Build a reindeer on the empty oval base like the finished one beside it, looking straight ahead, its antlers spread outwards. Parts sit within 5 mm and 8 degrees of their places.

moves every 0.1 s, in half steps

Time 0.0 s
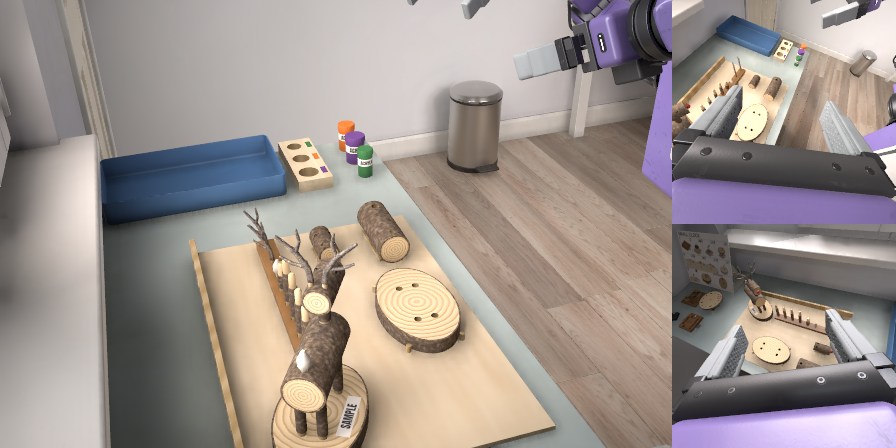C531 R536575531437545437428496569094e623602606 L561572459456546578586497550094e632564349

R500500500500500500495
R492514492502502498500
R480538482505508493491
R462566467507512486500
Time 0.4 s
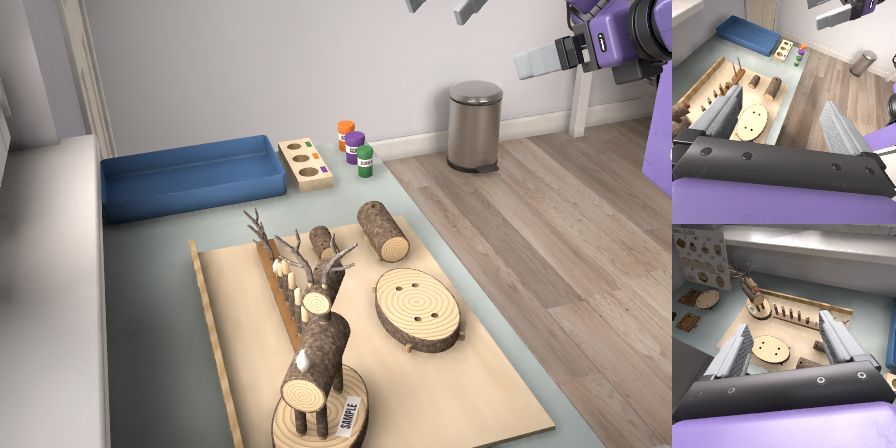C531 R534579529437547439429497571080e622601607 L561571460456546578586497550094e632564349

R449588456510516481492
R442602449511520477500
R441608445513520477492
R441608445513522477500
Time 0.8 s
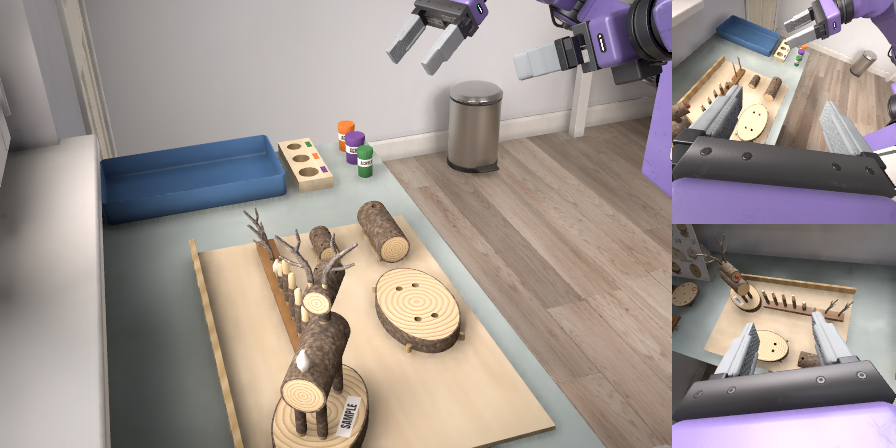C531 R524596520438560449437501578064e612596606 L561572460456546578586497550094e632564349

R441608445514522479492
R441608447512522479500
R441608447512522479491
R441608447511520477500
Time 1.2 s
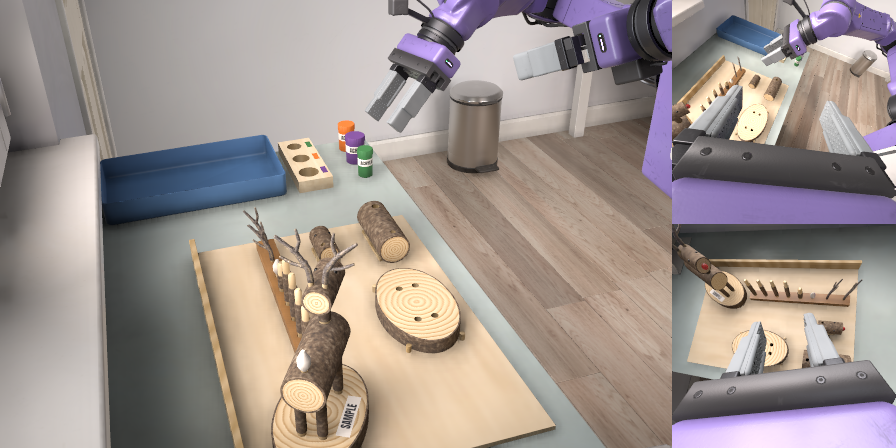C531 R514615511441571462448503585047e596591601 L561572460456546578586497550094e632564349

R441608447513522477492
R441608447513522477500e394494429
R441608447513522477492
R441608447511520477500
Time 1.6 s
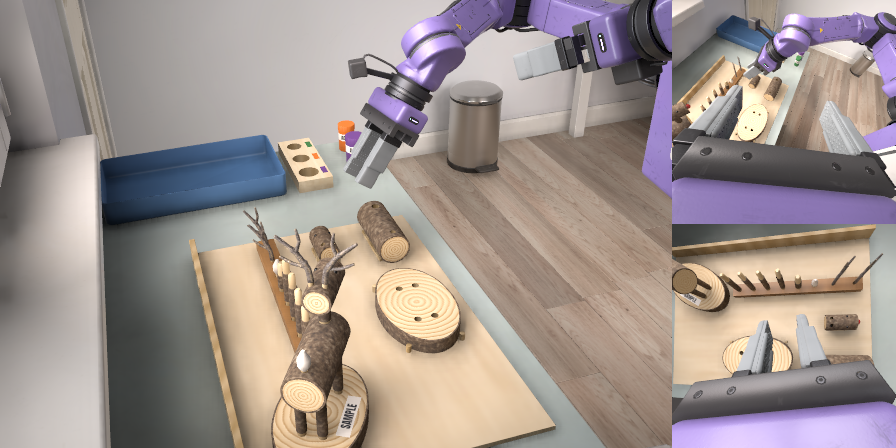C531 R503634502448582475460503591031e578589589 L561572459456546578586497550094e632564349

R443606447512520479495
R449594452512518481500
R458578458511516483500
R471552471508512488500
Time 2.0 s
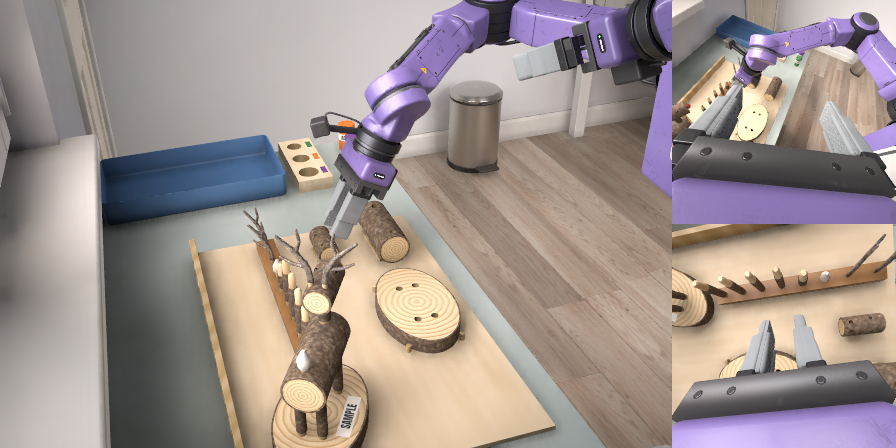C531 R495650494456589486470500595026e564591574 L561572459456546578586497550094e632564349

R484528485
hold
hold
hold
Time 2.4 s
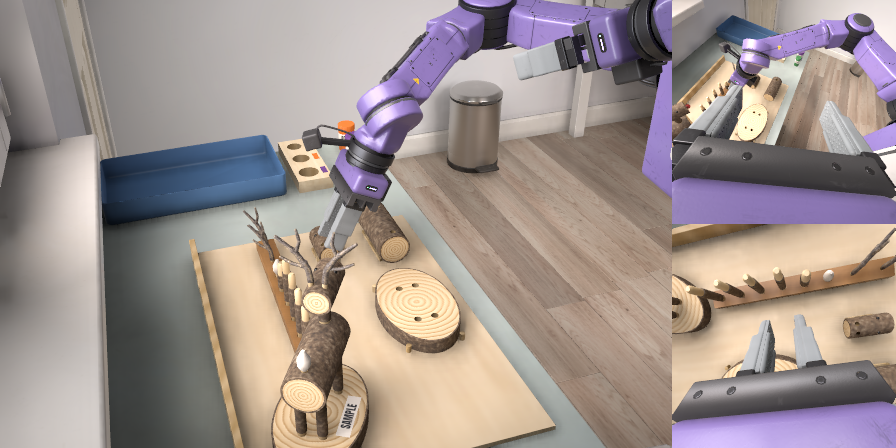C531 R494652493458590488472500596026e562592570 L561572460456546578586497550094e632564349

R498502500
R487520497
R474540493
R463560490
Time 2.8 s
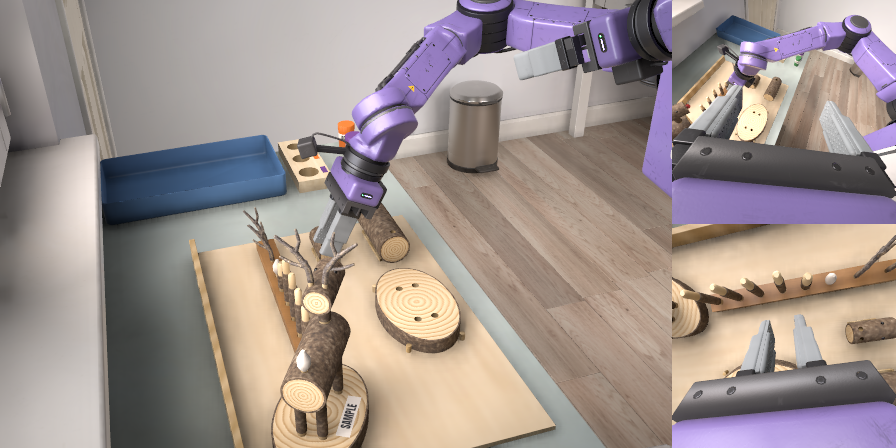C531 R491656492458590488471500596026e561593568 L561571460456546578586497550094e632564349

R457566489
R454564487
R452556488498502502500
R454548487
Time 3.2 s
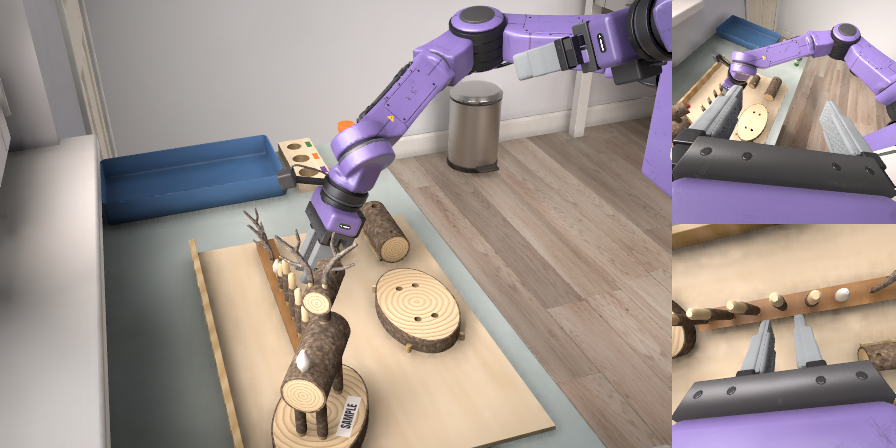C531 R483667490457590488472500596026e557598561 L561572459456546578586497550094e632564349

R459540489
R474524491
hold
R496500499
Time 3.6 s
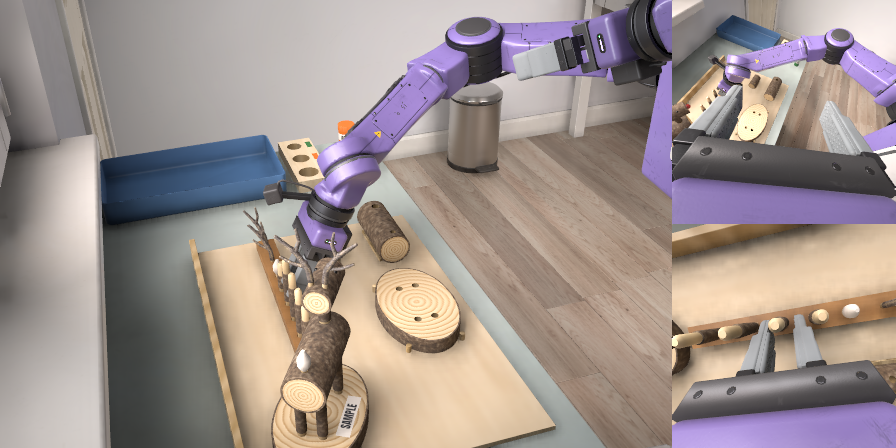C531 R478672488457589487472500596026e556602557 L561572459456546578586497550094e632564349

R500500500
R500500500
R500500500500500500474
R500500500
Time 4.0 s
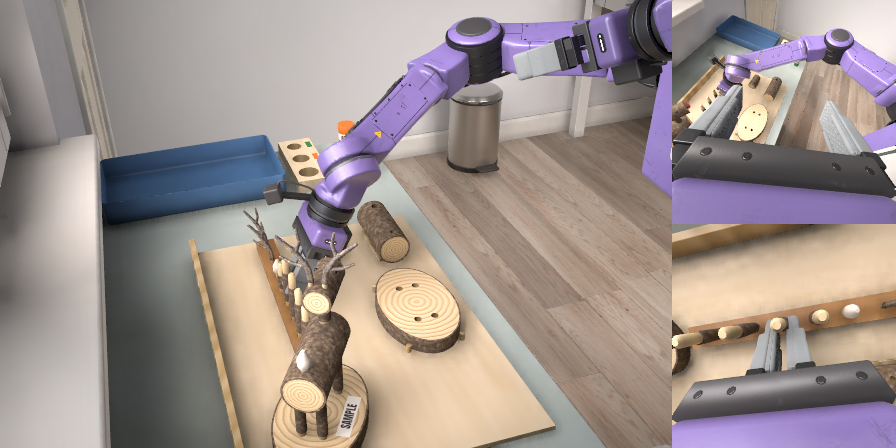C531 R478672488457589487472500596013e556602556 L561572459456546578586497550094e632564349

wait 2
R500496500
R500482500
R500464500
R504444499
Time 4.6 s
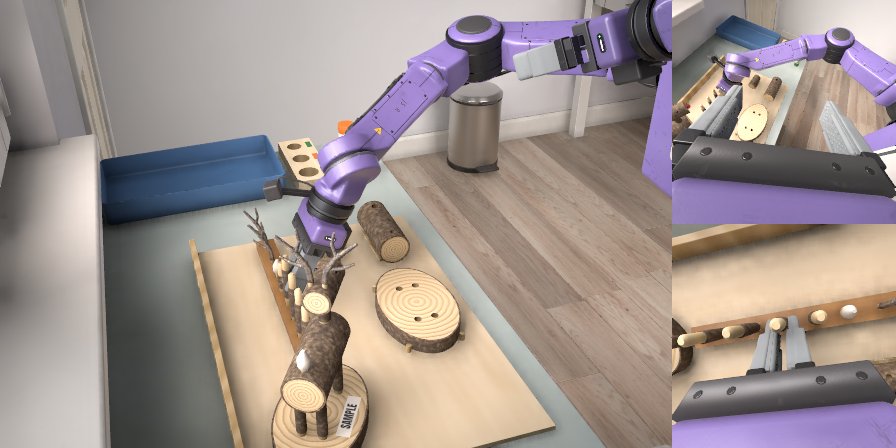C531 R478669488457589487472500596013e556600557 L561572459456546578586497550094e632564349

R513434501
R542438505e512474534
R576452510
R603470512
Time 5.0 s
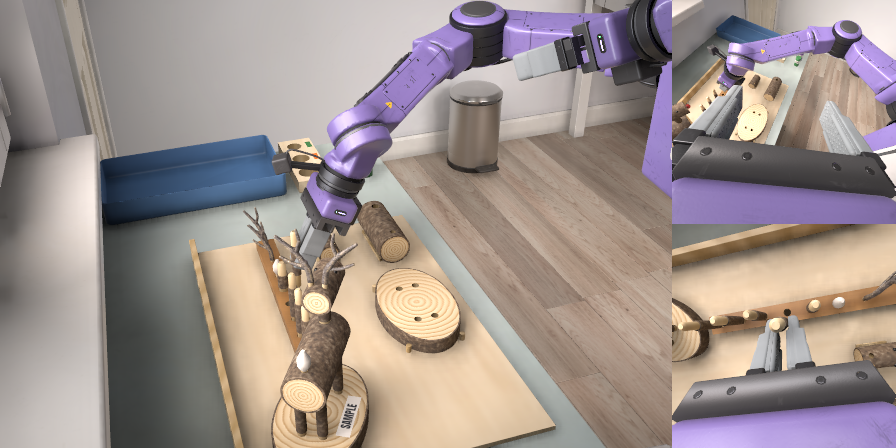C531 R484659489456589487472500596012e558596562 L561572459457545578586497550094e632564349

R618484513
R622494514
R623498512
R622504514502500498500
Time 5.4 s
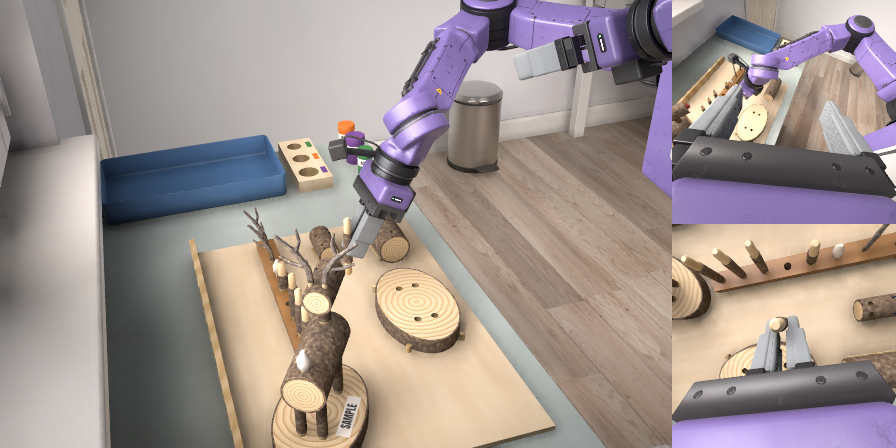C531 R505656491456589487472500596012e564593573 L561572459457545578586497550094e632564349

R615512512
R586528510
R552542505
R521538504
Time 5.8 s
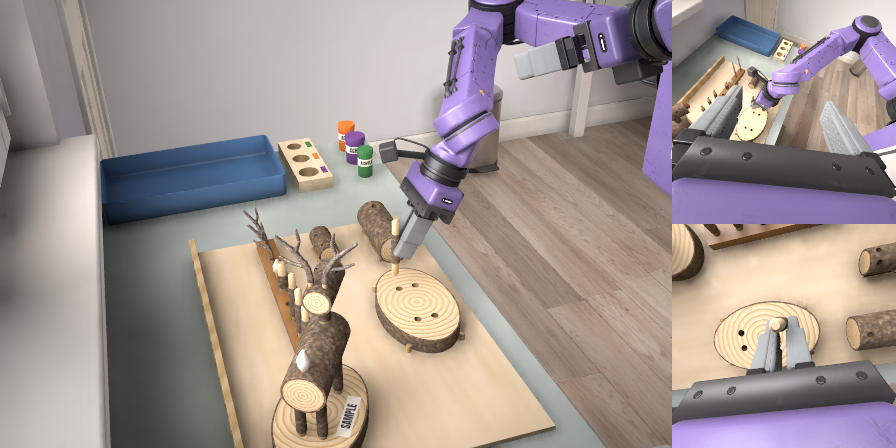C531 R521660493457589488472500596012e568593579 L561571460456545578586497550094e632564349

R506522501
hold
hold
hold
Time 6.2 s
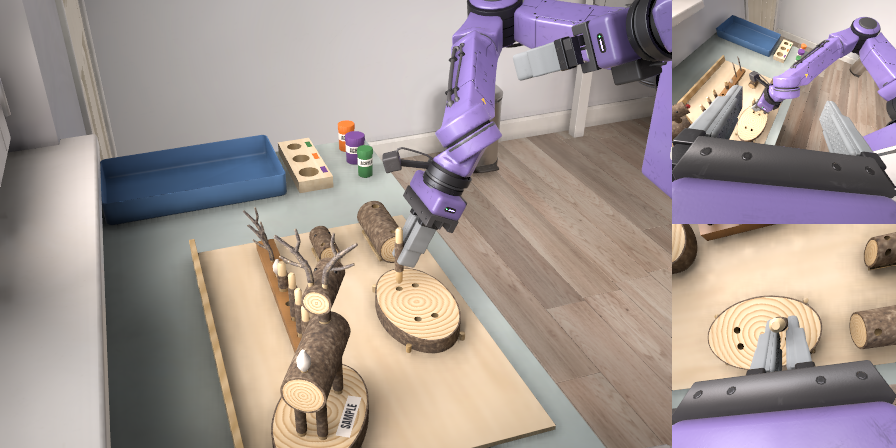C531 R522663493457589488472500596012e567594579 L561572459456546578586497550094e632564349

R500510500
R500520500
R500528500
R500528500
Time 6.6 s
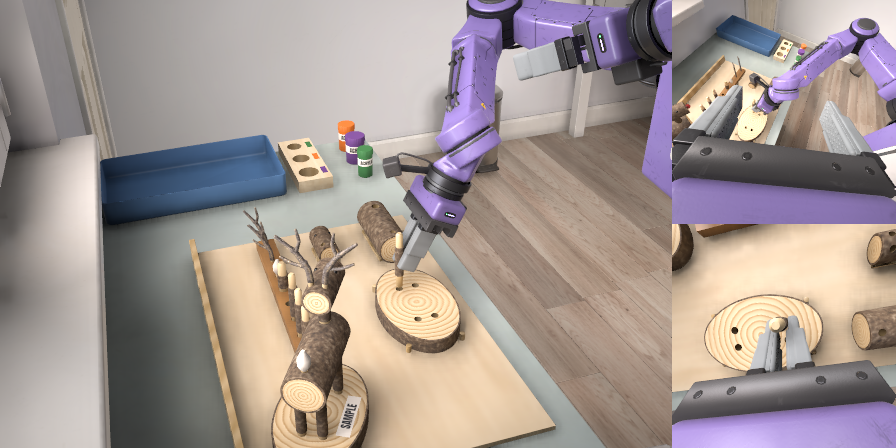C531 R522665493457589488472500596012e567595578 L561572459456546578586497550094e632564349

R502528500
R502528500
R500518500
R500510500
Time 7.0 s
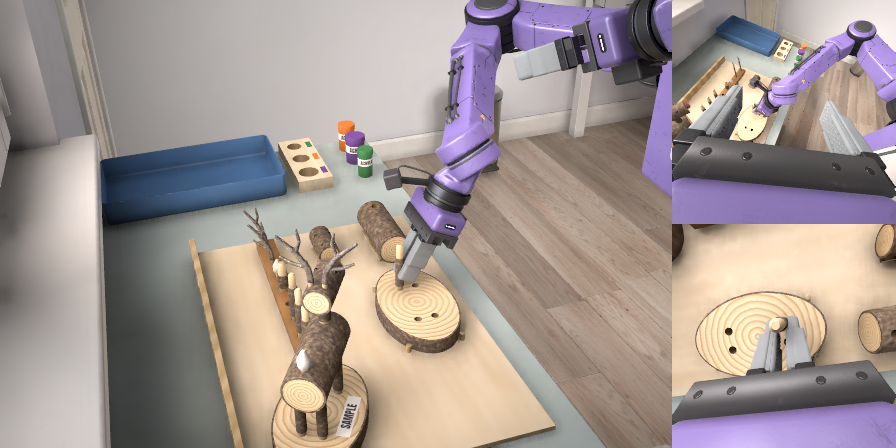C531 R522670493457589488472500596012e567597578 L561572459456546578586497550094e632564349

hold
hold
R500502500500500500513
hold
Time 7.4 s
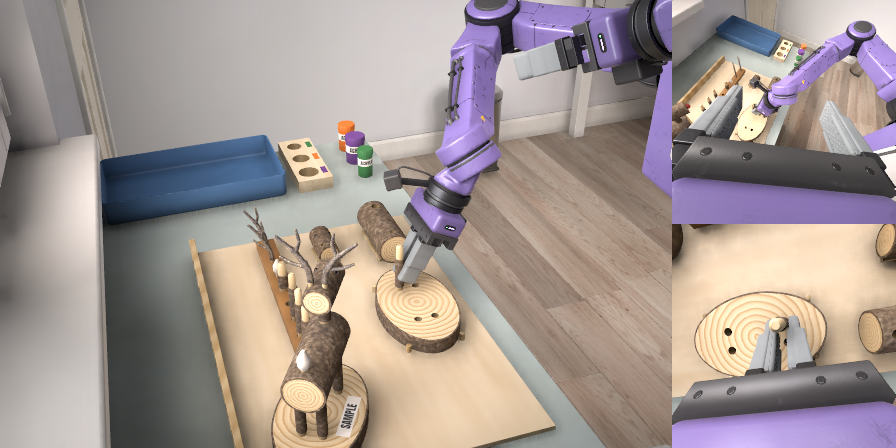C531 R522670493457589488472500596025e567597578 L561572459456546578586497550094e632564349

hold
hold
R491490498
R472474492e496498493
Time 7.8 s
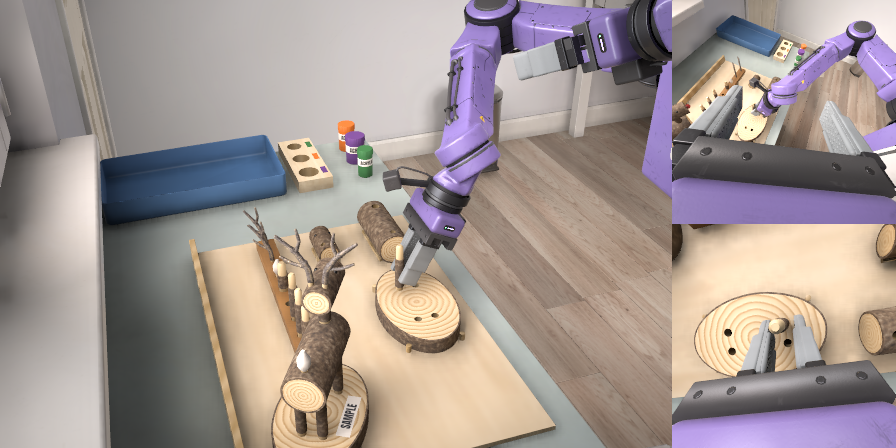C531 R521670493457589488472500596025e567597577 L561572460456546578586497550094e632564349

R450458484
R432446478
R418456471
R406480463
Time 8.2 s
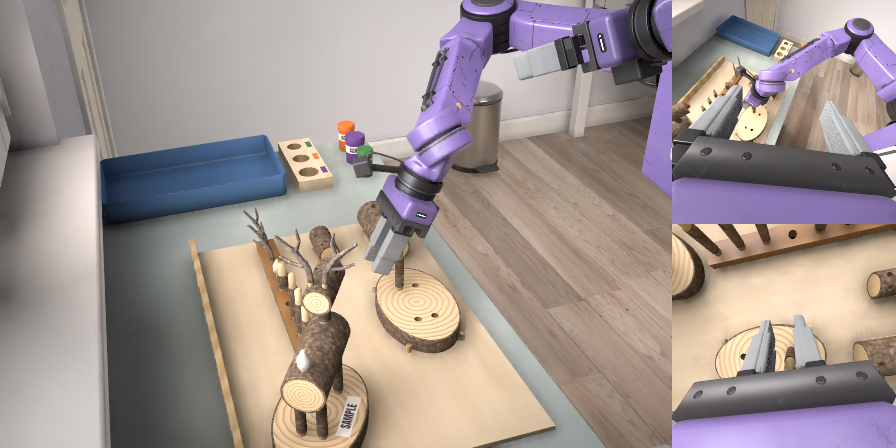C531 R509662489457589488472500596025e564595573 L561572460456546578586497550094e632564349

R401510458
R401528458
R406534463498498502500
R417536469
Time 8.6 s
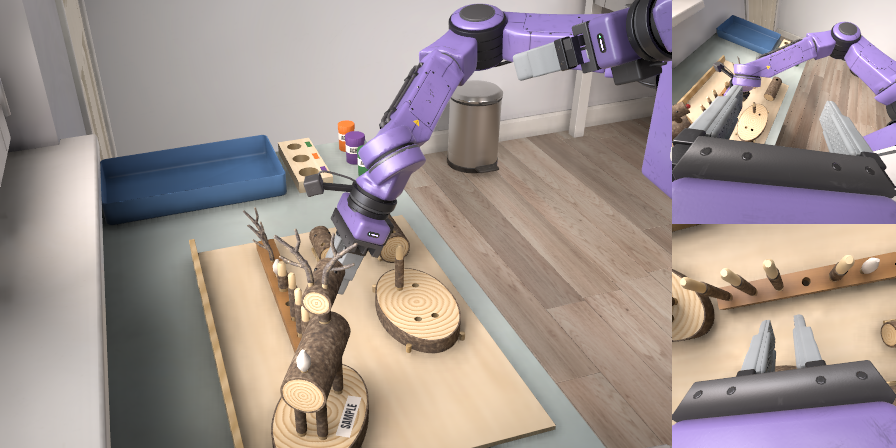C531 R492666482457589487472500596025e557597561 L561572459456546578586497550094e632564349

R429534476
R438532481
R454524487
R474516493
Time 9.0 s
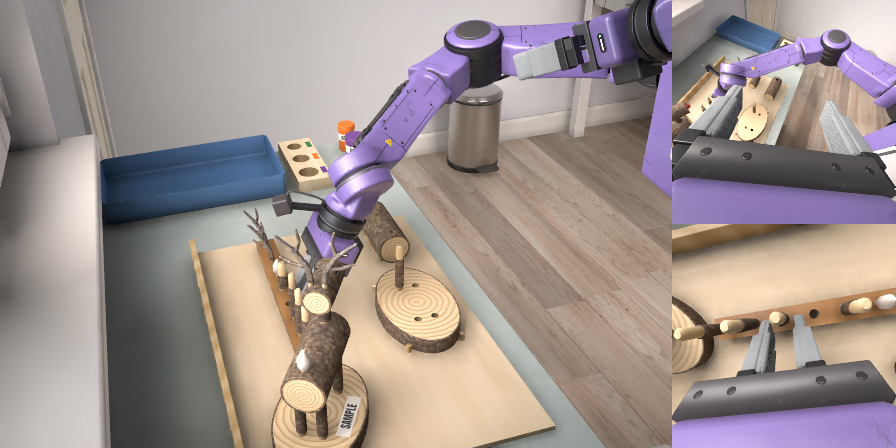C531 R482671479457589487471500596025e554601552 L561572459456546578586497550094e632564349

hold
hold
hold
R500500500500500500475
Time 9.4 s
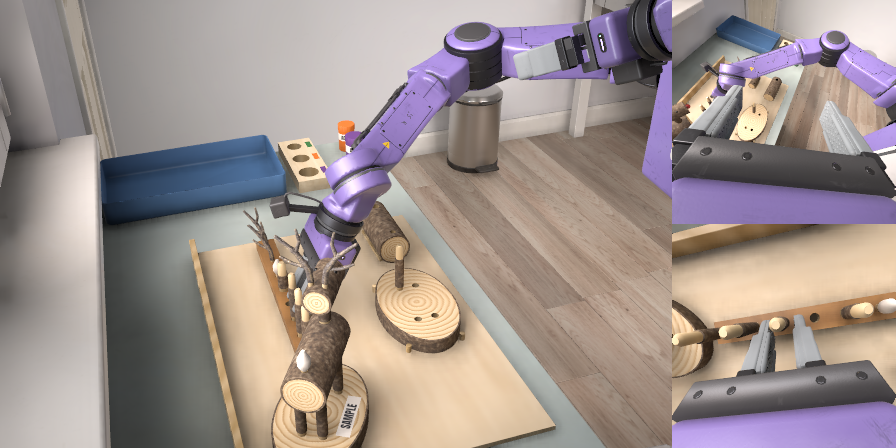C531 R481671479456589487471500596025e554602551 L561572460456546578586497550094e632564349

R500500500
hold
hold
R500490500
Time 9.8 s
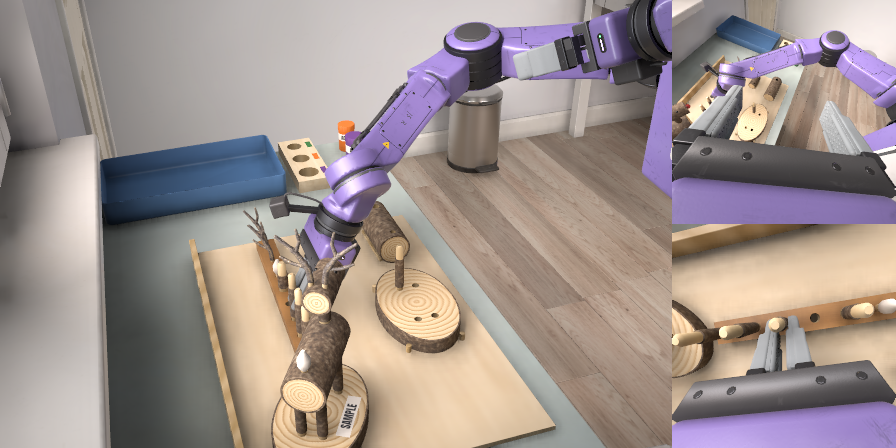C531 R481672479457589487471500596012e554602551 L561572459456546578586497550094e632564349

R500472500
R502450500
R508434498
R532434497
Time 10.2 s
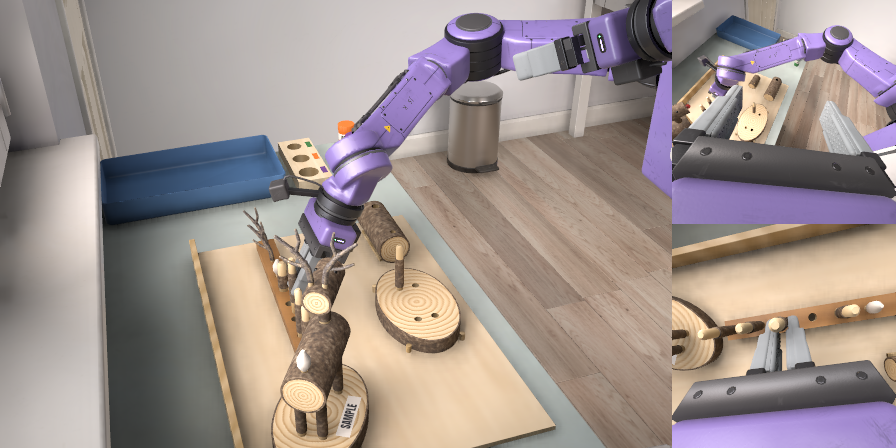C531 R482663478456589487471500596012e554599552 L561572459456546578586497550094e632564349

R566446494
R600466490
R618482489e516482544
R626492487e514488538
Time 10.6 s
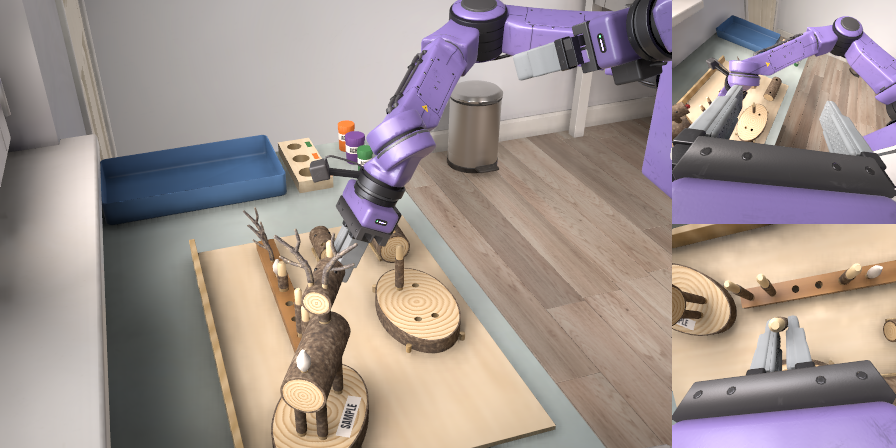C531 R498657477456589487471500596012e556593559 L561572459457545578586497550094e632564349

R628496486e513490530
R628500486e508492517
R626506487502502498500
R606518489
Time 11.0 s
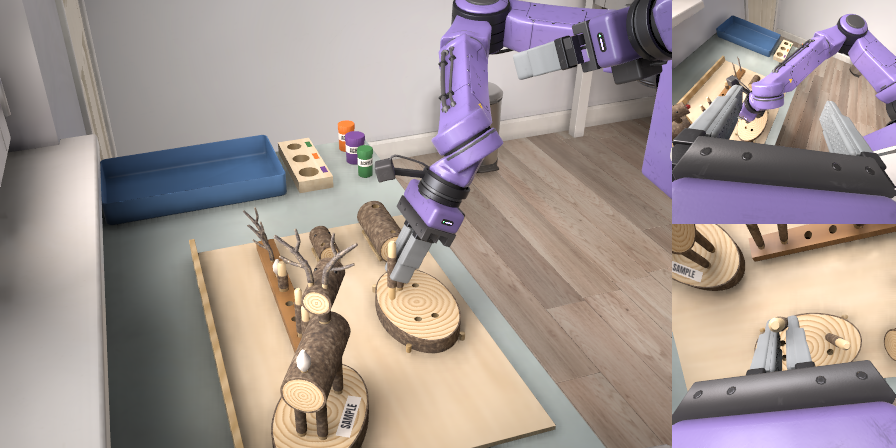C531 R520657474456589487472500596012e558592563 L561571460456545578586497550094e632564349

R572538492
R538542496
R514530499500500500500
hold
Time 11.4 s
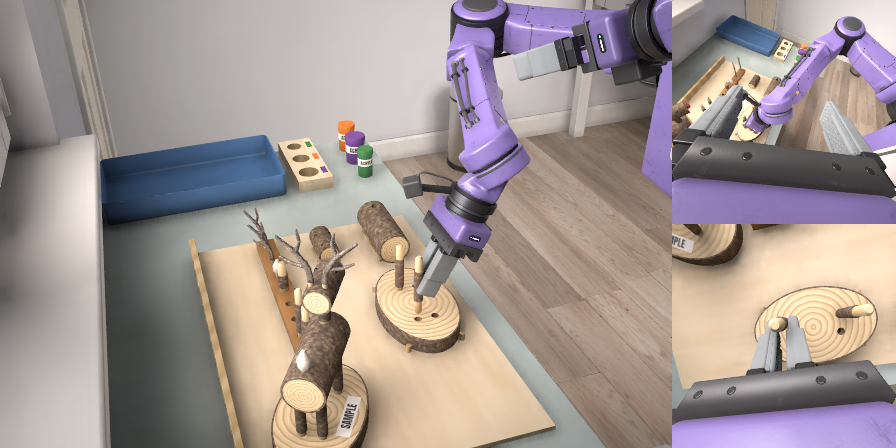C531 R527663474456589487472500596012e558594562 L561572459457546578586497550094e632564349

hold
hold
hold
R500510500
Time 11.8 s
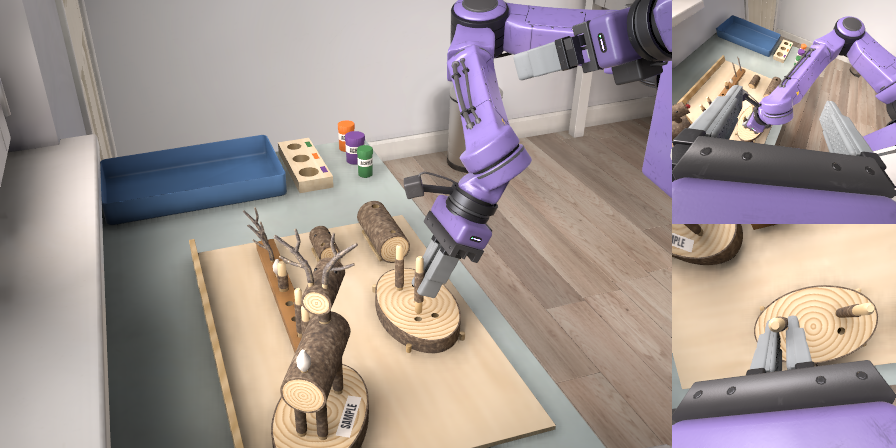C531 R527663474456589487472500596012e558594562 L561572459456546578586497550094e632564349

R500520500
R500528502
R500528502
R500528500
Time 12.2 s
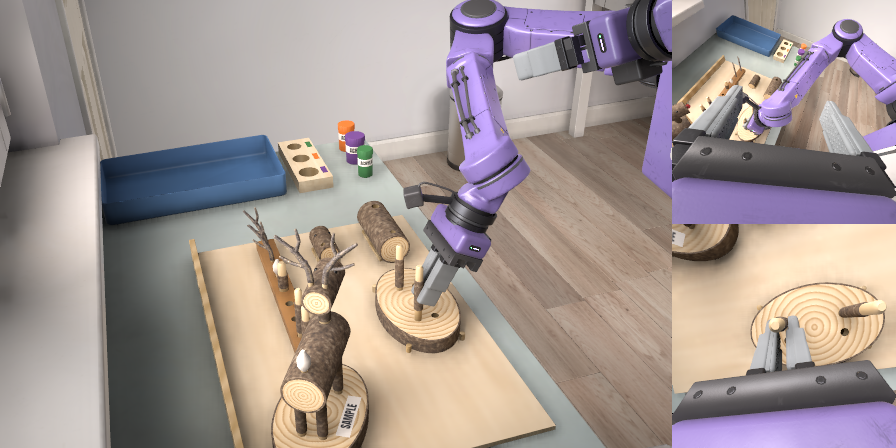C531 R527667474456589487472500596012e558596562 L561572459456546578586497550094e632564349

R500526500
R500518500
hold
hold
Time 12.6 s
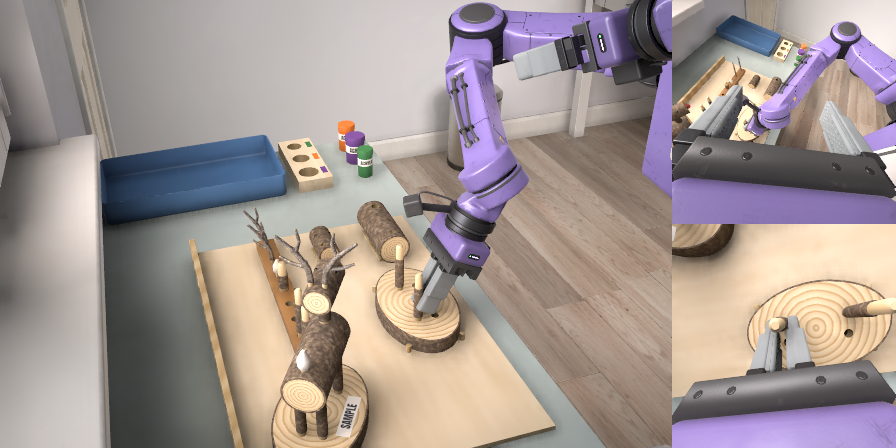C531 R527670474456589487472500596012e557597561 L561572459456546578586497550094e632564349

hold
R500502500500500500513
hold
hold
hold
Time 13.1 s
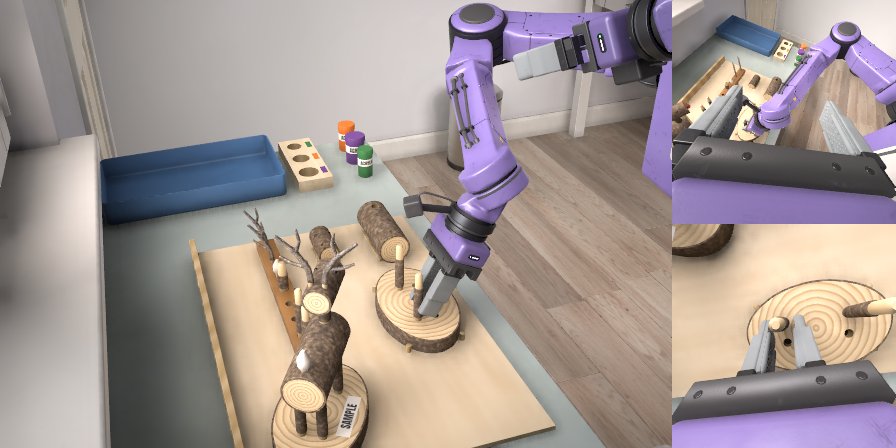C531 R527670474456589487472500596025e557597561 L561572459456546578586497550094e632564349

R491490496
R472474492
R448456485
R428444481
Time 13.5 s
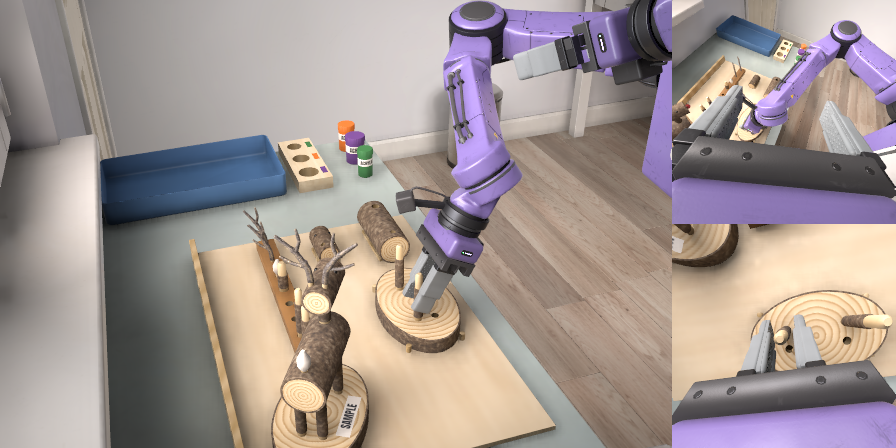C531 R523667473456589487472500596025e557596560 L561572460456546578586497550094e632564349

R413454484
R399482495
R391512505
R389530508
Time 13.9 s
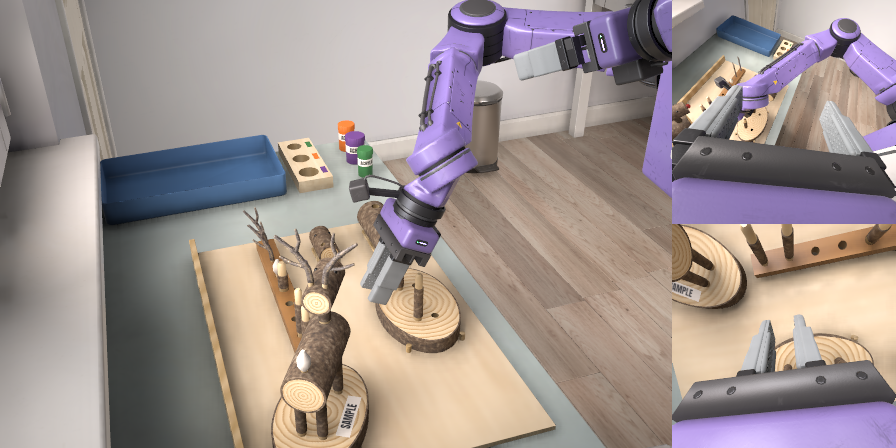C531 R507662471457589488472500596025e556595556 L561572459456545578586497550094e632564349

R397536504498500502500
R408536493
R424534488
R437532483
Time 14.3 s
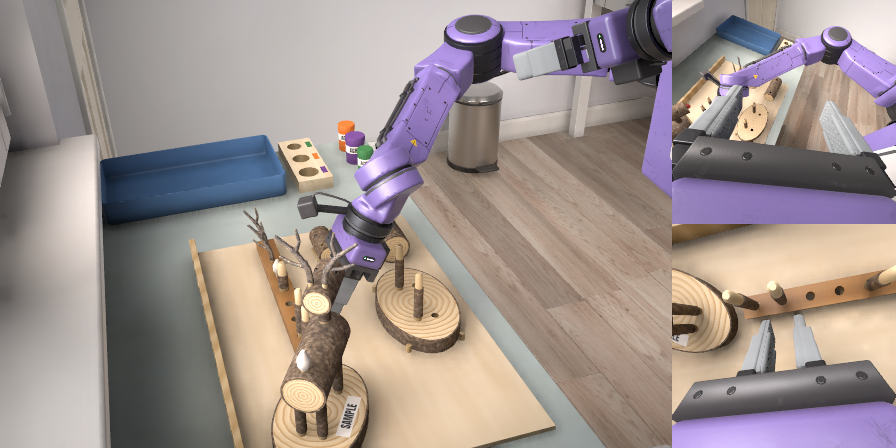C531 R490668471456589487472500596025e554599549 L561572460456546578586497550094e632564349

R454524487
R474516493
hold
hold
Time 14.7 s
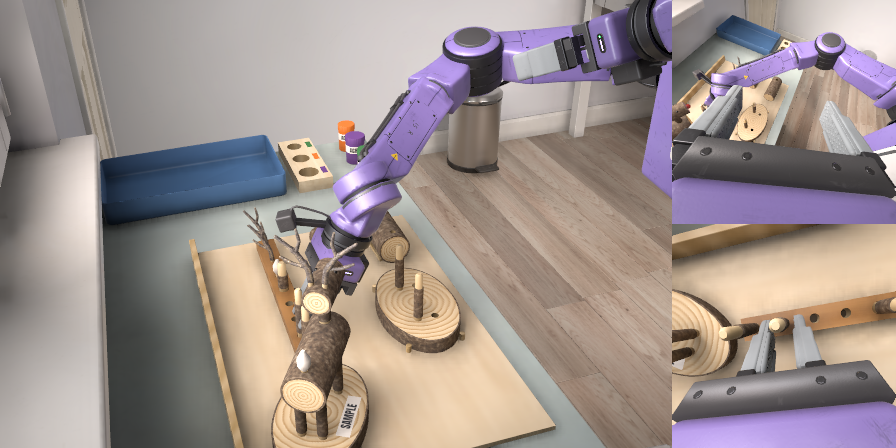C531 R484672469456589487472500596025e553602544 L561572459456546578586497550094e632564349

hold
hold
R500500500500500500475
hold
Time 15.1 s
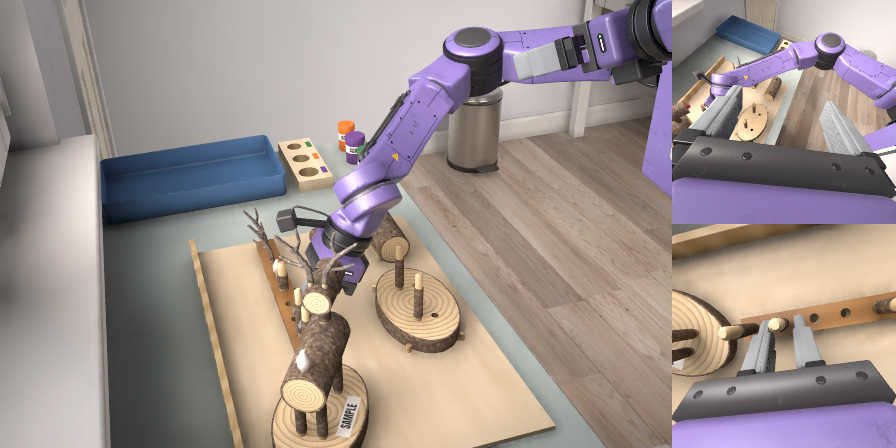C531 R484672469456589487472500596014e553602544 L561572459456546578586497550094e632564349

hold
hold
R500490500
R500470500
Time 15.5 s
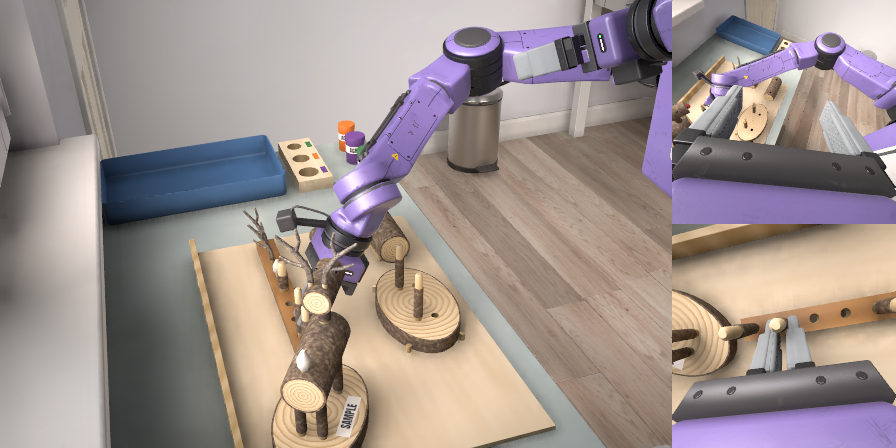C531 R484671469456589487472500596012e553602544 L561572459456546578586497550094e632564349

R502444502
R507422505
R526414517
R554412533e516454566
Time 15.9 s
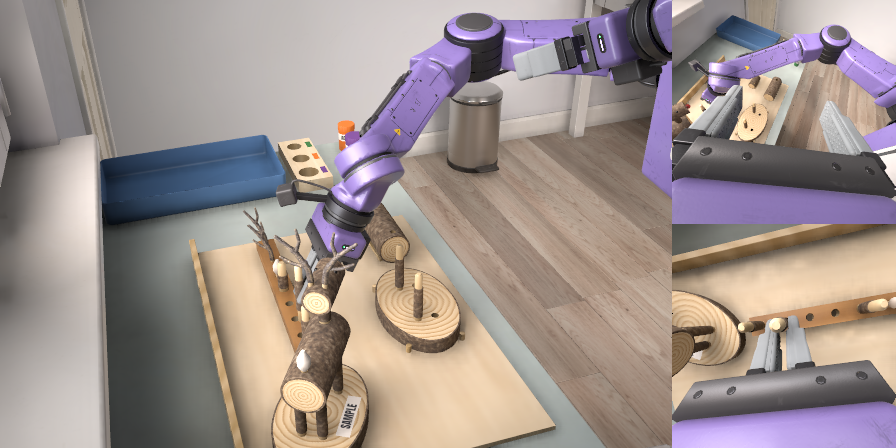C531 R485660470455589487472500596012e553596547 L561572459456545578586497550094e632564349

R579420552e525456585
R596430563e536460599
R603438570e541466595
R608444571
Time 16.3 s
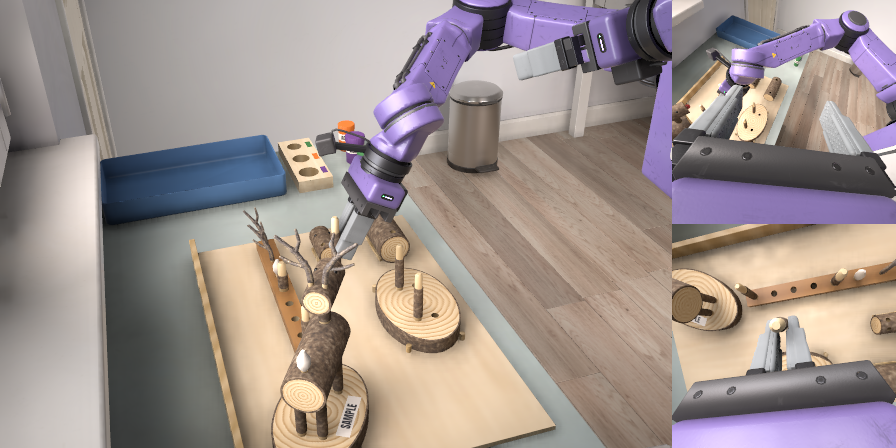C531 R500647480455588487472500596012e559589563 L561572460457545578586497550094e632564349

R611452568
R616464565
R610494556
R596530545
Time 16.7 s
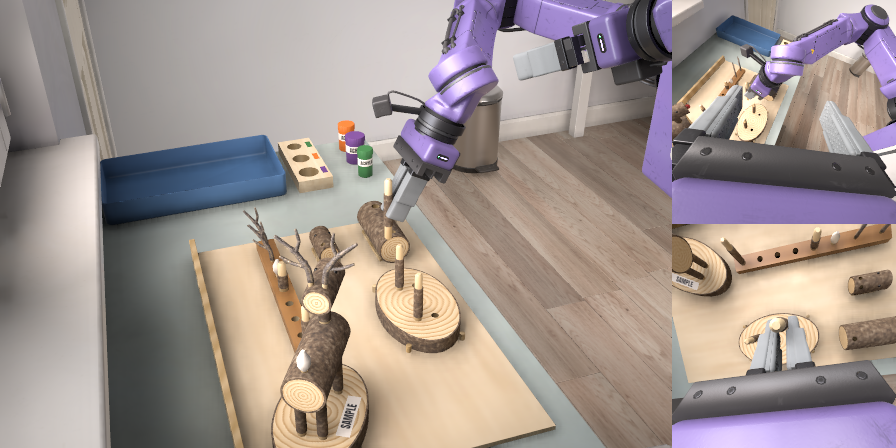C531 R519640491455588486472500596012e568585579 L561572459457545578586497550094e632564349

R566568531
R534594515
R511602506
R504596501
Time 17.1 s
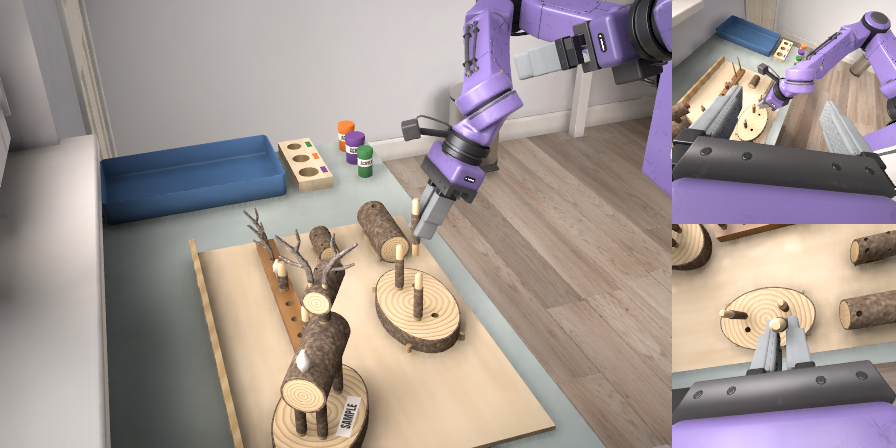C531 R528654495456589487472500596012e571590582 L561572460456546578586497550094e632564349

R502570500
R502538500
hold
hold
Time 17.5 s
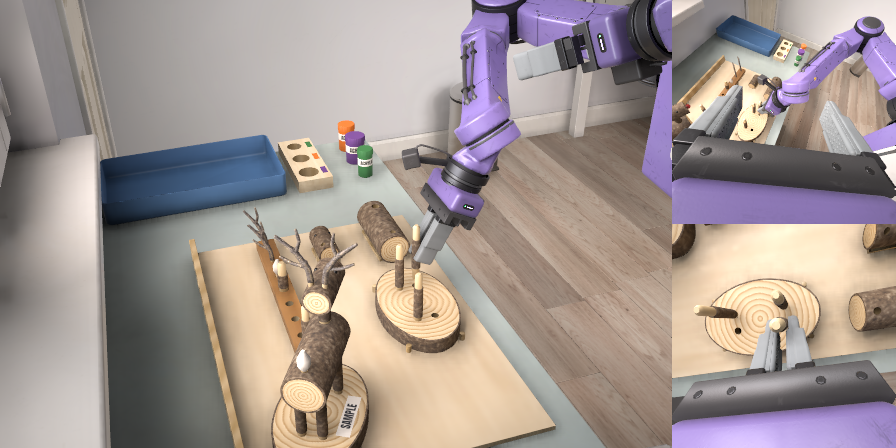C531 R528663495456589487472500596012e570594582 L561572460456546578586497550094e632564349

hold
R500510502
R500520502
R500528502
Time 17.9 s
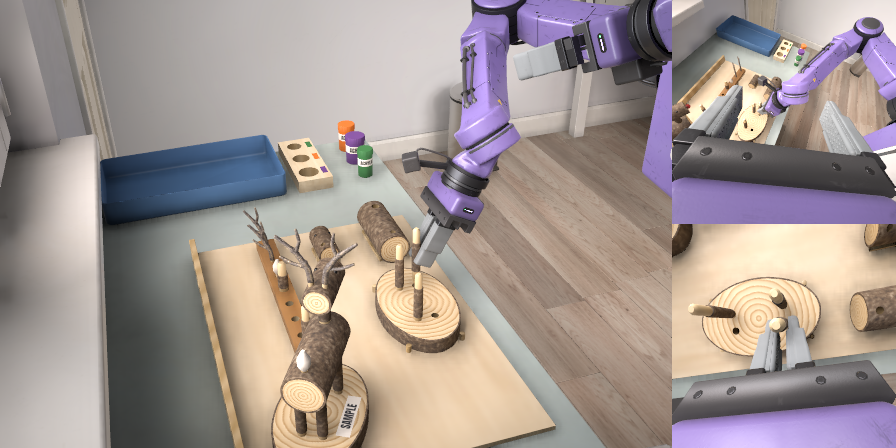C531 R528665495456589487472500596012e570594582 L561572459456546578586497550094e632564349

R500528500
R500528500
R500526500
R500518500
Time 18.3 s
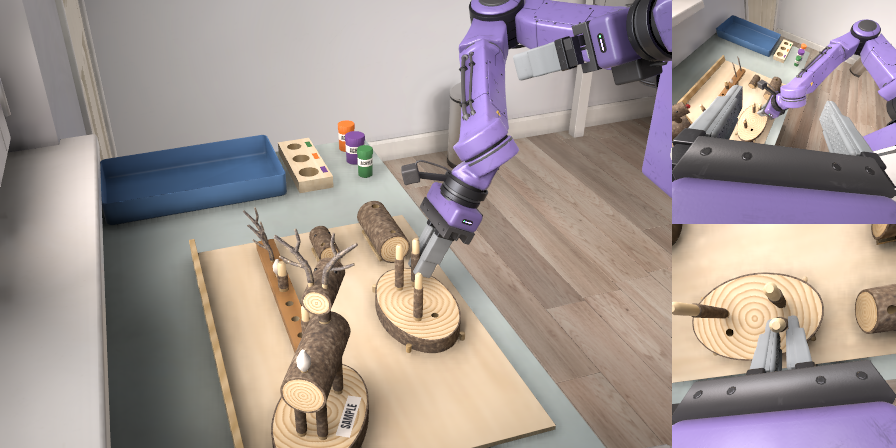C531 R528670495456589487472500596012e569596581 L561572459456546578586497550094e632564349

hold
hold
hold
R500502500500500500513
hold
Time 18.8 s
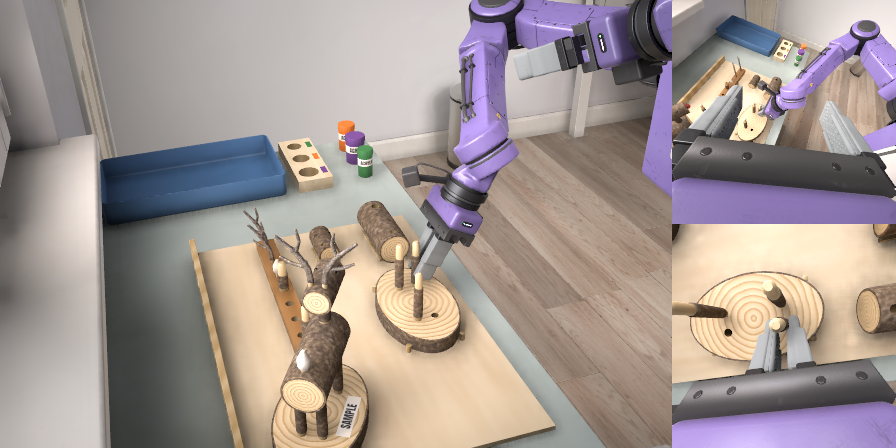C531 R528670495456589487472500596026e569597581 L561572459456546578586497550094e632564349

hold
hold
R491486498
R476462491e495494495
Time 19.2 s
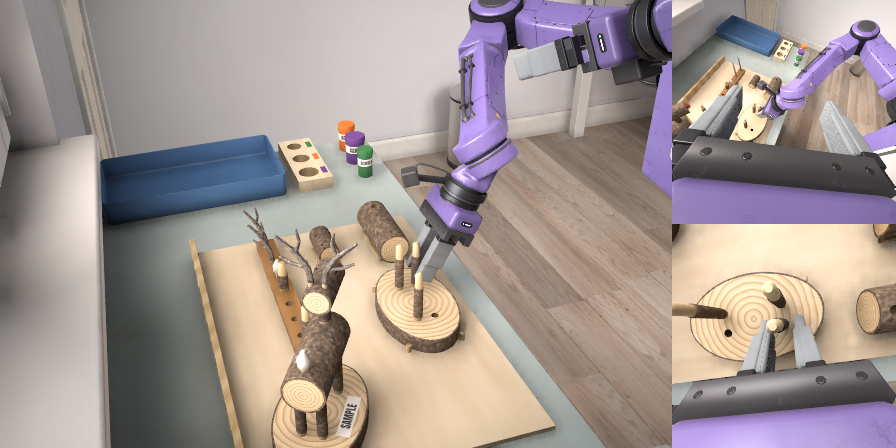C531 R527669495455589487472500596025e569597581 L561572460456546578586497550094e632564349

R456436487e492480490 Le500498502
R441416482e488470484
R433420476500494500500e485468477
R431442464500486500500e479480470
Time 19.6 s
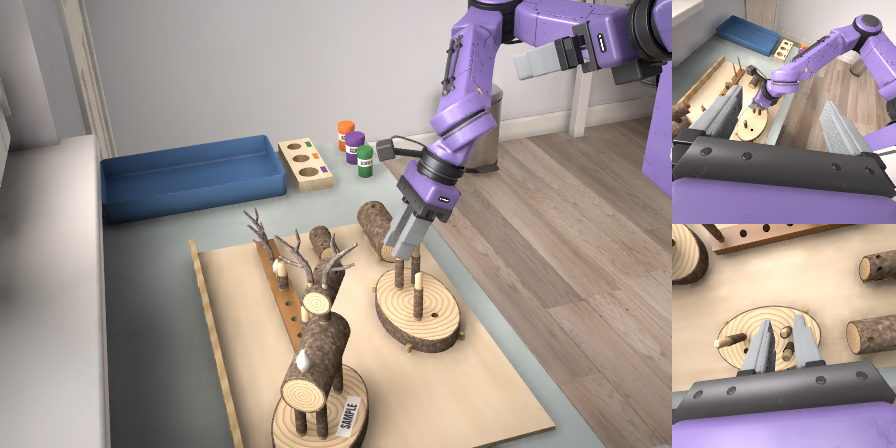C531 R517656491456589486470500596025e567592578 L561572459456546578586497550094e632564349

R434482453502474500500
R436516442500464500500
R439542436500456500500
R438552432500452500500
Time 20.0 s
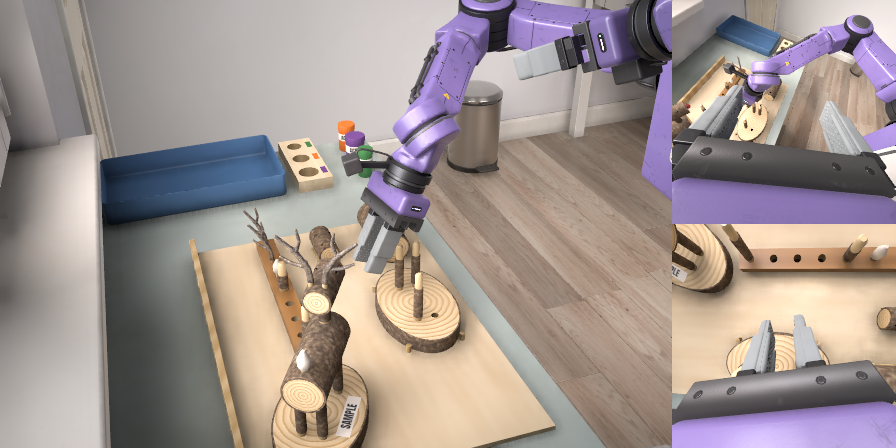C531 R506659481460589478451500587025e562593570 L561572459456546578586497550094e632565350

R440554433500452500500
R445552434500452500500
R445546436498460500500
R441538435498474502500
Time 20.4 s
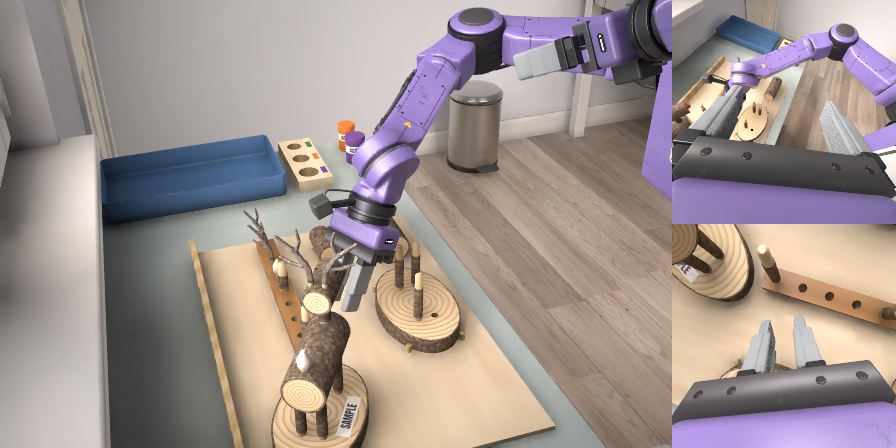C531 R496667470468589468430500571025e556598559 L561572459456546578586497550094e632565350

R441532437
R446526442
R460518456
R476510475500500500500
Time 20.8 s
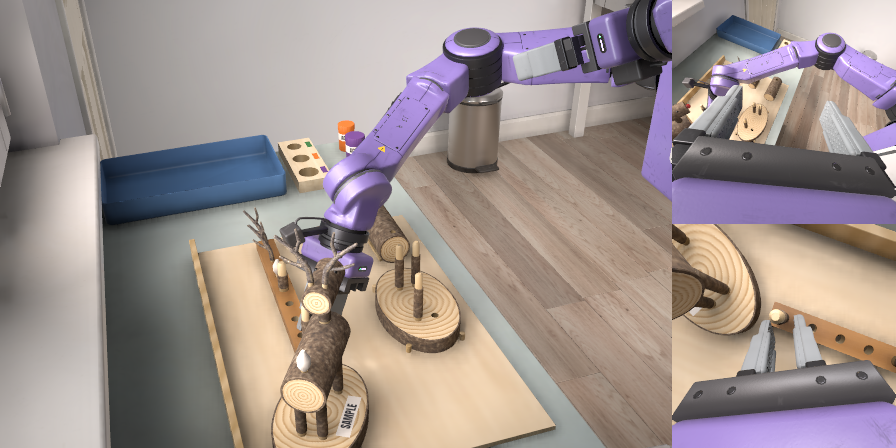C531 R487671460469589467427500569025e553603545 L561572459456546578586497550094e632565350

hold
hold
hold
hold
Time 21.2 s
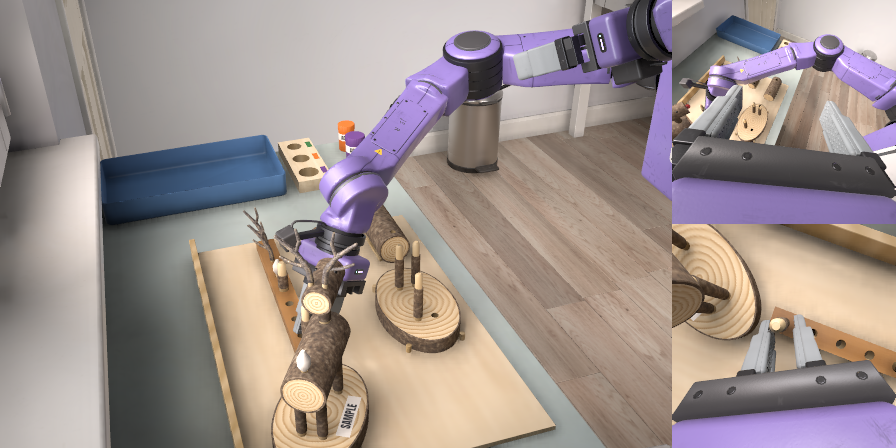C531 R486671460469589467427500569025e553603543 L561572460456546578586497550094e632565350

R502500500500500500475
hold
hold
hold
R498490500
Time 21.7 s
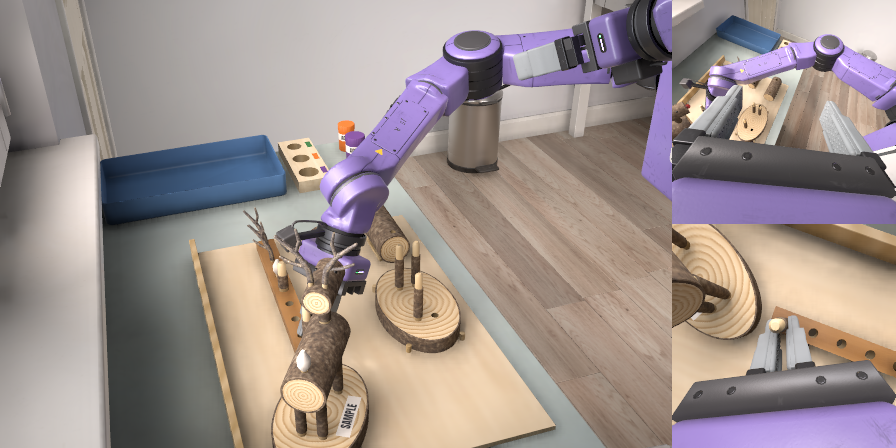C531 R487671460469589467427500569012e553603543 L561572459456546578586497550094e632565349

R498472500
R506456509
R522450524
R545450546
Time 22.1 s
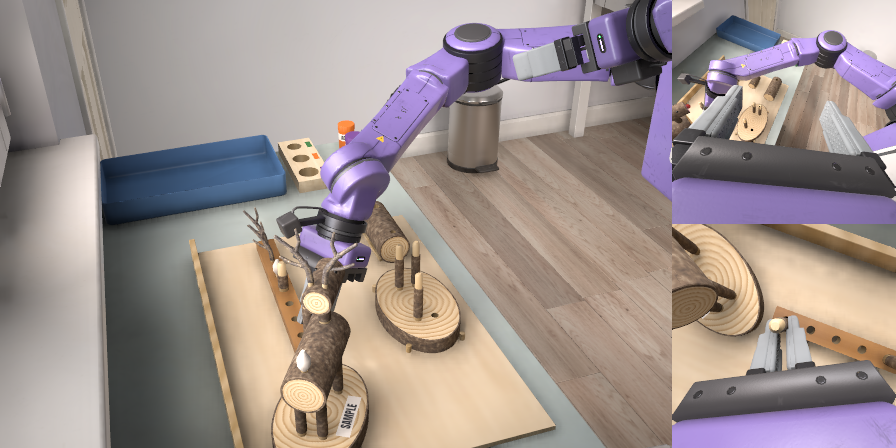C531 R488666461469589467427500569012e553600546 L561572459456545578586497550094e632565349

R569452565
R588444565
R597428549
R601414529
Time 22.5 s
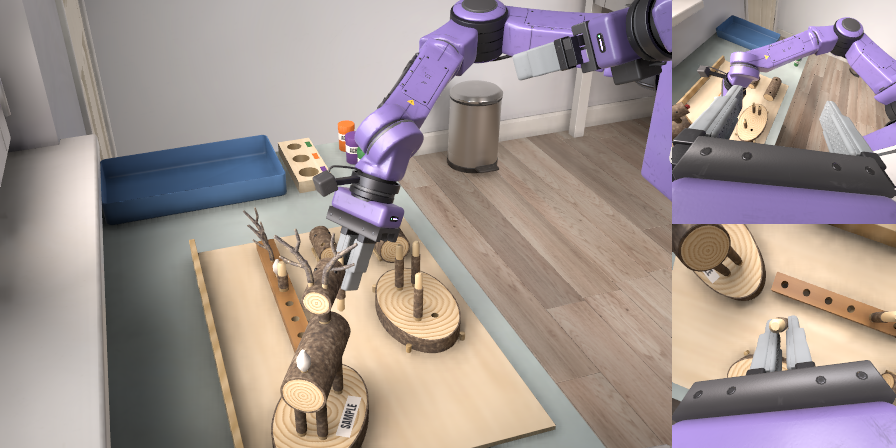C531 R501656471468589467428500569012e558593562 L561572460457546578586497550094e632565349

R600408519
R608420515e532466552
R616440516
R616478516
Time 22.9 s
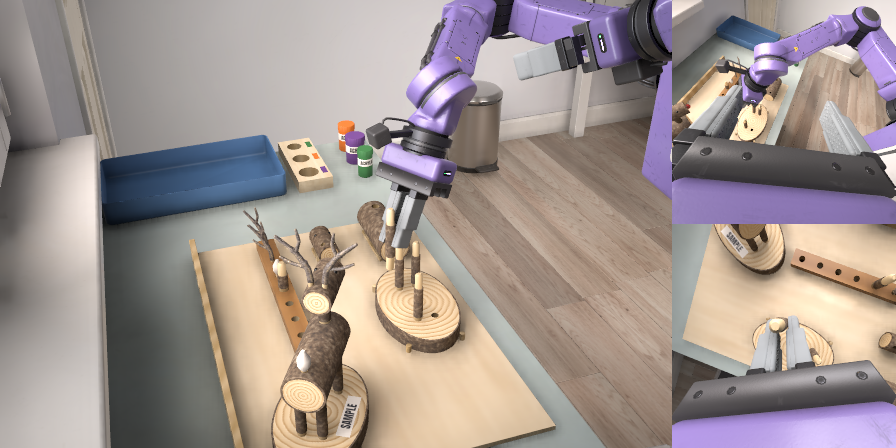C531 R519641474468589467428500569012e564586572 L561571459456545578586497550094e632564349

R599522513
R569564507
R537594502
R515602501
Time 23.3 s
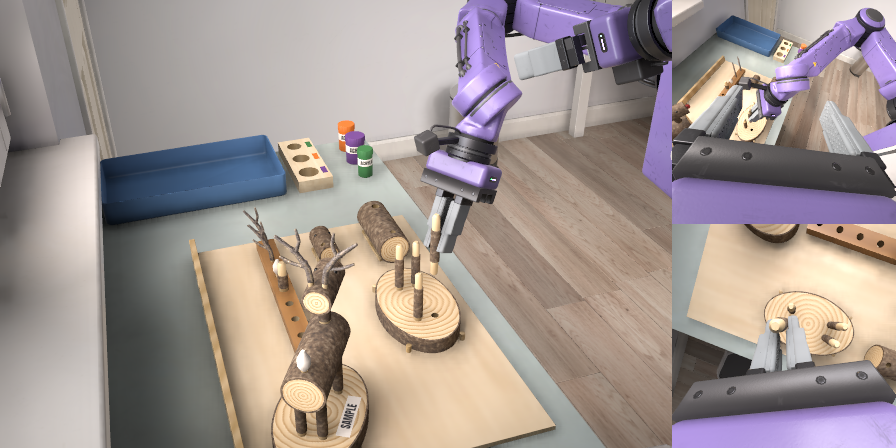C531 R533649476469589467428500569012e566589576 L561571459456545578586497550094e632564349

R504596501
R500570502
R500538500
hold
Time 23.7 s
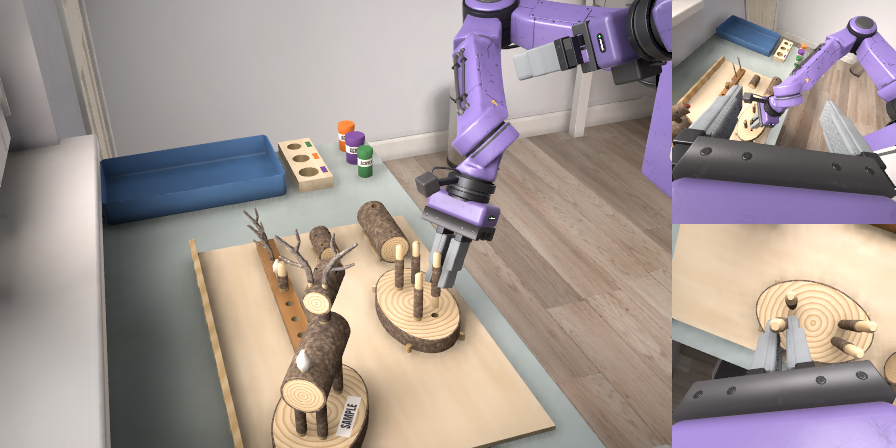C531 R533663476469589467427500569012e565594575 L561572460456546578586497550094e632564349

hold
hold
R500510500
R500518500
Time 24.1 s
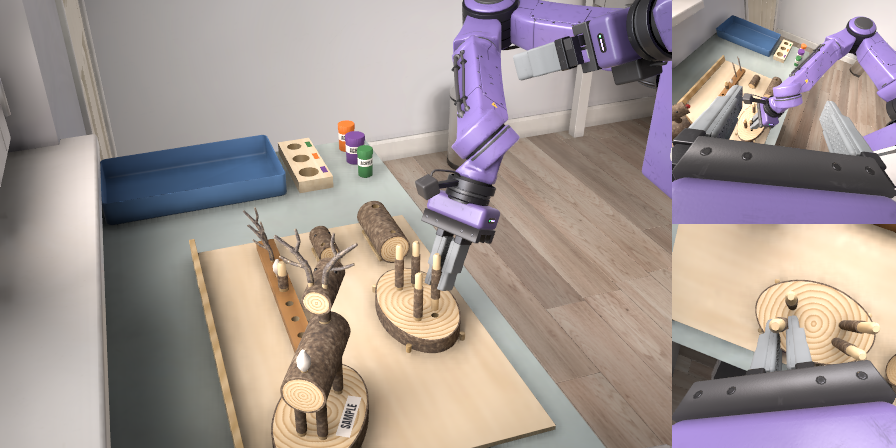C531 R533664476469589467427500569012e565594575 L561572460456546578586497550094e632564349

R500526502
R500528502
R500528500
R500528500
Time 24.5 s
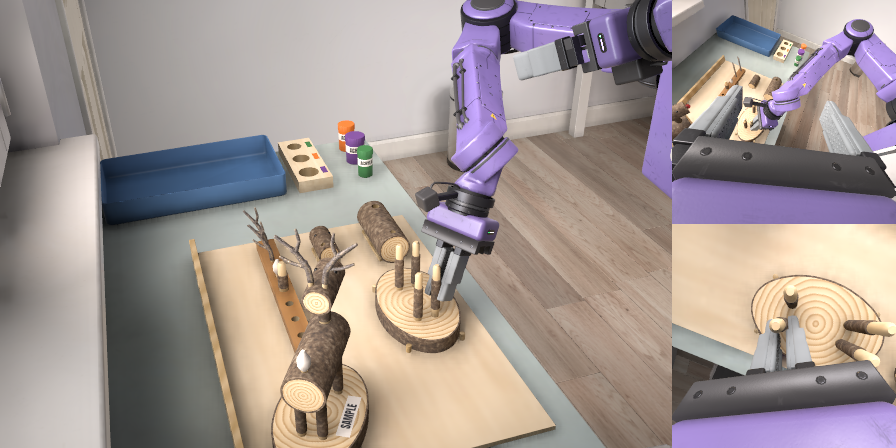C531 R533668476469589467427500569012e564596574 L561572459456546578586497550094e632564349

R500518500
hold
hold
R500500500500500500513
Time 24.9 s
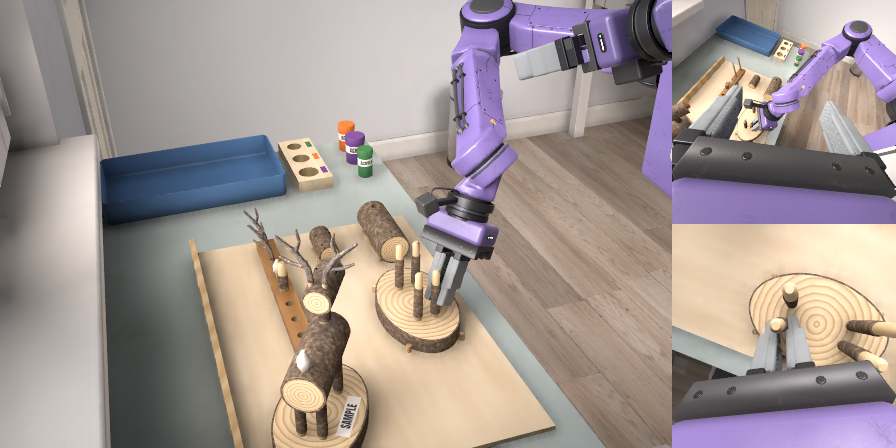C531 R533670476469589467428500569017e564597574 L561572459456546578586497550094e632564349

hold
R500500500
hold
R502496500
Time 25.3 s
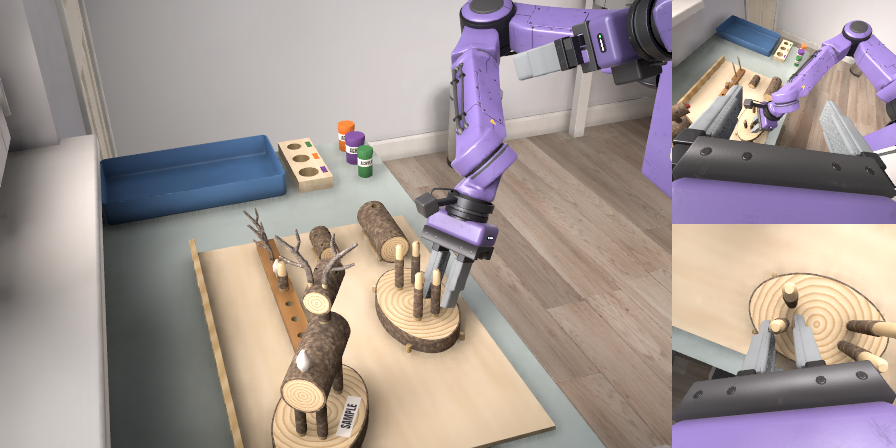C531 R533670476469589467428500569025e564597574 L561572459456546578586497550094e632564349

R500470500
R500440500e506478509
R498408500e512466516
R501396504500502500504e514460517
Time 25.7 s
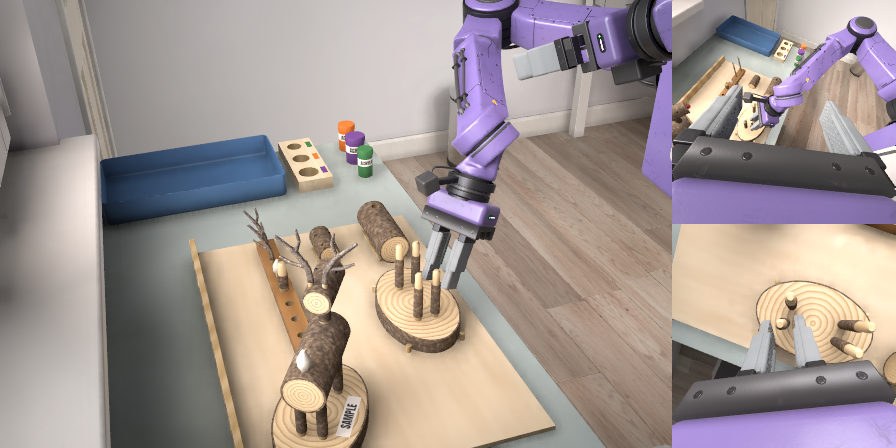C531 R533659476469589467428500569028e565594575 L561572459456546578586497550094e632564349

R495414515497512497500e516470519
R489444527494526493505
R484478540490538490500
R483492545490544490505
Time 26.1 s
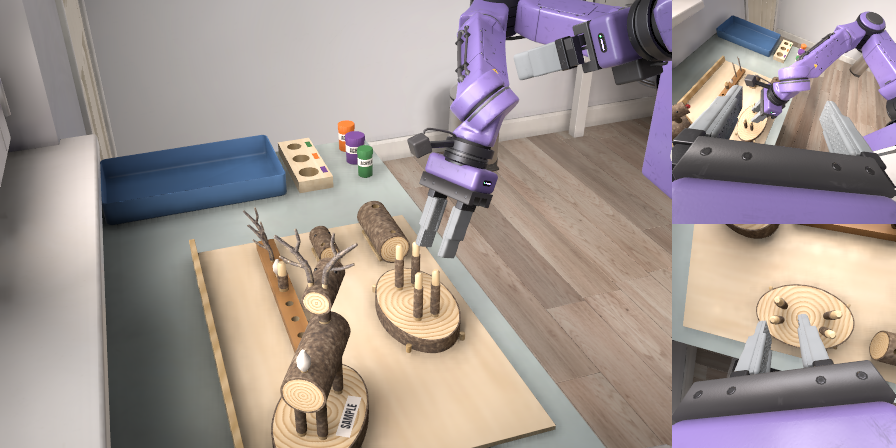C531 R531650481467589468439506579039e568590579 L561572459456545578586497550094e632564349

R482496547490544490500
R482496547490544490505
R482498549490544490500
R484498549490544490505
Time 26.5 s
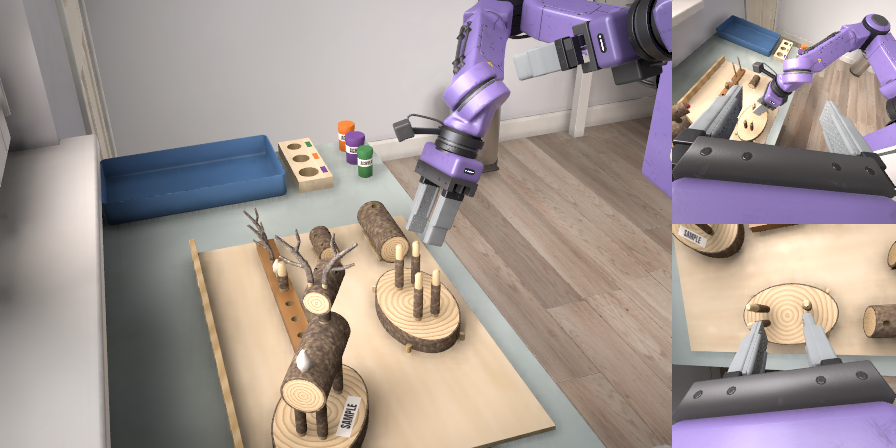C531 R528649490465589472463514592049e572591584 L561572459456545578586497550094e632564349

R484498549490544490500
R484498549490546490504
R484500549490546490500
R484500549490544490505
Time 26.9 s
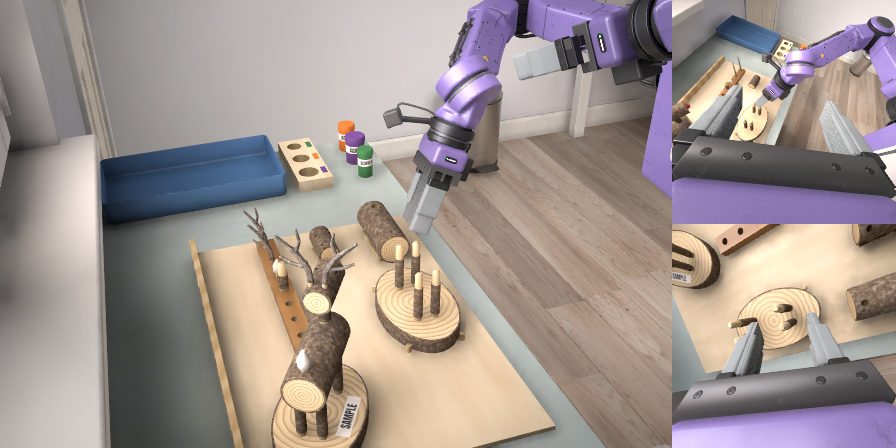C531 R525649498463590476491522597058e577592588 L561572459456545578586497550094e632564349

R484502549490544490500
R486504548490544490503
R488508548490544490500
R490510547490544490500
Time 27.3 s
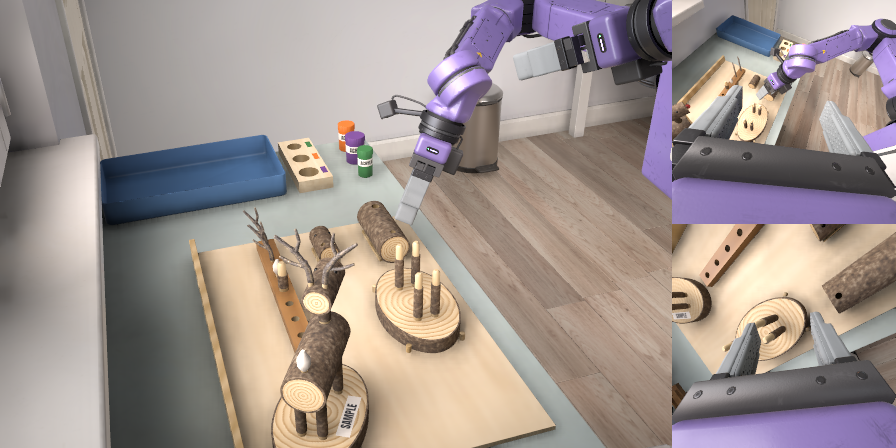C531 R523650507463591480518528594061e581593592 L561572460456546578586497550094e632564349

R490512547490544490500
R492512547490546490503
R491514545490546490500
R493518544490544490500
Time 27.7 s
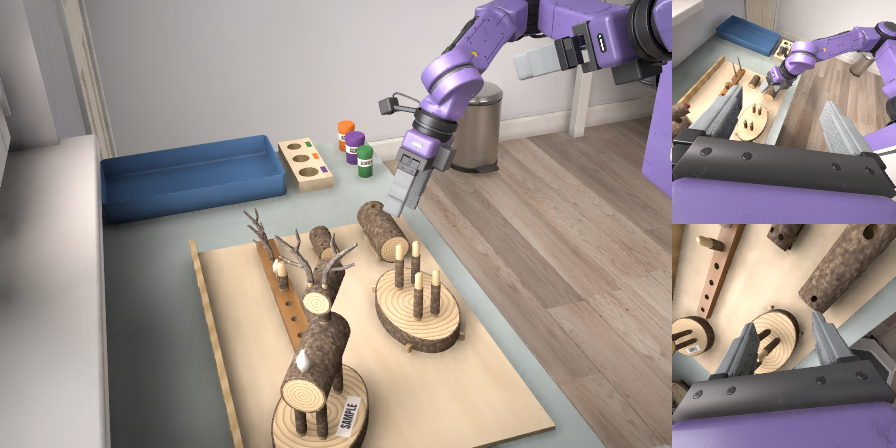C531 R521652515463592484545532583064e585594595 L561572460456546578586497550094e632564349

R495520544490544490500
R496522546490544490504
R496520546490544490500
R496520546490544490500
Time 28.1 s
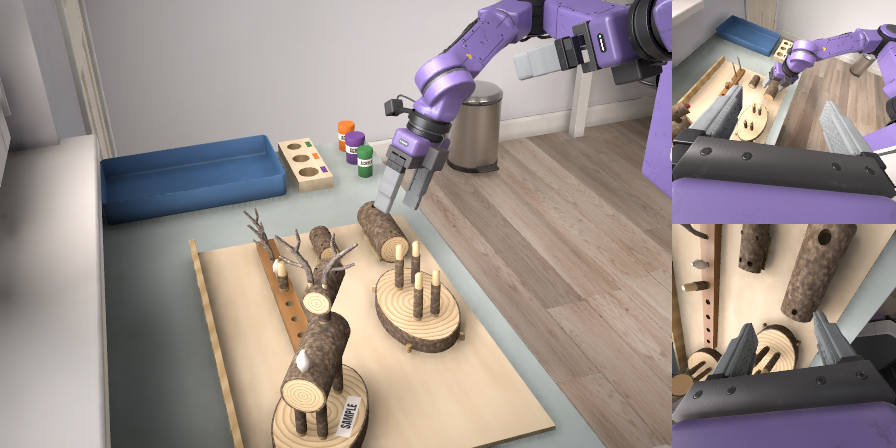C531 R521656523465593488567534566068e588596597 L561572460456546578586497550094e632564349

R495520544490544490500
R497522544490544490503
R497522544490544490500
R497522544490544490500
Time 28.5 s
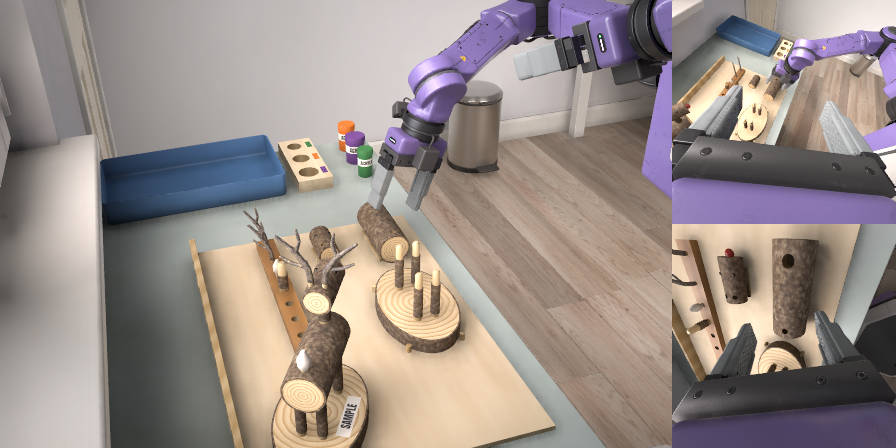C531 R520660530468594490584533544071e591597599 L561572459456546578586497550094e632564349

R496518540490538490500
R497514531492530493500
R498508519495518495500
hold
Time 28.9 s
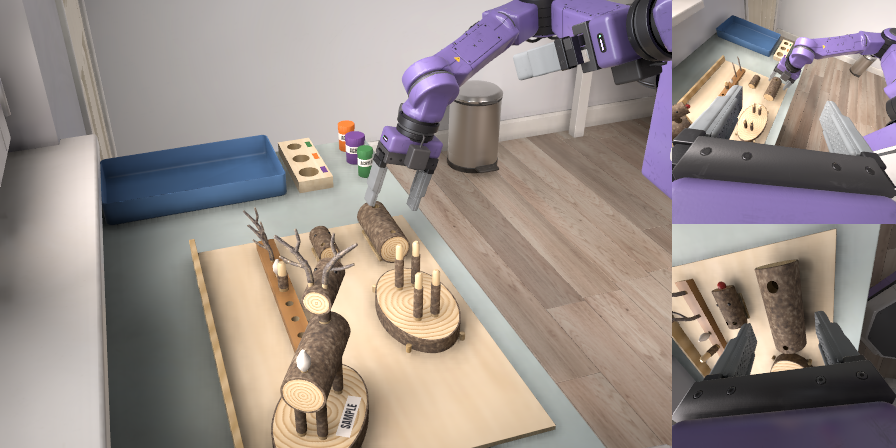C531 R519662536470595491591531527071e594597600 L561572460456546578586497550094e632564349

hold
hold
R495518497
R491536496
R487554495
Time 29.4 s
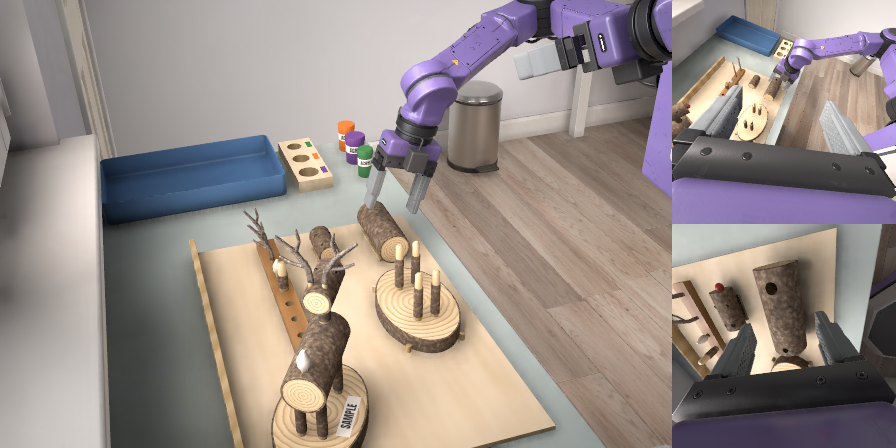C531 R519665535471595491591530527071e593598599 L561571460456546578586497550094e632564349

R482560494
R482558494500500502500
R485550495
R491532498
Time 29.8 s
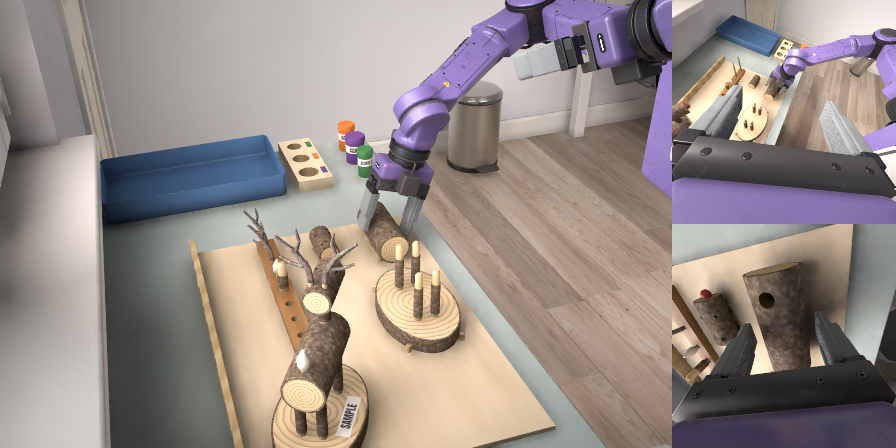C531 R516675534470595492591531527071e588599597 L561572459456546578586497550094e632564349

hold
hold
R500500500500500500460
R500498500500500500460
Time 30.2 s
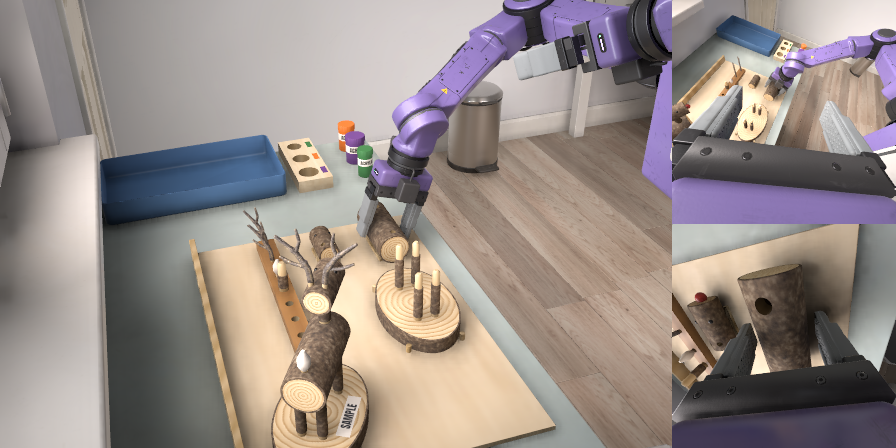C531 R515677534470595492591531527057e588600596 L561572460456546578586497550094e632564349

R500500500500500500460
R500500500500500500490
R500496500500500500490
R500474500500500500490
R501446496
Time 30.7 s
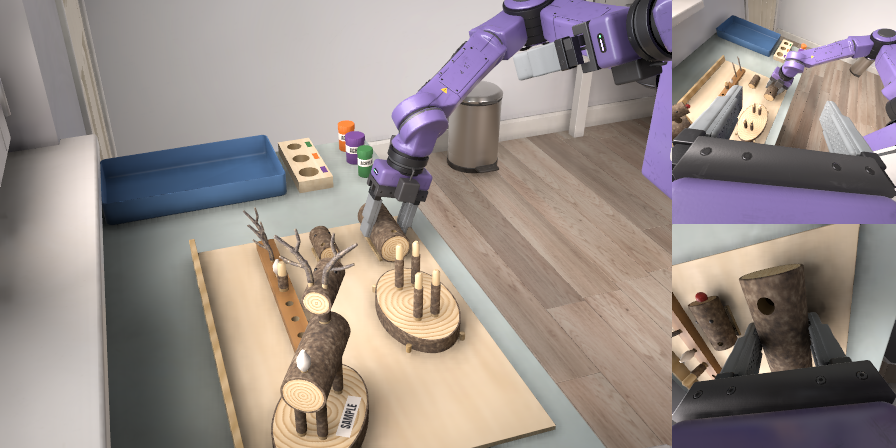C531 R515676534470595492591531527055e588600597 L561572460456546578586497550094e632564349

R500416482500500500500e504488501
R503402465502500498500e487484495
R504396444501500496500e469482482
R506400423501500496500
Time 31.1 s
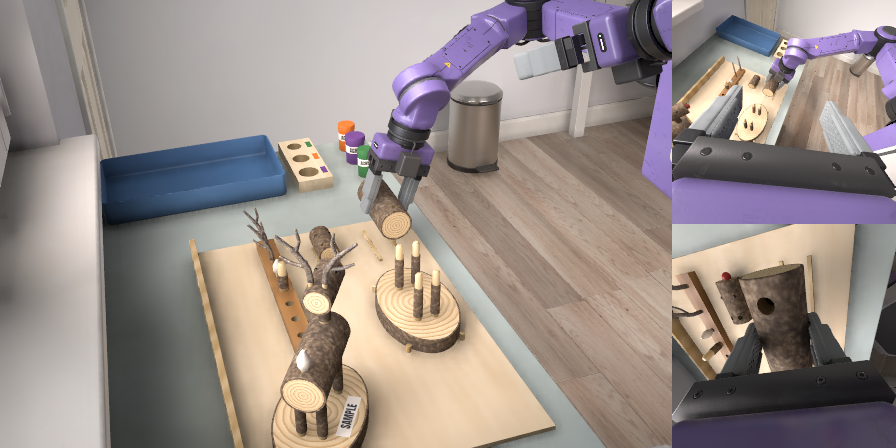C531 R516660529471595492592530527055e587597596 L561571460456546578586497550094e632564349

R510412406501500496500
R515430392501500496500
R523454382
R530480377
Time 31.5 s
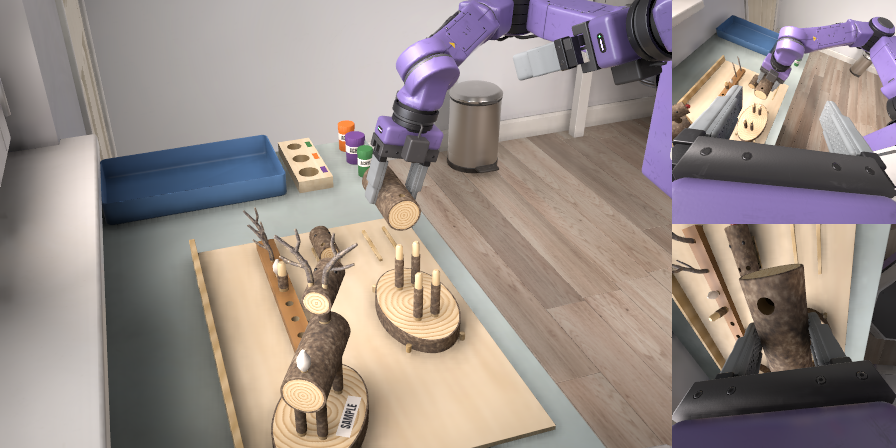C531 R518647512474596493592527527055e576592588 L561572460456546578586497550094e632564349

R536500373
R535508378
R532508393
R524508415
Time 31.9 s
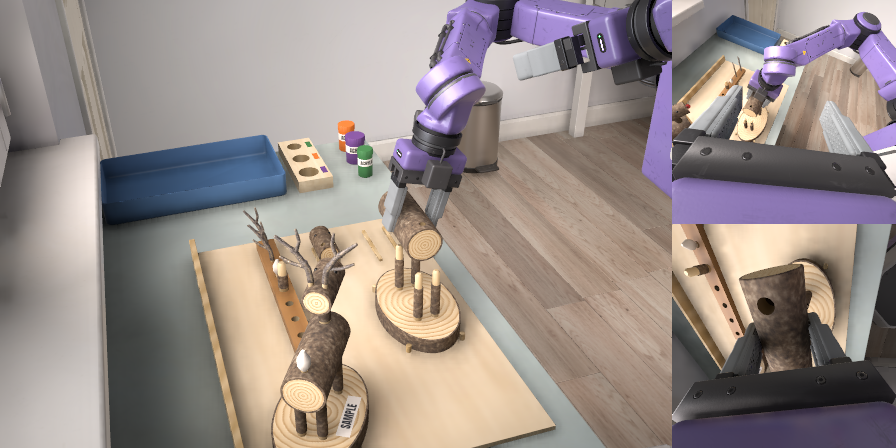C531 R524648490474596493592527527055e564591574 L561572459456546578586497550094e632564349

R516504450
R507502478
R503498495
hold
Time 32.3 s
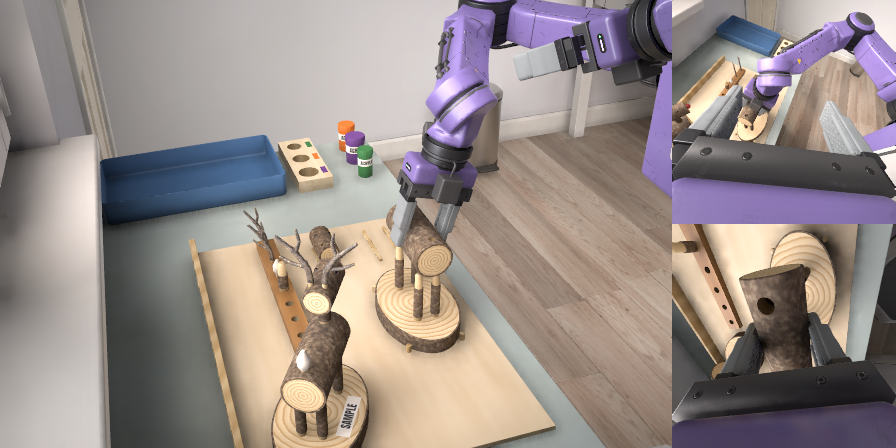C531 R526649484474596493592527527055e561591569 L561572459456546578586497550094e632564349

hold
R500504500501500496500
R500508500503500493500
R500512500
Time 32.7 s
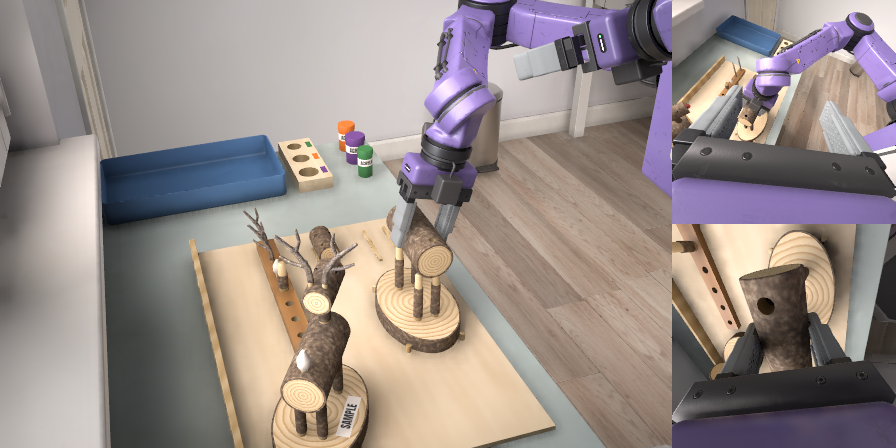C531 R526649484476597493593525527055e561591569 L561572459456546578586497550094e632564349

R500510500
R500510502
R500508502
R500508502
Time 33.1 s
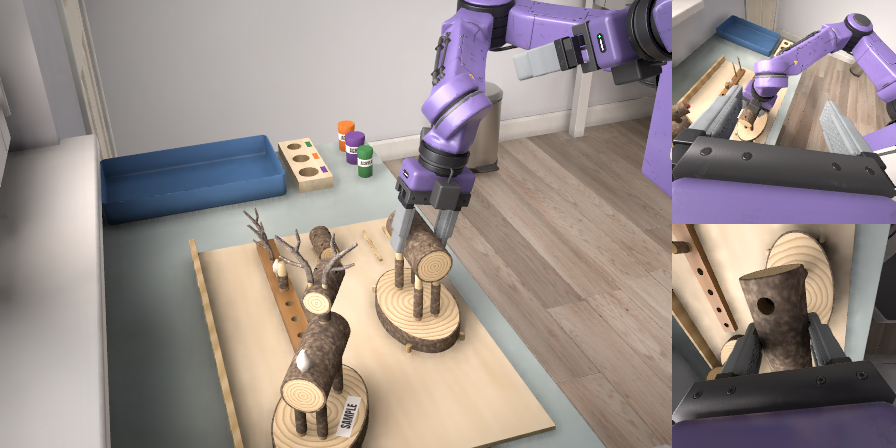C531 R526651484477597494593524527055e561592568 L561572459456546578586497550094e632564349

R500508500
R500510500
R500512500
R502516500
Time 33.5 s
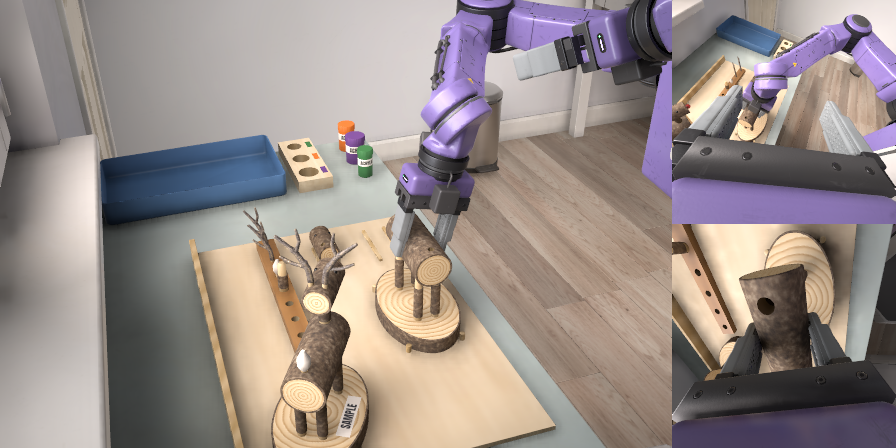C531 R526653484477597494593524527055e561593568 L561572459456546578586497550094e632564349

R502518500
R502514500
hold
hold
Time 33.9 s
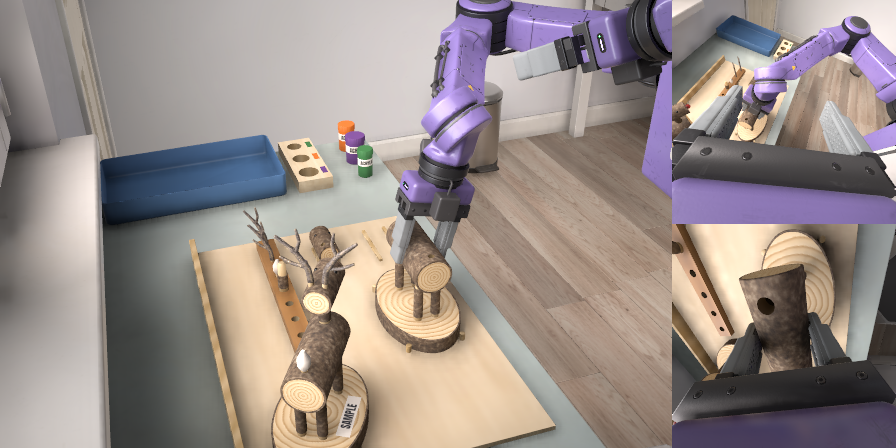C531 R526656484476597494593524527055e561594568 L561572459456546578586497550094e632564349

hold
R500500500500498498517
hold
R498500500500500500500
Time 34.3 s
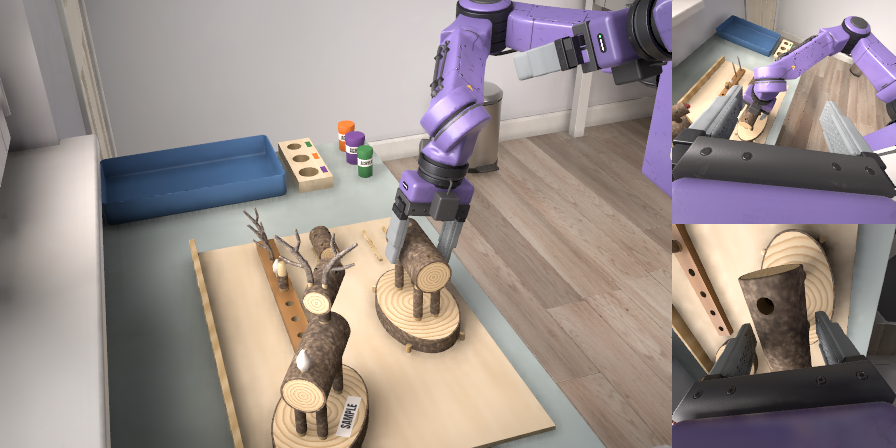C531 R526656484477597493593524528072e561594568 L561572459456546578586497550094e632564349

hold
R502486502
R509460502
R509434504502498500500
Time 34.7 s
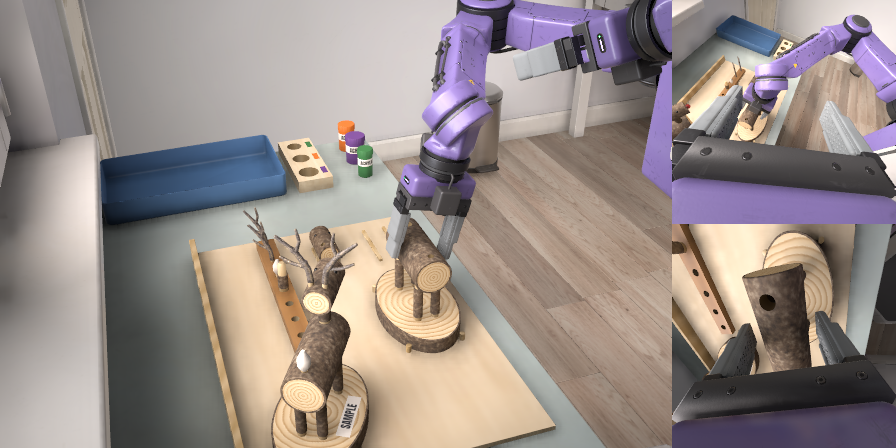C531 R526652484477597493593524527072e561593568 L561572459456546578586497550094e632564349

R503418505502494502497
R489428506507484503500
R473452506511474504490
R460478505513464505484e495486487
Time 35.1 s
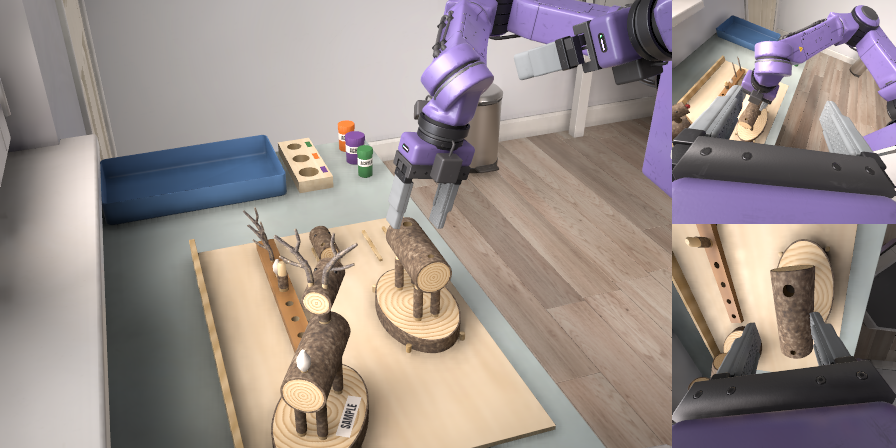C531 R524641485476597495589524538053e562586569 L561571460456545578586497550094e632564349

R452494504516460507500
R448498505514458509491
R446500506516458509500
R446502508516458509492
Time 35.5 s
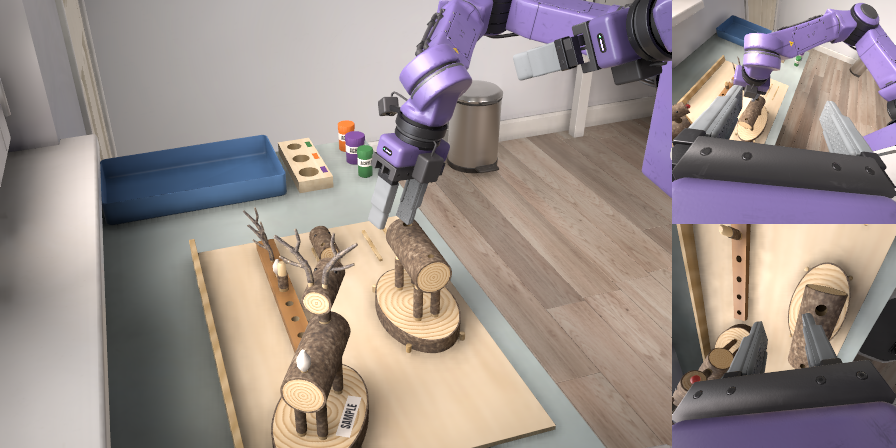C531 R515641486472596498575523561036e561585566 L561572460456546578586497550094e632564349

R444506508516458507500
R447514511514458507497
R450520513514460509500
R452530517514460509500
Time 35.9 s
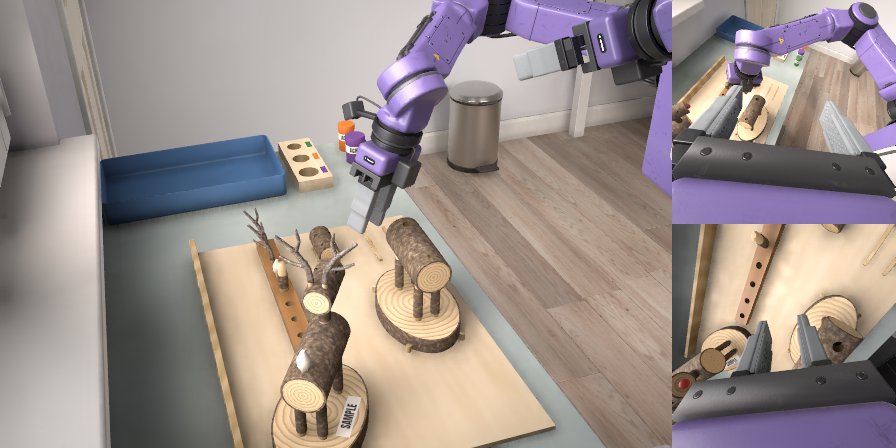C531 R506643488468595499556520580033e560584564 L561572459456546578586497550094e632564349

R453538518516460509500
R453546520516458509500
R454552522516458509500
R454554522514458509497
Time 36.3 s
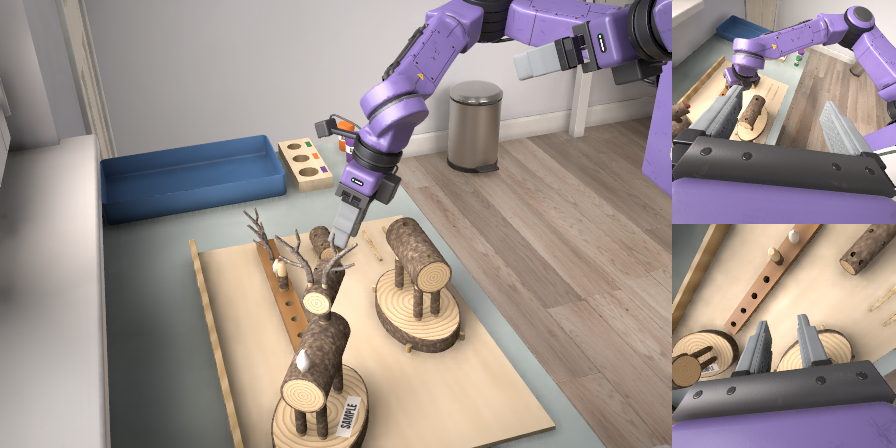C531 R498651491464593500533513593032e559587564 L561572459456546578586497550094e632564349

R454556524514458507500
R456556522514458507500
R456556522514460509500
R455552520514462509500
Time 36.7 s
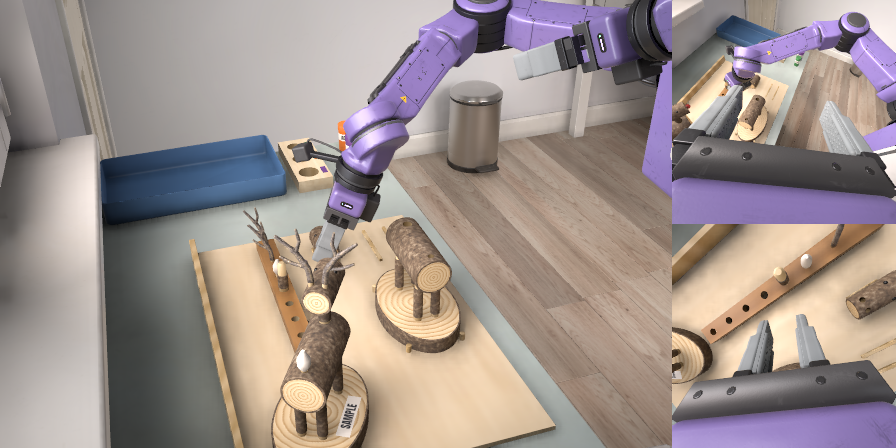C531 R490661495460592498508506599030e559591563 L561572459456546578586497550094e632564349

R453548518514464507500
R448546513511472506500
R438544505
R433542500
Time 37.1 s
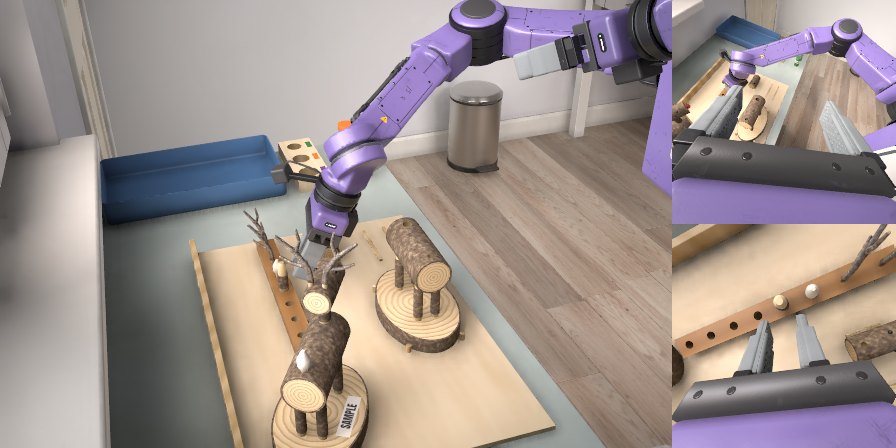C531 R480669498458591497493500600030e557595560 L561572460456546578586497550094e632564349

R434536496500498500500
R448526497
R471512498
hold
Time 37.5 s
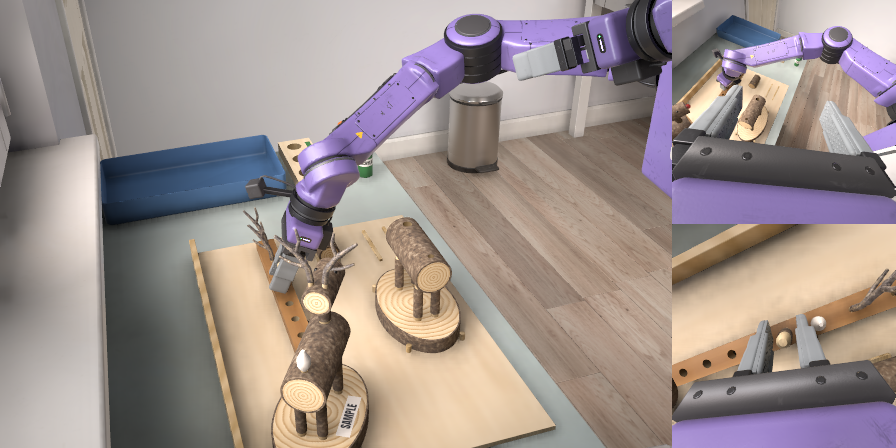C531 R472674497459591497492499600030e555599553 L561572459456546578586497550094e632564349

R498498498
hold
hold
hold
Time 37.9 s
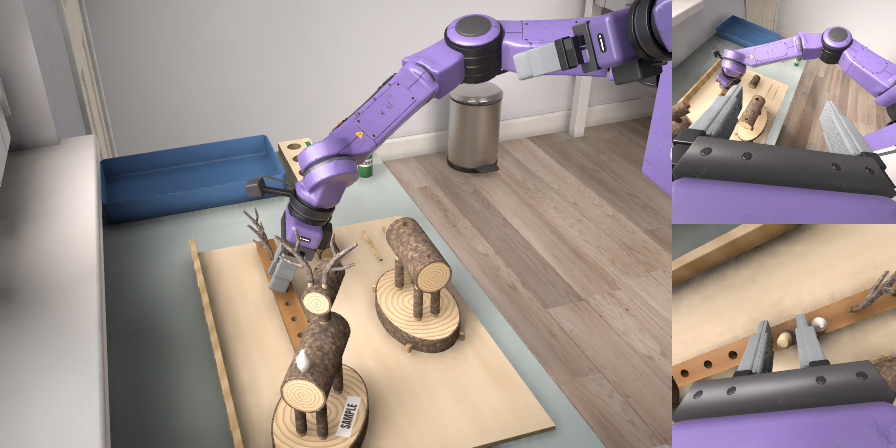C531 R472674497458591497492500600030e554600552 L561572459456546578586497550094e632564349

R500500500500500502470
hold
hold
hold
R500490500
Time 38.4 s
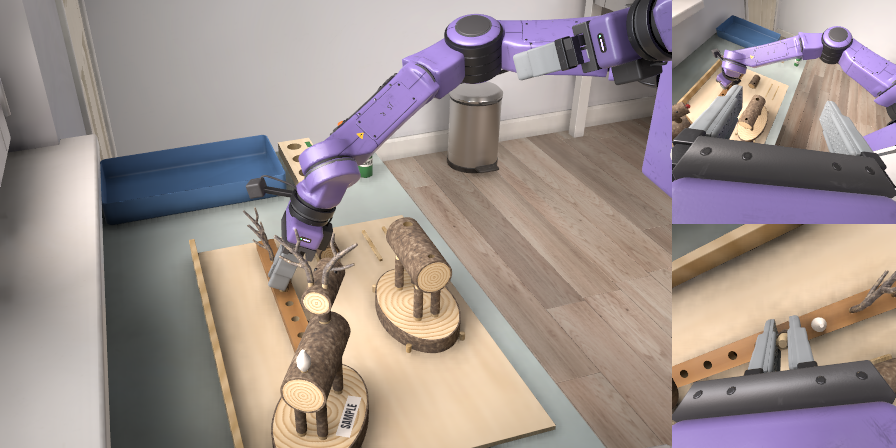C531 R472674497457590497492499600015e555600552 L561572459456546578586497550094e632564349

R500472500
R502448502
R504432501500500498500
R516418501
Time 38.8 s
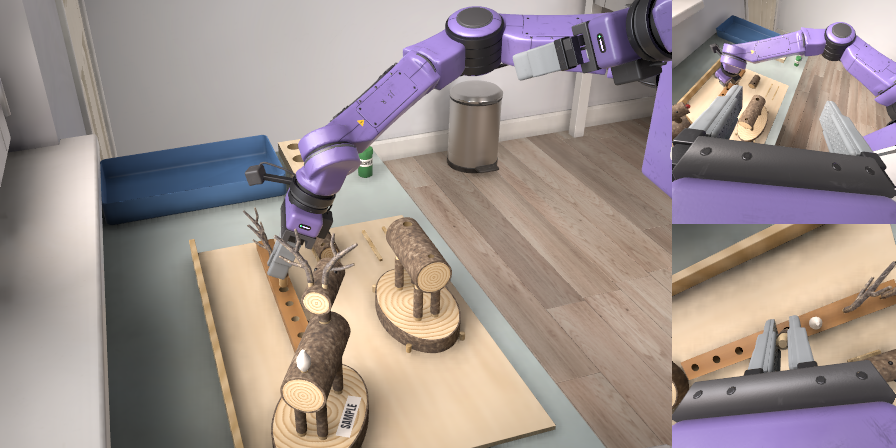C531 R472667497457590497492500600015e555596554 L561572459456546578586497550094e632564349

R538406498
R562404495
R587412495
R601424494e531460557
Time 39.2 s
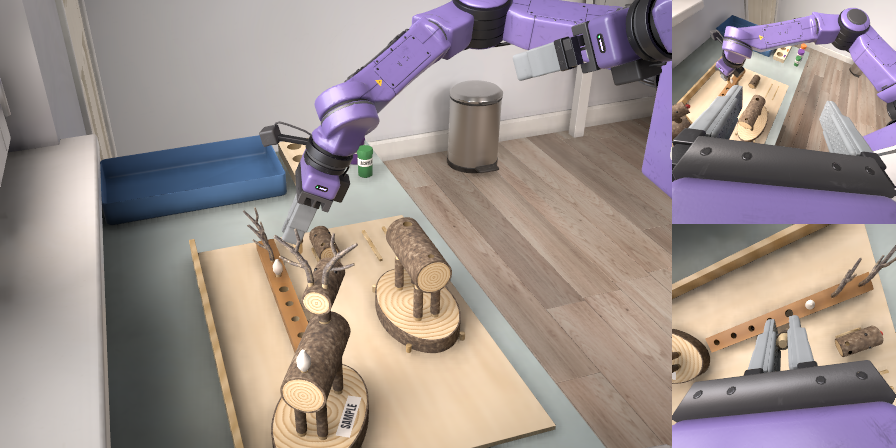C531 R481651496457590497492500600015e558587561 L561572459457545578586497550094e632564349

R607432493
R609434493
R611436492
R615444493
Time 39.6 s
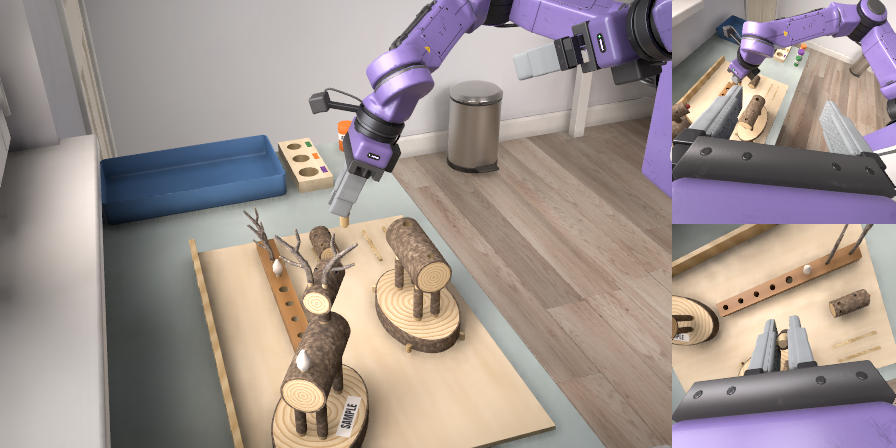C531 R499639495457590497492500600015e564580570 L561572460457545578586497550094e632564349

R619458492
R607482493
R581508495
R548522496
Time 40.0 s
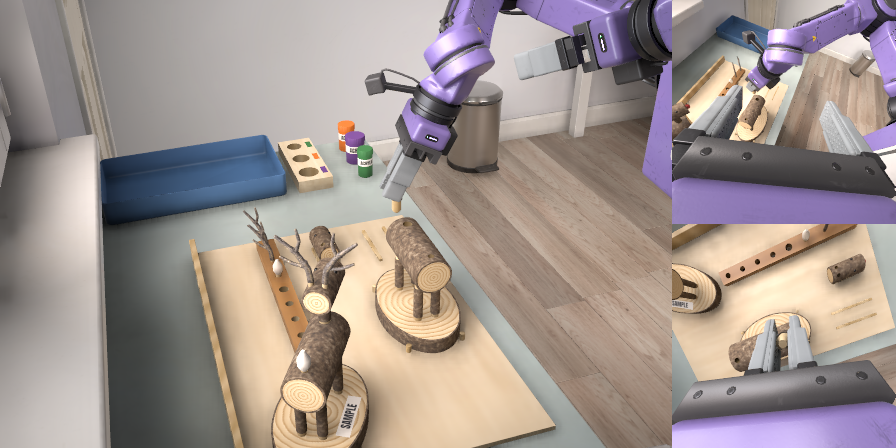C531 R518634494457590497492500600015e568577575 L561571460457545578586497550094e632564349

R522520499
hold
hold
hold
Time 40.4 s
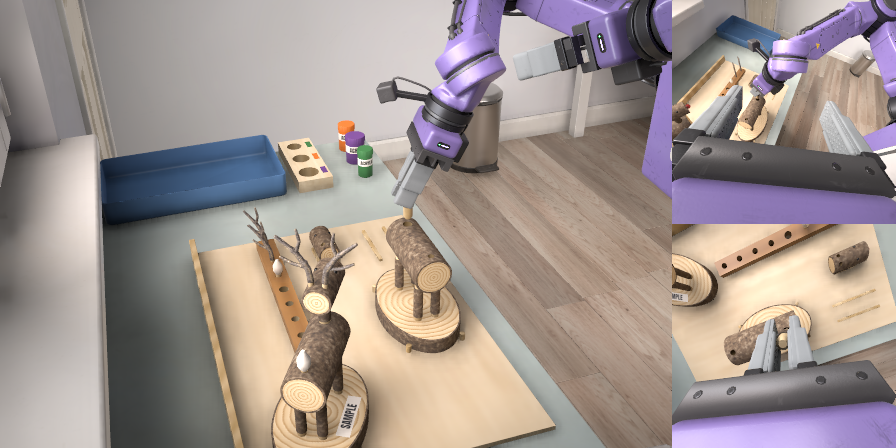C531 R521636494458591497492500600015e568577575 L561572459456546578586497550094e632564349

R500510500
R498518500
R498526500
R500528500
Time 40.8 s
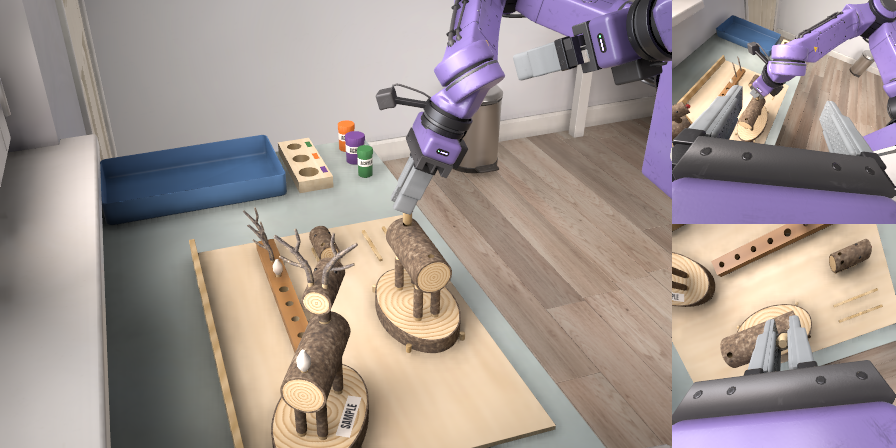C531 R520639494458591497492500600015e568578575 L561572459456546578586497550094e632564349

R502528500498500500500
R502526500
R500518500
hold
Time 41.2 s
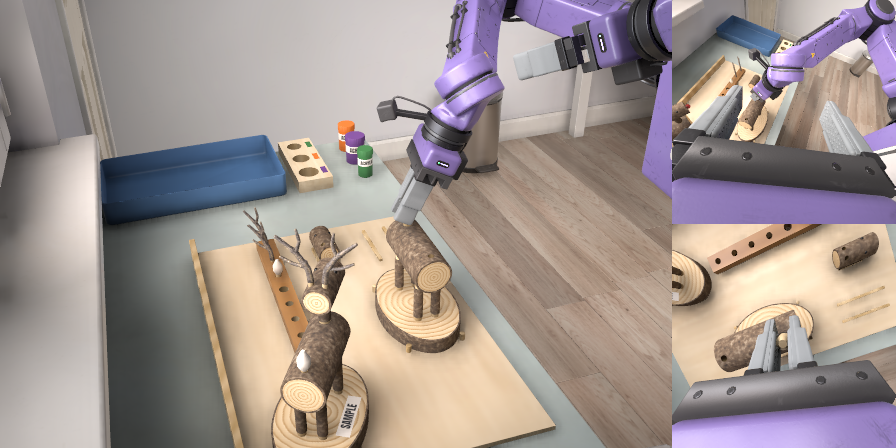C531 R521644494458591496492500600015e567580575 L561572460456546578586497550094e632564349

hold
hold
R500500502500500500514
hold
hold
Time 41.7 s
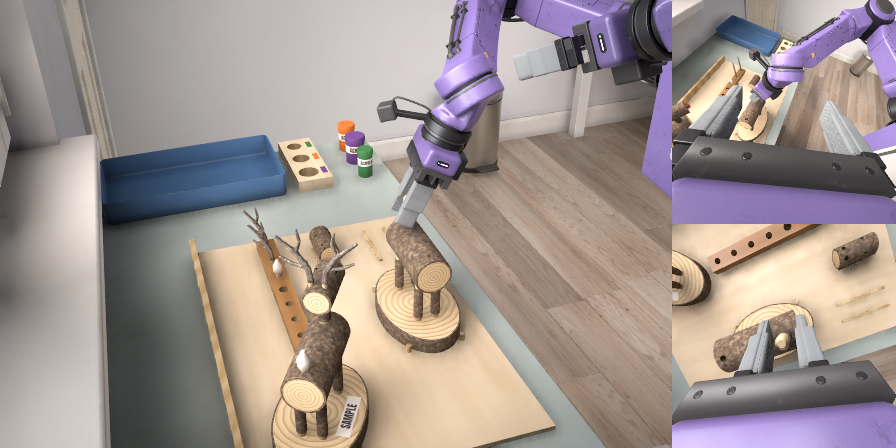C531 R521644494458591496492500600029e567580576 L561572459456546578586497550094e632564349

R500500500
R491488498
R475470497
R452452496
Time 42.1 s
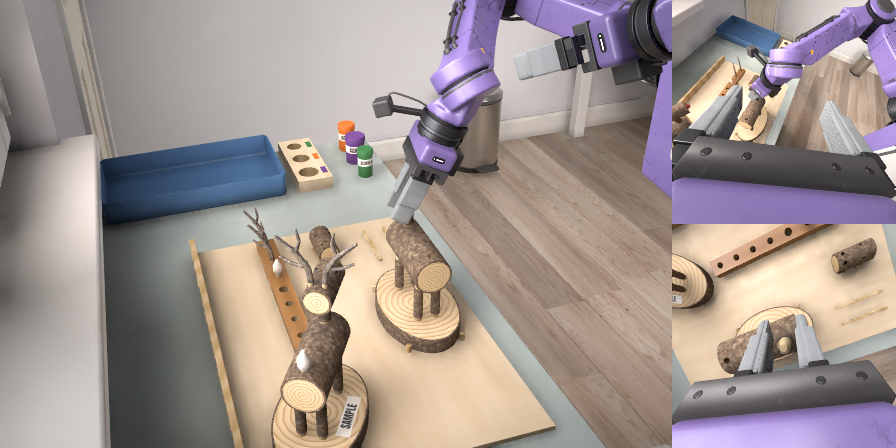C531 R518641494458591497492500600029e567580575 L561572460456546578586497550094e632564349

R429444495
R415470502500502500500
R409516516500504500500
R414566529500506500500
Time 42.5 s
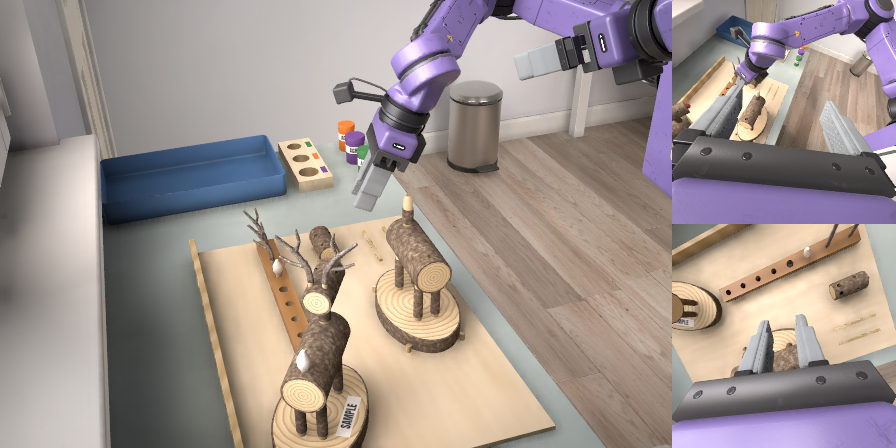C531 R504638495458591497494500600029e565578571 L561572459456545578586497550094e632564349

R420592538500508500500
R425602541500510500500
R427604542500510500500
R427604540500508500500
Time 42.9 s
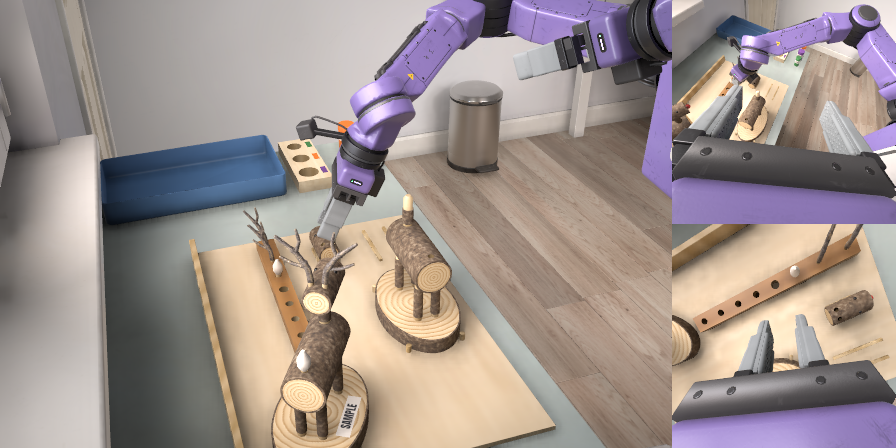C531 R491655502459591500499500600029e562586569 L561572460456546578586497550094e632564349

R427600539500508500500
R425588531500506500500
R425572521
R426554510500502502500
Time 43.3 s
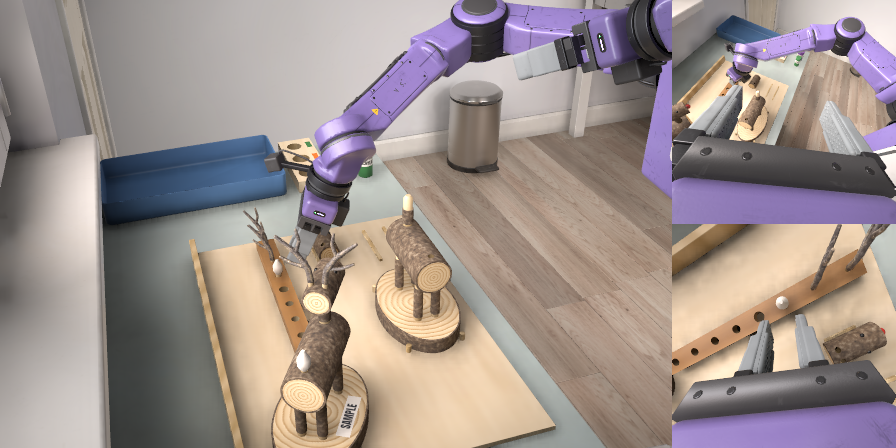C531 R477669507460592501503500600029e558594563 L561572460456546578586497550094e632564349

R433542504
R449528503
R472516502
R490506500
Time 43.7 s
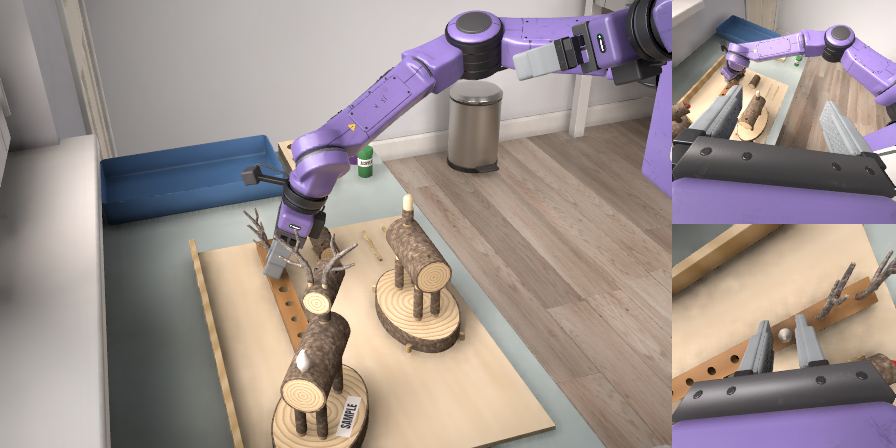C531 R469674507459591501503500600029e555599555 L561572459456546578586497550094e632564349

hold
hold
hold
R500500500500500500471
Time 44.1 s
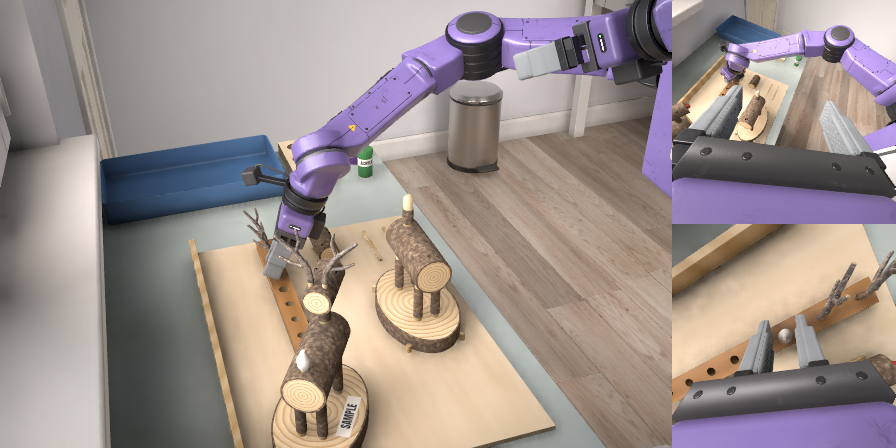C531 R469674507459591501503500600028e555599555 L561572459456546578586497550094e632564349

hold
hold
R500500500
R500490500
R500470500
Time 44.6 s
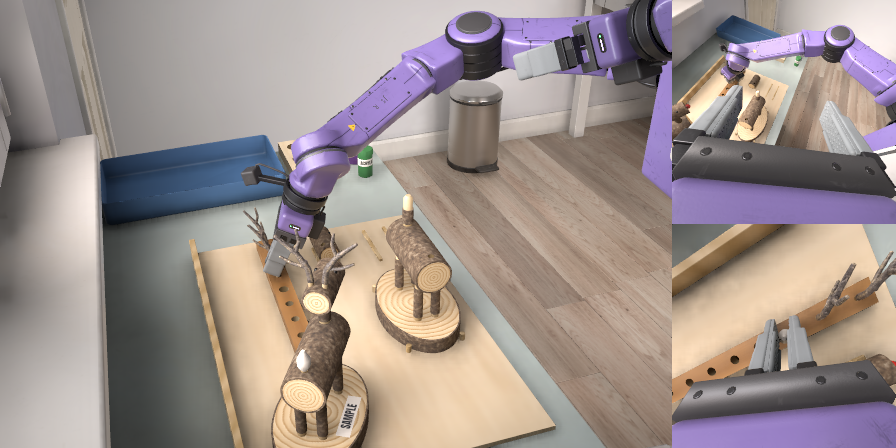C531 R469673507459591501503500600015e555599555 L561572459456546578586497550094e632564349

R502446500
R505426497
R520414488
R543408474e512458526
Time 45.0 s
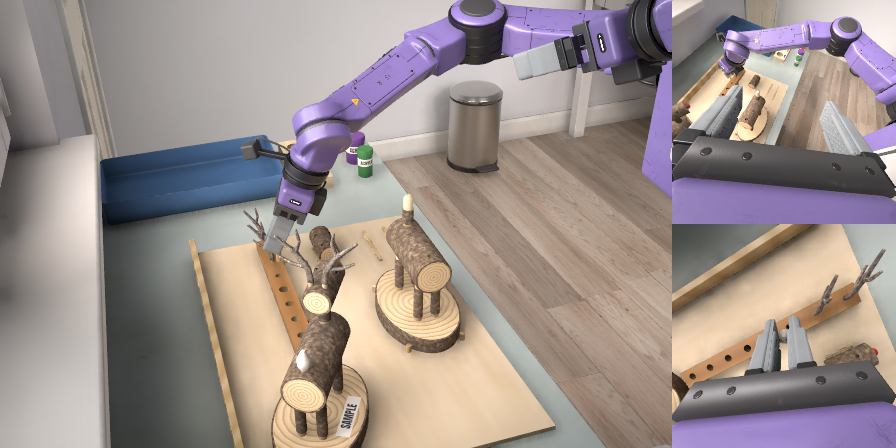C531 R471661506459591501503500600015e556593557 L561572460456546578586497550094e632564349

R571414458e517454531
R591426447
R603440439
R607448436
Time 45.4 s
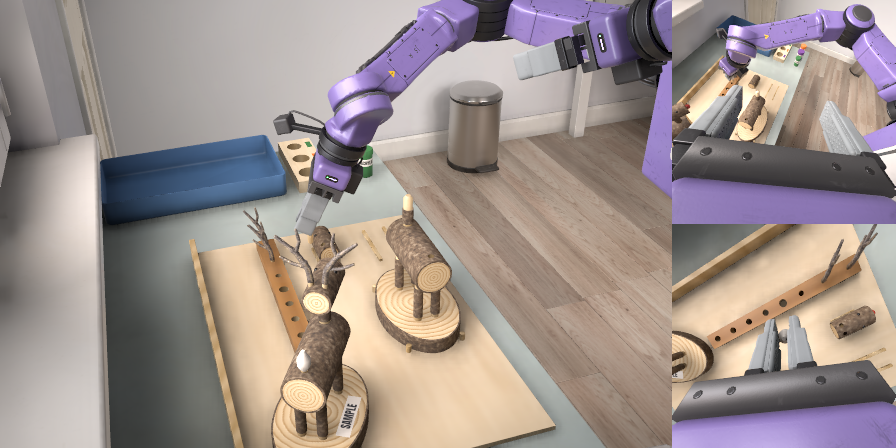C531 R486648497458591501503500600015e559586562 L561572460457546578586497550094e632564349

R607450436
R607448436
R609448435
R611450435
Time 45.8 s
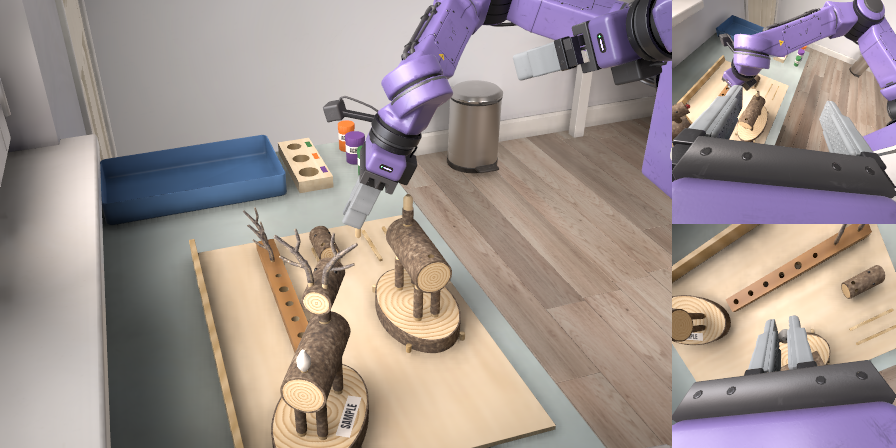C531 R505639486458591501503500600015e560579562 L561572460457546578586497550094e632564349

R611456435
R612468433
R599486439
R578512452
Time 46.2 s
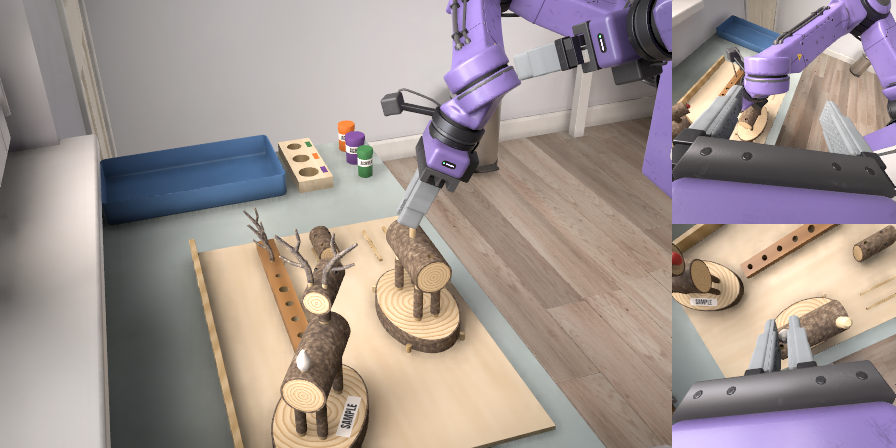C531 R523634475458591501503500600015e560573557 L561572459456545578586497550094e632564349

R547524471
R524520487
hold
hold
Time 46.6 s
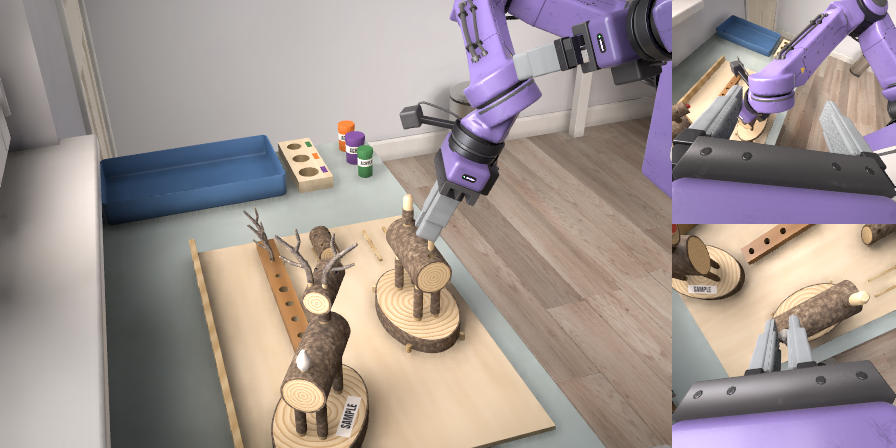C531 R527637472459591501503500600015e559573554 L561572460456546578586497550094e632564349

hold
R500500500
R500506500
R500514500
R500522500
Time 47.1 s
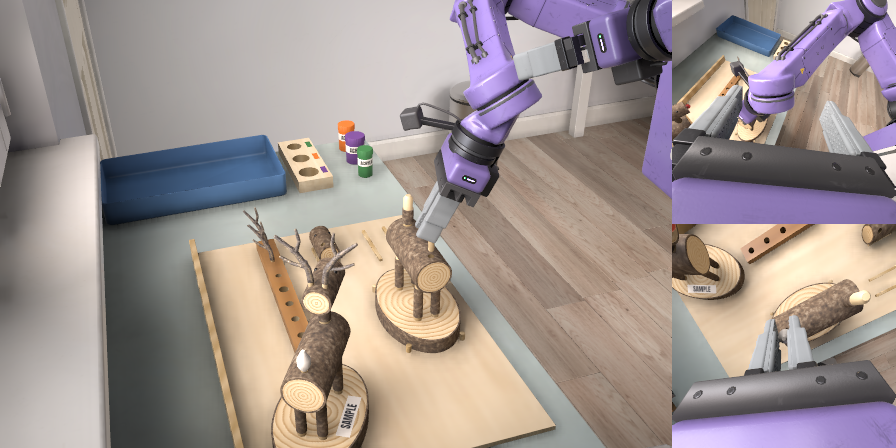C531 R527638472459591501503500600015e559574554 L561572459456546578586497550094e632564349

R500526500
R500528500
R500528500
R500522500
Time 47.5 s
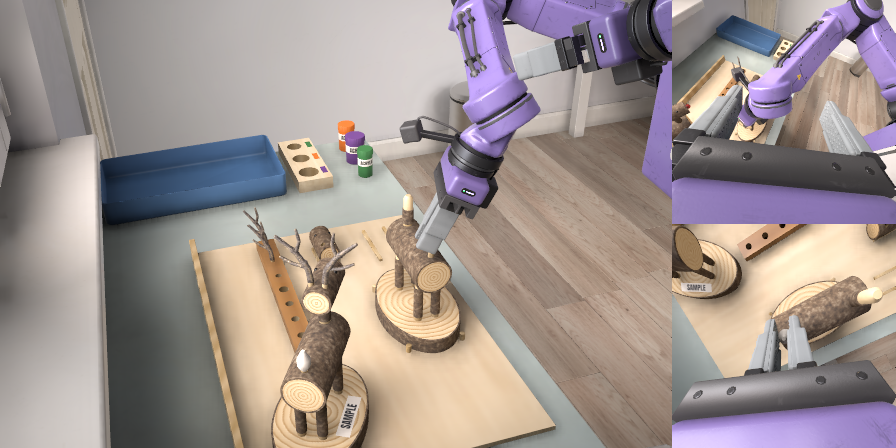C531 R527642472459591501503500600015e558576553 L561572459456546578586497550094e632564349

R500514500
hold
hold
hold
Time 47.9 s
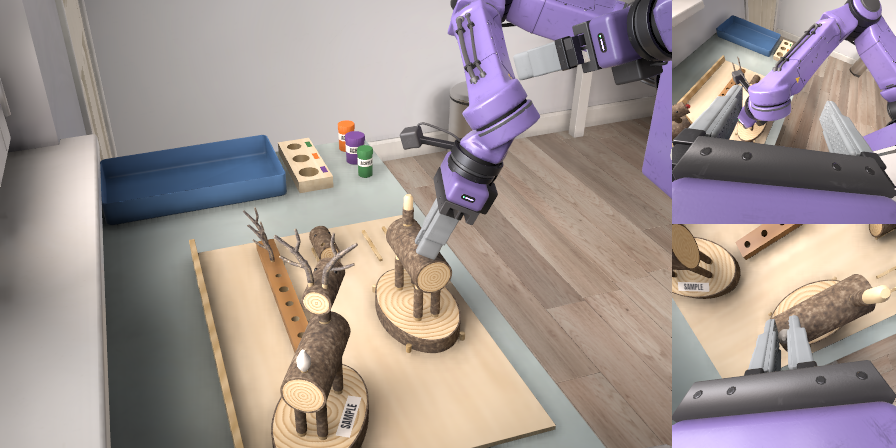C531 R527644472459591501503500600015e558576553 L561571459456545578586497550094e632564349

hold
R500502500500500500515
hold
R500500500
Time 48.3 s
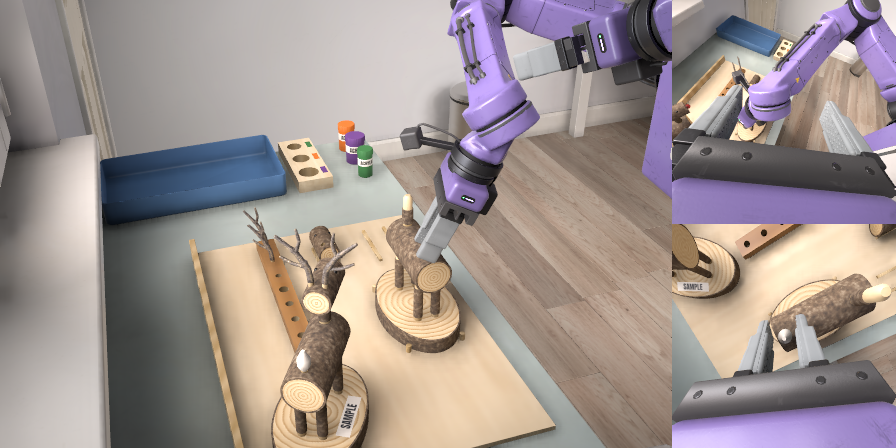C531 R527644472459591501503500600030e558577553 L561572459456546578586497550094e632564349

R490484500
R473464500
R452454504498504498500
R437458510495512497500
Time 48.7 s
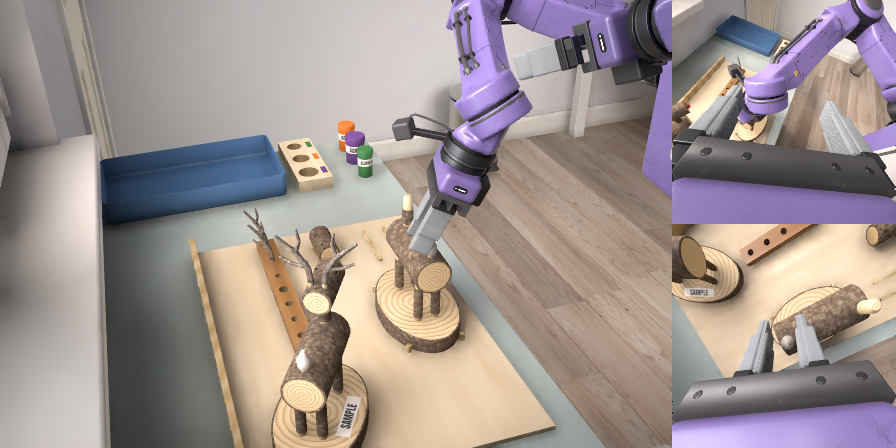C531 R524640472459591501503500600030e558575553 L561572459456545578586497550094e632564349

R426476518491522496500
R420496526487532497500
R426510535485538495500
R436514543485540495506
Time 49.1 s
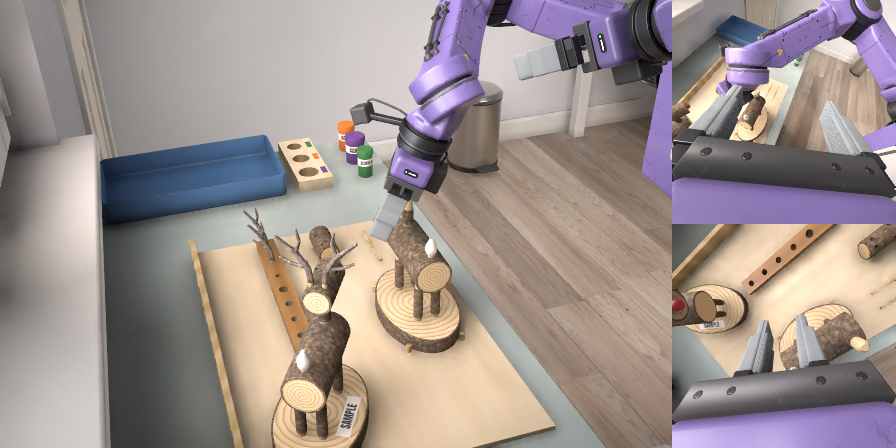C531 R510638476462592502520506598030e558577554 L561572459456546578586497550094e632564349

R451512548484542493500
R464510551482542494503
R473508553482542494500
R475508557484540493504
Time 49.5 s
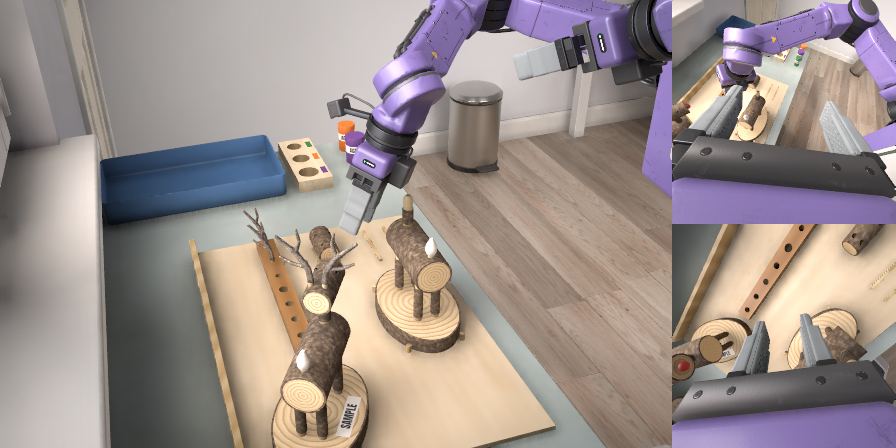C531 R503639485466594501544515588039e559581559 L561572459456545578586497550094e632564349

R476510558484540493500
R478512560484540493504
R480514558484540493500
R482518557484540493500
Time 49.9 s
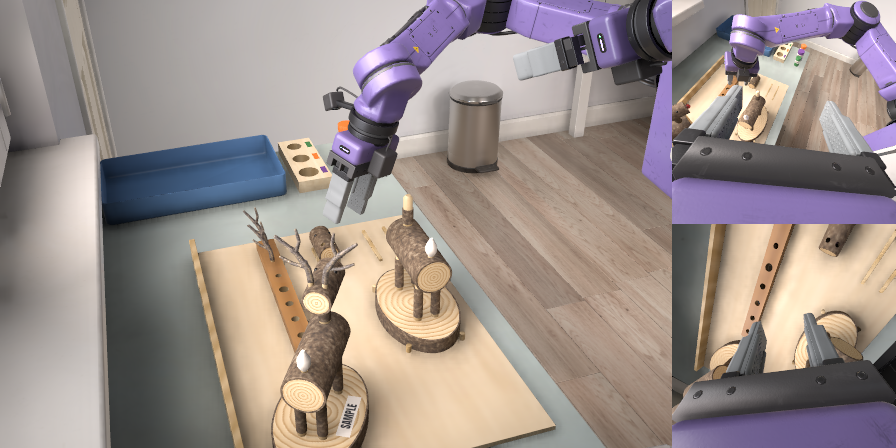C531 R499641495470596499565521573047e561584566 L561572459456545578586497550094e632564349

R481524562484540493500
R480532570485540495500
R481546580485538495500
R483562590487536495503
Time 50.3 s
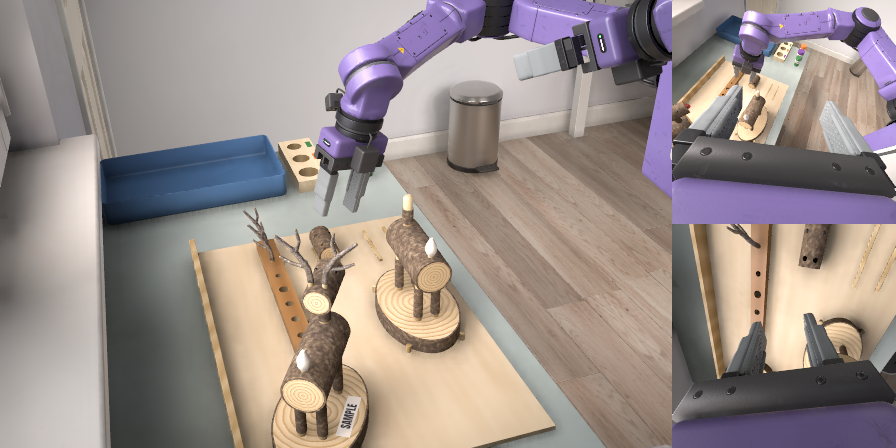C531 R496647507473596497581524553047e564588573 L561572459456545578586497550094e632564349

R486576595487534495500
R490582594487532495500
R492576584489528494500
R495564569491524496500e522534528 Le500500500
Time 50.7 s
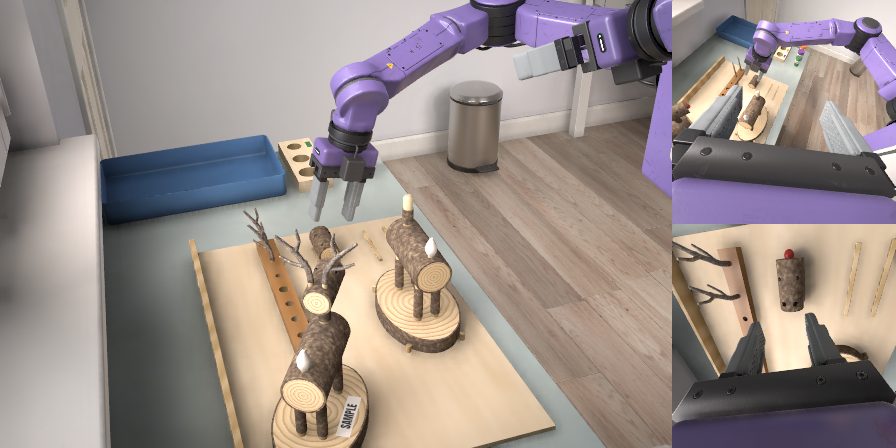C531 R493660523476597494591525534050e569595581 L561572460456546578586497550094e632564349

R495540544495516497500
R499520523
hold
hold
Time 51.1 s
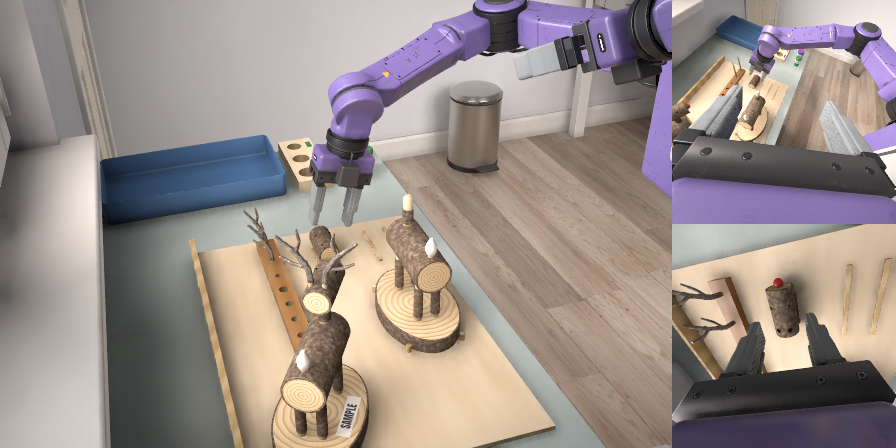C531 R493666528477597493593524527050e571598583 L561572460456546578586497550094e632564349

hold
R493526497
R487550495
R484570493
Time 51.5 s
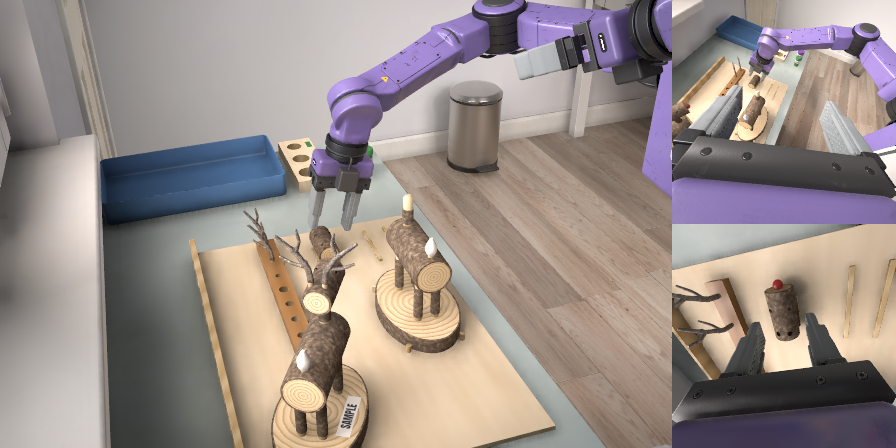C531 R492669528477597494593524527050e570599582 L561571460456546578586497550094e632564349

R484566493
R489546496
R496522499
hold
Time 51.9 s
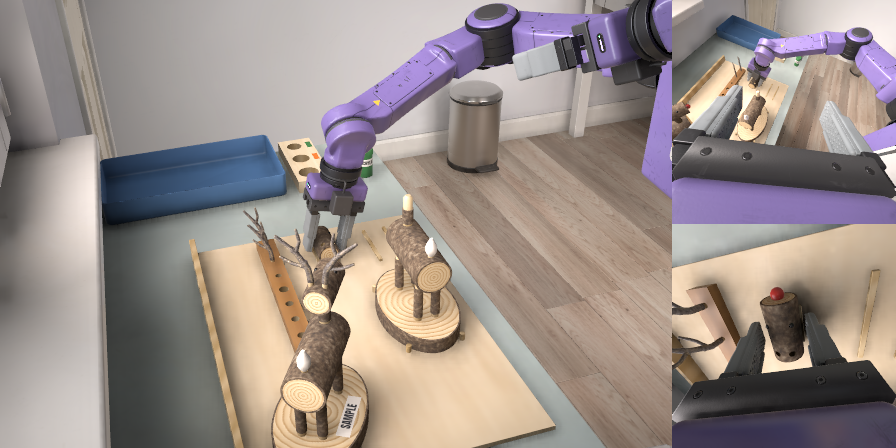C531 R490678527477597494593524527050e568602579 L561572459456546578586497550094e632564349

R502500500498498500460
R500500500500498500460
R500500500500500500460
R500500500500500500490
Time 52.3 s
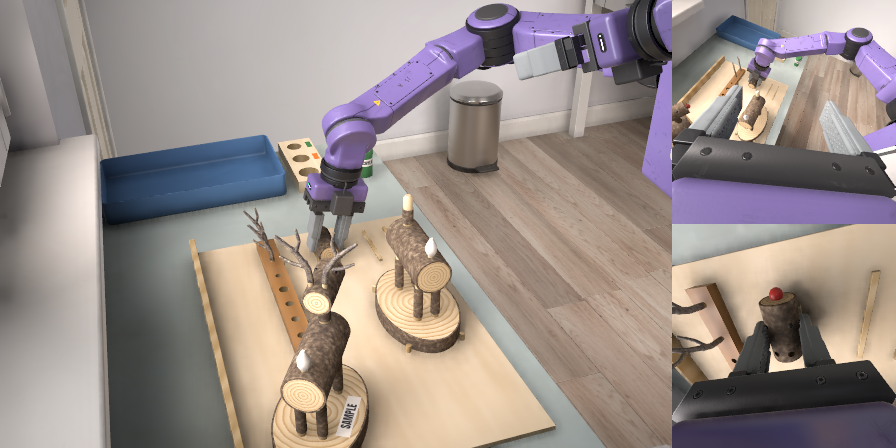C531 R490678527477597493593524528037e568602579 L561572460456546578586497550094e632564349

R500496500500500500490
R502474500500500500490
R503446497
R510418492
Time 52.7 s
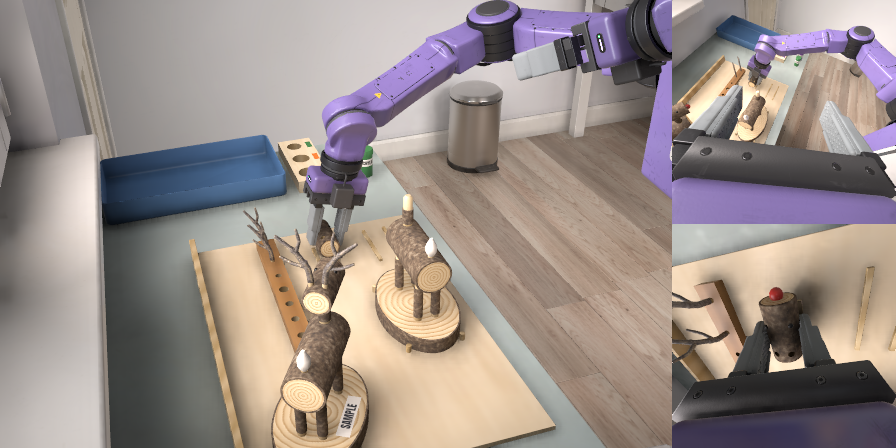C531 R490673527477597493593524528037e568601580 L561572460456546578586497550094e632564349

R519402484
R532396470
R544392460
R551392452502500498500
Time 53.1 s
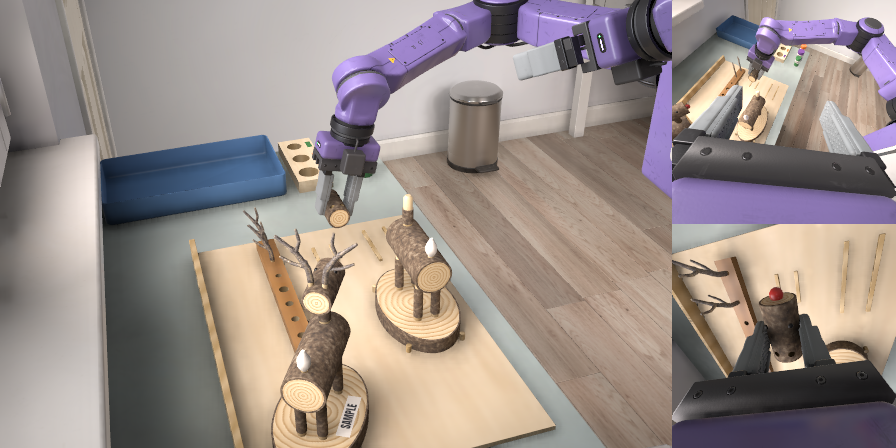C531 R496655522477597493593524528037e570594582 L561572460457546578586497550094e632564349

R555390451
R556392449
R556394449499500496500e498466492
R559404442
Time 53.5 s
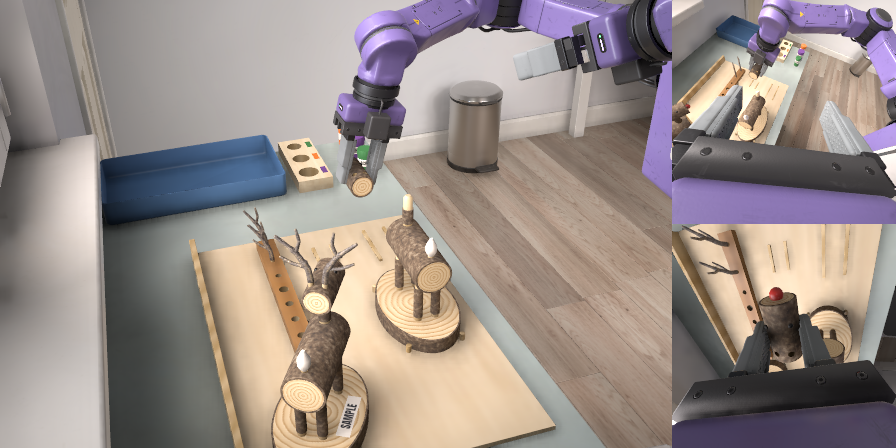C531 R505636513478597494593523528037e571587582 L561572459456546578586497550094e632564349

R564418437
R570446427
R571474423
R564498429
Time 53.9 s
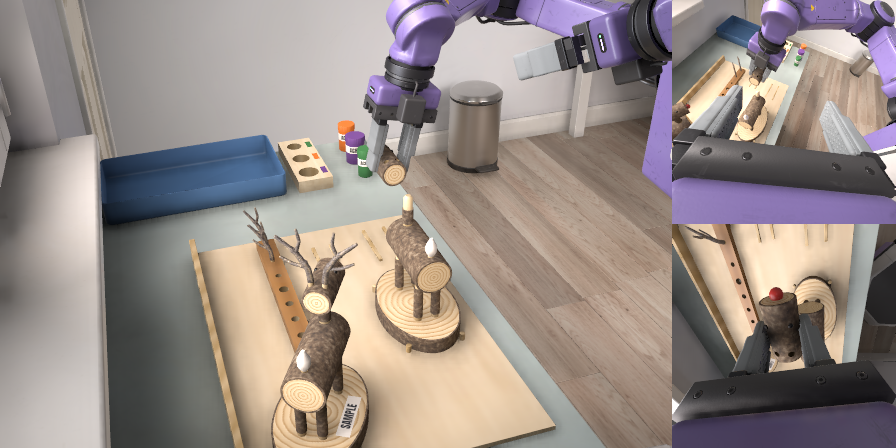C531 R517627501478597494593523528037e569583579 L561572459456546578586497550094e632564349

R552508439
R533508462
hold
hold
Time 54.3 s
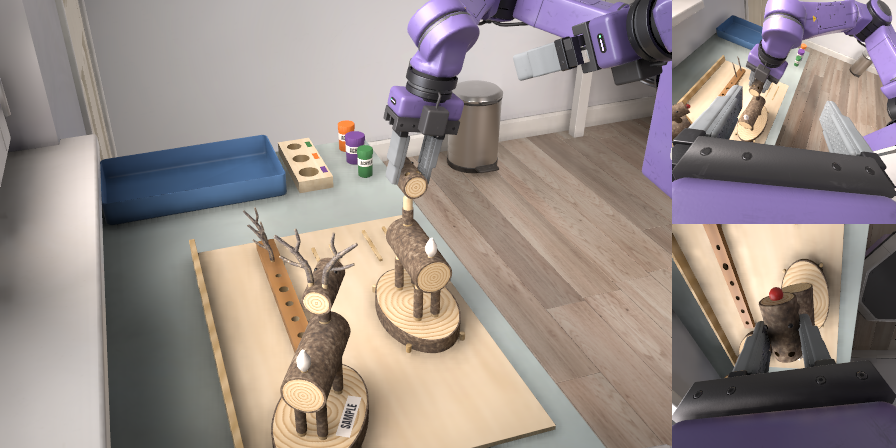C531 R523629495479597493593522528037e567582575 L561572459456546578586497550094e632564349

hold
hold
R500508500
R500514500502502500500
R500518500
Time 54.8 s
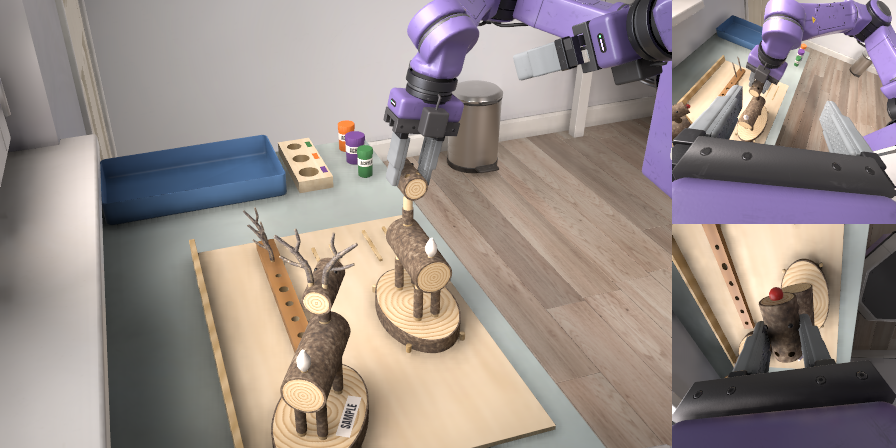C531 R523630495479597494594522527037e567583575 L561572459456546578586497550094e632564349

R500516500
R500518500
R500518500
R500520500
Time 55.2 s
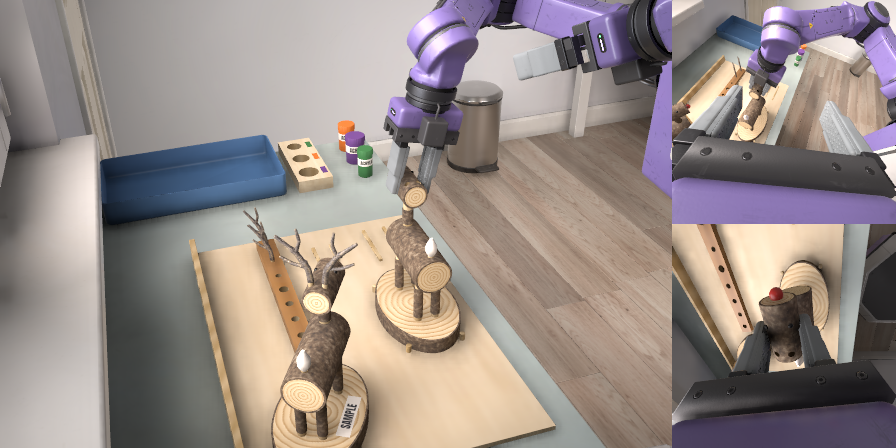C531 R523633495479598494594522527037e566584575 L561572459456546578586497550094e632564349

R500520500
R500516500
hold
hold
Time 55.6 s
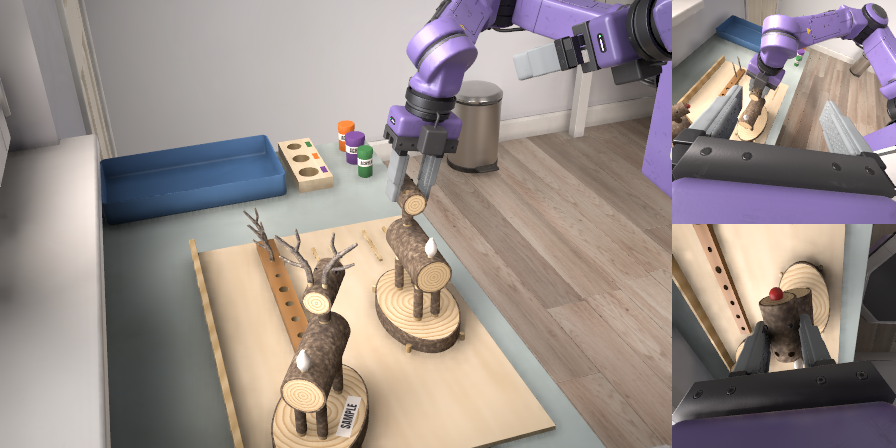C531 R523636495479598494594522527037e566585575 L561572459456546578586497550094e632564349

hold
hold
hold
R500500500500500500512
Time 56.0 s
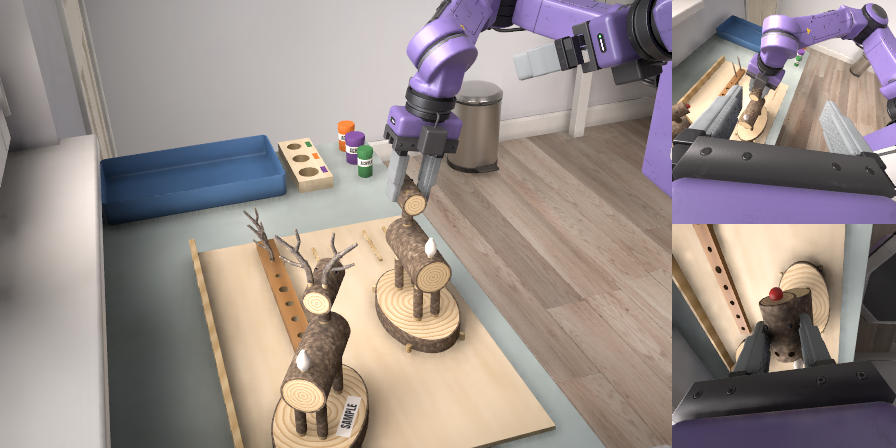C531 R523636495479598494594522527037e566585575 L561572459456546578586497550094e632564349

hold
hold
hold
R502486508
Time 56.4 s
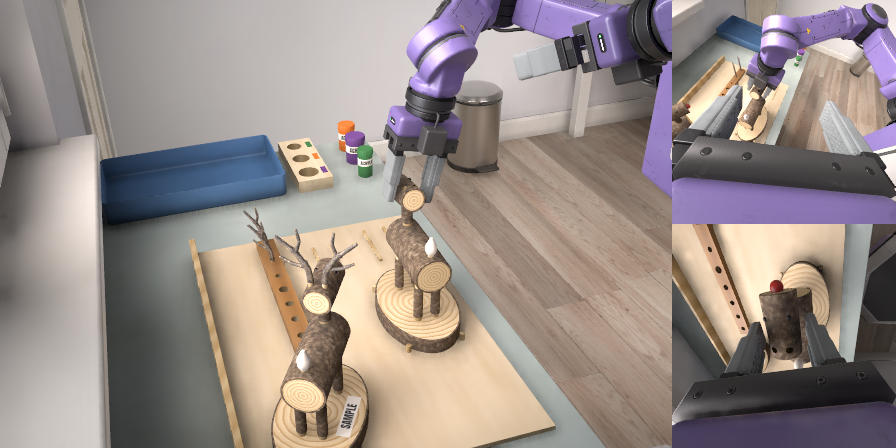C531 R523636495479598494594522527049e566585575 L561572459456546578586497550094e632564349

R504462518
R492446539502494500500
R470448560511484502497
R441466576517474502500
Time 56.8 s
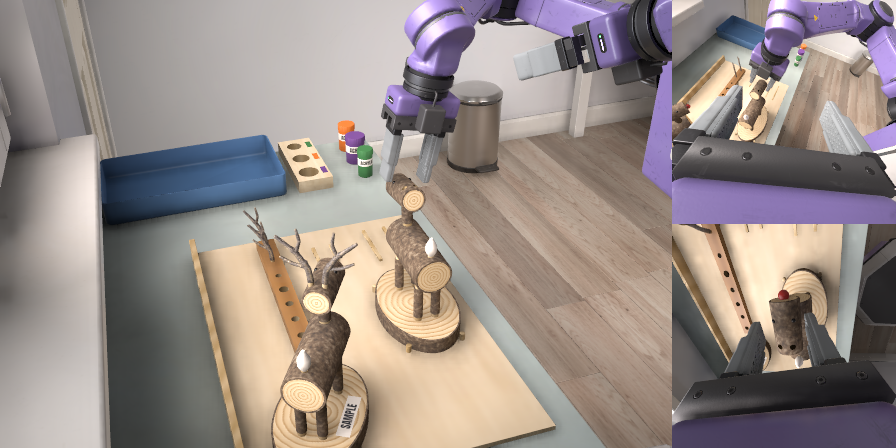C531 R521629500479598495593522531049e569582578 L561572459456545578586497550094e632564349

R416488584521468504500
R405508580523464503500
R402526566524462505500
R401540554524462507487
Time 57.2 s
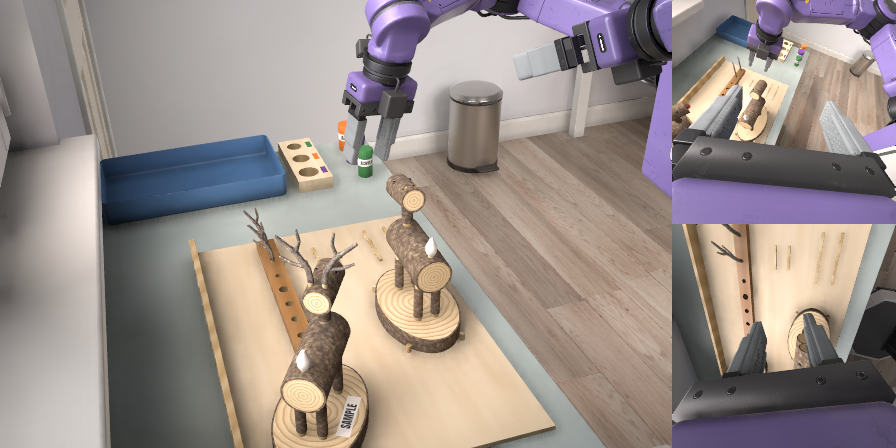C531 R506628514478597503584518552046e570580578 L561572460456546578586497550094e632564349

R395554545524462507500
R389564543526462507494
R384570542526462507500
R384570540526462507494
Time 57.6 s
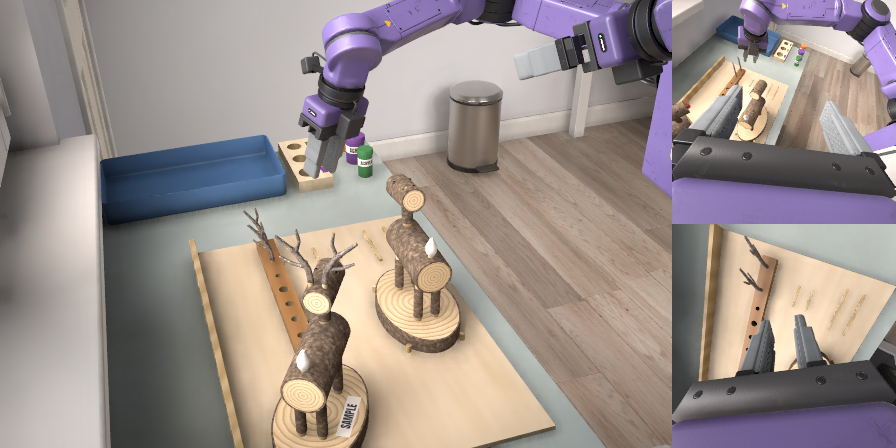C531 R487638522473596512569511572027e564582572 L561572459456546578586497550094e632564349

R384570540524460507500
R395574535522464506497
R412582529517470504500
R437596522511480504500
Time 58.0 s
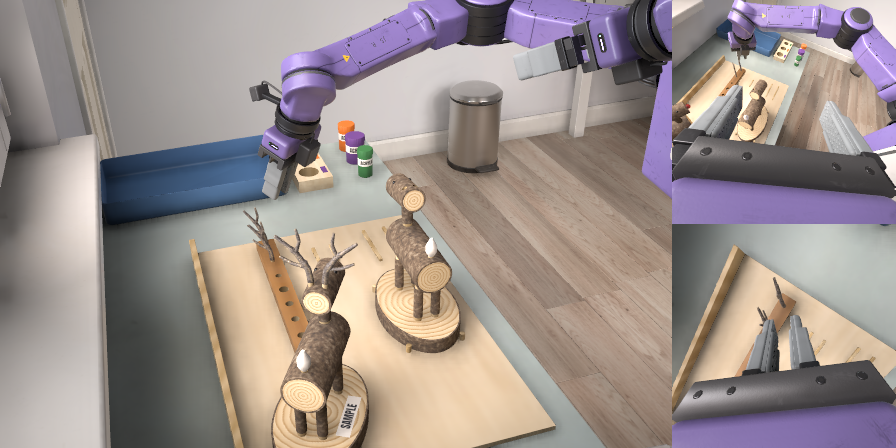C531 R469651528468593518552502586018e558588561 L561572459456546578586497550094e632564349

R460610513
R477612509503496503500
R487598505
R492568502
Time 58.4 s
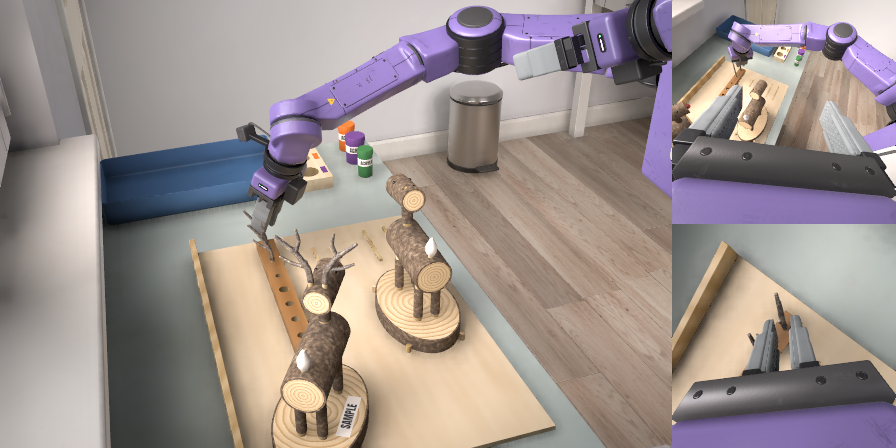C531 R463669531466592519548499588018e555598556 L561572460456546578586497550094e632564349

R496536499
hold
hold
hold
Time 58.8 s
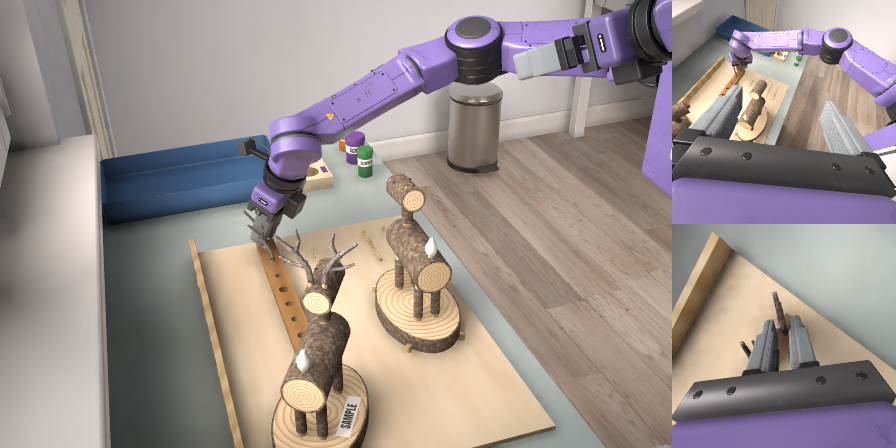C531 R463674531466592519548500588018e555601554 L561572460456546578586497550094e632564349

hold
hold
R502500502500502500489
hold
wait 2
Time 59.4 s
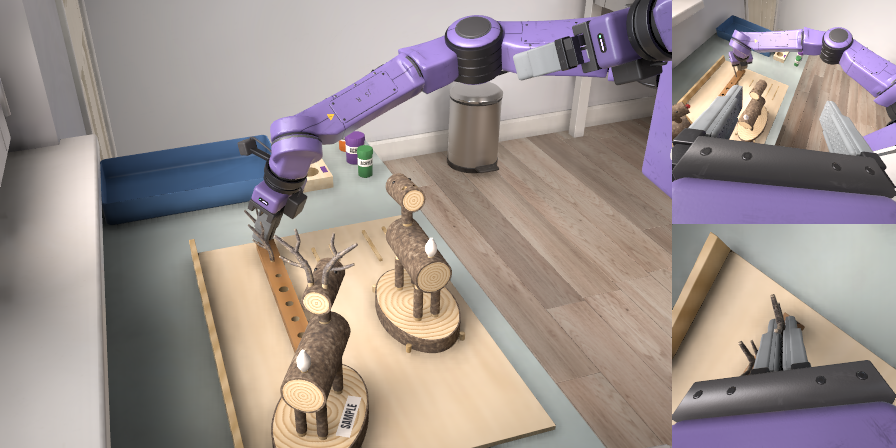C531 R463674531466592519548500588007e555601554 L561572459456546578586497550094e632564349

hold
R500496500
R500492500501500504500
R500484500
R502480500
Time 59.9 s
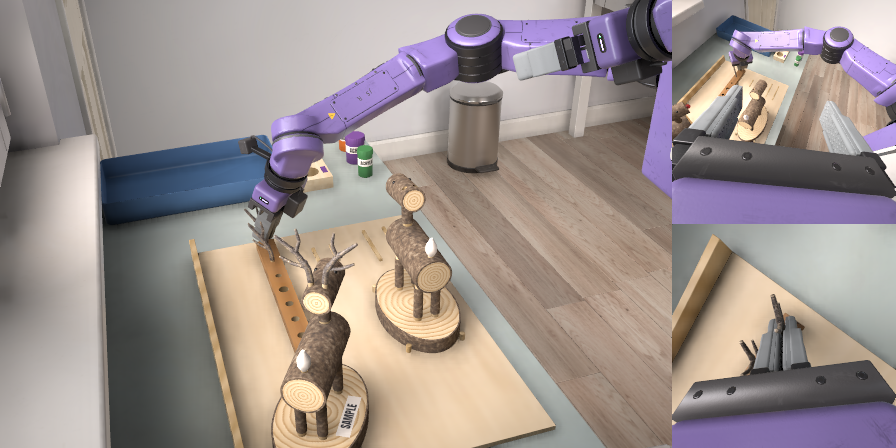C531 R463673531464591519548500588007e555600555 L561572459456546578586497550094e632564349

R500476500
R500476500
R500484500
hold
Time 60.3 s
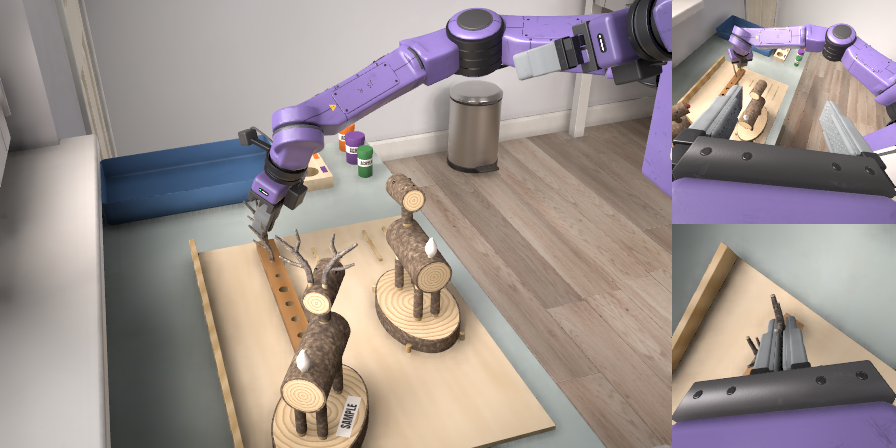C531 R463669531464591519548500588007e556598556 L561572459456546578586497550094e632564349

hold
R500498500
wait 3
R506470499500496500500
R514438499500492500500e511472530
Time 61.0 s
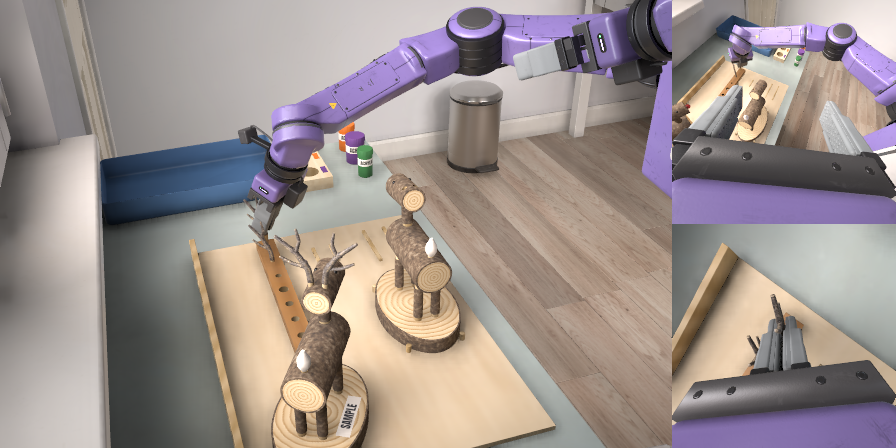C531 R463668531464591519548500588007e556597557 L561572459456546578586497550094e632564349

R527402492500488500500e520456547
R544390484500484500500e526450554
R556394467498474498500e530448555
R566408455498464498500e532452552
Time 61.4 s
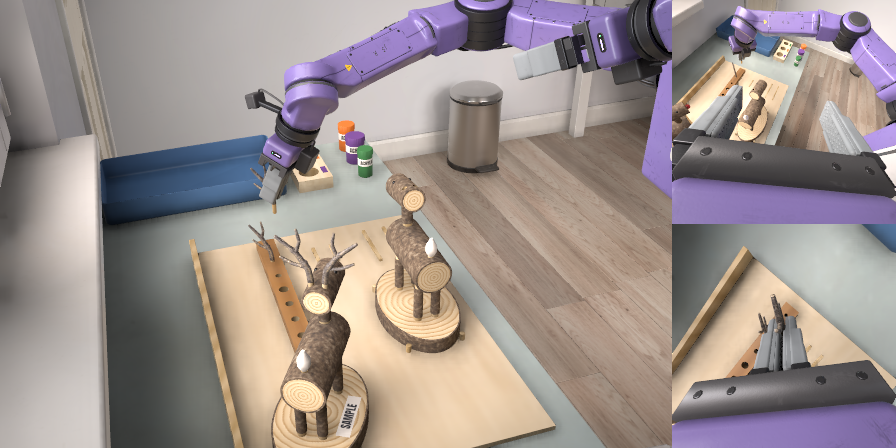C531 R469650528462591516539501592007e560589566 L561572460457546578586497550094e632564349

R575418441498460498500
R584420435498458498500
R589418429498458498500
R593418429497458497500
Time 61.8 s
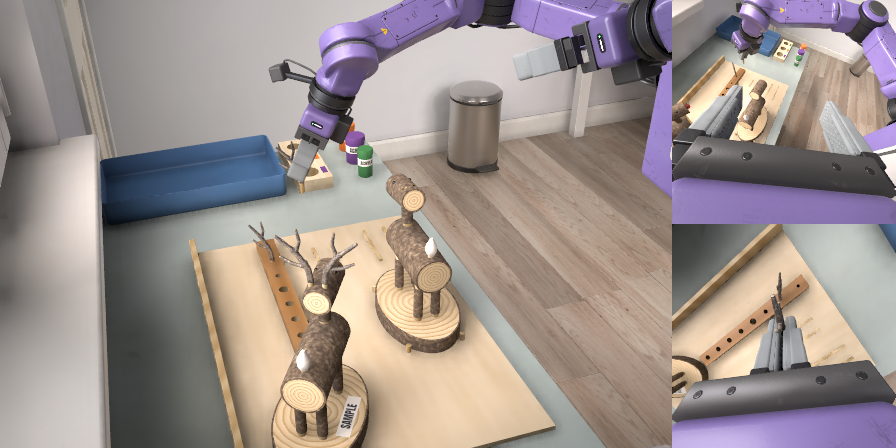C531 R483636518460591505516502599007e566582573 L561572460457546578586497550094e632564349

R593418427497460497500
R593422429497460497500
R589428429498458498500
R587440432498458498500
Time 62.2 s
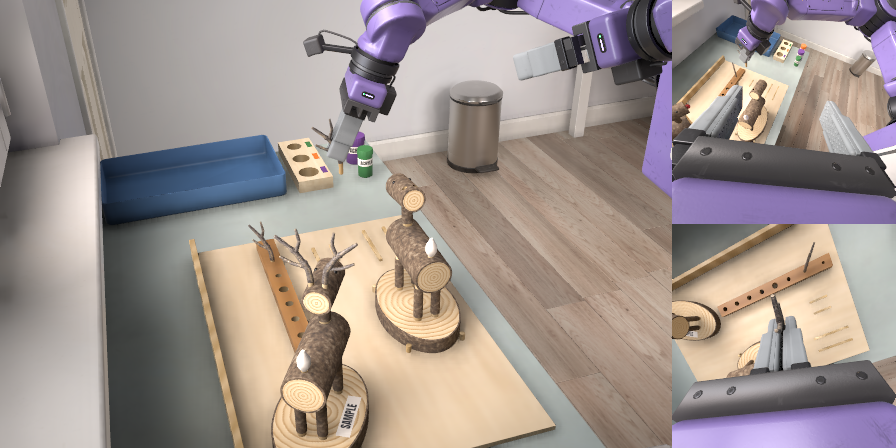C531 R499622505461592493491503600007e570577577 L561572459457545578586497550094e632564349

R590462433498462498500
R592486433497470497500
R587506438499476496500
R571516450500482498500
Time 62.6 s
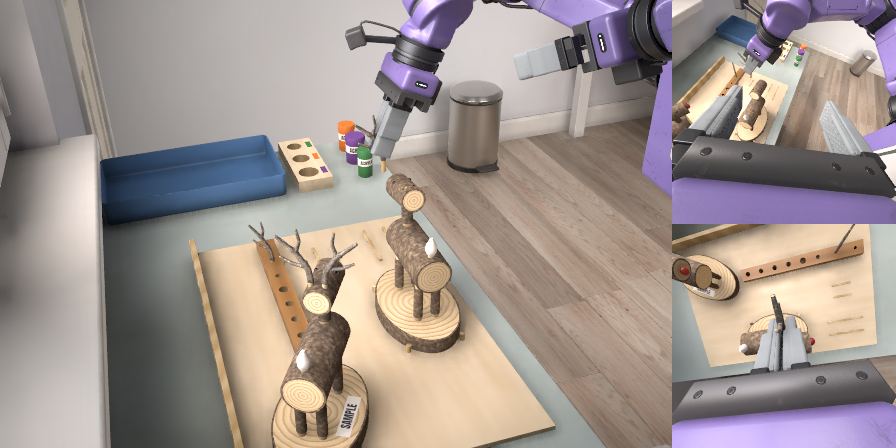C531 R514618494463592485472504596007e571574577 L561572460457546578586497550094e632564349

R546514467500488498500
R521510485
hold
hold
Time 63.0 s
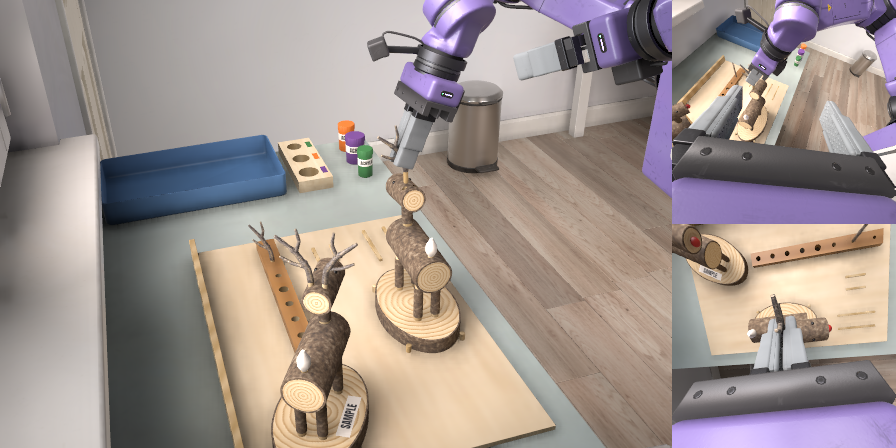C531 R520619490465592483467505594007e570575577 L561572459456546578586497550094e632564349

hold
R499506504497498497500
R495510507494498491500
R495514507
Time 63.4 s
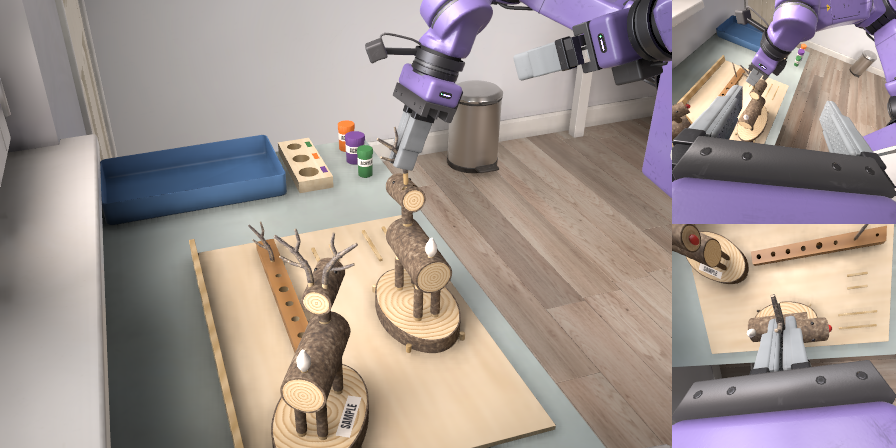C531 R520620490467593482467507594007e571576578 L561572459456545578586497550094e632564349

R497514505497500495500
R500514500
R500516498
R502518498
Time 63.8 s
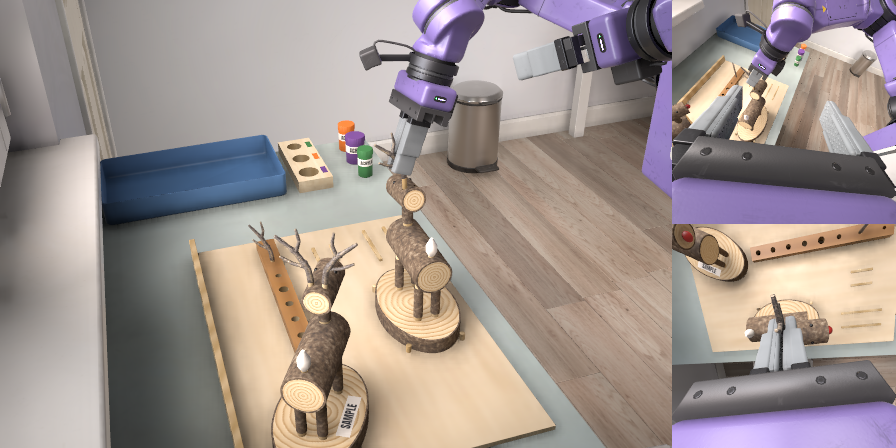C531 R520623491469593480467509594007e570577578 L561572459456546578586497550094e632564349

R502520498
hold
R500506500
R500502500
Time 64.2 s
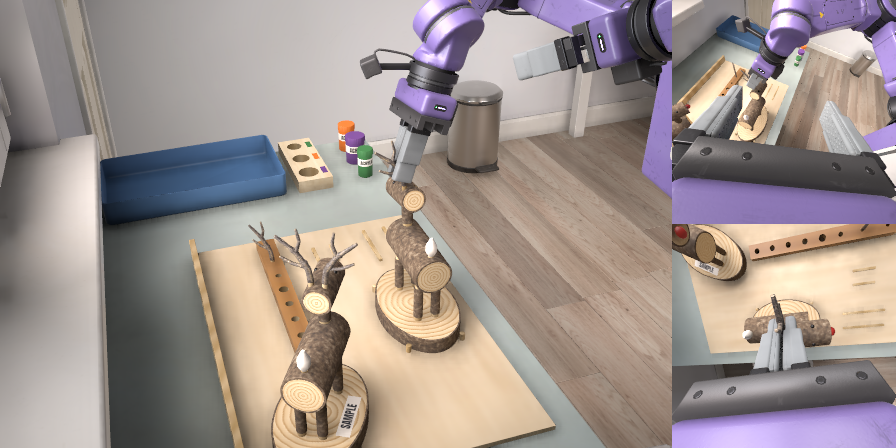C531 R520625490469593480467509594007e570578578 L561572460456546578586497550094e632564349

hold
hold
hold
R500500500500500500515
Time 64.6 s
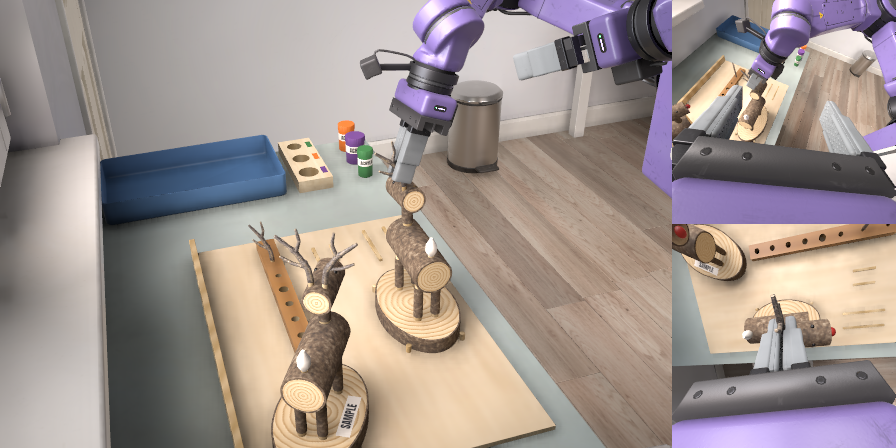C531 R520626490469593480467509594007e570578578 L561572459456546578586497550094e632564349

hold
hold
hold
R502494500
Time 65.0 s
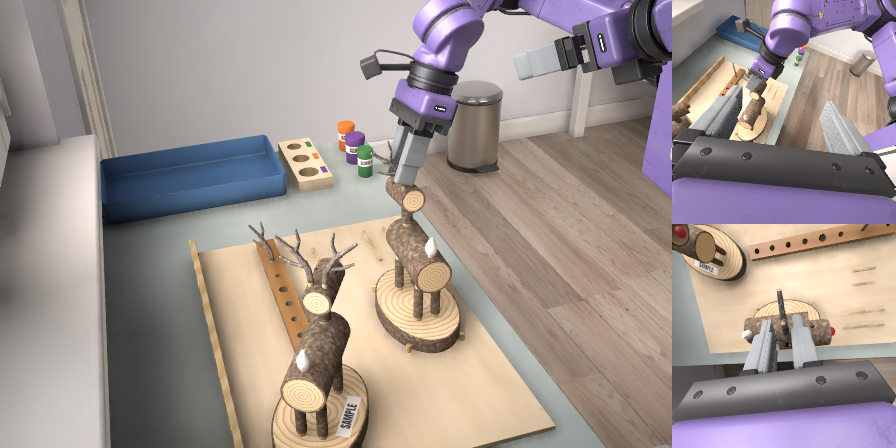C531 R520626490469593480467509594022e570578578 L561572459456546578586497550094e632564349

R507470503
R513440505
R518412508
R519402512500496500500
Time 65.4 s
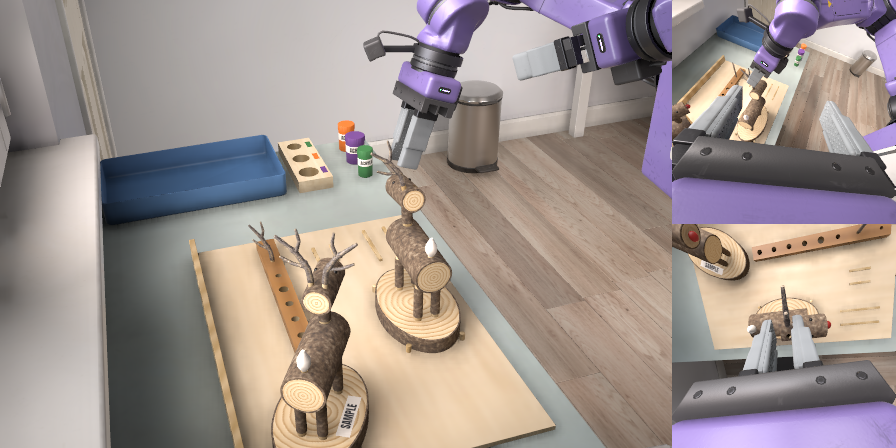C531 R521617491469593480467509594022e572575579 L561572460456546578586497550094e632564349

R506422527503476495500
R487452544508452492497e513496512
R470482558514432487500e506506511
R461498564514422487500
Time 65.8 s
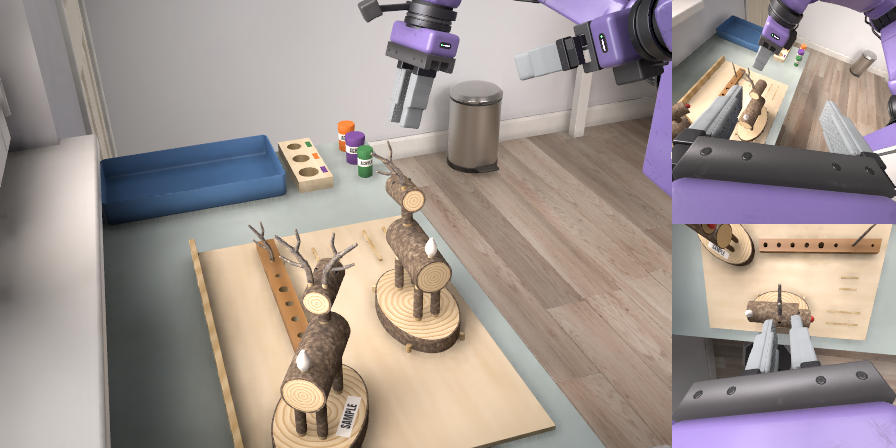C531 R521607497477595478447507584019e574573580 L561572459456545578586497550094e632564349

R454512563515418486500
R451524558516416488500
R443536547519416494500
R437548538520416498500
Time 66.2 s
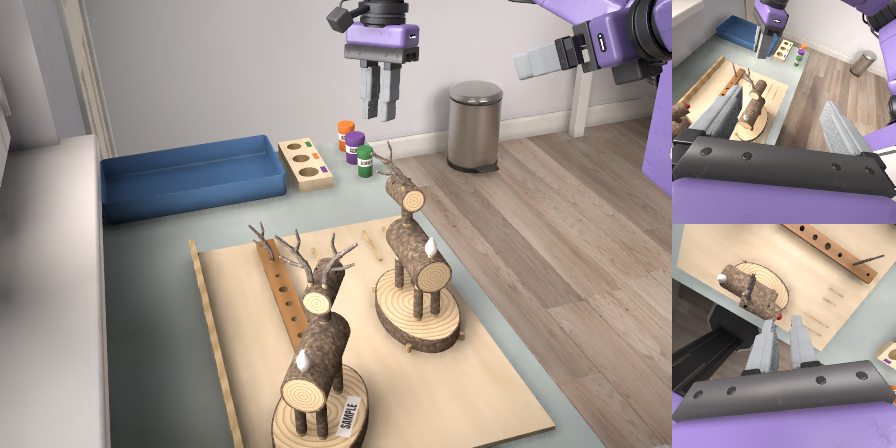C531 R512610508496598480413506549019e572572578 L561572460456546578586497550094e632564349

R428560528520416500500
R423568523521416502500
R420572519521416502500
R418574520519416504500
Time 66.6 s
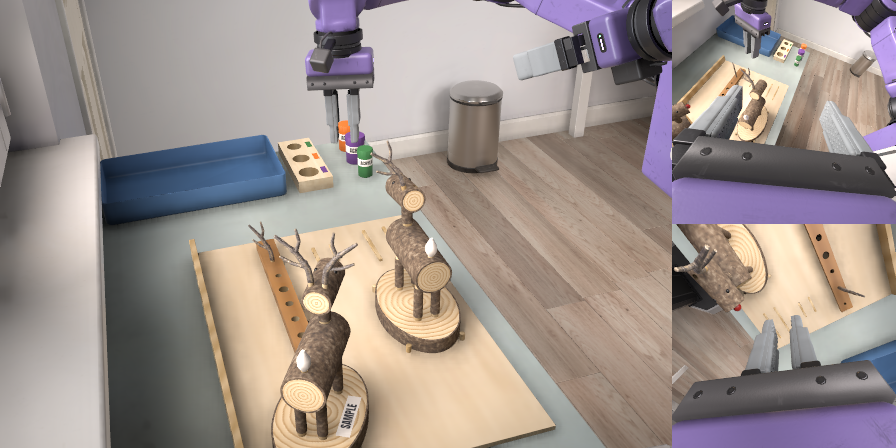C531 R499621512503600492400503502019e565572567 L561572460456546578586497550094e632564349

R418572518518416506500
R416572516517416511500
R414574517516416515500
R412574517514416517500
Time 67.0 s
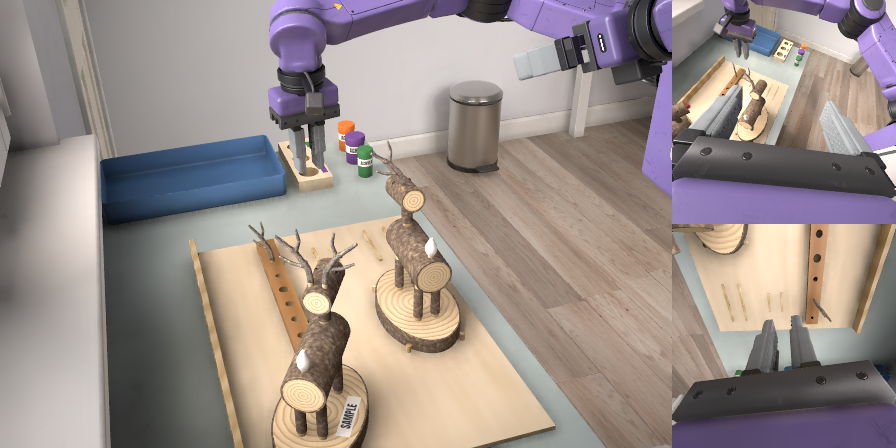C531 R485634516500600503411502453019e558576554 L561572459456546578586497550094e632564349

R413574515514416517500
R417576512514418517500
R432588509511434514500
R450602507508454510500
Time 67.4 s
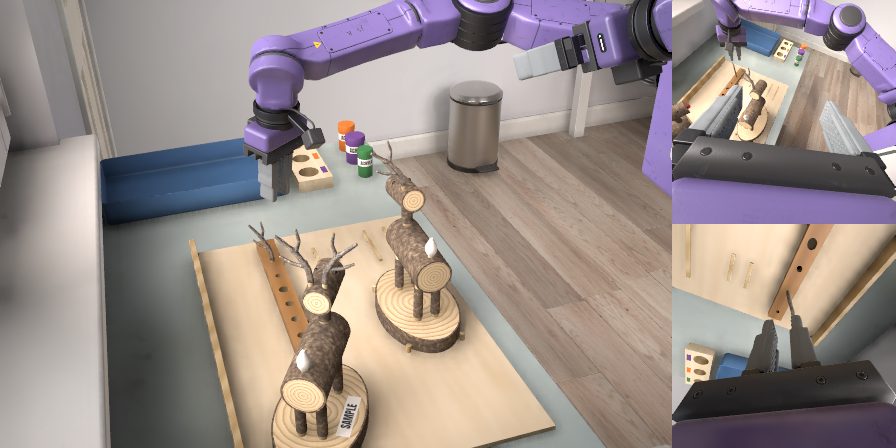C531 R470647518489599508443500418019e554585546 L561572459456546578586497550094e632564349

R474618502503476505500
R490624500
R500610498
R502586498
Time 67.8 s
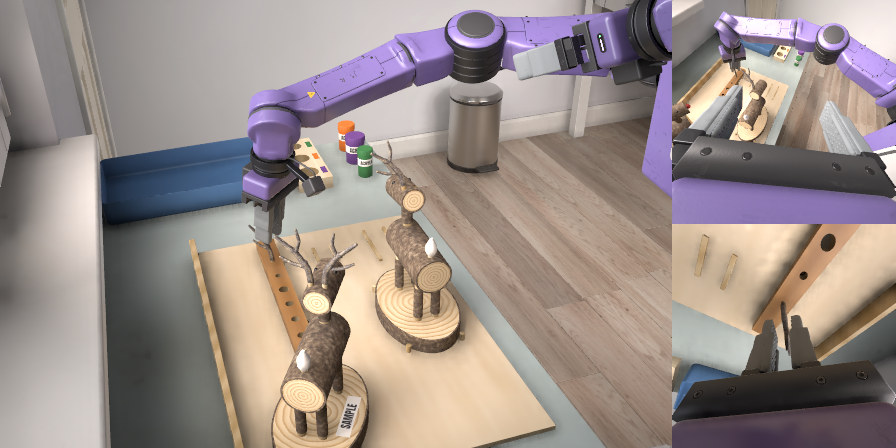C531 R467668519486599508452501412019e552596542 L561572460456546578586497550094e632564349

R502550498
hold
R500506500500500502500
hold
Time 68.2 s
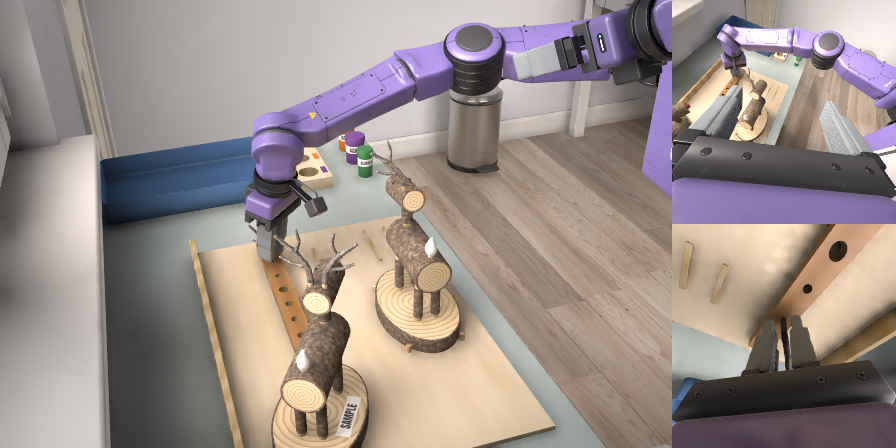C531 R467674518485599508452500412019e552600541 L561572459456546578586497550094e632564349

hold
R500500500500500500488
hold
hold
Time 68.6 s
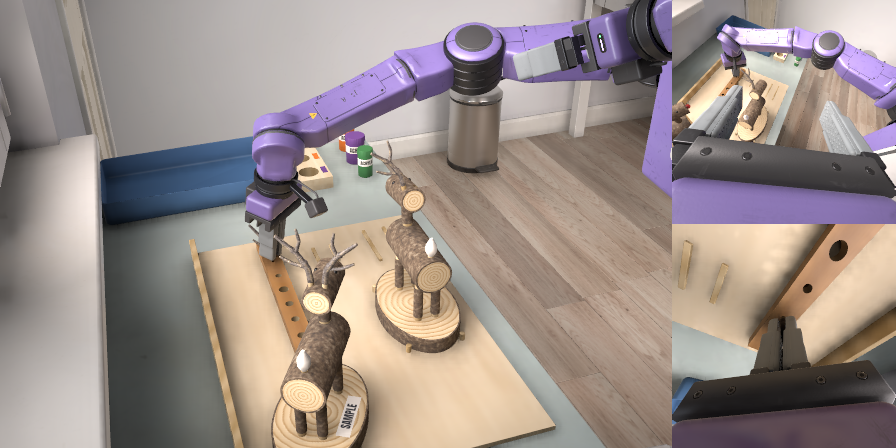C531 R467674518485599508452500412007e552600541 L561572459456546578586497550094e632564349

hold
R500498500
R500496500500500502500
R502492500503500503500
R502484500
R502480500
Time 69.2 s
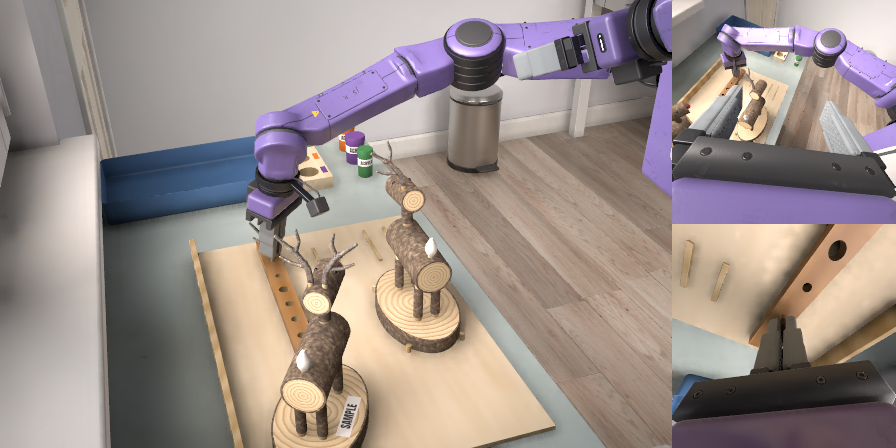C531 R468673518483598510452500412007e553599542 L561572460456546578586497550094e632564349

R500476500
R500476500
R500482500
hold
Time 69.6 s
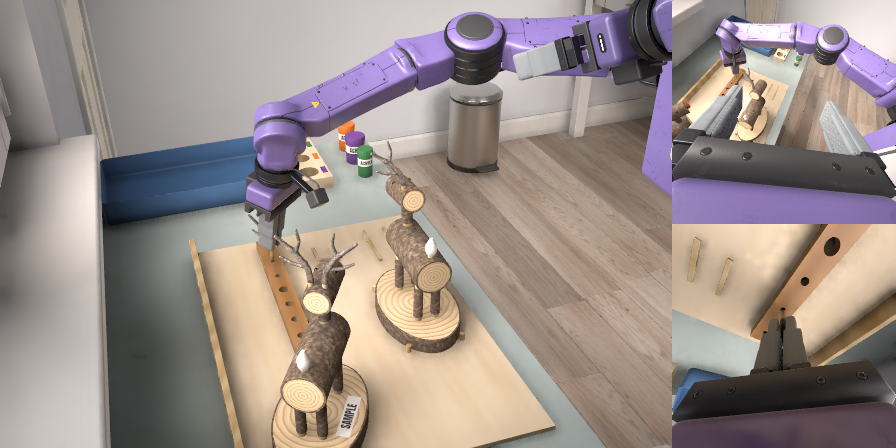C531 R468669518483598510452500412007e553596543 L561572459456546578586497550094e632564349

hold
hold
R511474502500516500500
R525446501500534500500
R545416500500552500500
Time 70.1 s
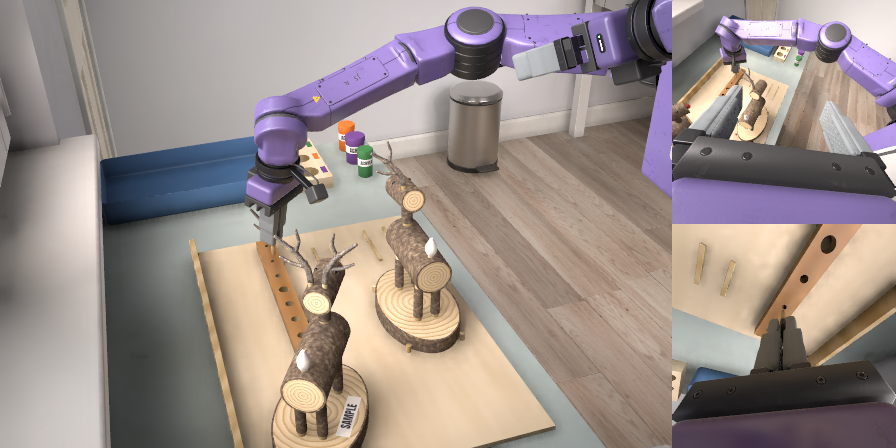C531 R469665518484598511445500417007e553593545 L561572459457546578586497550094e632564349

R559406499502562498500
R565416496501570496500
R564430494499576496500
R570440491499582494500
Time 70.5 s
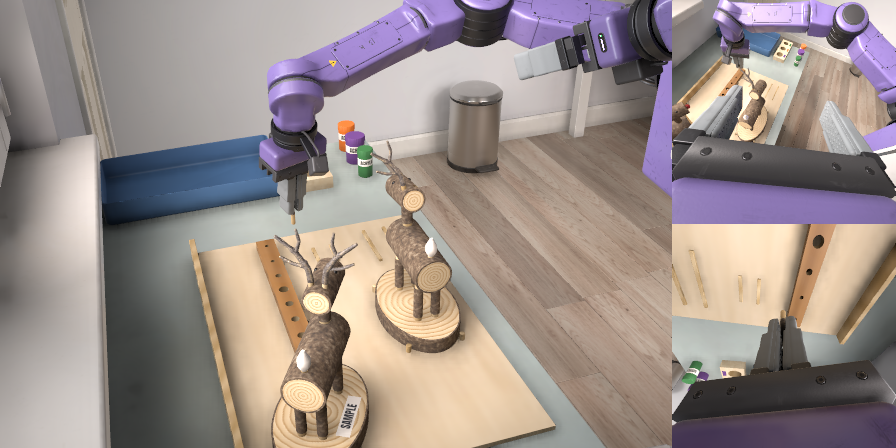C531 R479650518491598516417501444007e556582551 L561572459456545578586497550094e632564349

R577440489499582494500
R585436488499584494500e519464531
R587434487499582496500
R587434485499582496500
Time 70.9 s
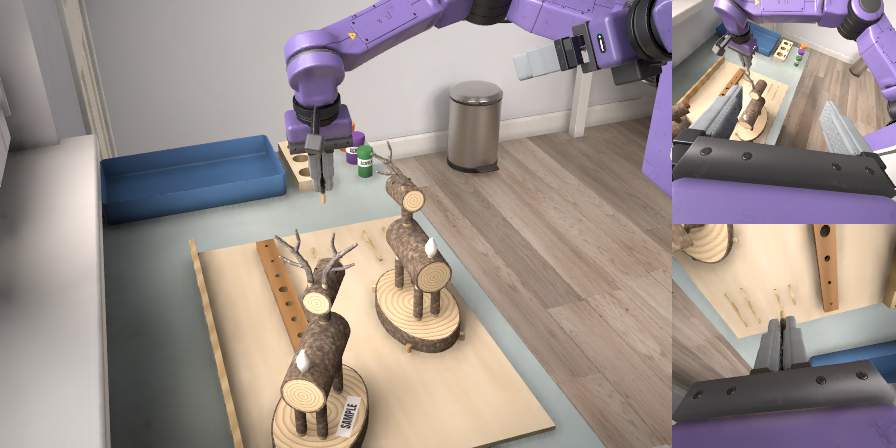C531 R493640516501599517400503491007e559576557 L561572459457545578586497550094e632564349

R587434485499582494500
R587434485499584494500
R584434484499584494500
R584436484499582494500
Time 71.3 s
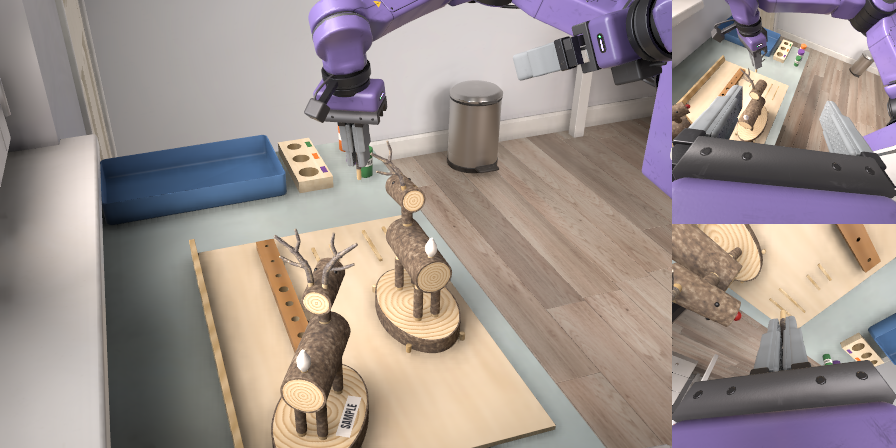C531 R508628513511599513408505539007e563570563 L561572459457545578586497550094e632564349

R580438483499582494500
R573448476497580497500
R560460466497576497500
R549480444497568497500
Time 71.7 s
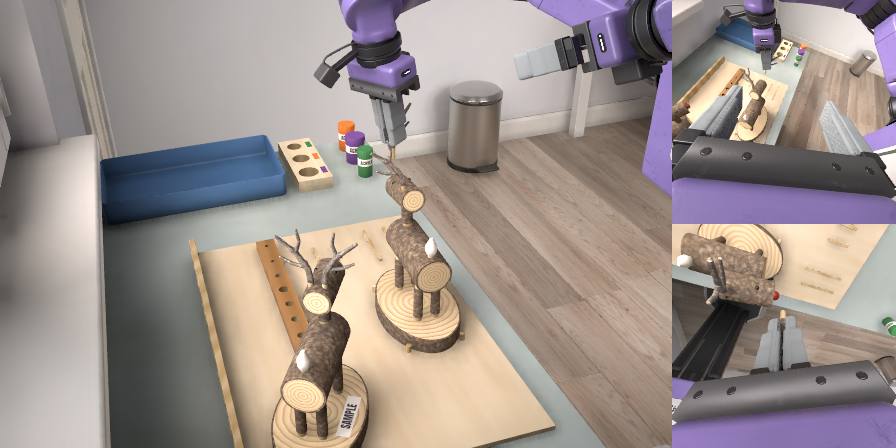C531 R521619509517598505437507577007e567569569 L561572460457546578586497550094e632564349

R539496424499562496500
R527508416500552498500
R516512425498544498500
R508510451498528498500
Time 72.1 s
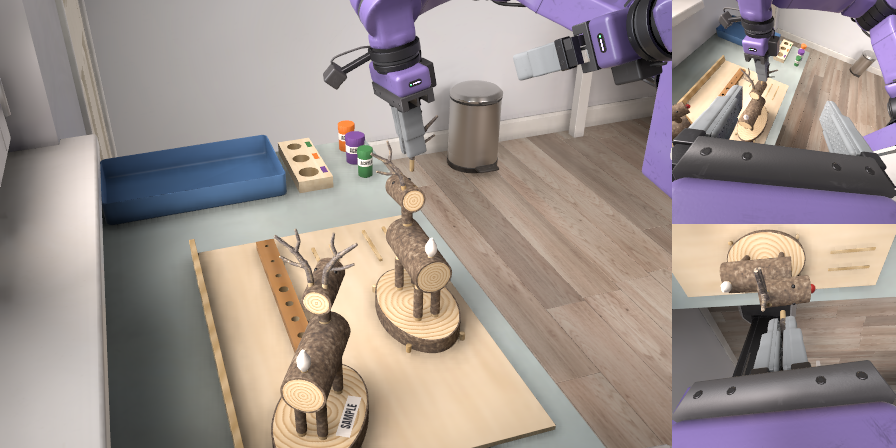C531 R526619496518598498466508594007e565571565 L561572459456546578586497550094e632564349

R503506477
hold
hold
hold
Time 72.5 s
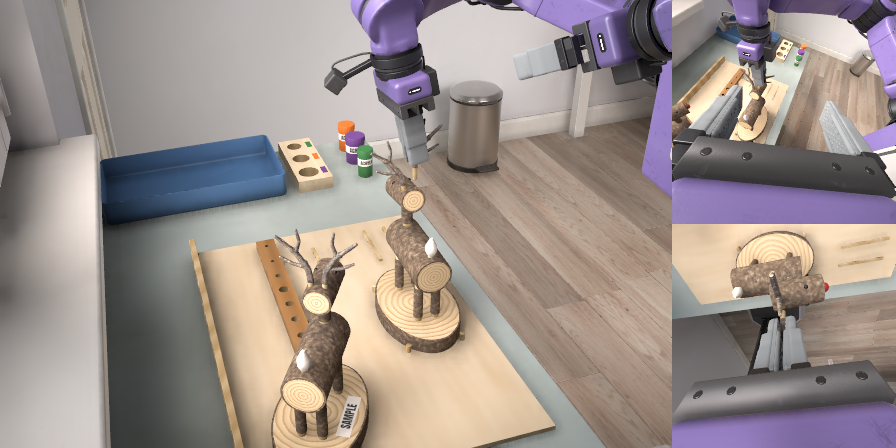C531 R526620493519598496472509596007e564572564 L561572460456546578586497550094e632564349

R500506500
R500512500500500498500
R500516500
R500514498
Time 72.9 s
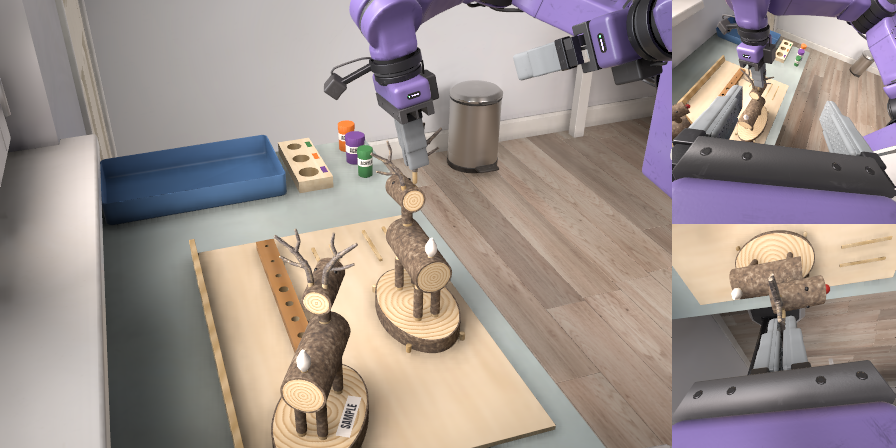C531 R526622493520598496472509596007e563572564 L561572460456546578586497550094e632564349

R502514498
R502514498
R502516498
R502516498e496514501
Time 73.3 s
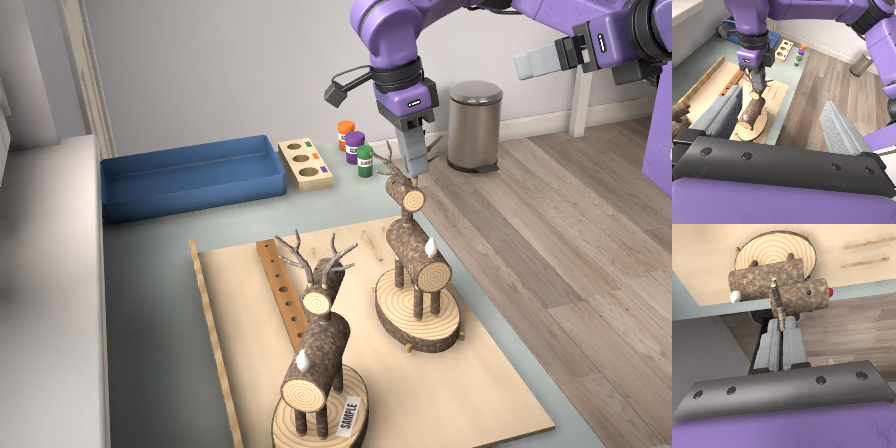C531 R527624493520598496472509596007e563574564 L561572459456546578586497550094e632564349

R502512500
hold
R500502500
hold
hold
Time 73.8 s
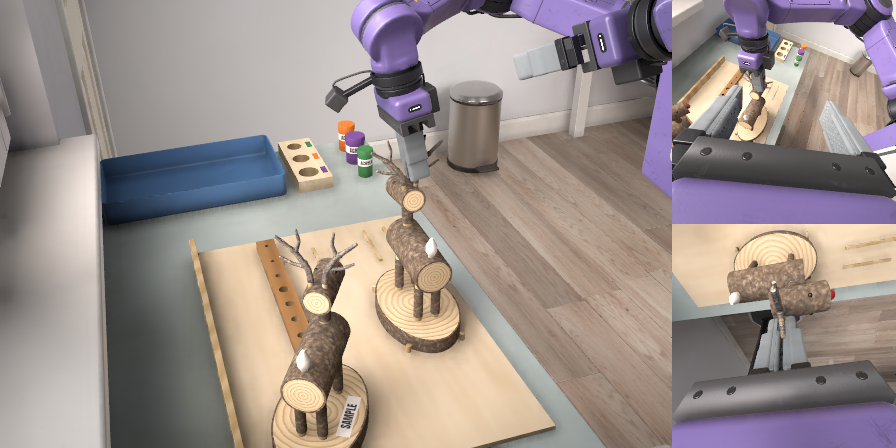C531 R527626493520598496472509596007e562575564 L561572459456546578586497550094e632564349

R500500498504500501500
R501502496509500504500
R503502493513500505500
R504502491513500505500
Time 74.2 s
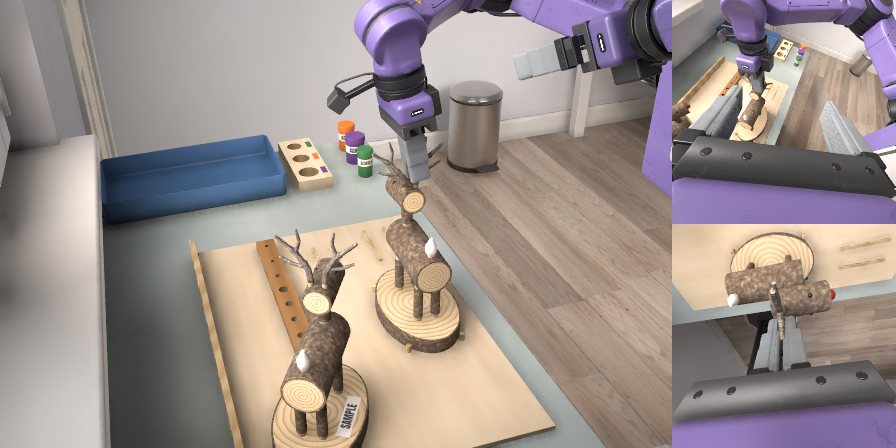C531 R527626492518598502472504596007e562574563 L561572460456546578586497550094e632564349

R505502493513500503500
R503502493511500504500
R503502493511500504500
R503502493511500506500
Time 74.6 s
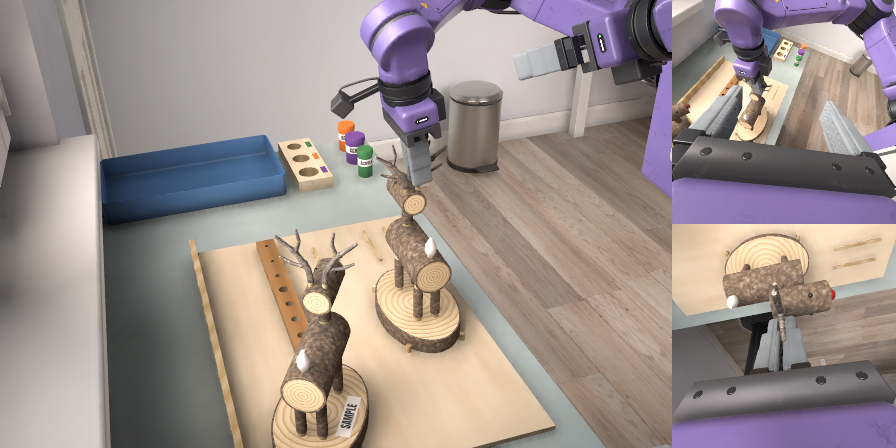C531 R527626491515598508472496596007e561572559 L561572460456546578586497550094e632564349

R505502493513500505500
R505502493513500505500
R504502491511500504500
R503502493509500504500
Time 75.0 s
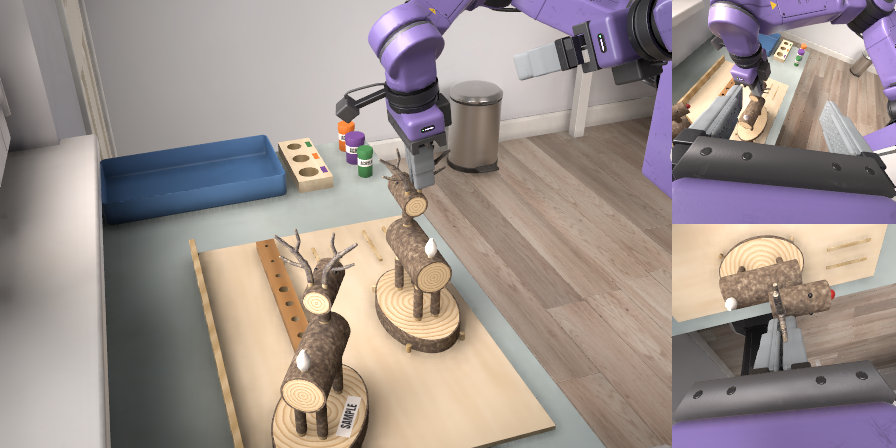C531 R528627489512598516472488595007e561570555 L561572459456546578586497550094e632564349

R502500498502500502500
R500500502496500499500
R499498506489500496500
R498498509487500497500
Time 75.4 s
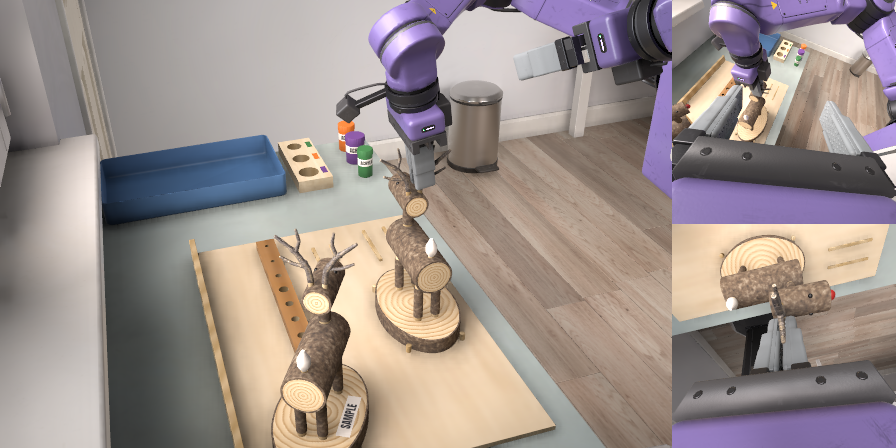C531 R528626489513598513472491596007e561570555 L561572459456545578586497550094e632564349

R498496509485500497500
R497498507487500497500
R499498504491500496500
hold
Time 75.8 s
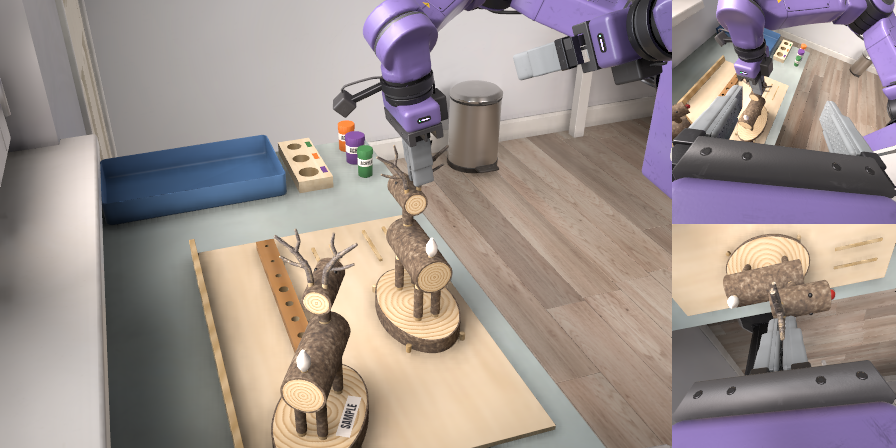C531 R528626491515599506472498596007e561572560 L561572460456546578586497550094e632564349

hold
hold
R500500500500500500511
hold
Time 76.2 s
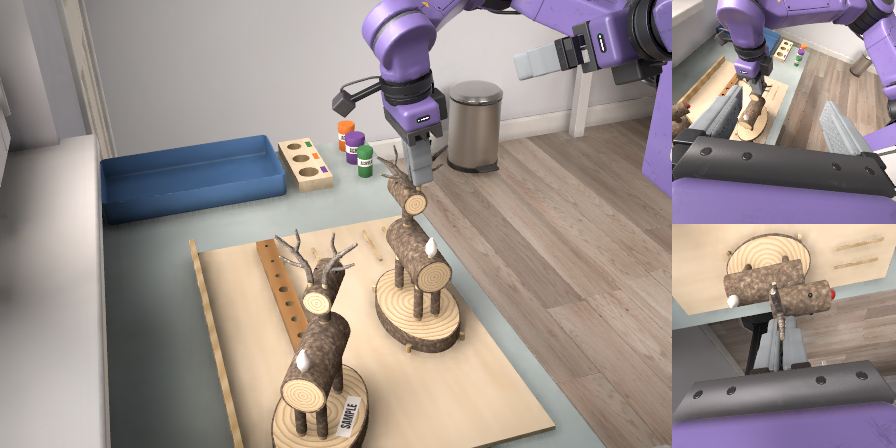C531 R528626491515599506472498596018e561572560 L561572459456546578586497550094e632564349

hold
hold
R500494500
R502472500
R502444500
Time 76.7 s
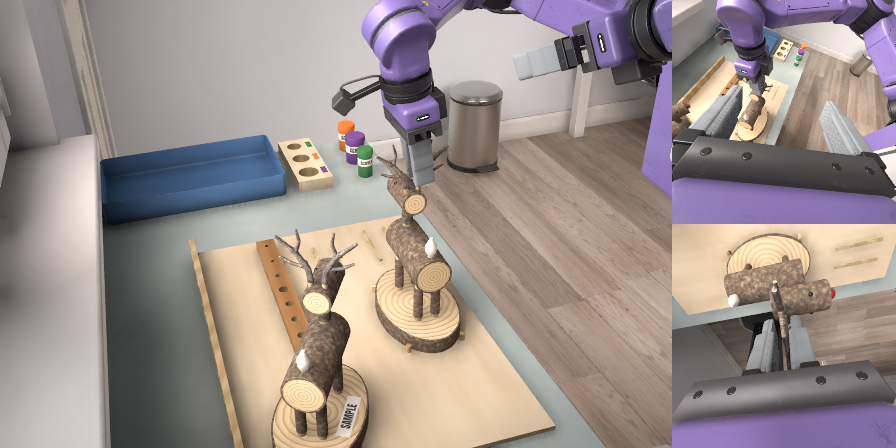C531 R528625491515599506472498596018e562572560 L561572459456546578586497550094e632564349

R502420500
R500410502500500502505
R497414515497500507500
R493426532495500515512
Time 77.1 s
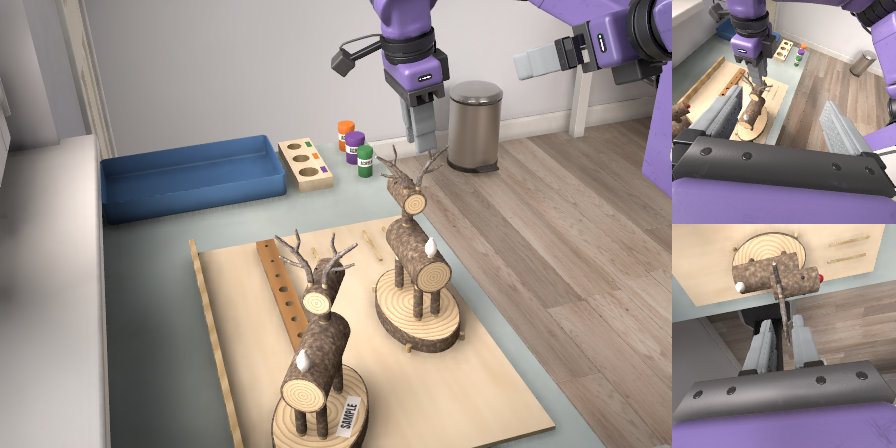C531 R528611491514599506472498596023e564565559 L561572459456545578586497550094e632564349

R488446558491500526500
R486466577489500535512
R483478590487500542500
R482482594485500544512
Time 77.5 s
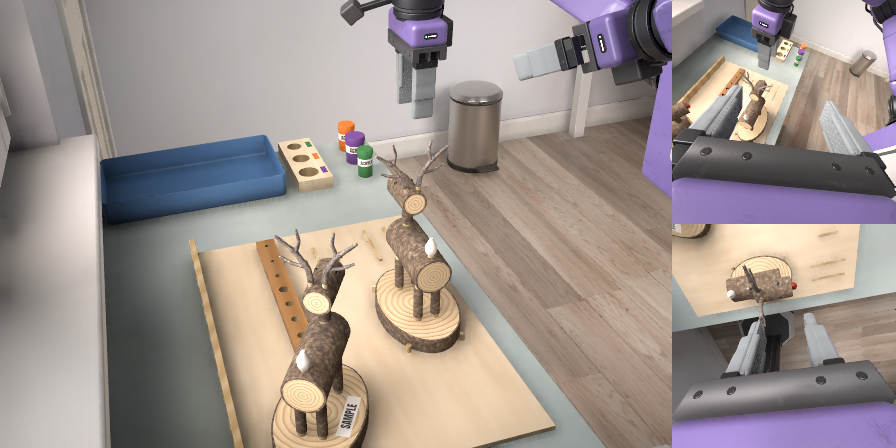C531 R525603503495600500472499596047e572564572 L561572459457545578586497550094e632564349

R482482594485498544500
R483482592487500542507
R484484579490500537500
R487486564492500530500
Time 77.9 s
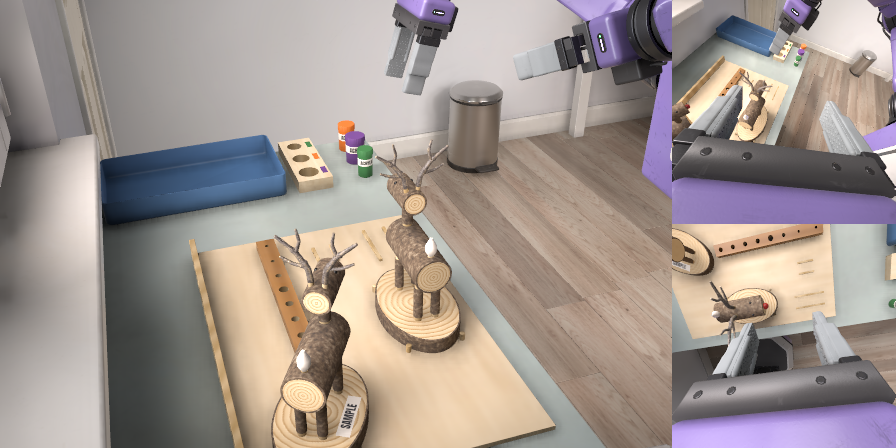C531 R522600519470595491472500596066e585573590 L561572460457545578586497550094e632564349

R492492539496500517500
hold
hold
R500500498500500500500
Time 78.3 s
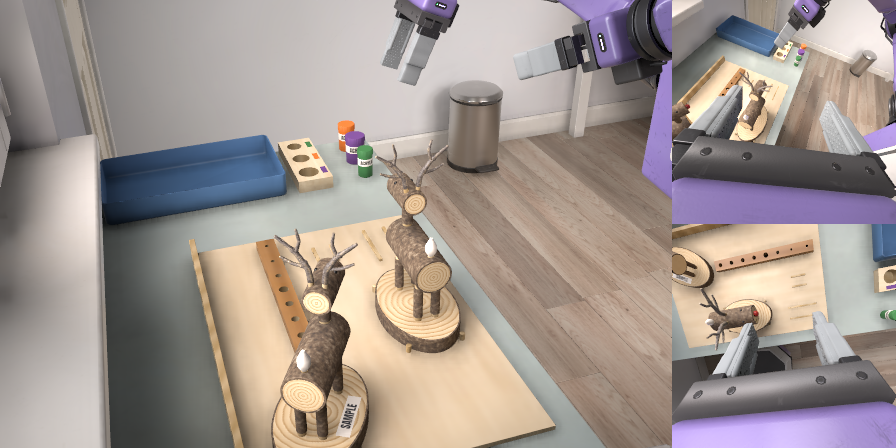C531 R521599524462592489472500596066e589576594 L561572460456546578586497550094e632564349

hold
hold
hold
hold
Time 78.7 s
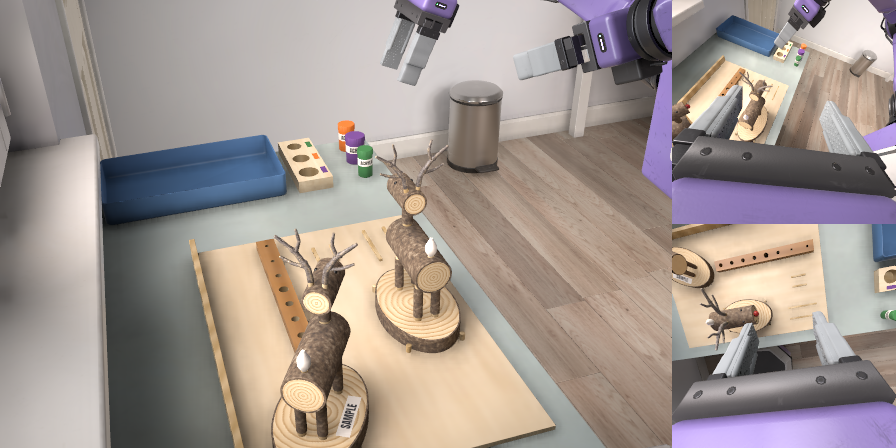C531 R521599524462592489472500596066e589576594 L561572460456546578586497550094e632564349

hold
hold
hold
hold
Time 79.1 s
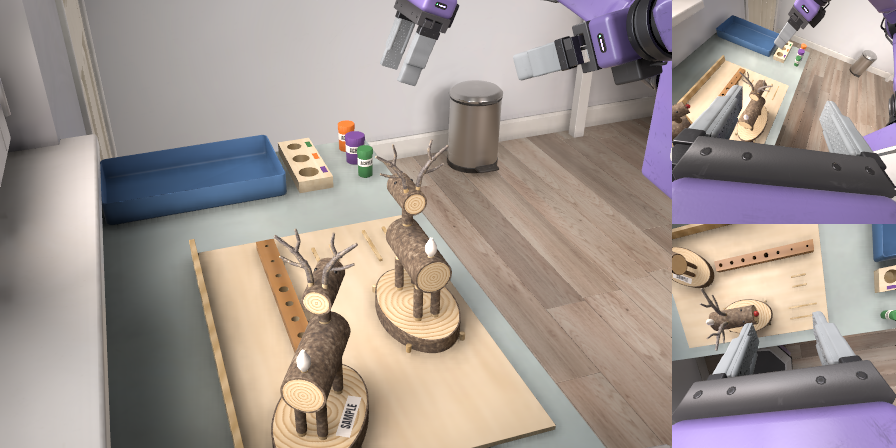C531 R521599524462592489472500596066e589576594 L561572460456546578586497550094e632564349

hold
hold
hold
hold
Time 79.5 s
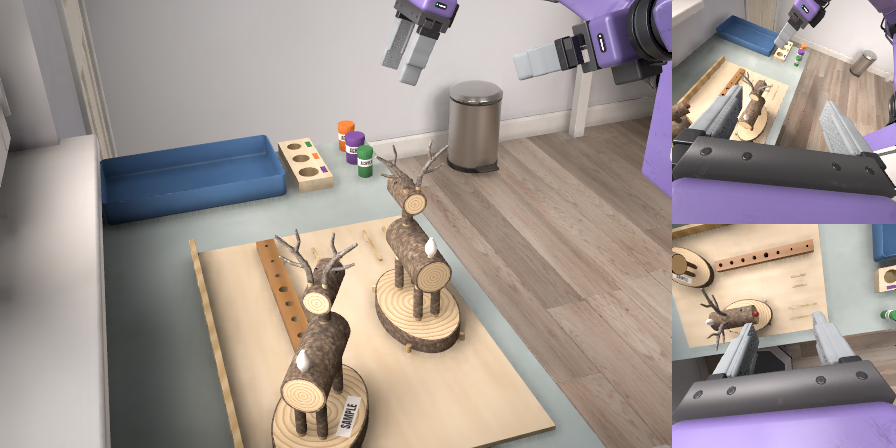C531 R521599524462592489472500596066e589576594 L561572460456546578586497550094e632564349

done
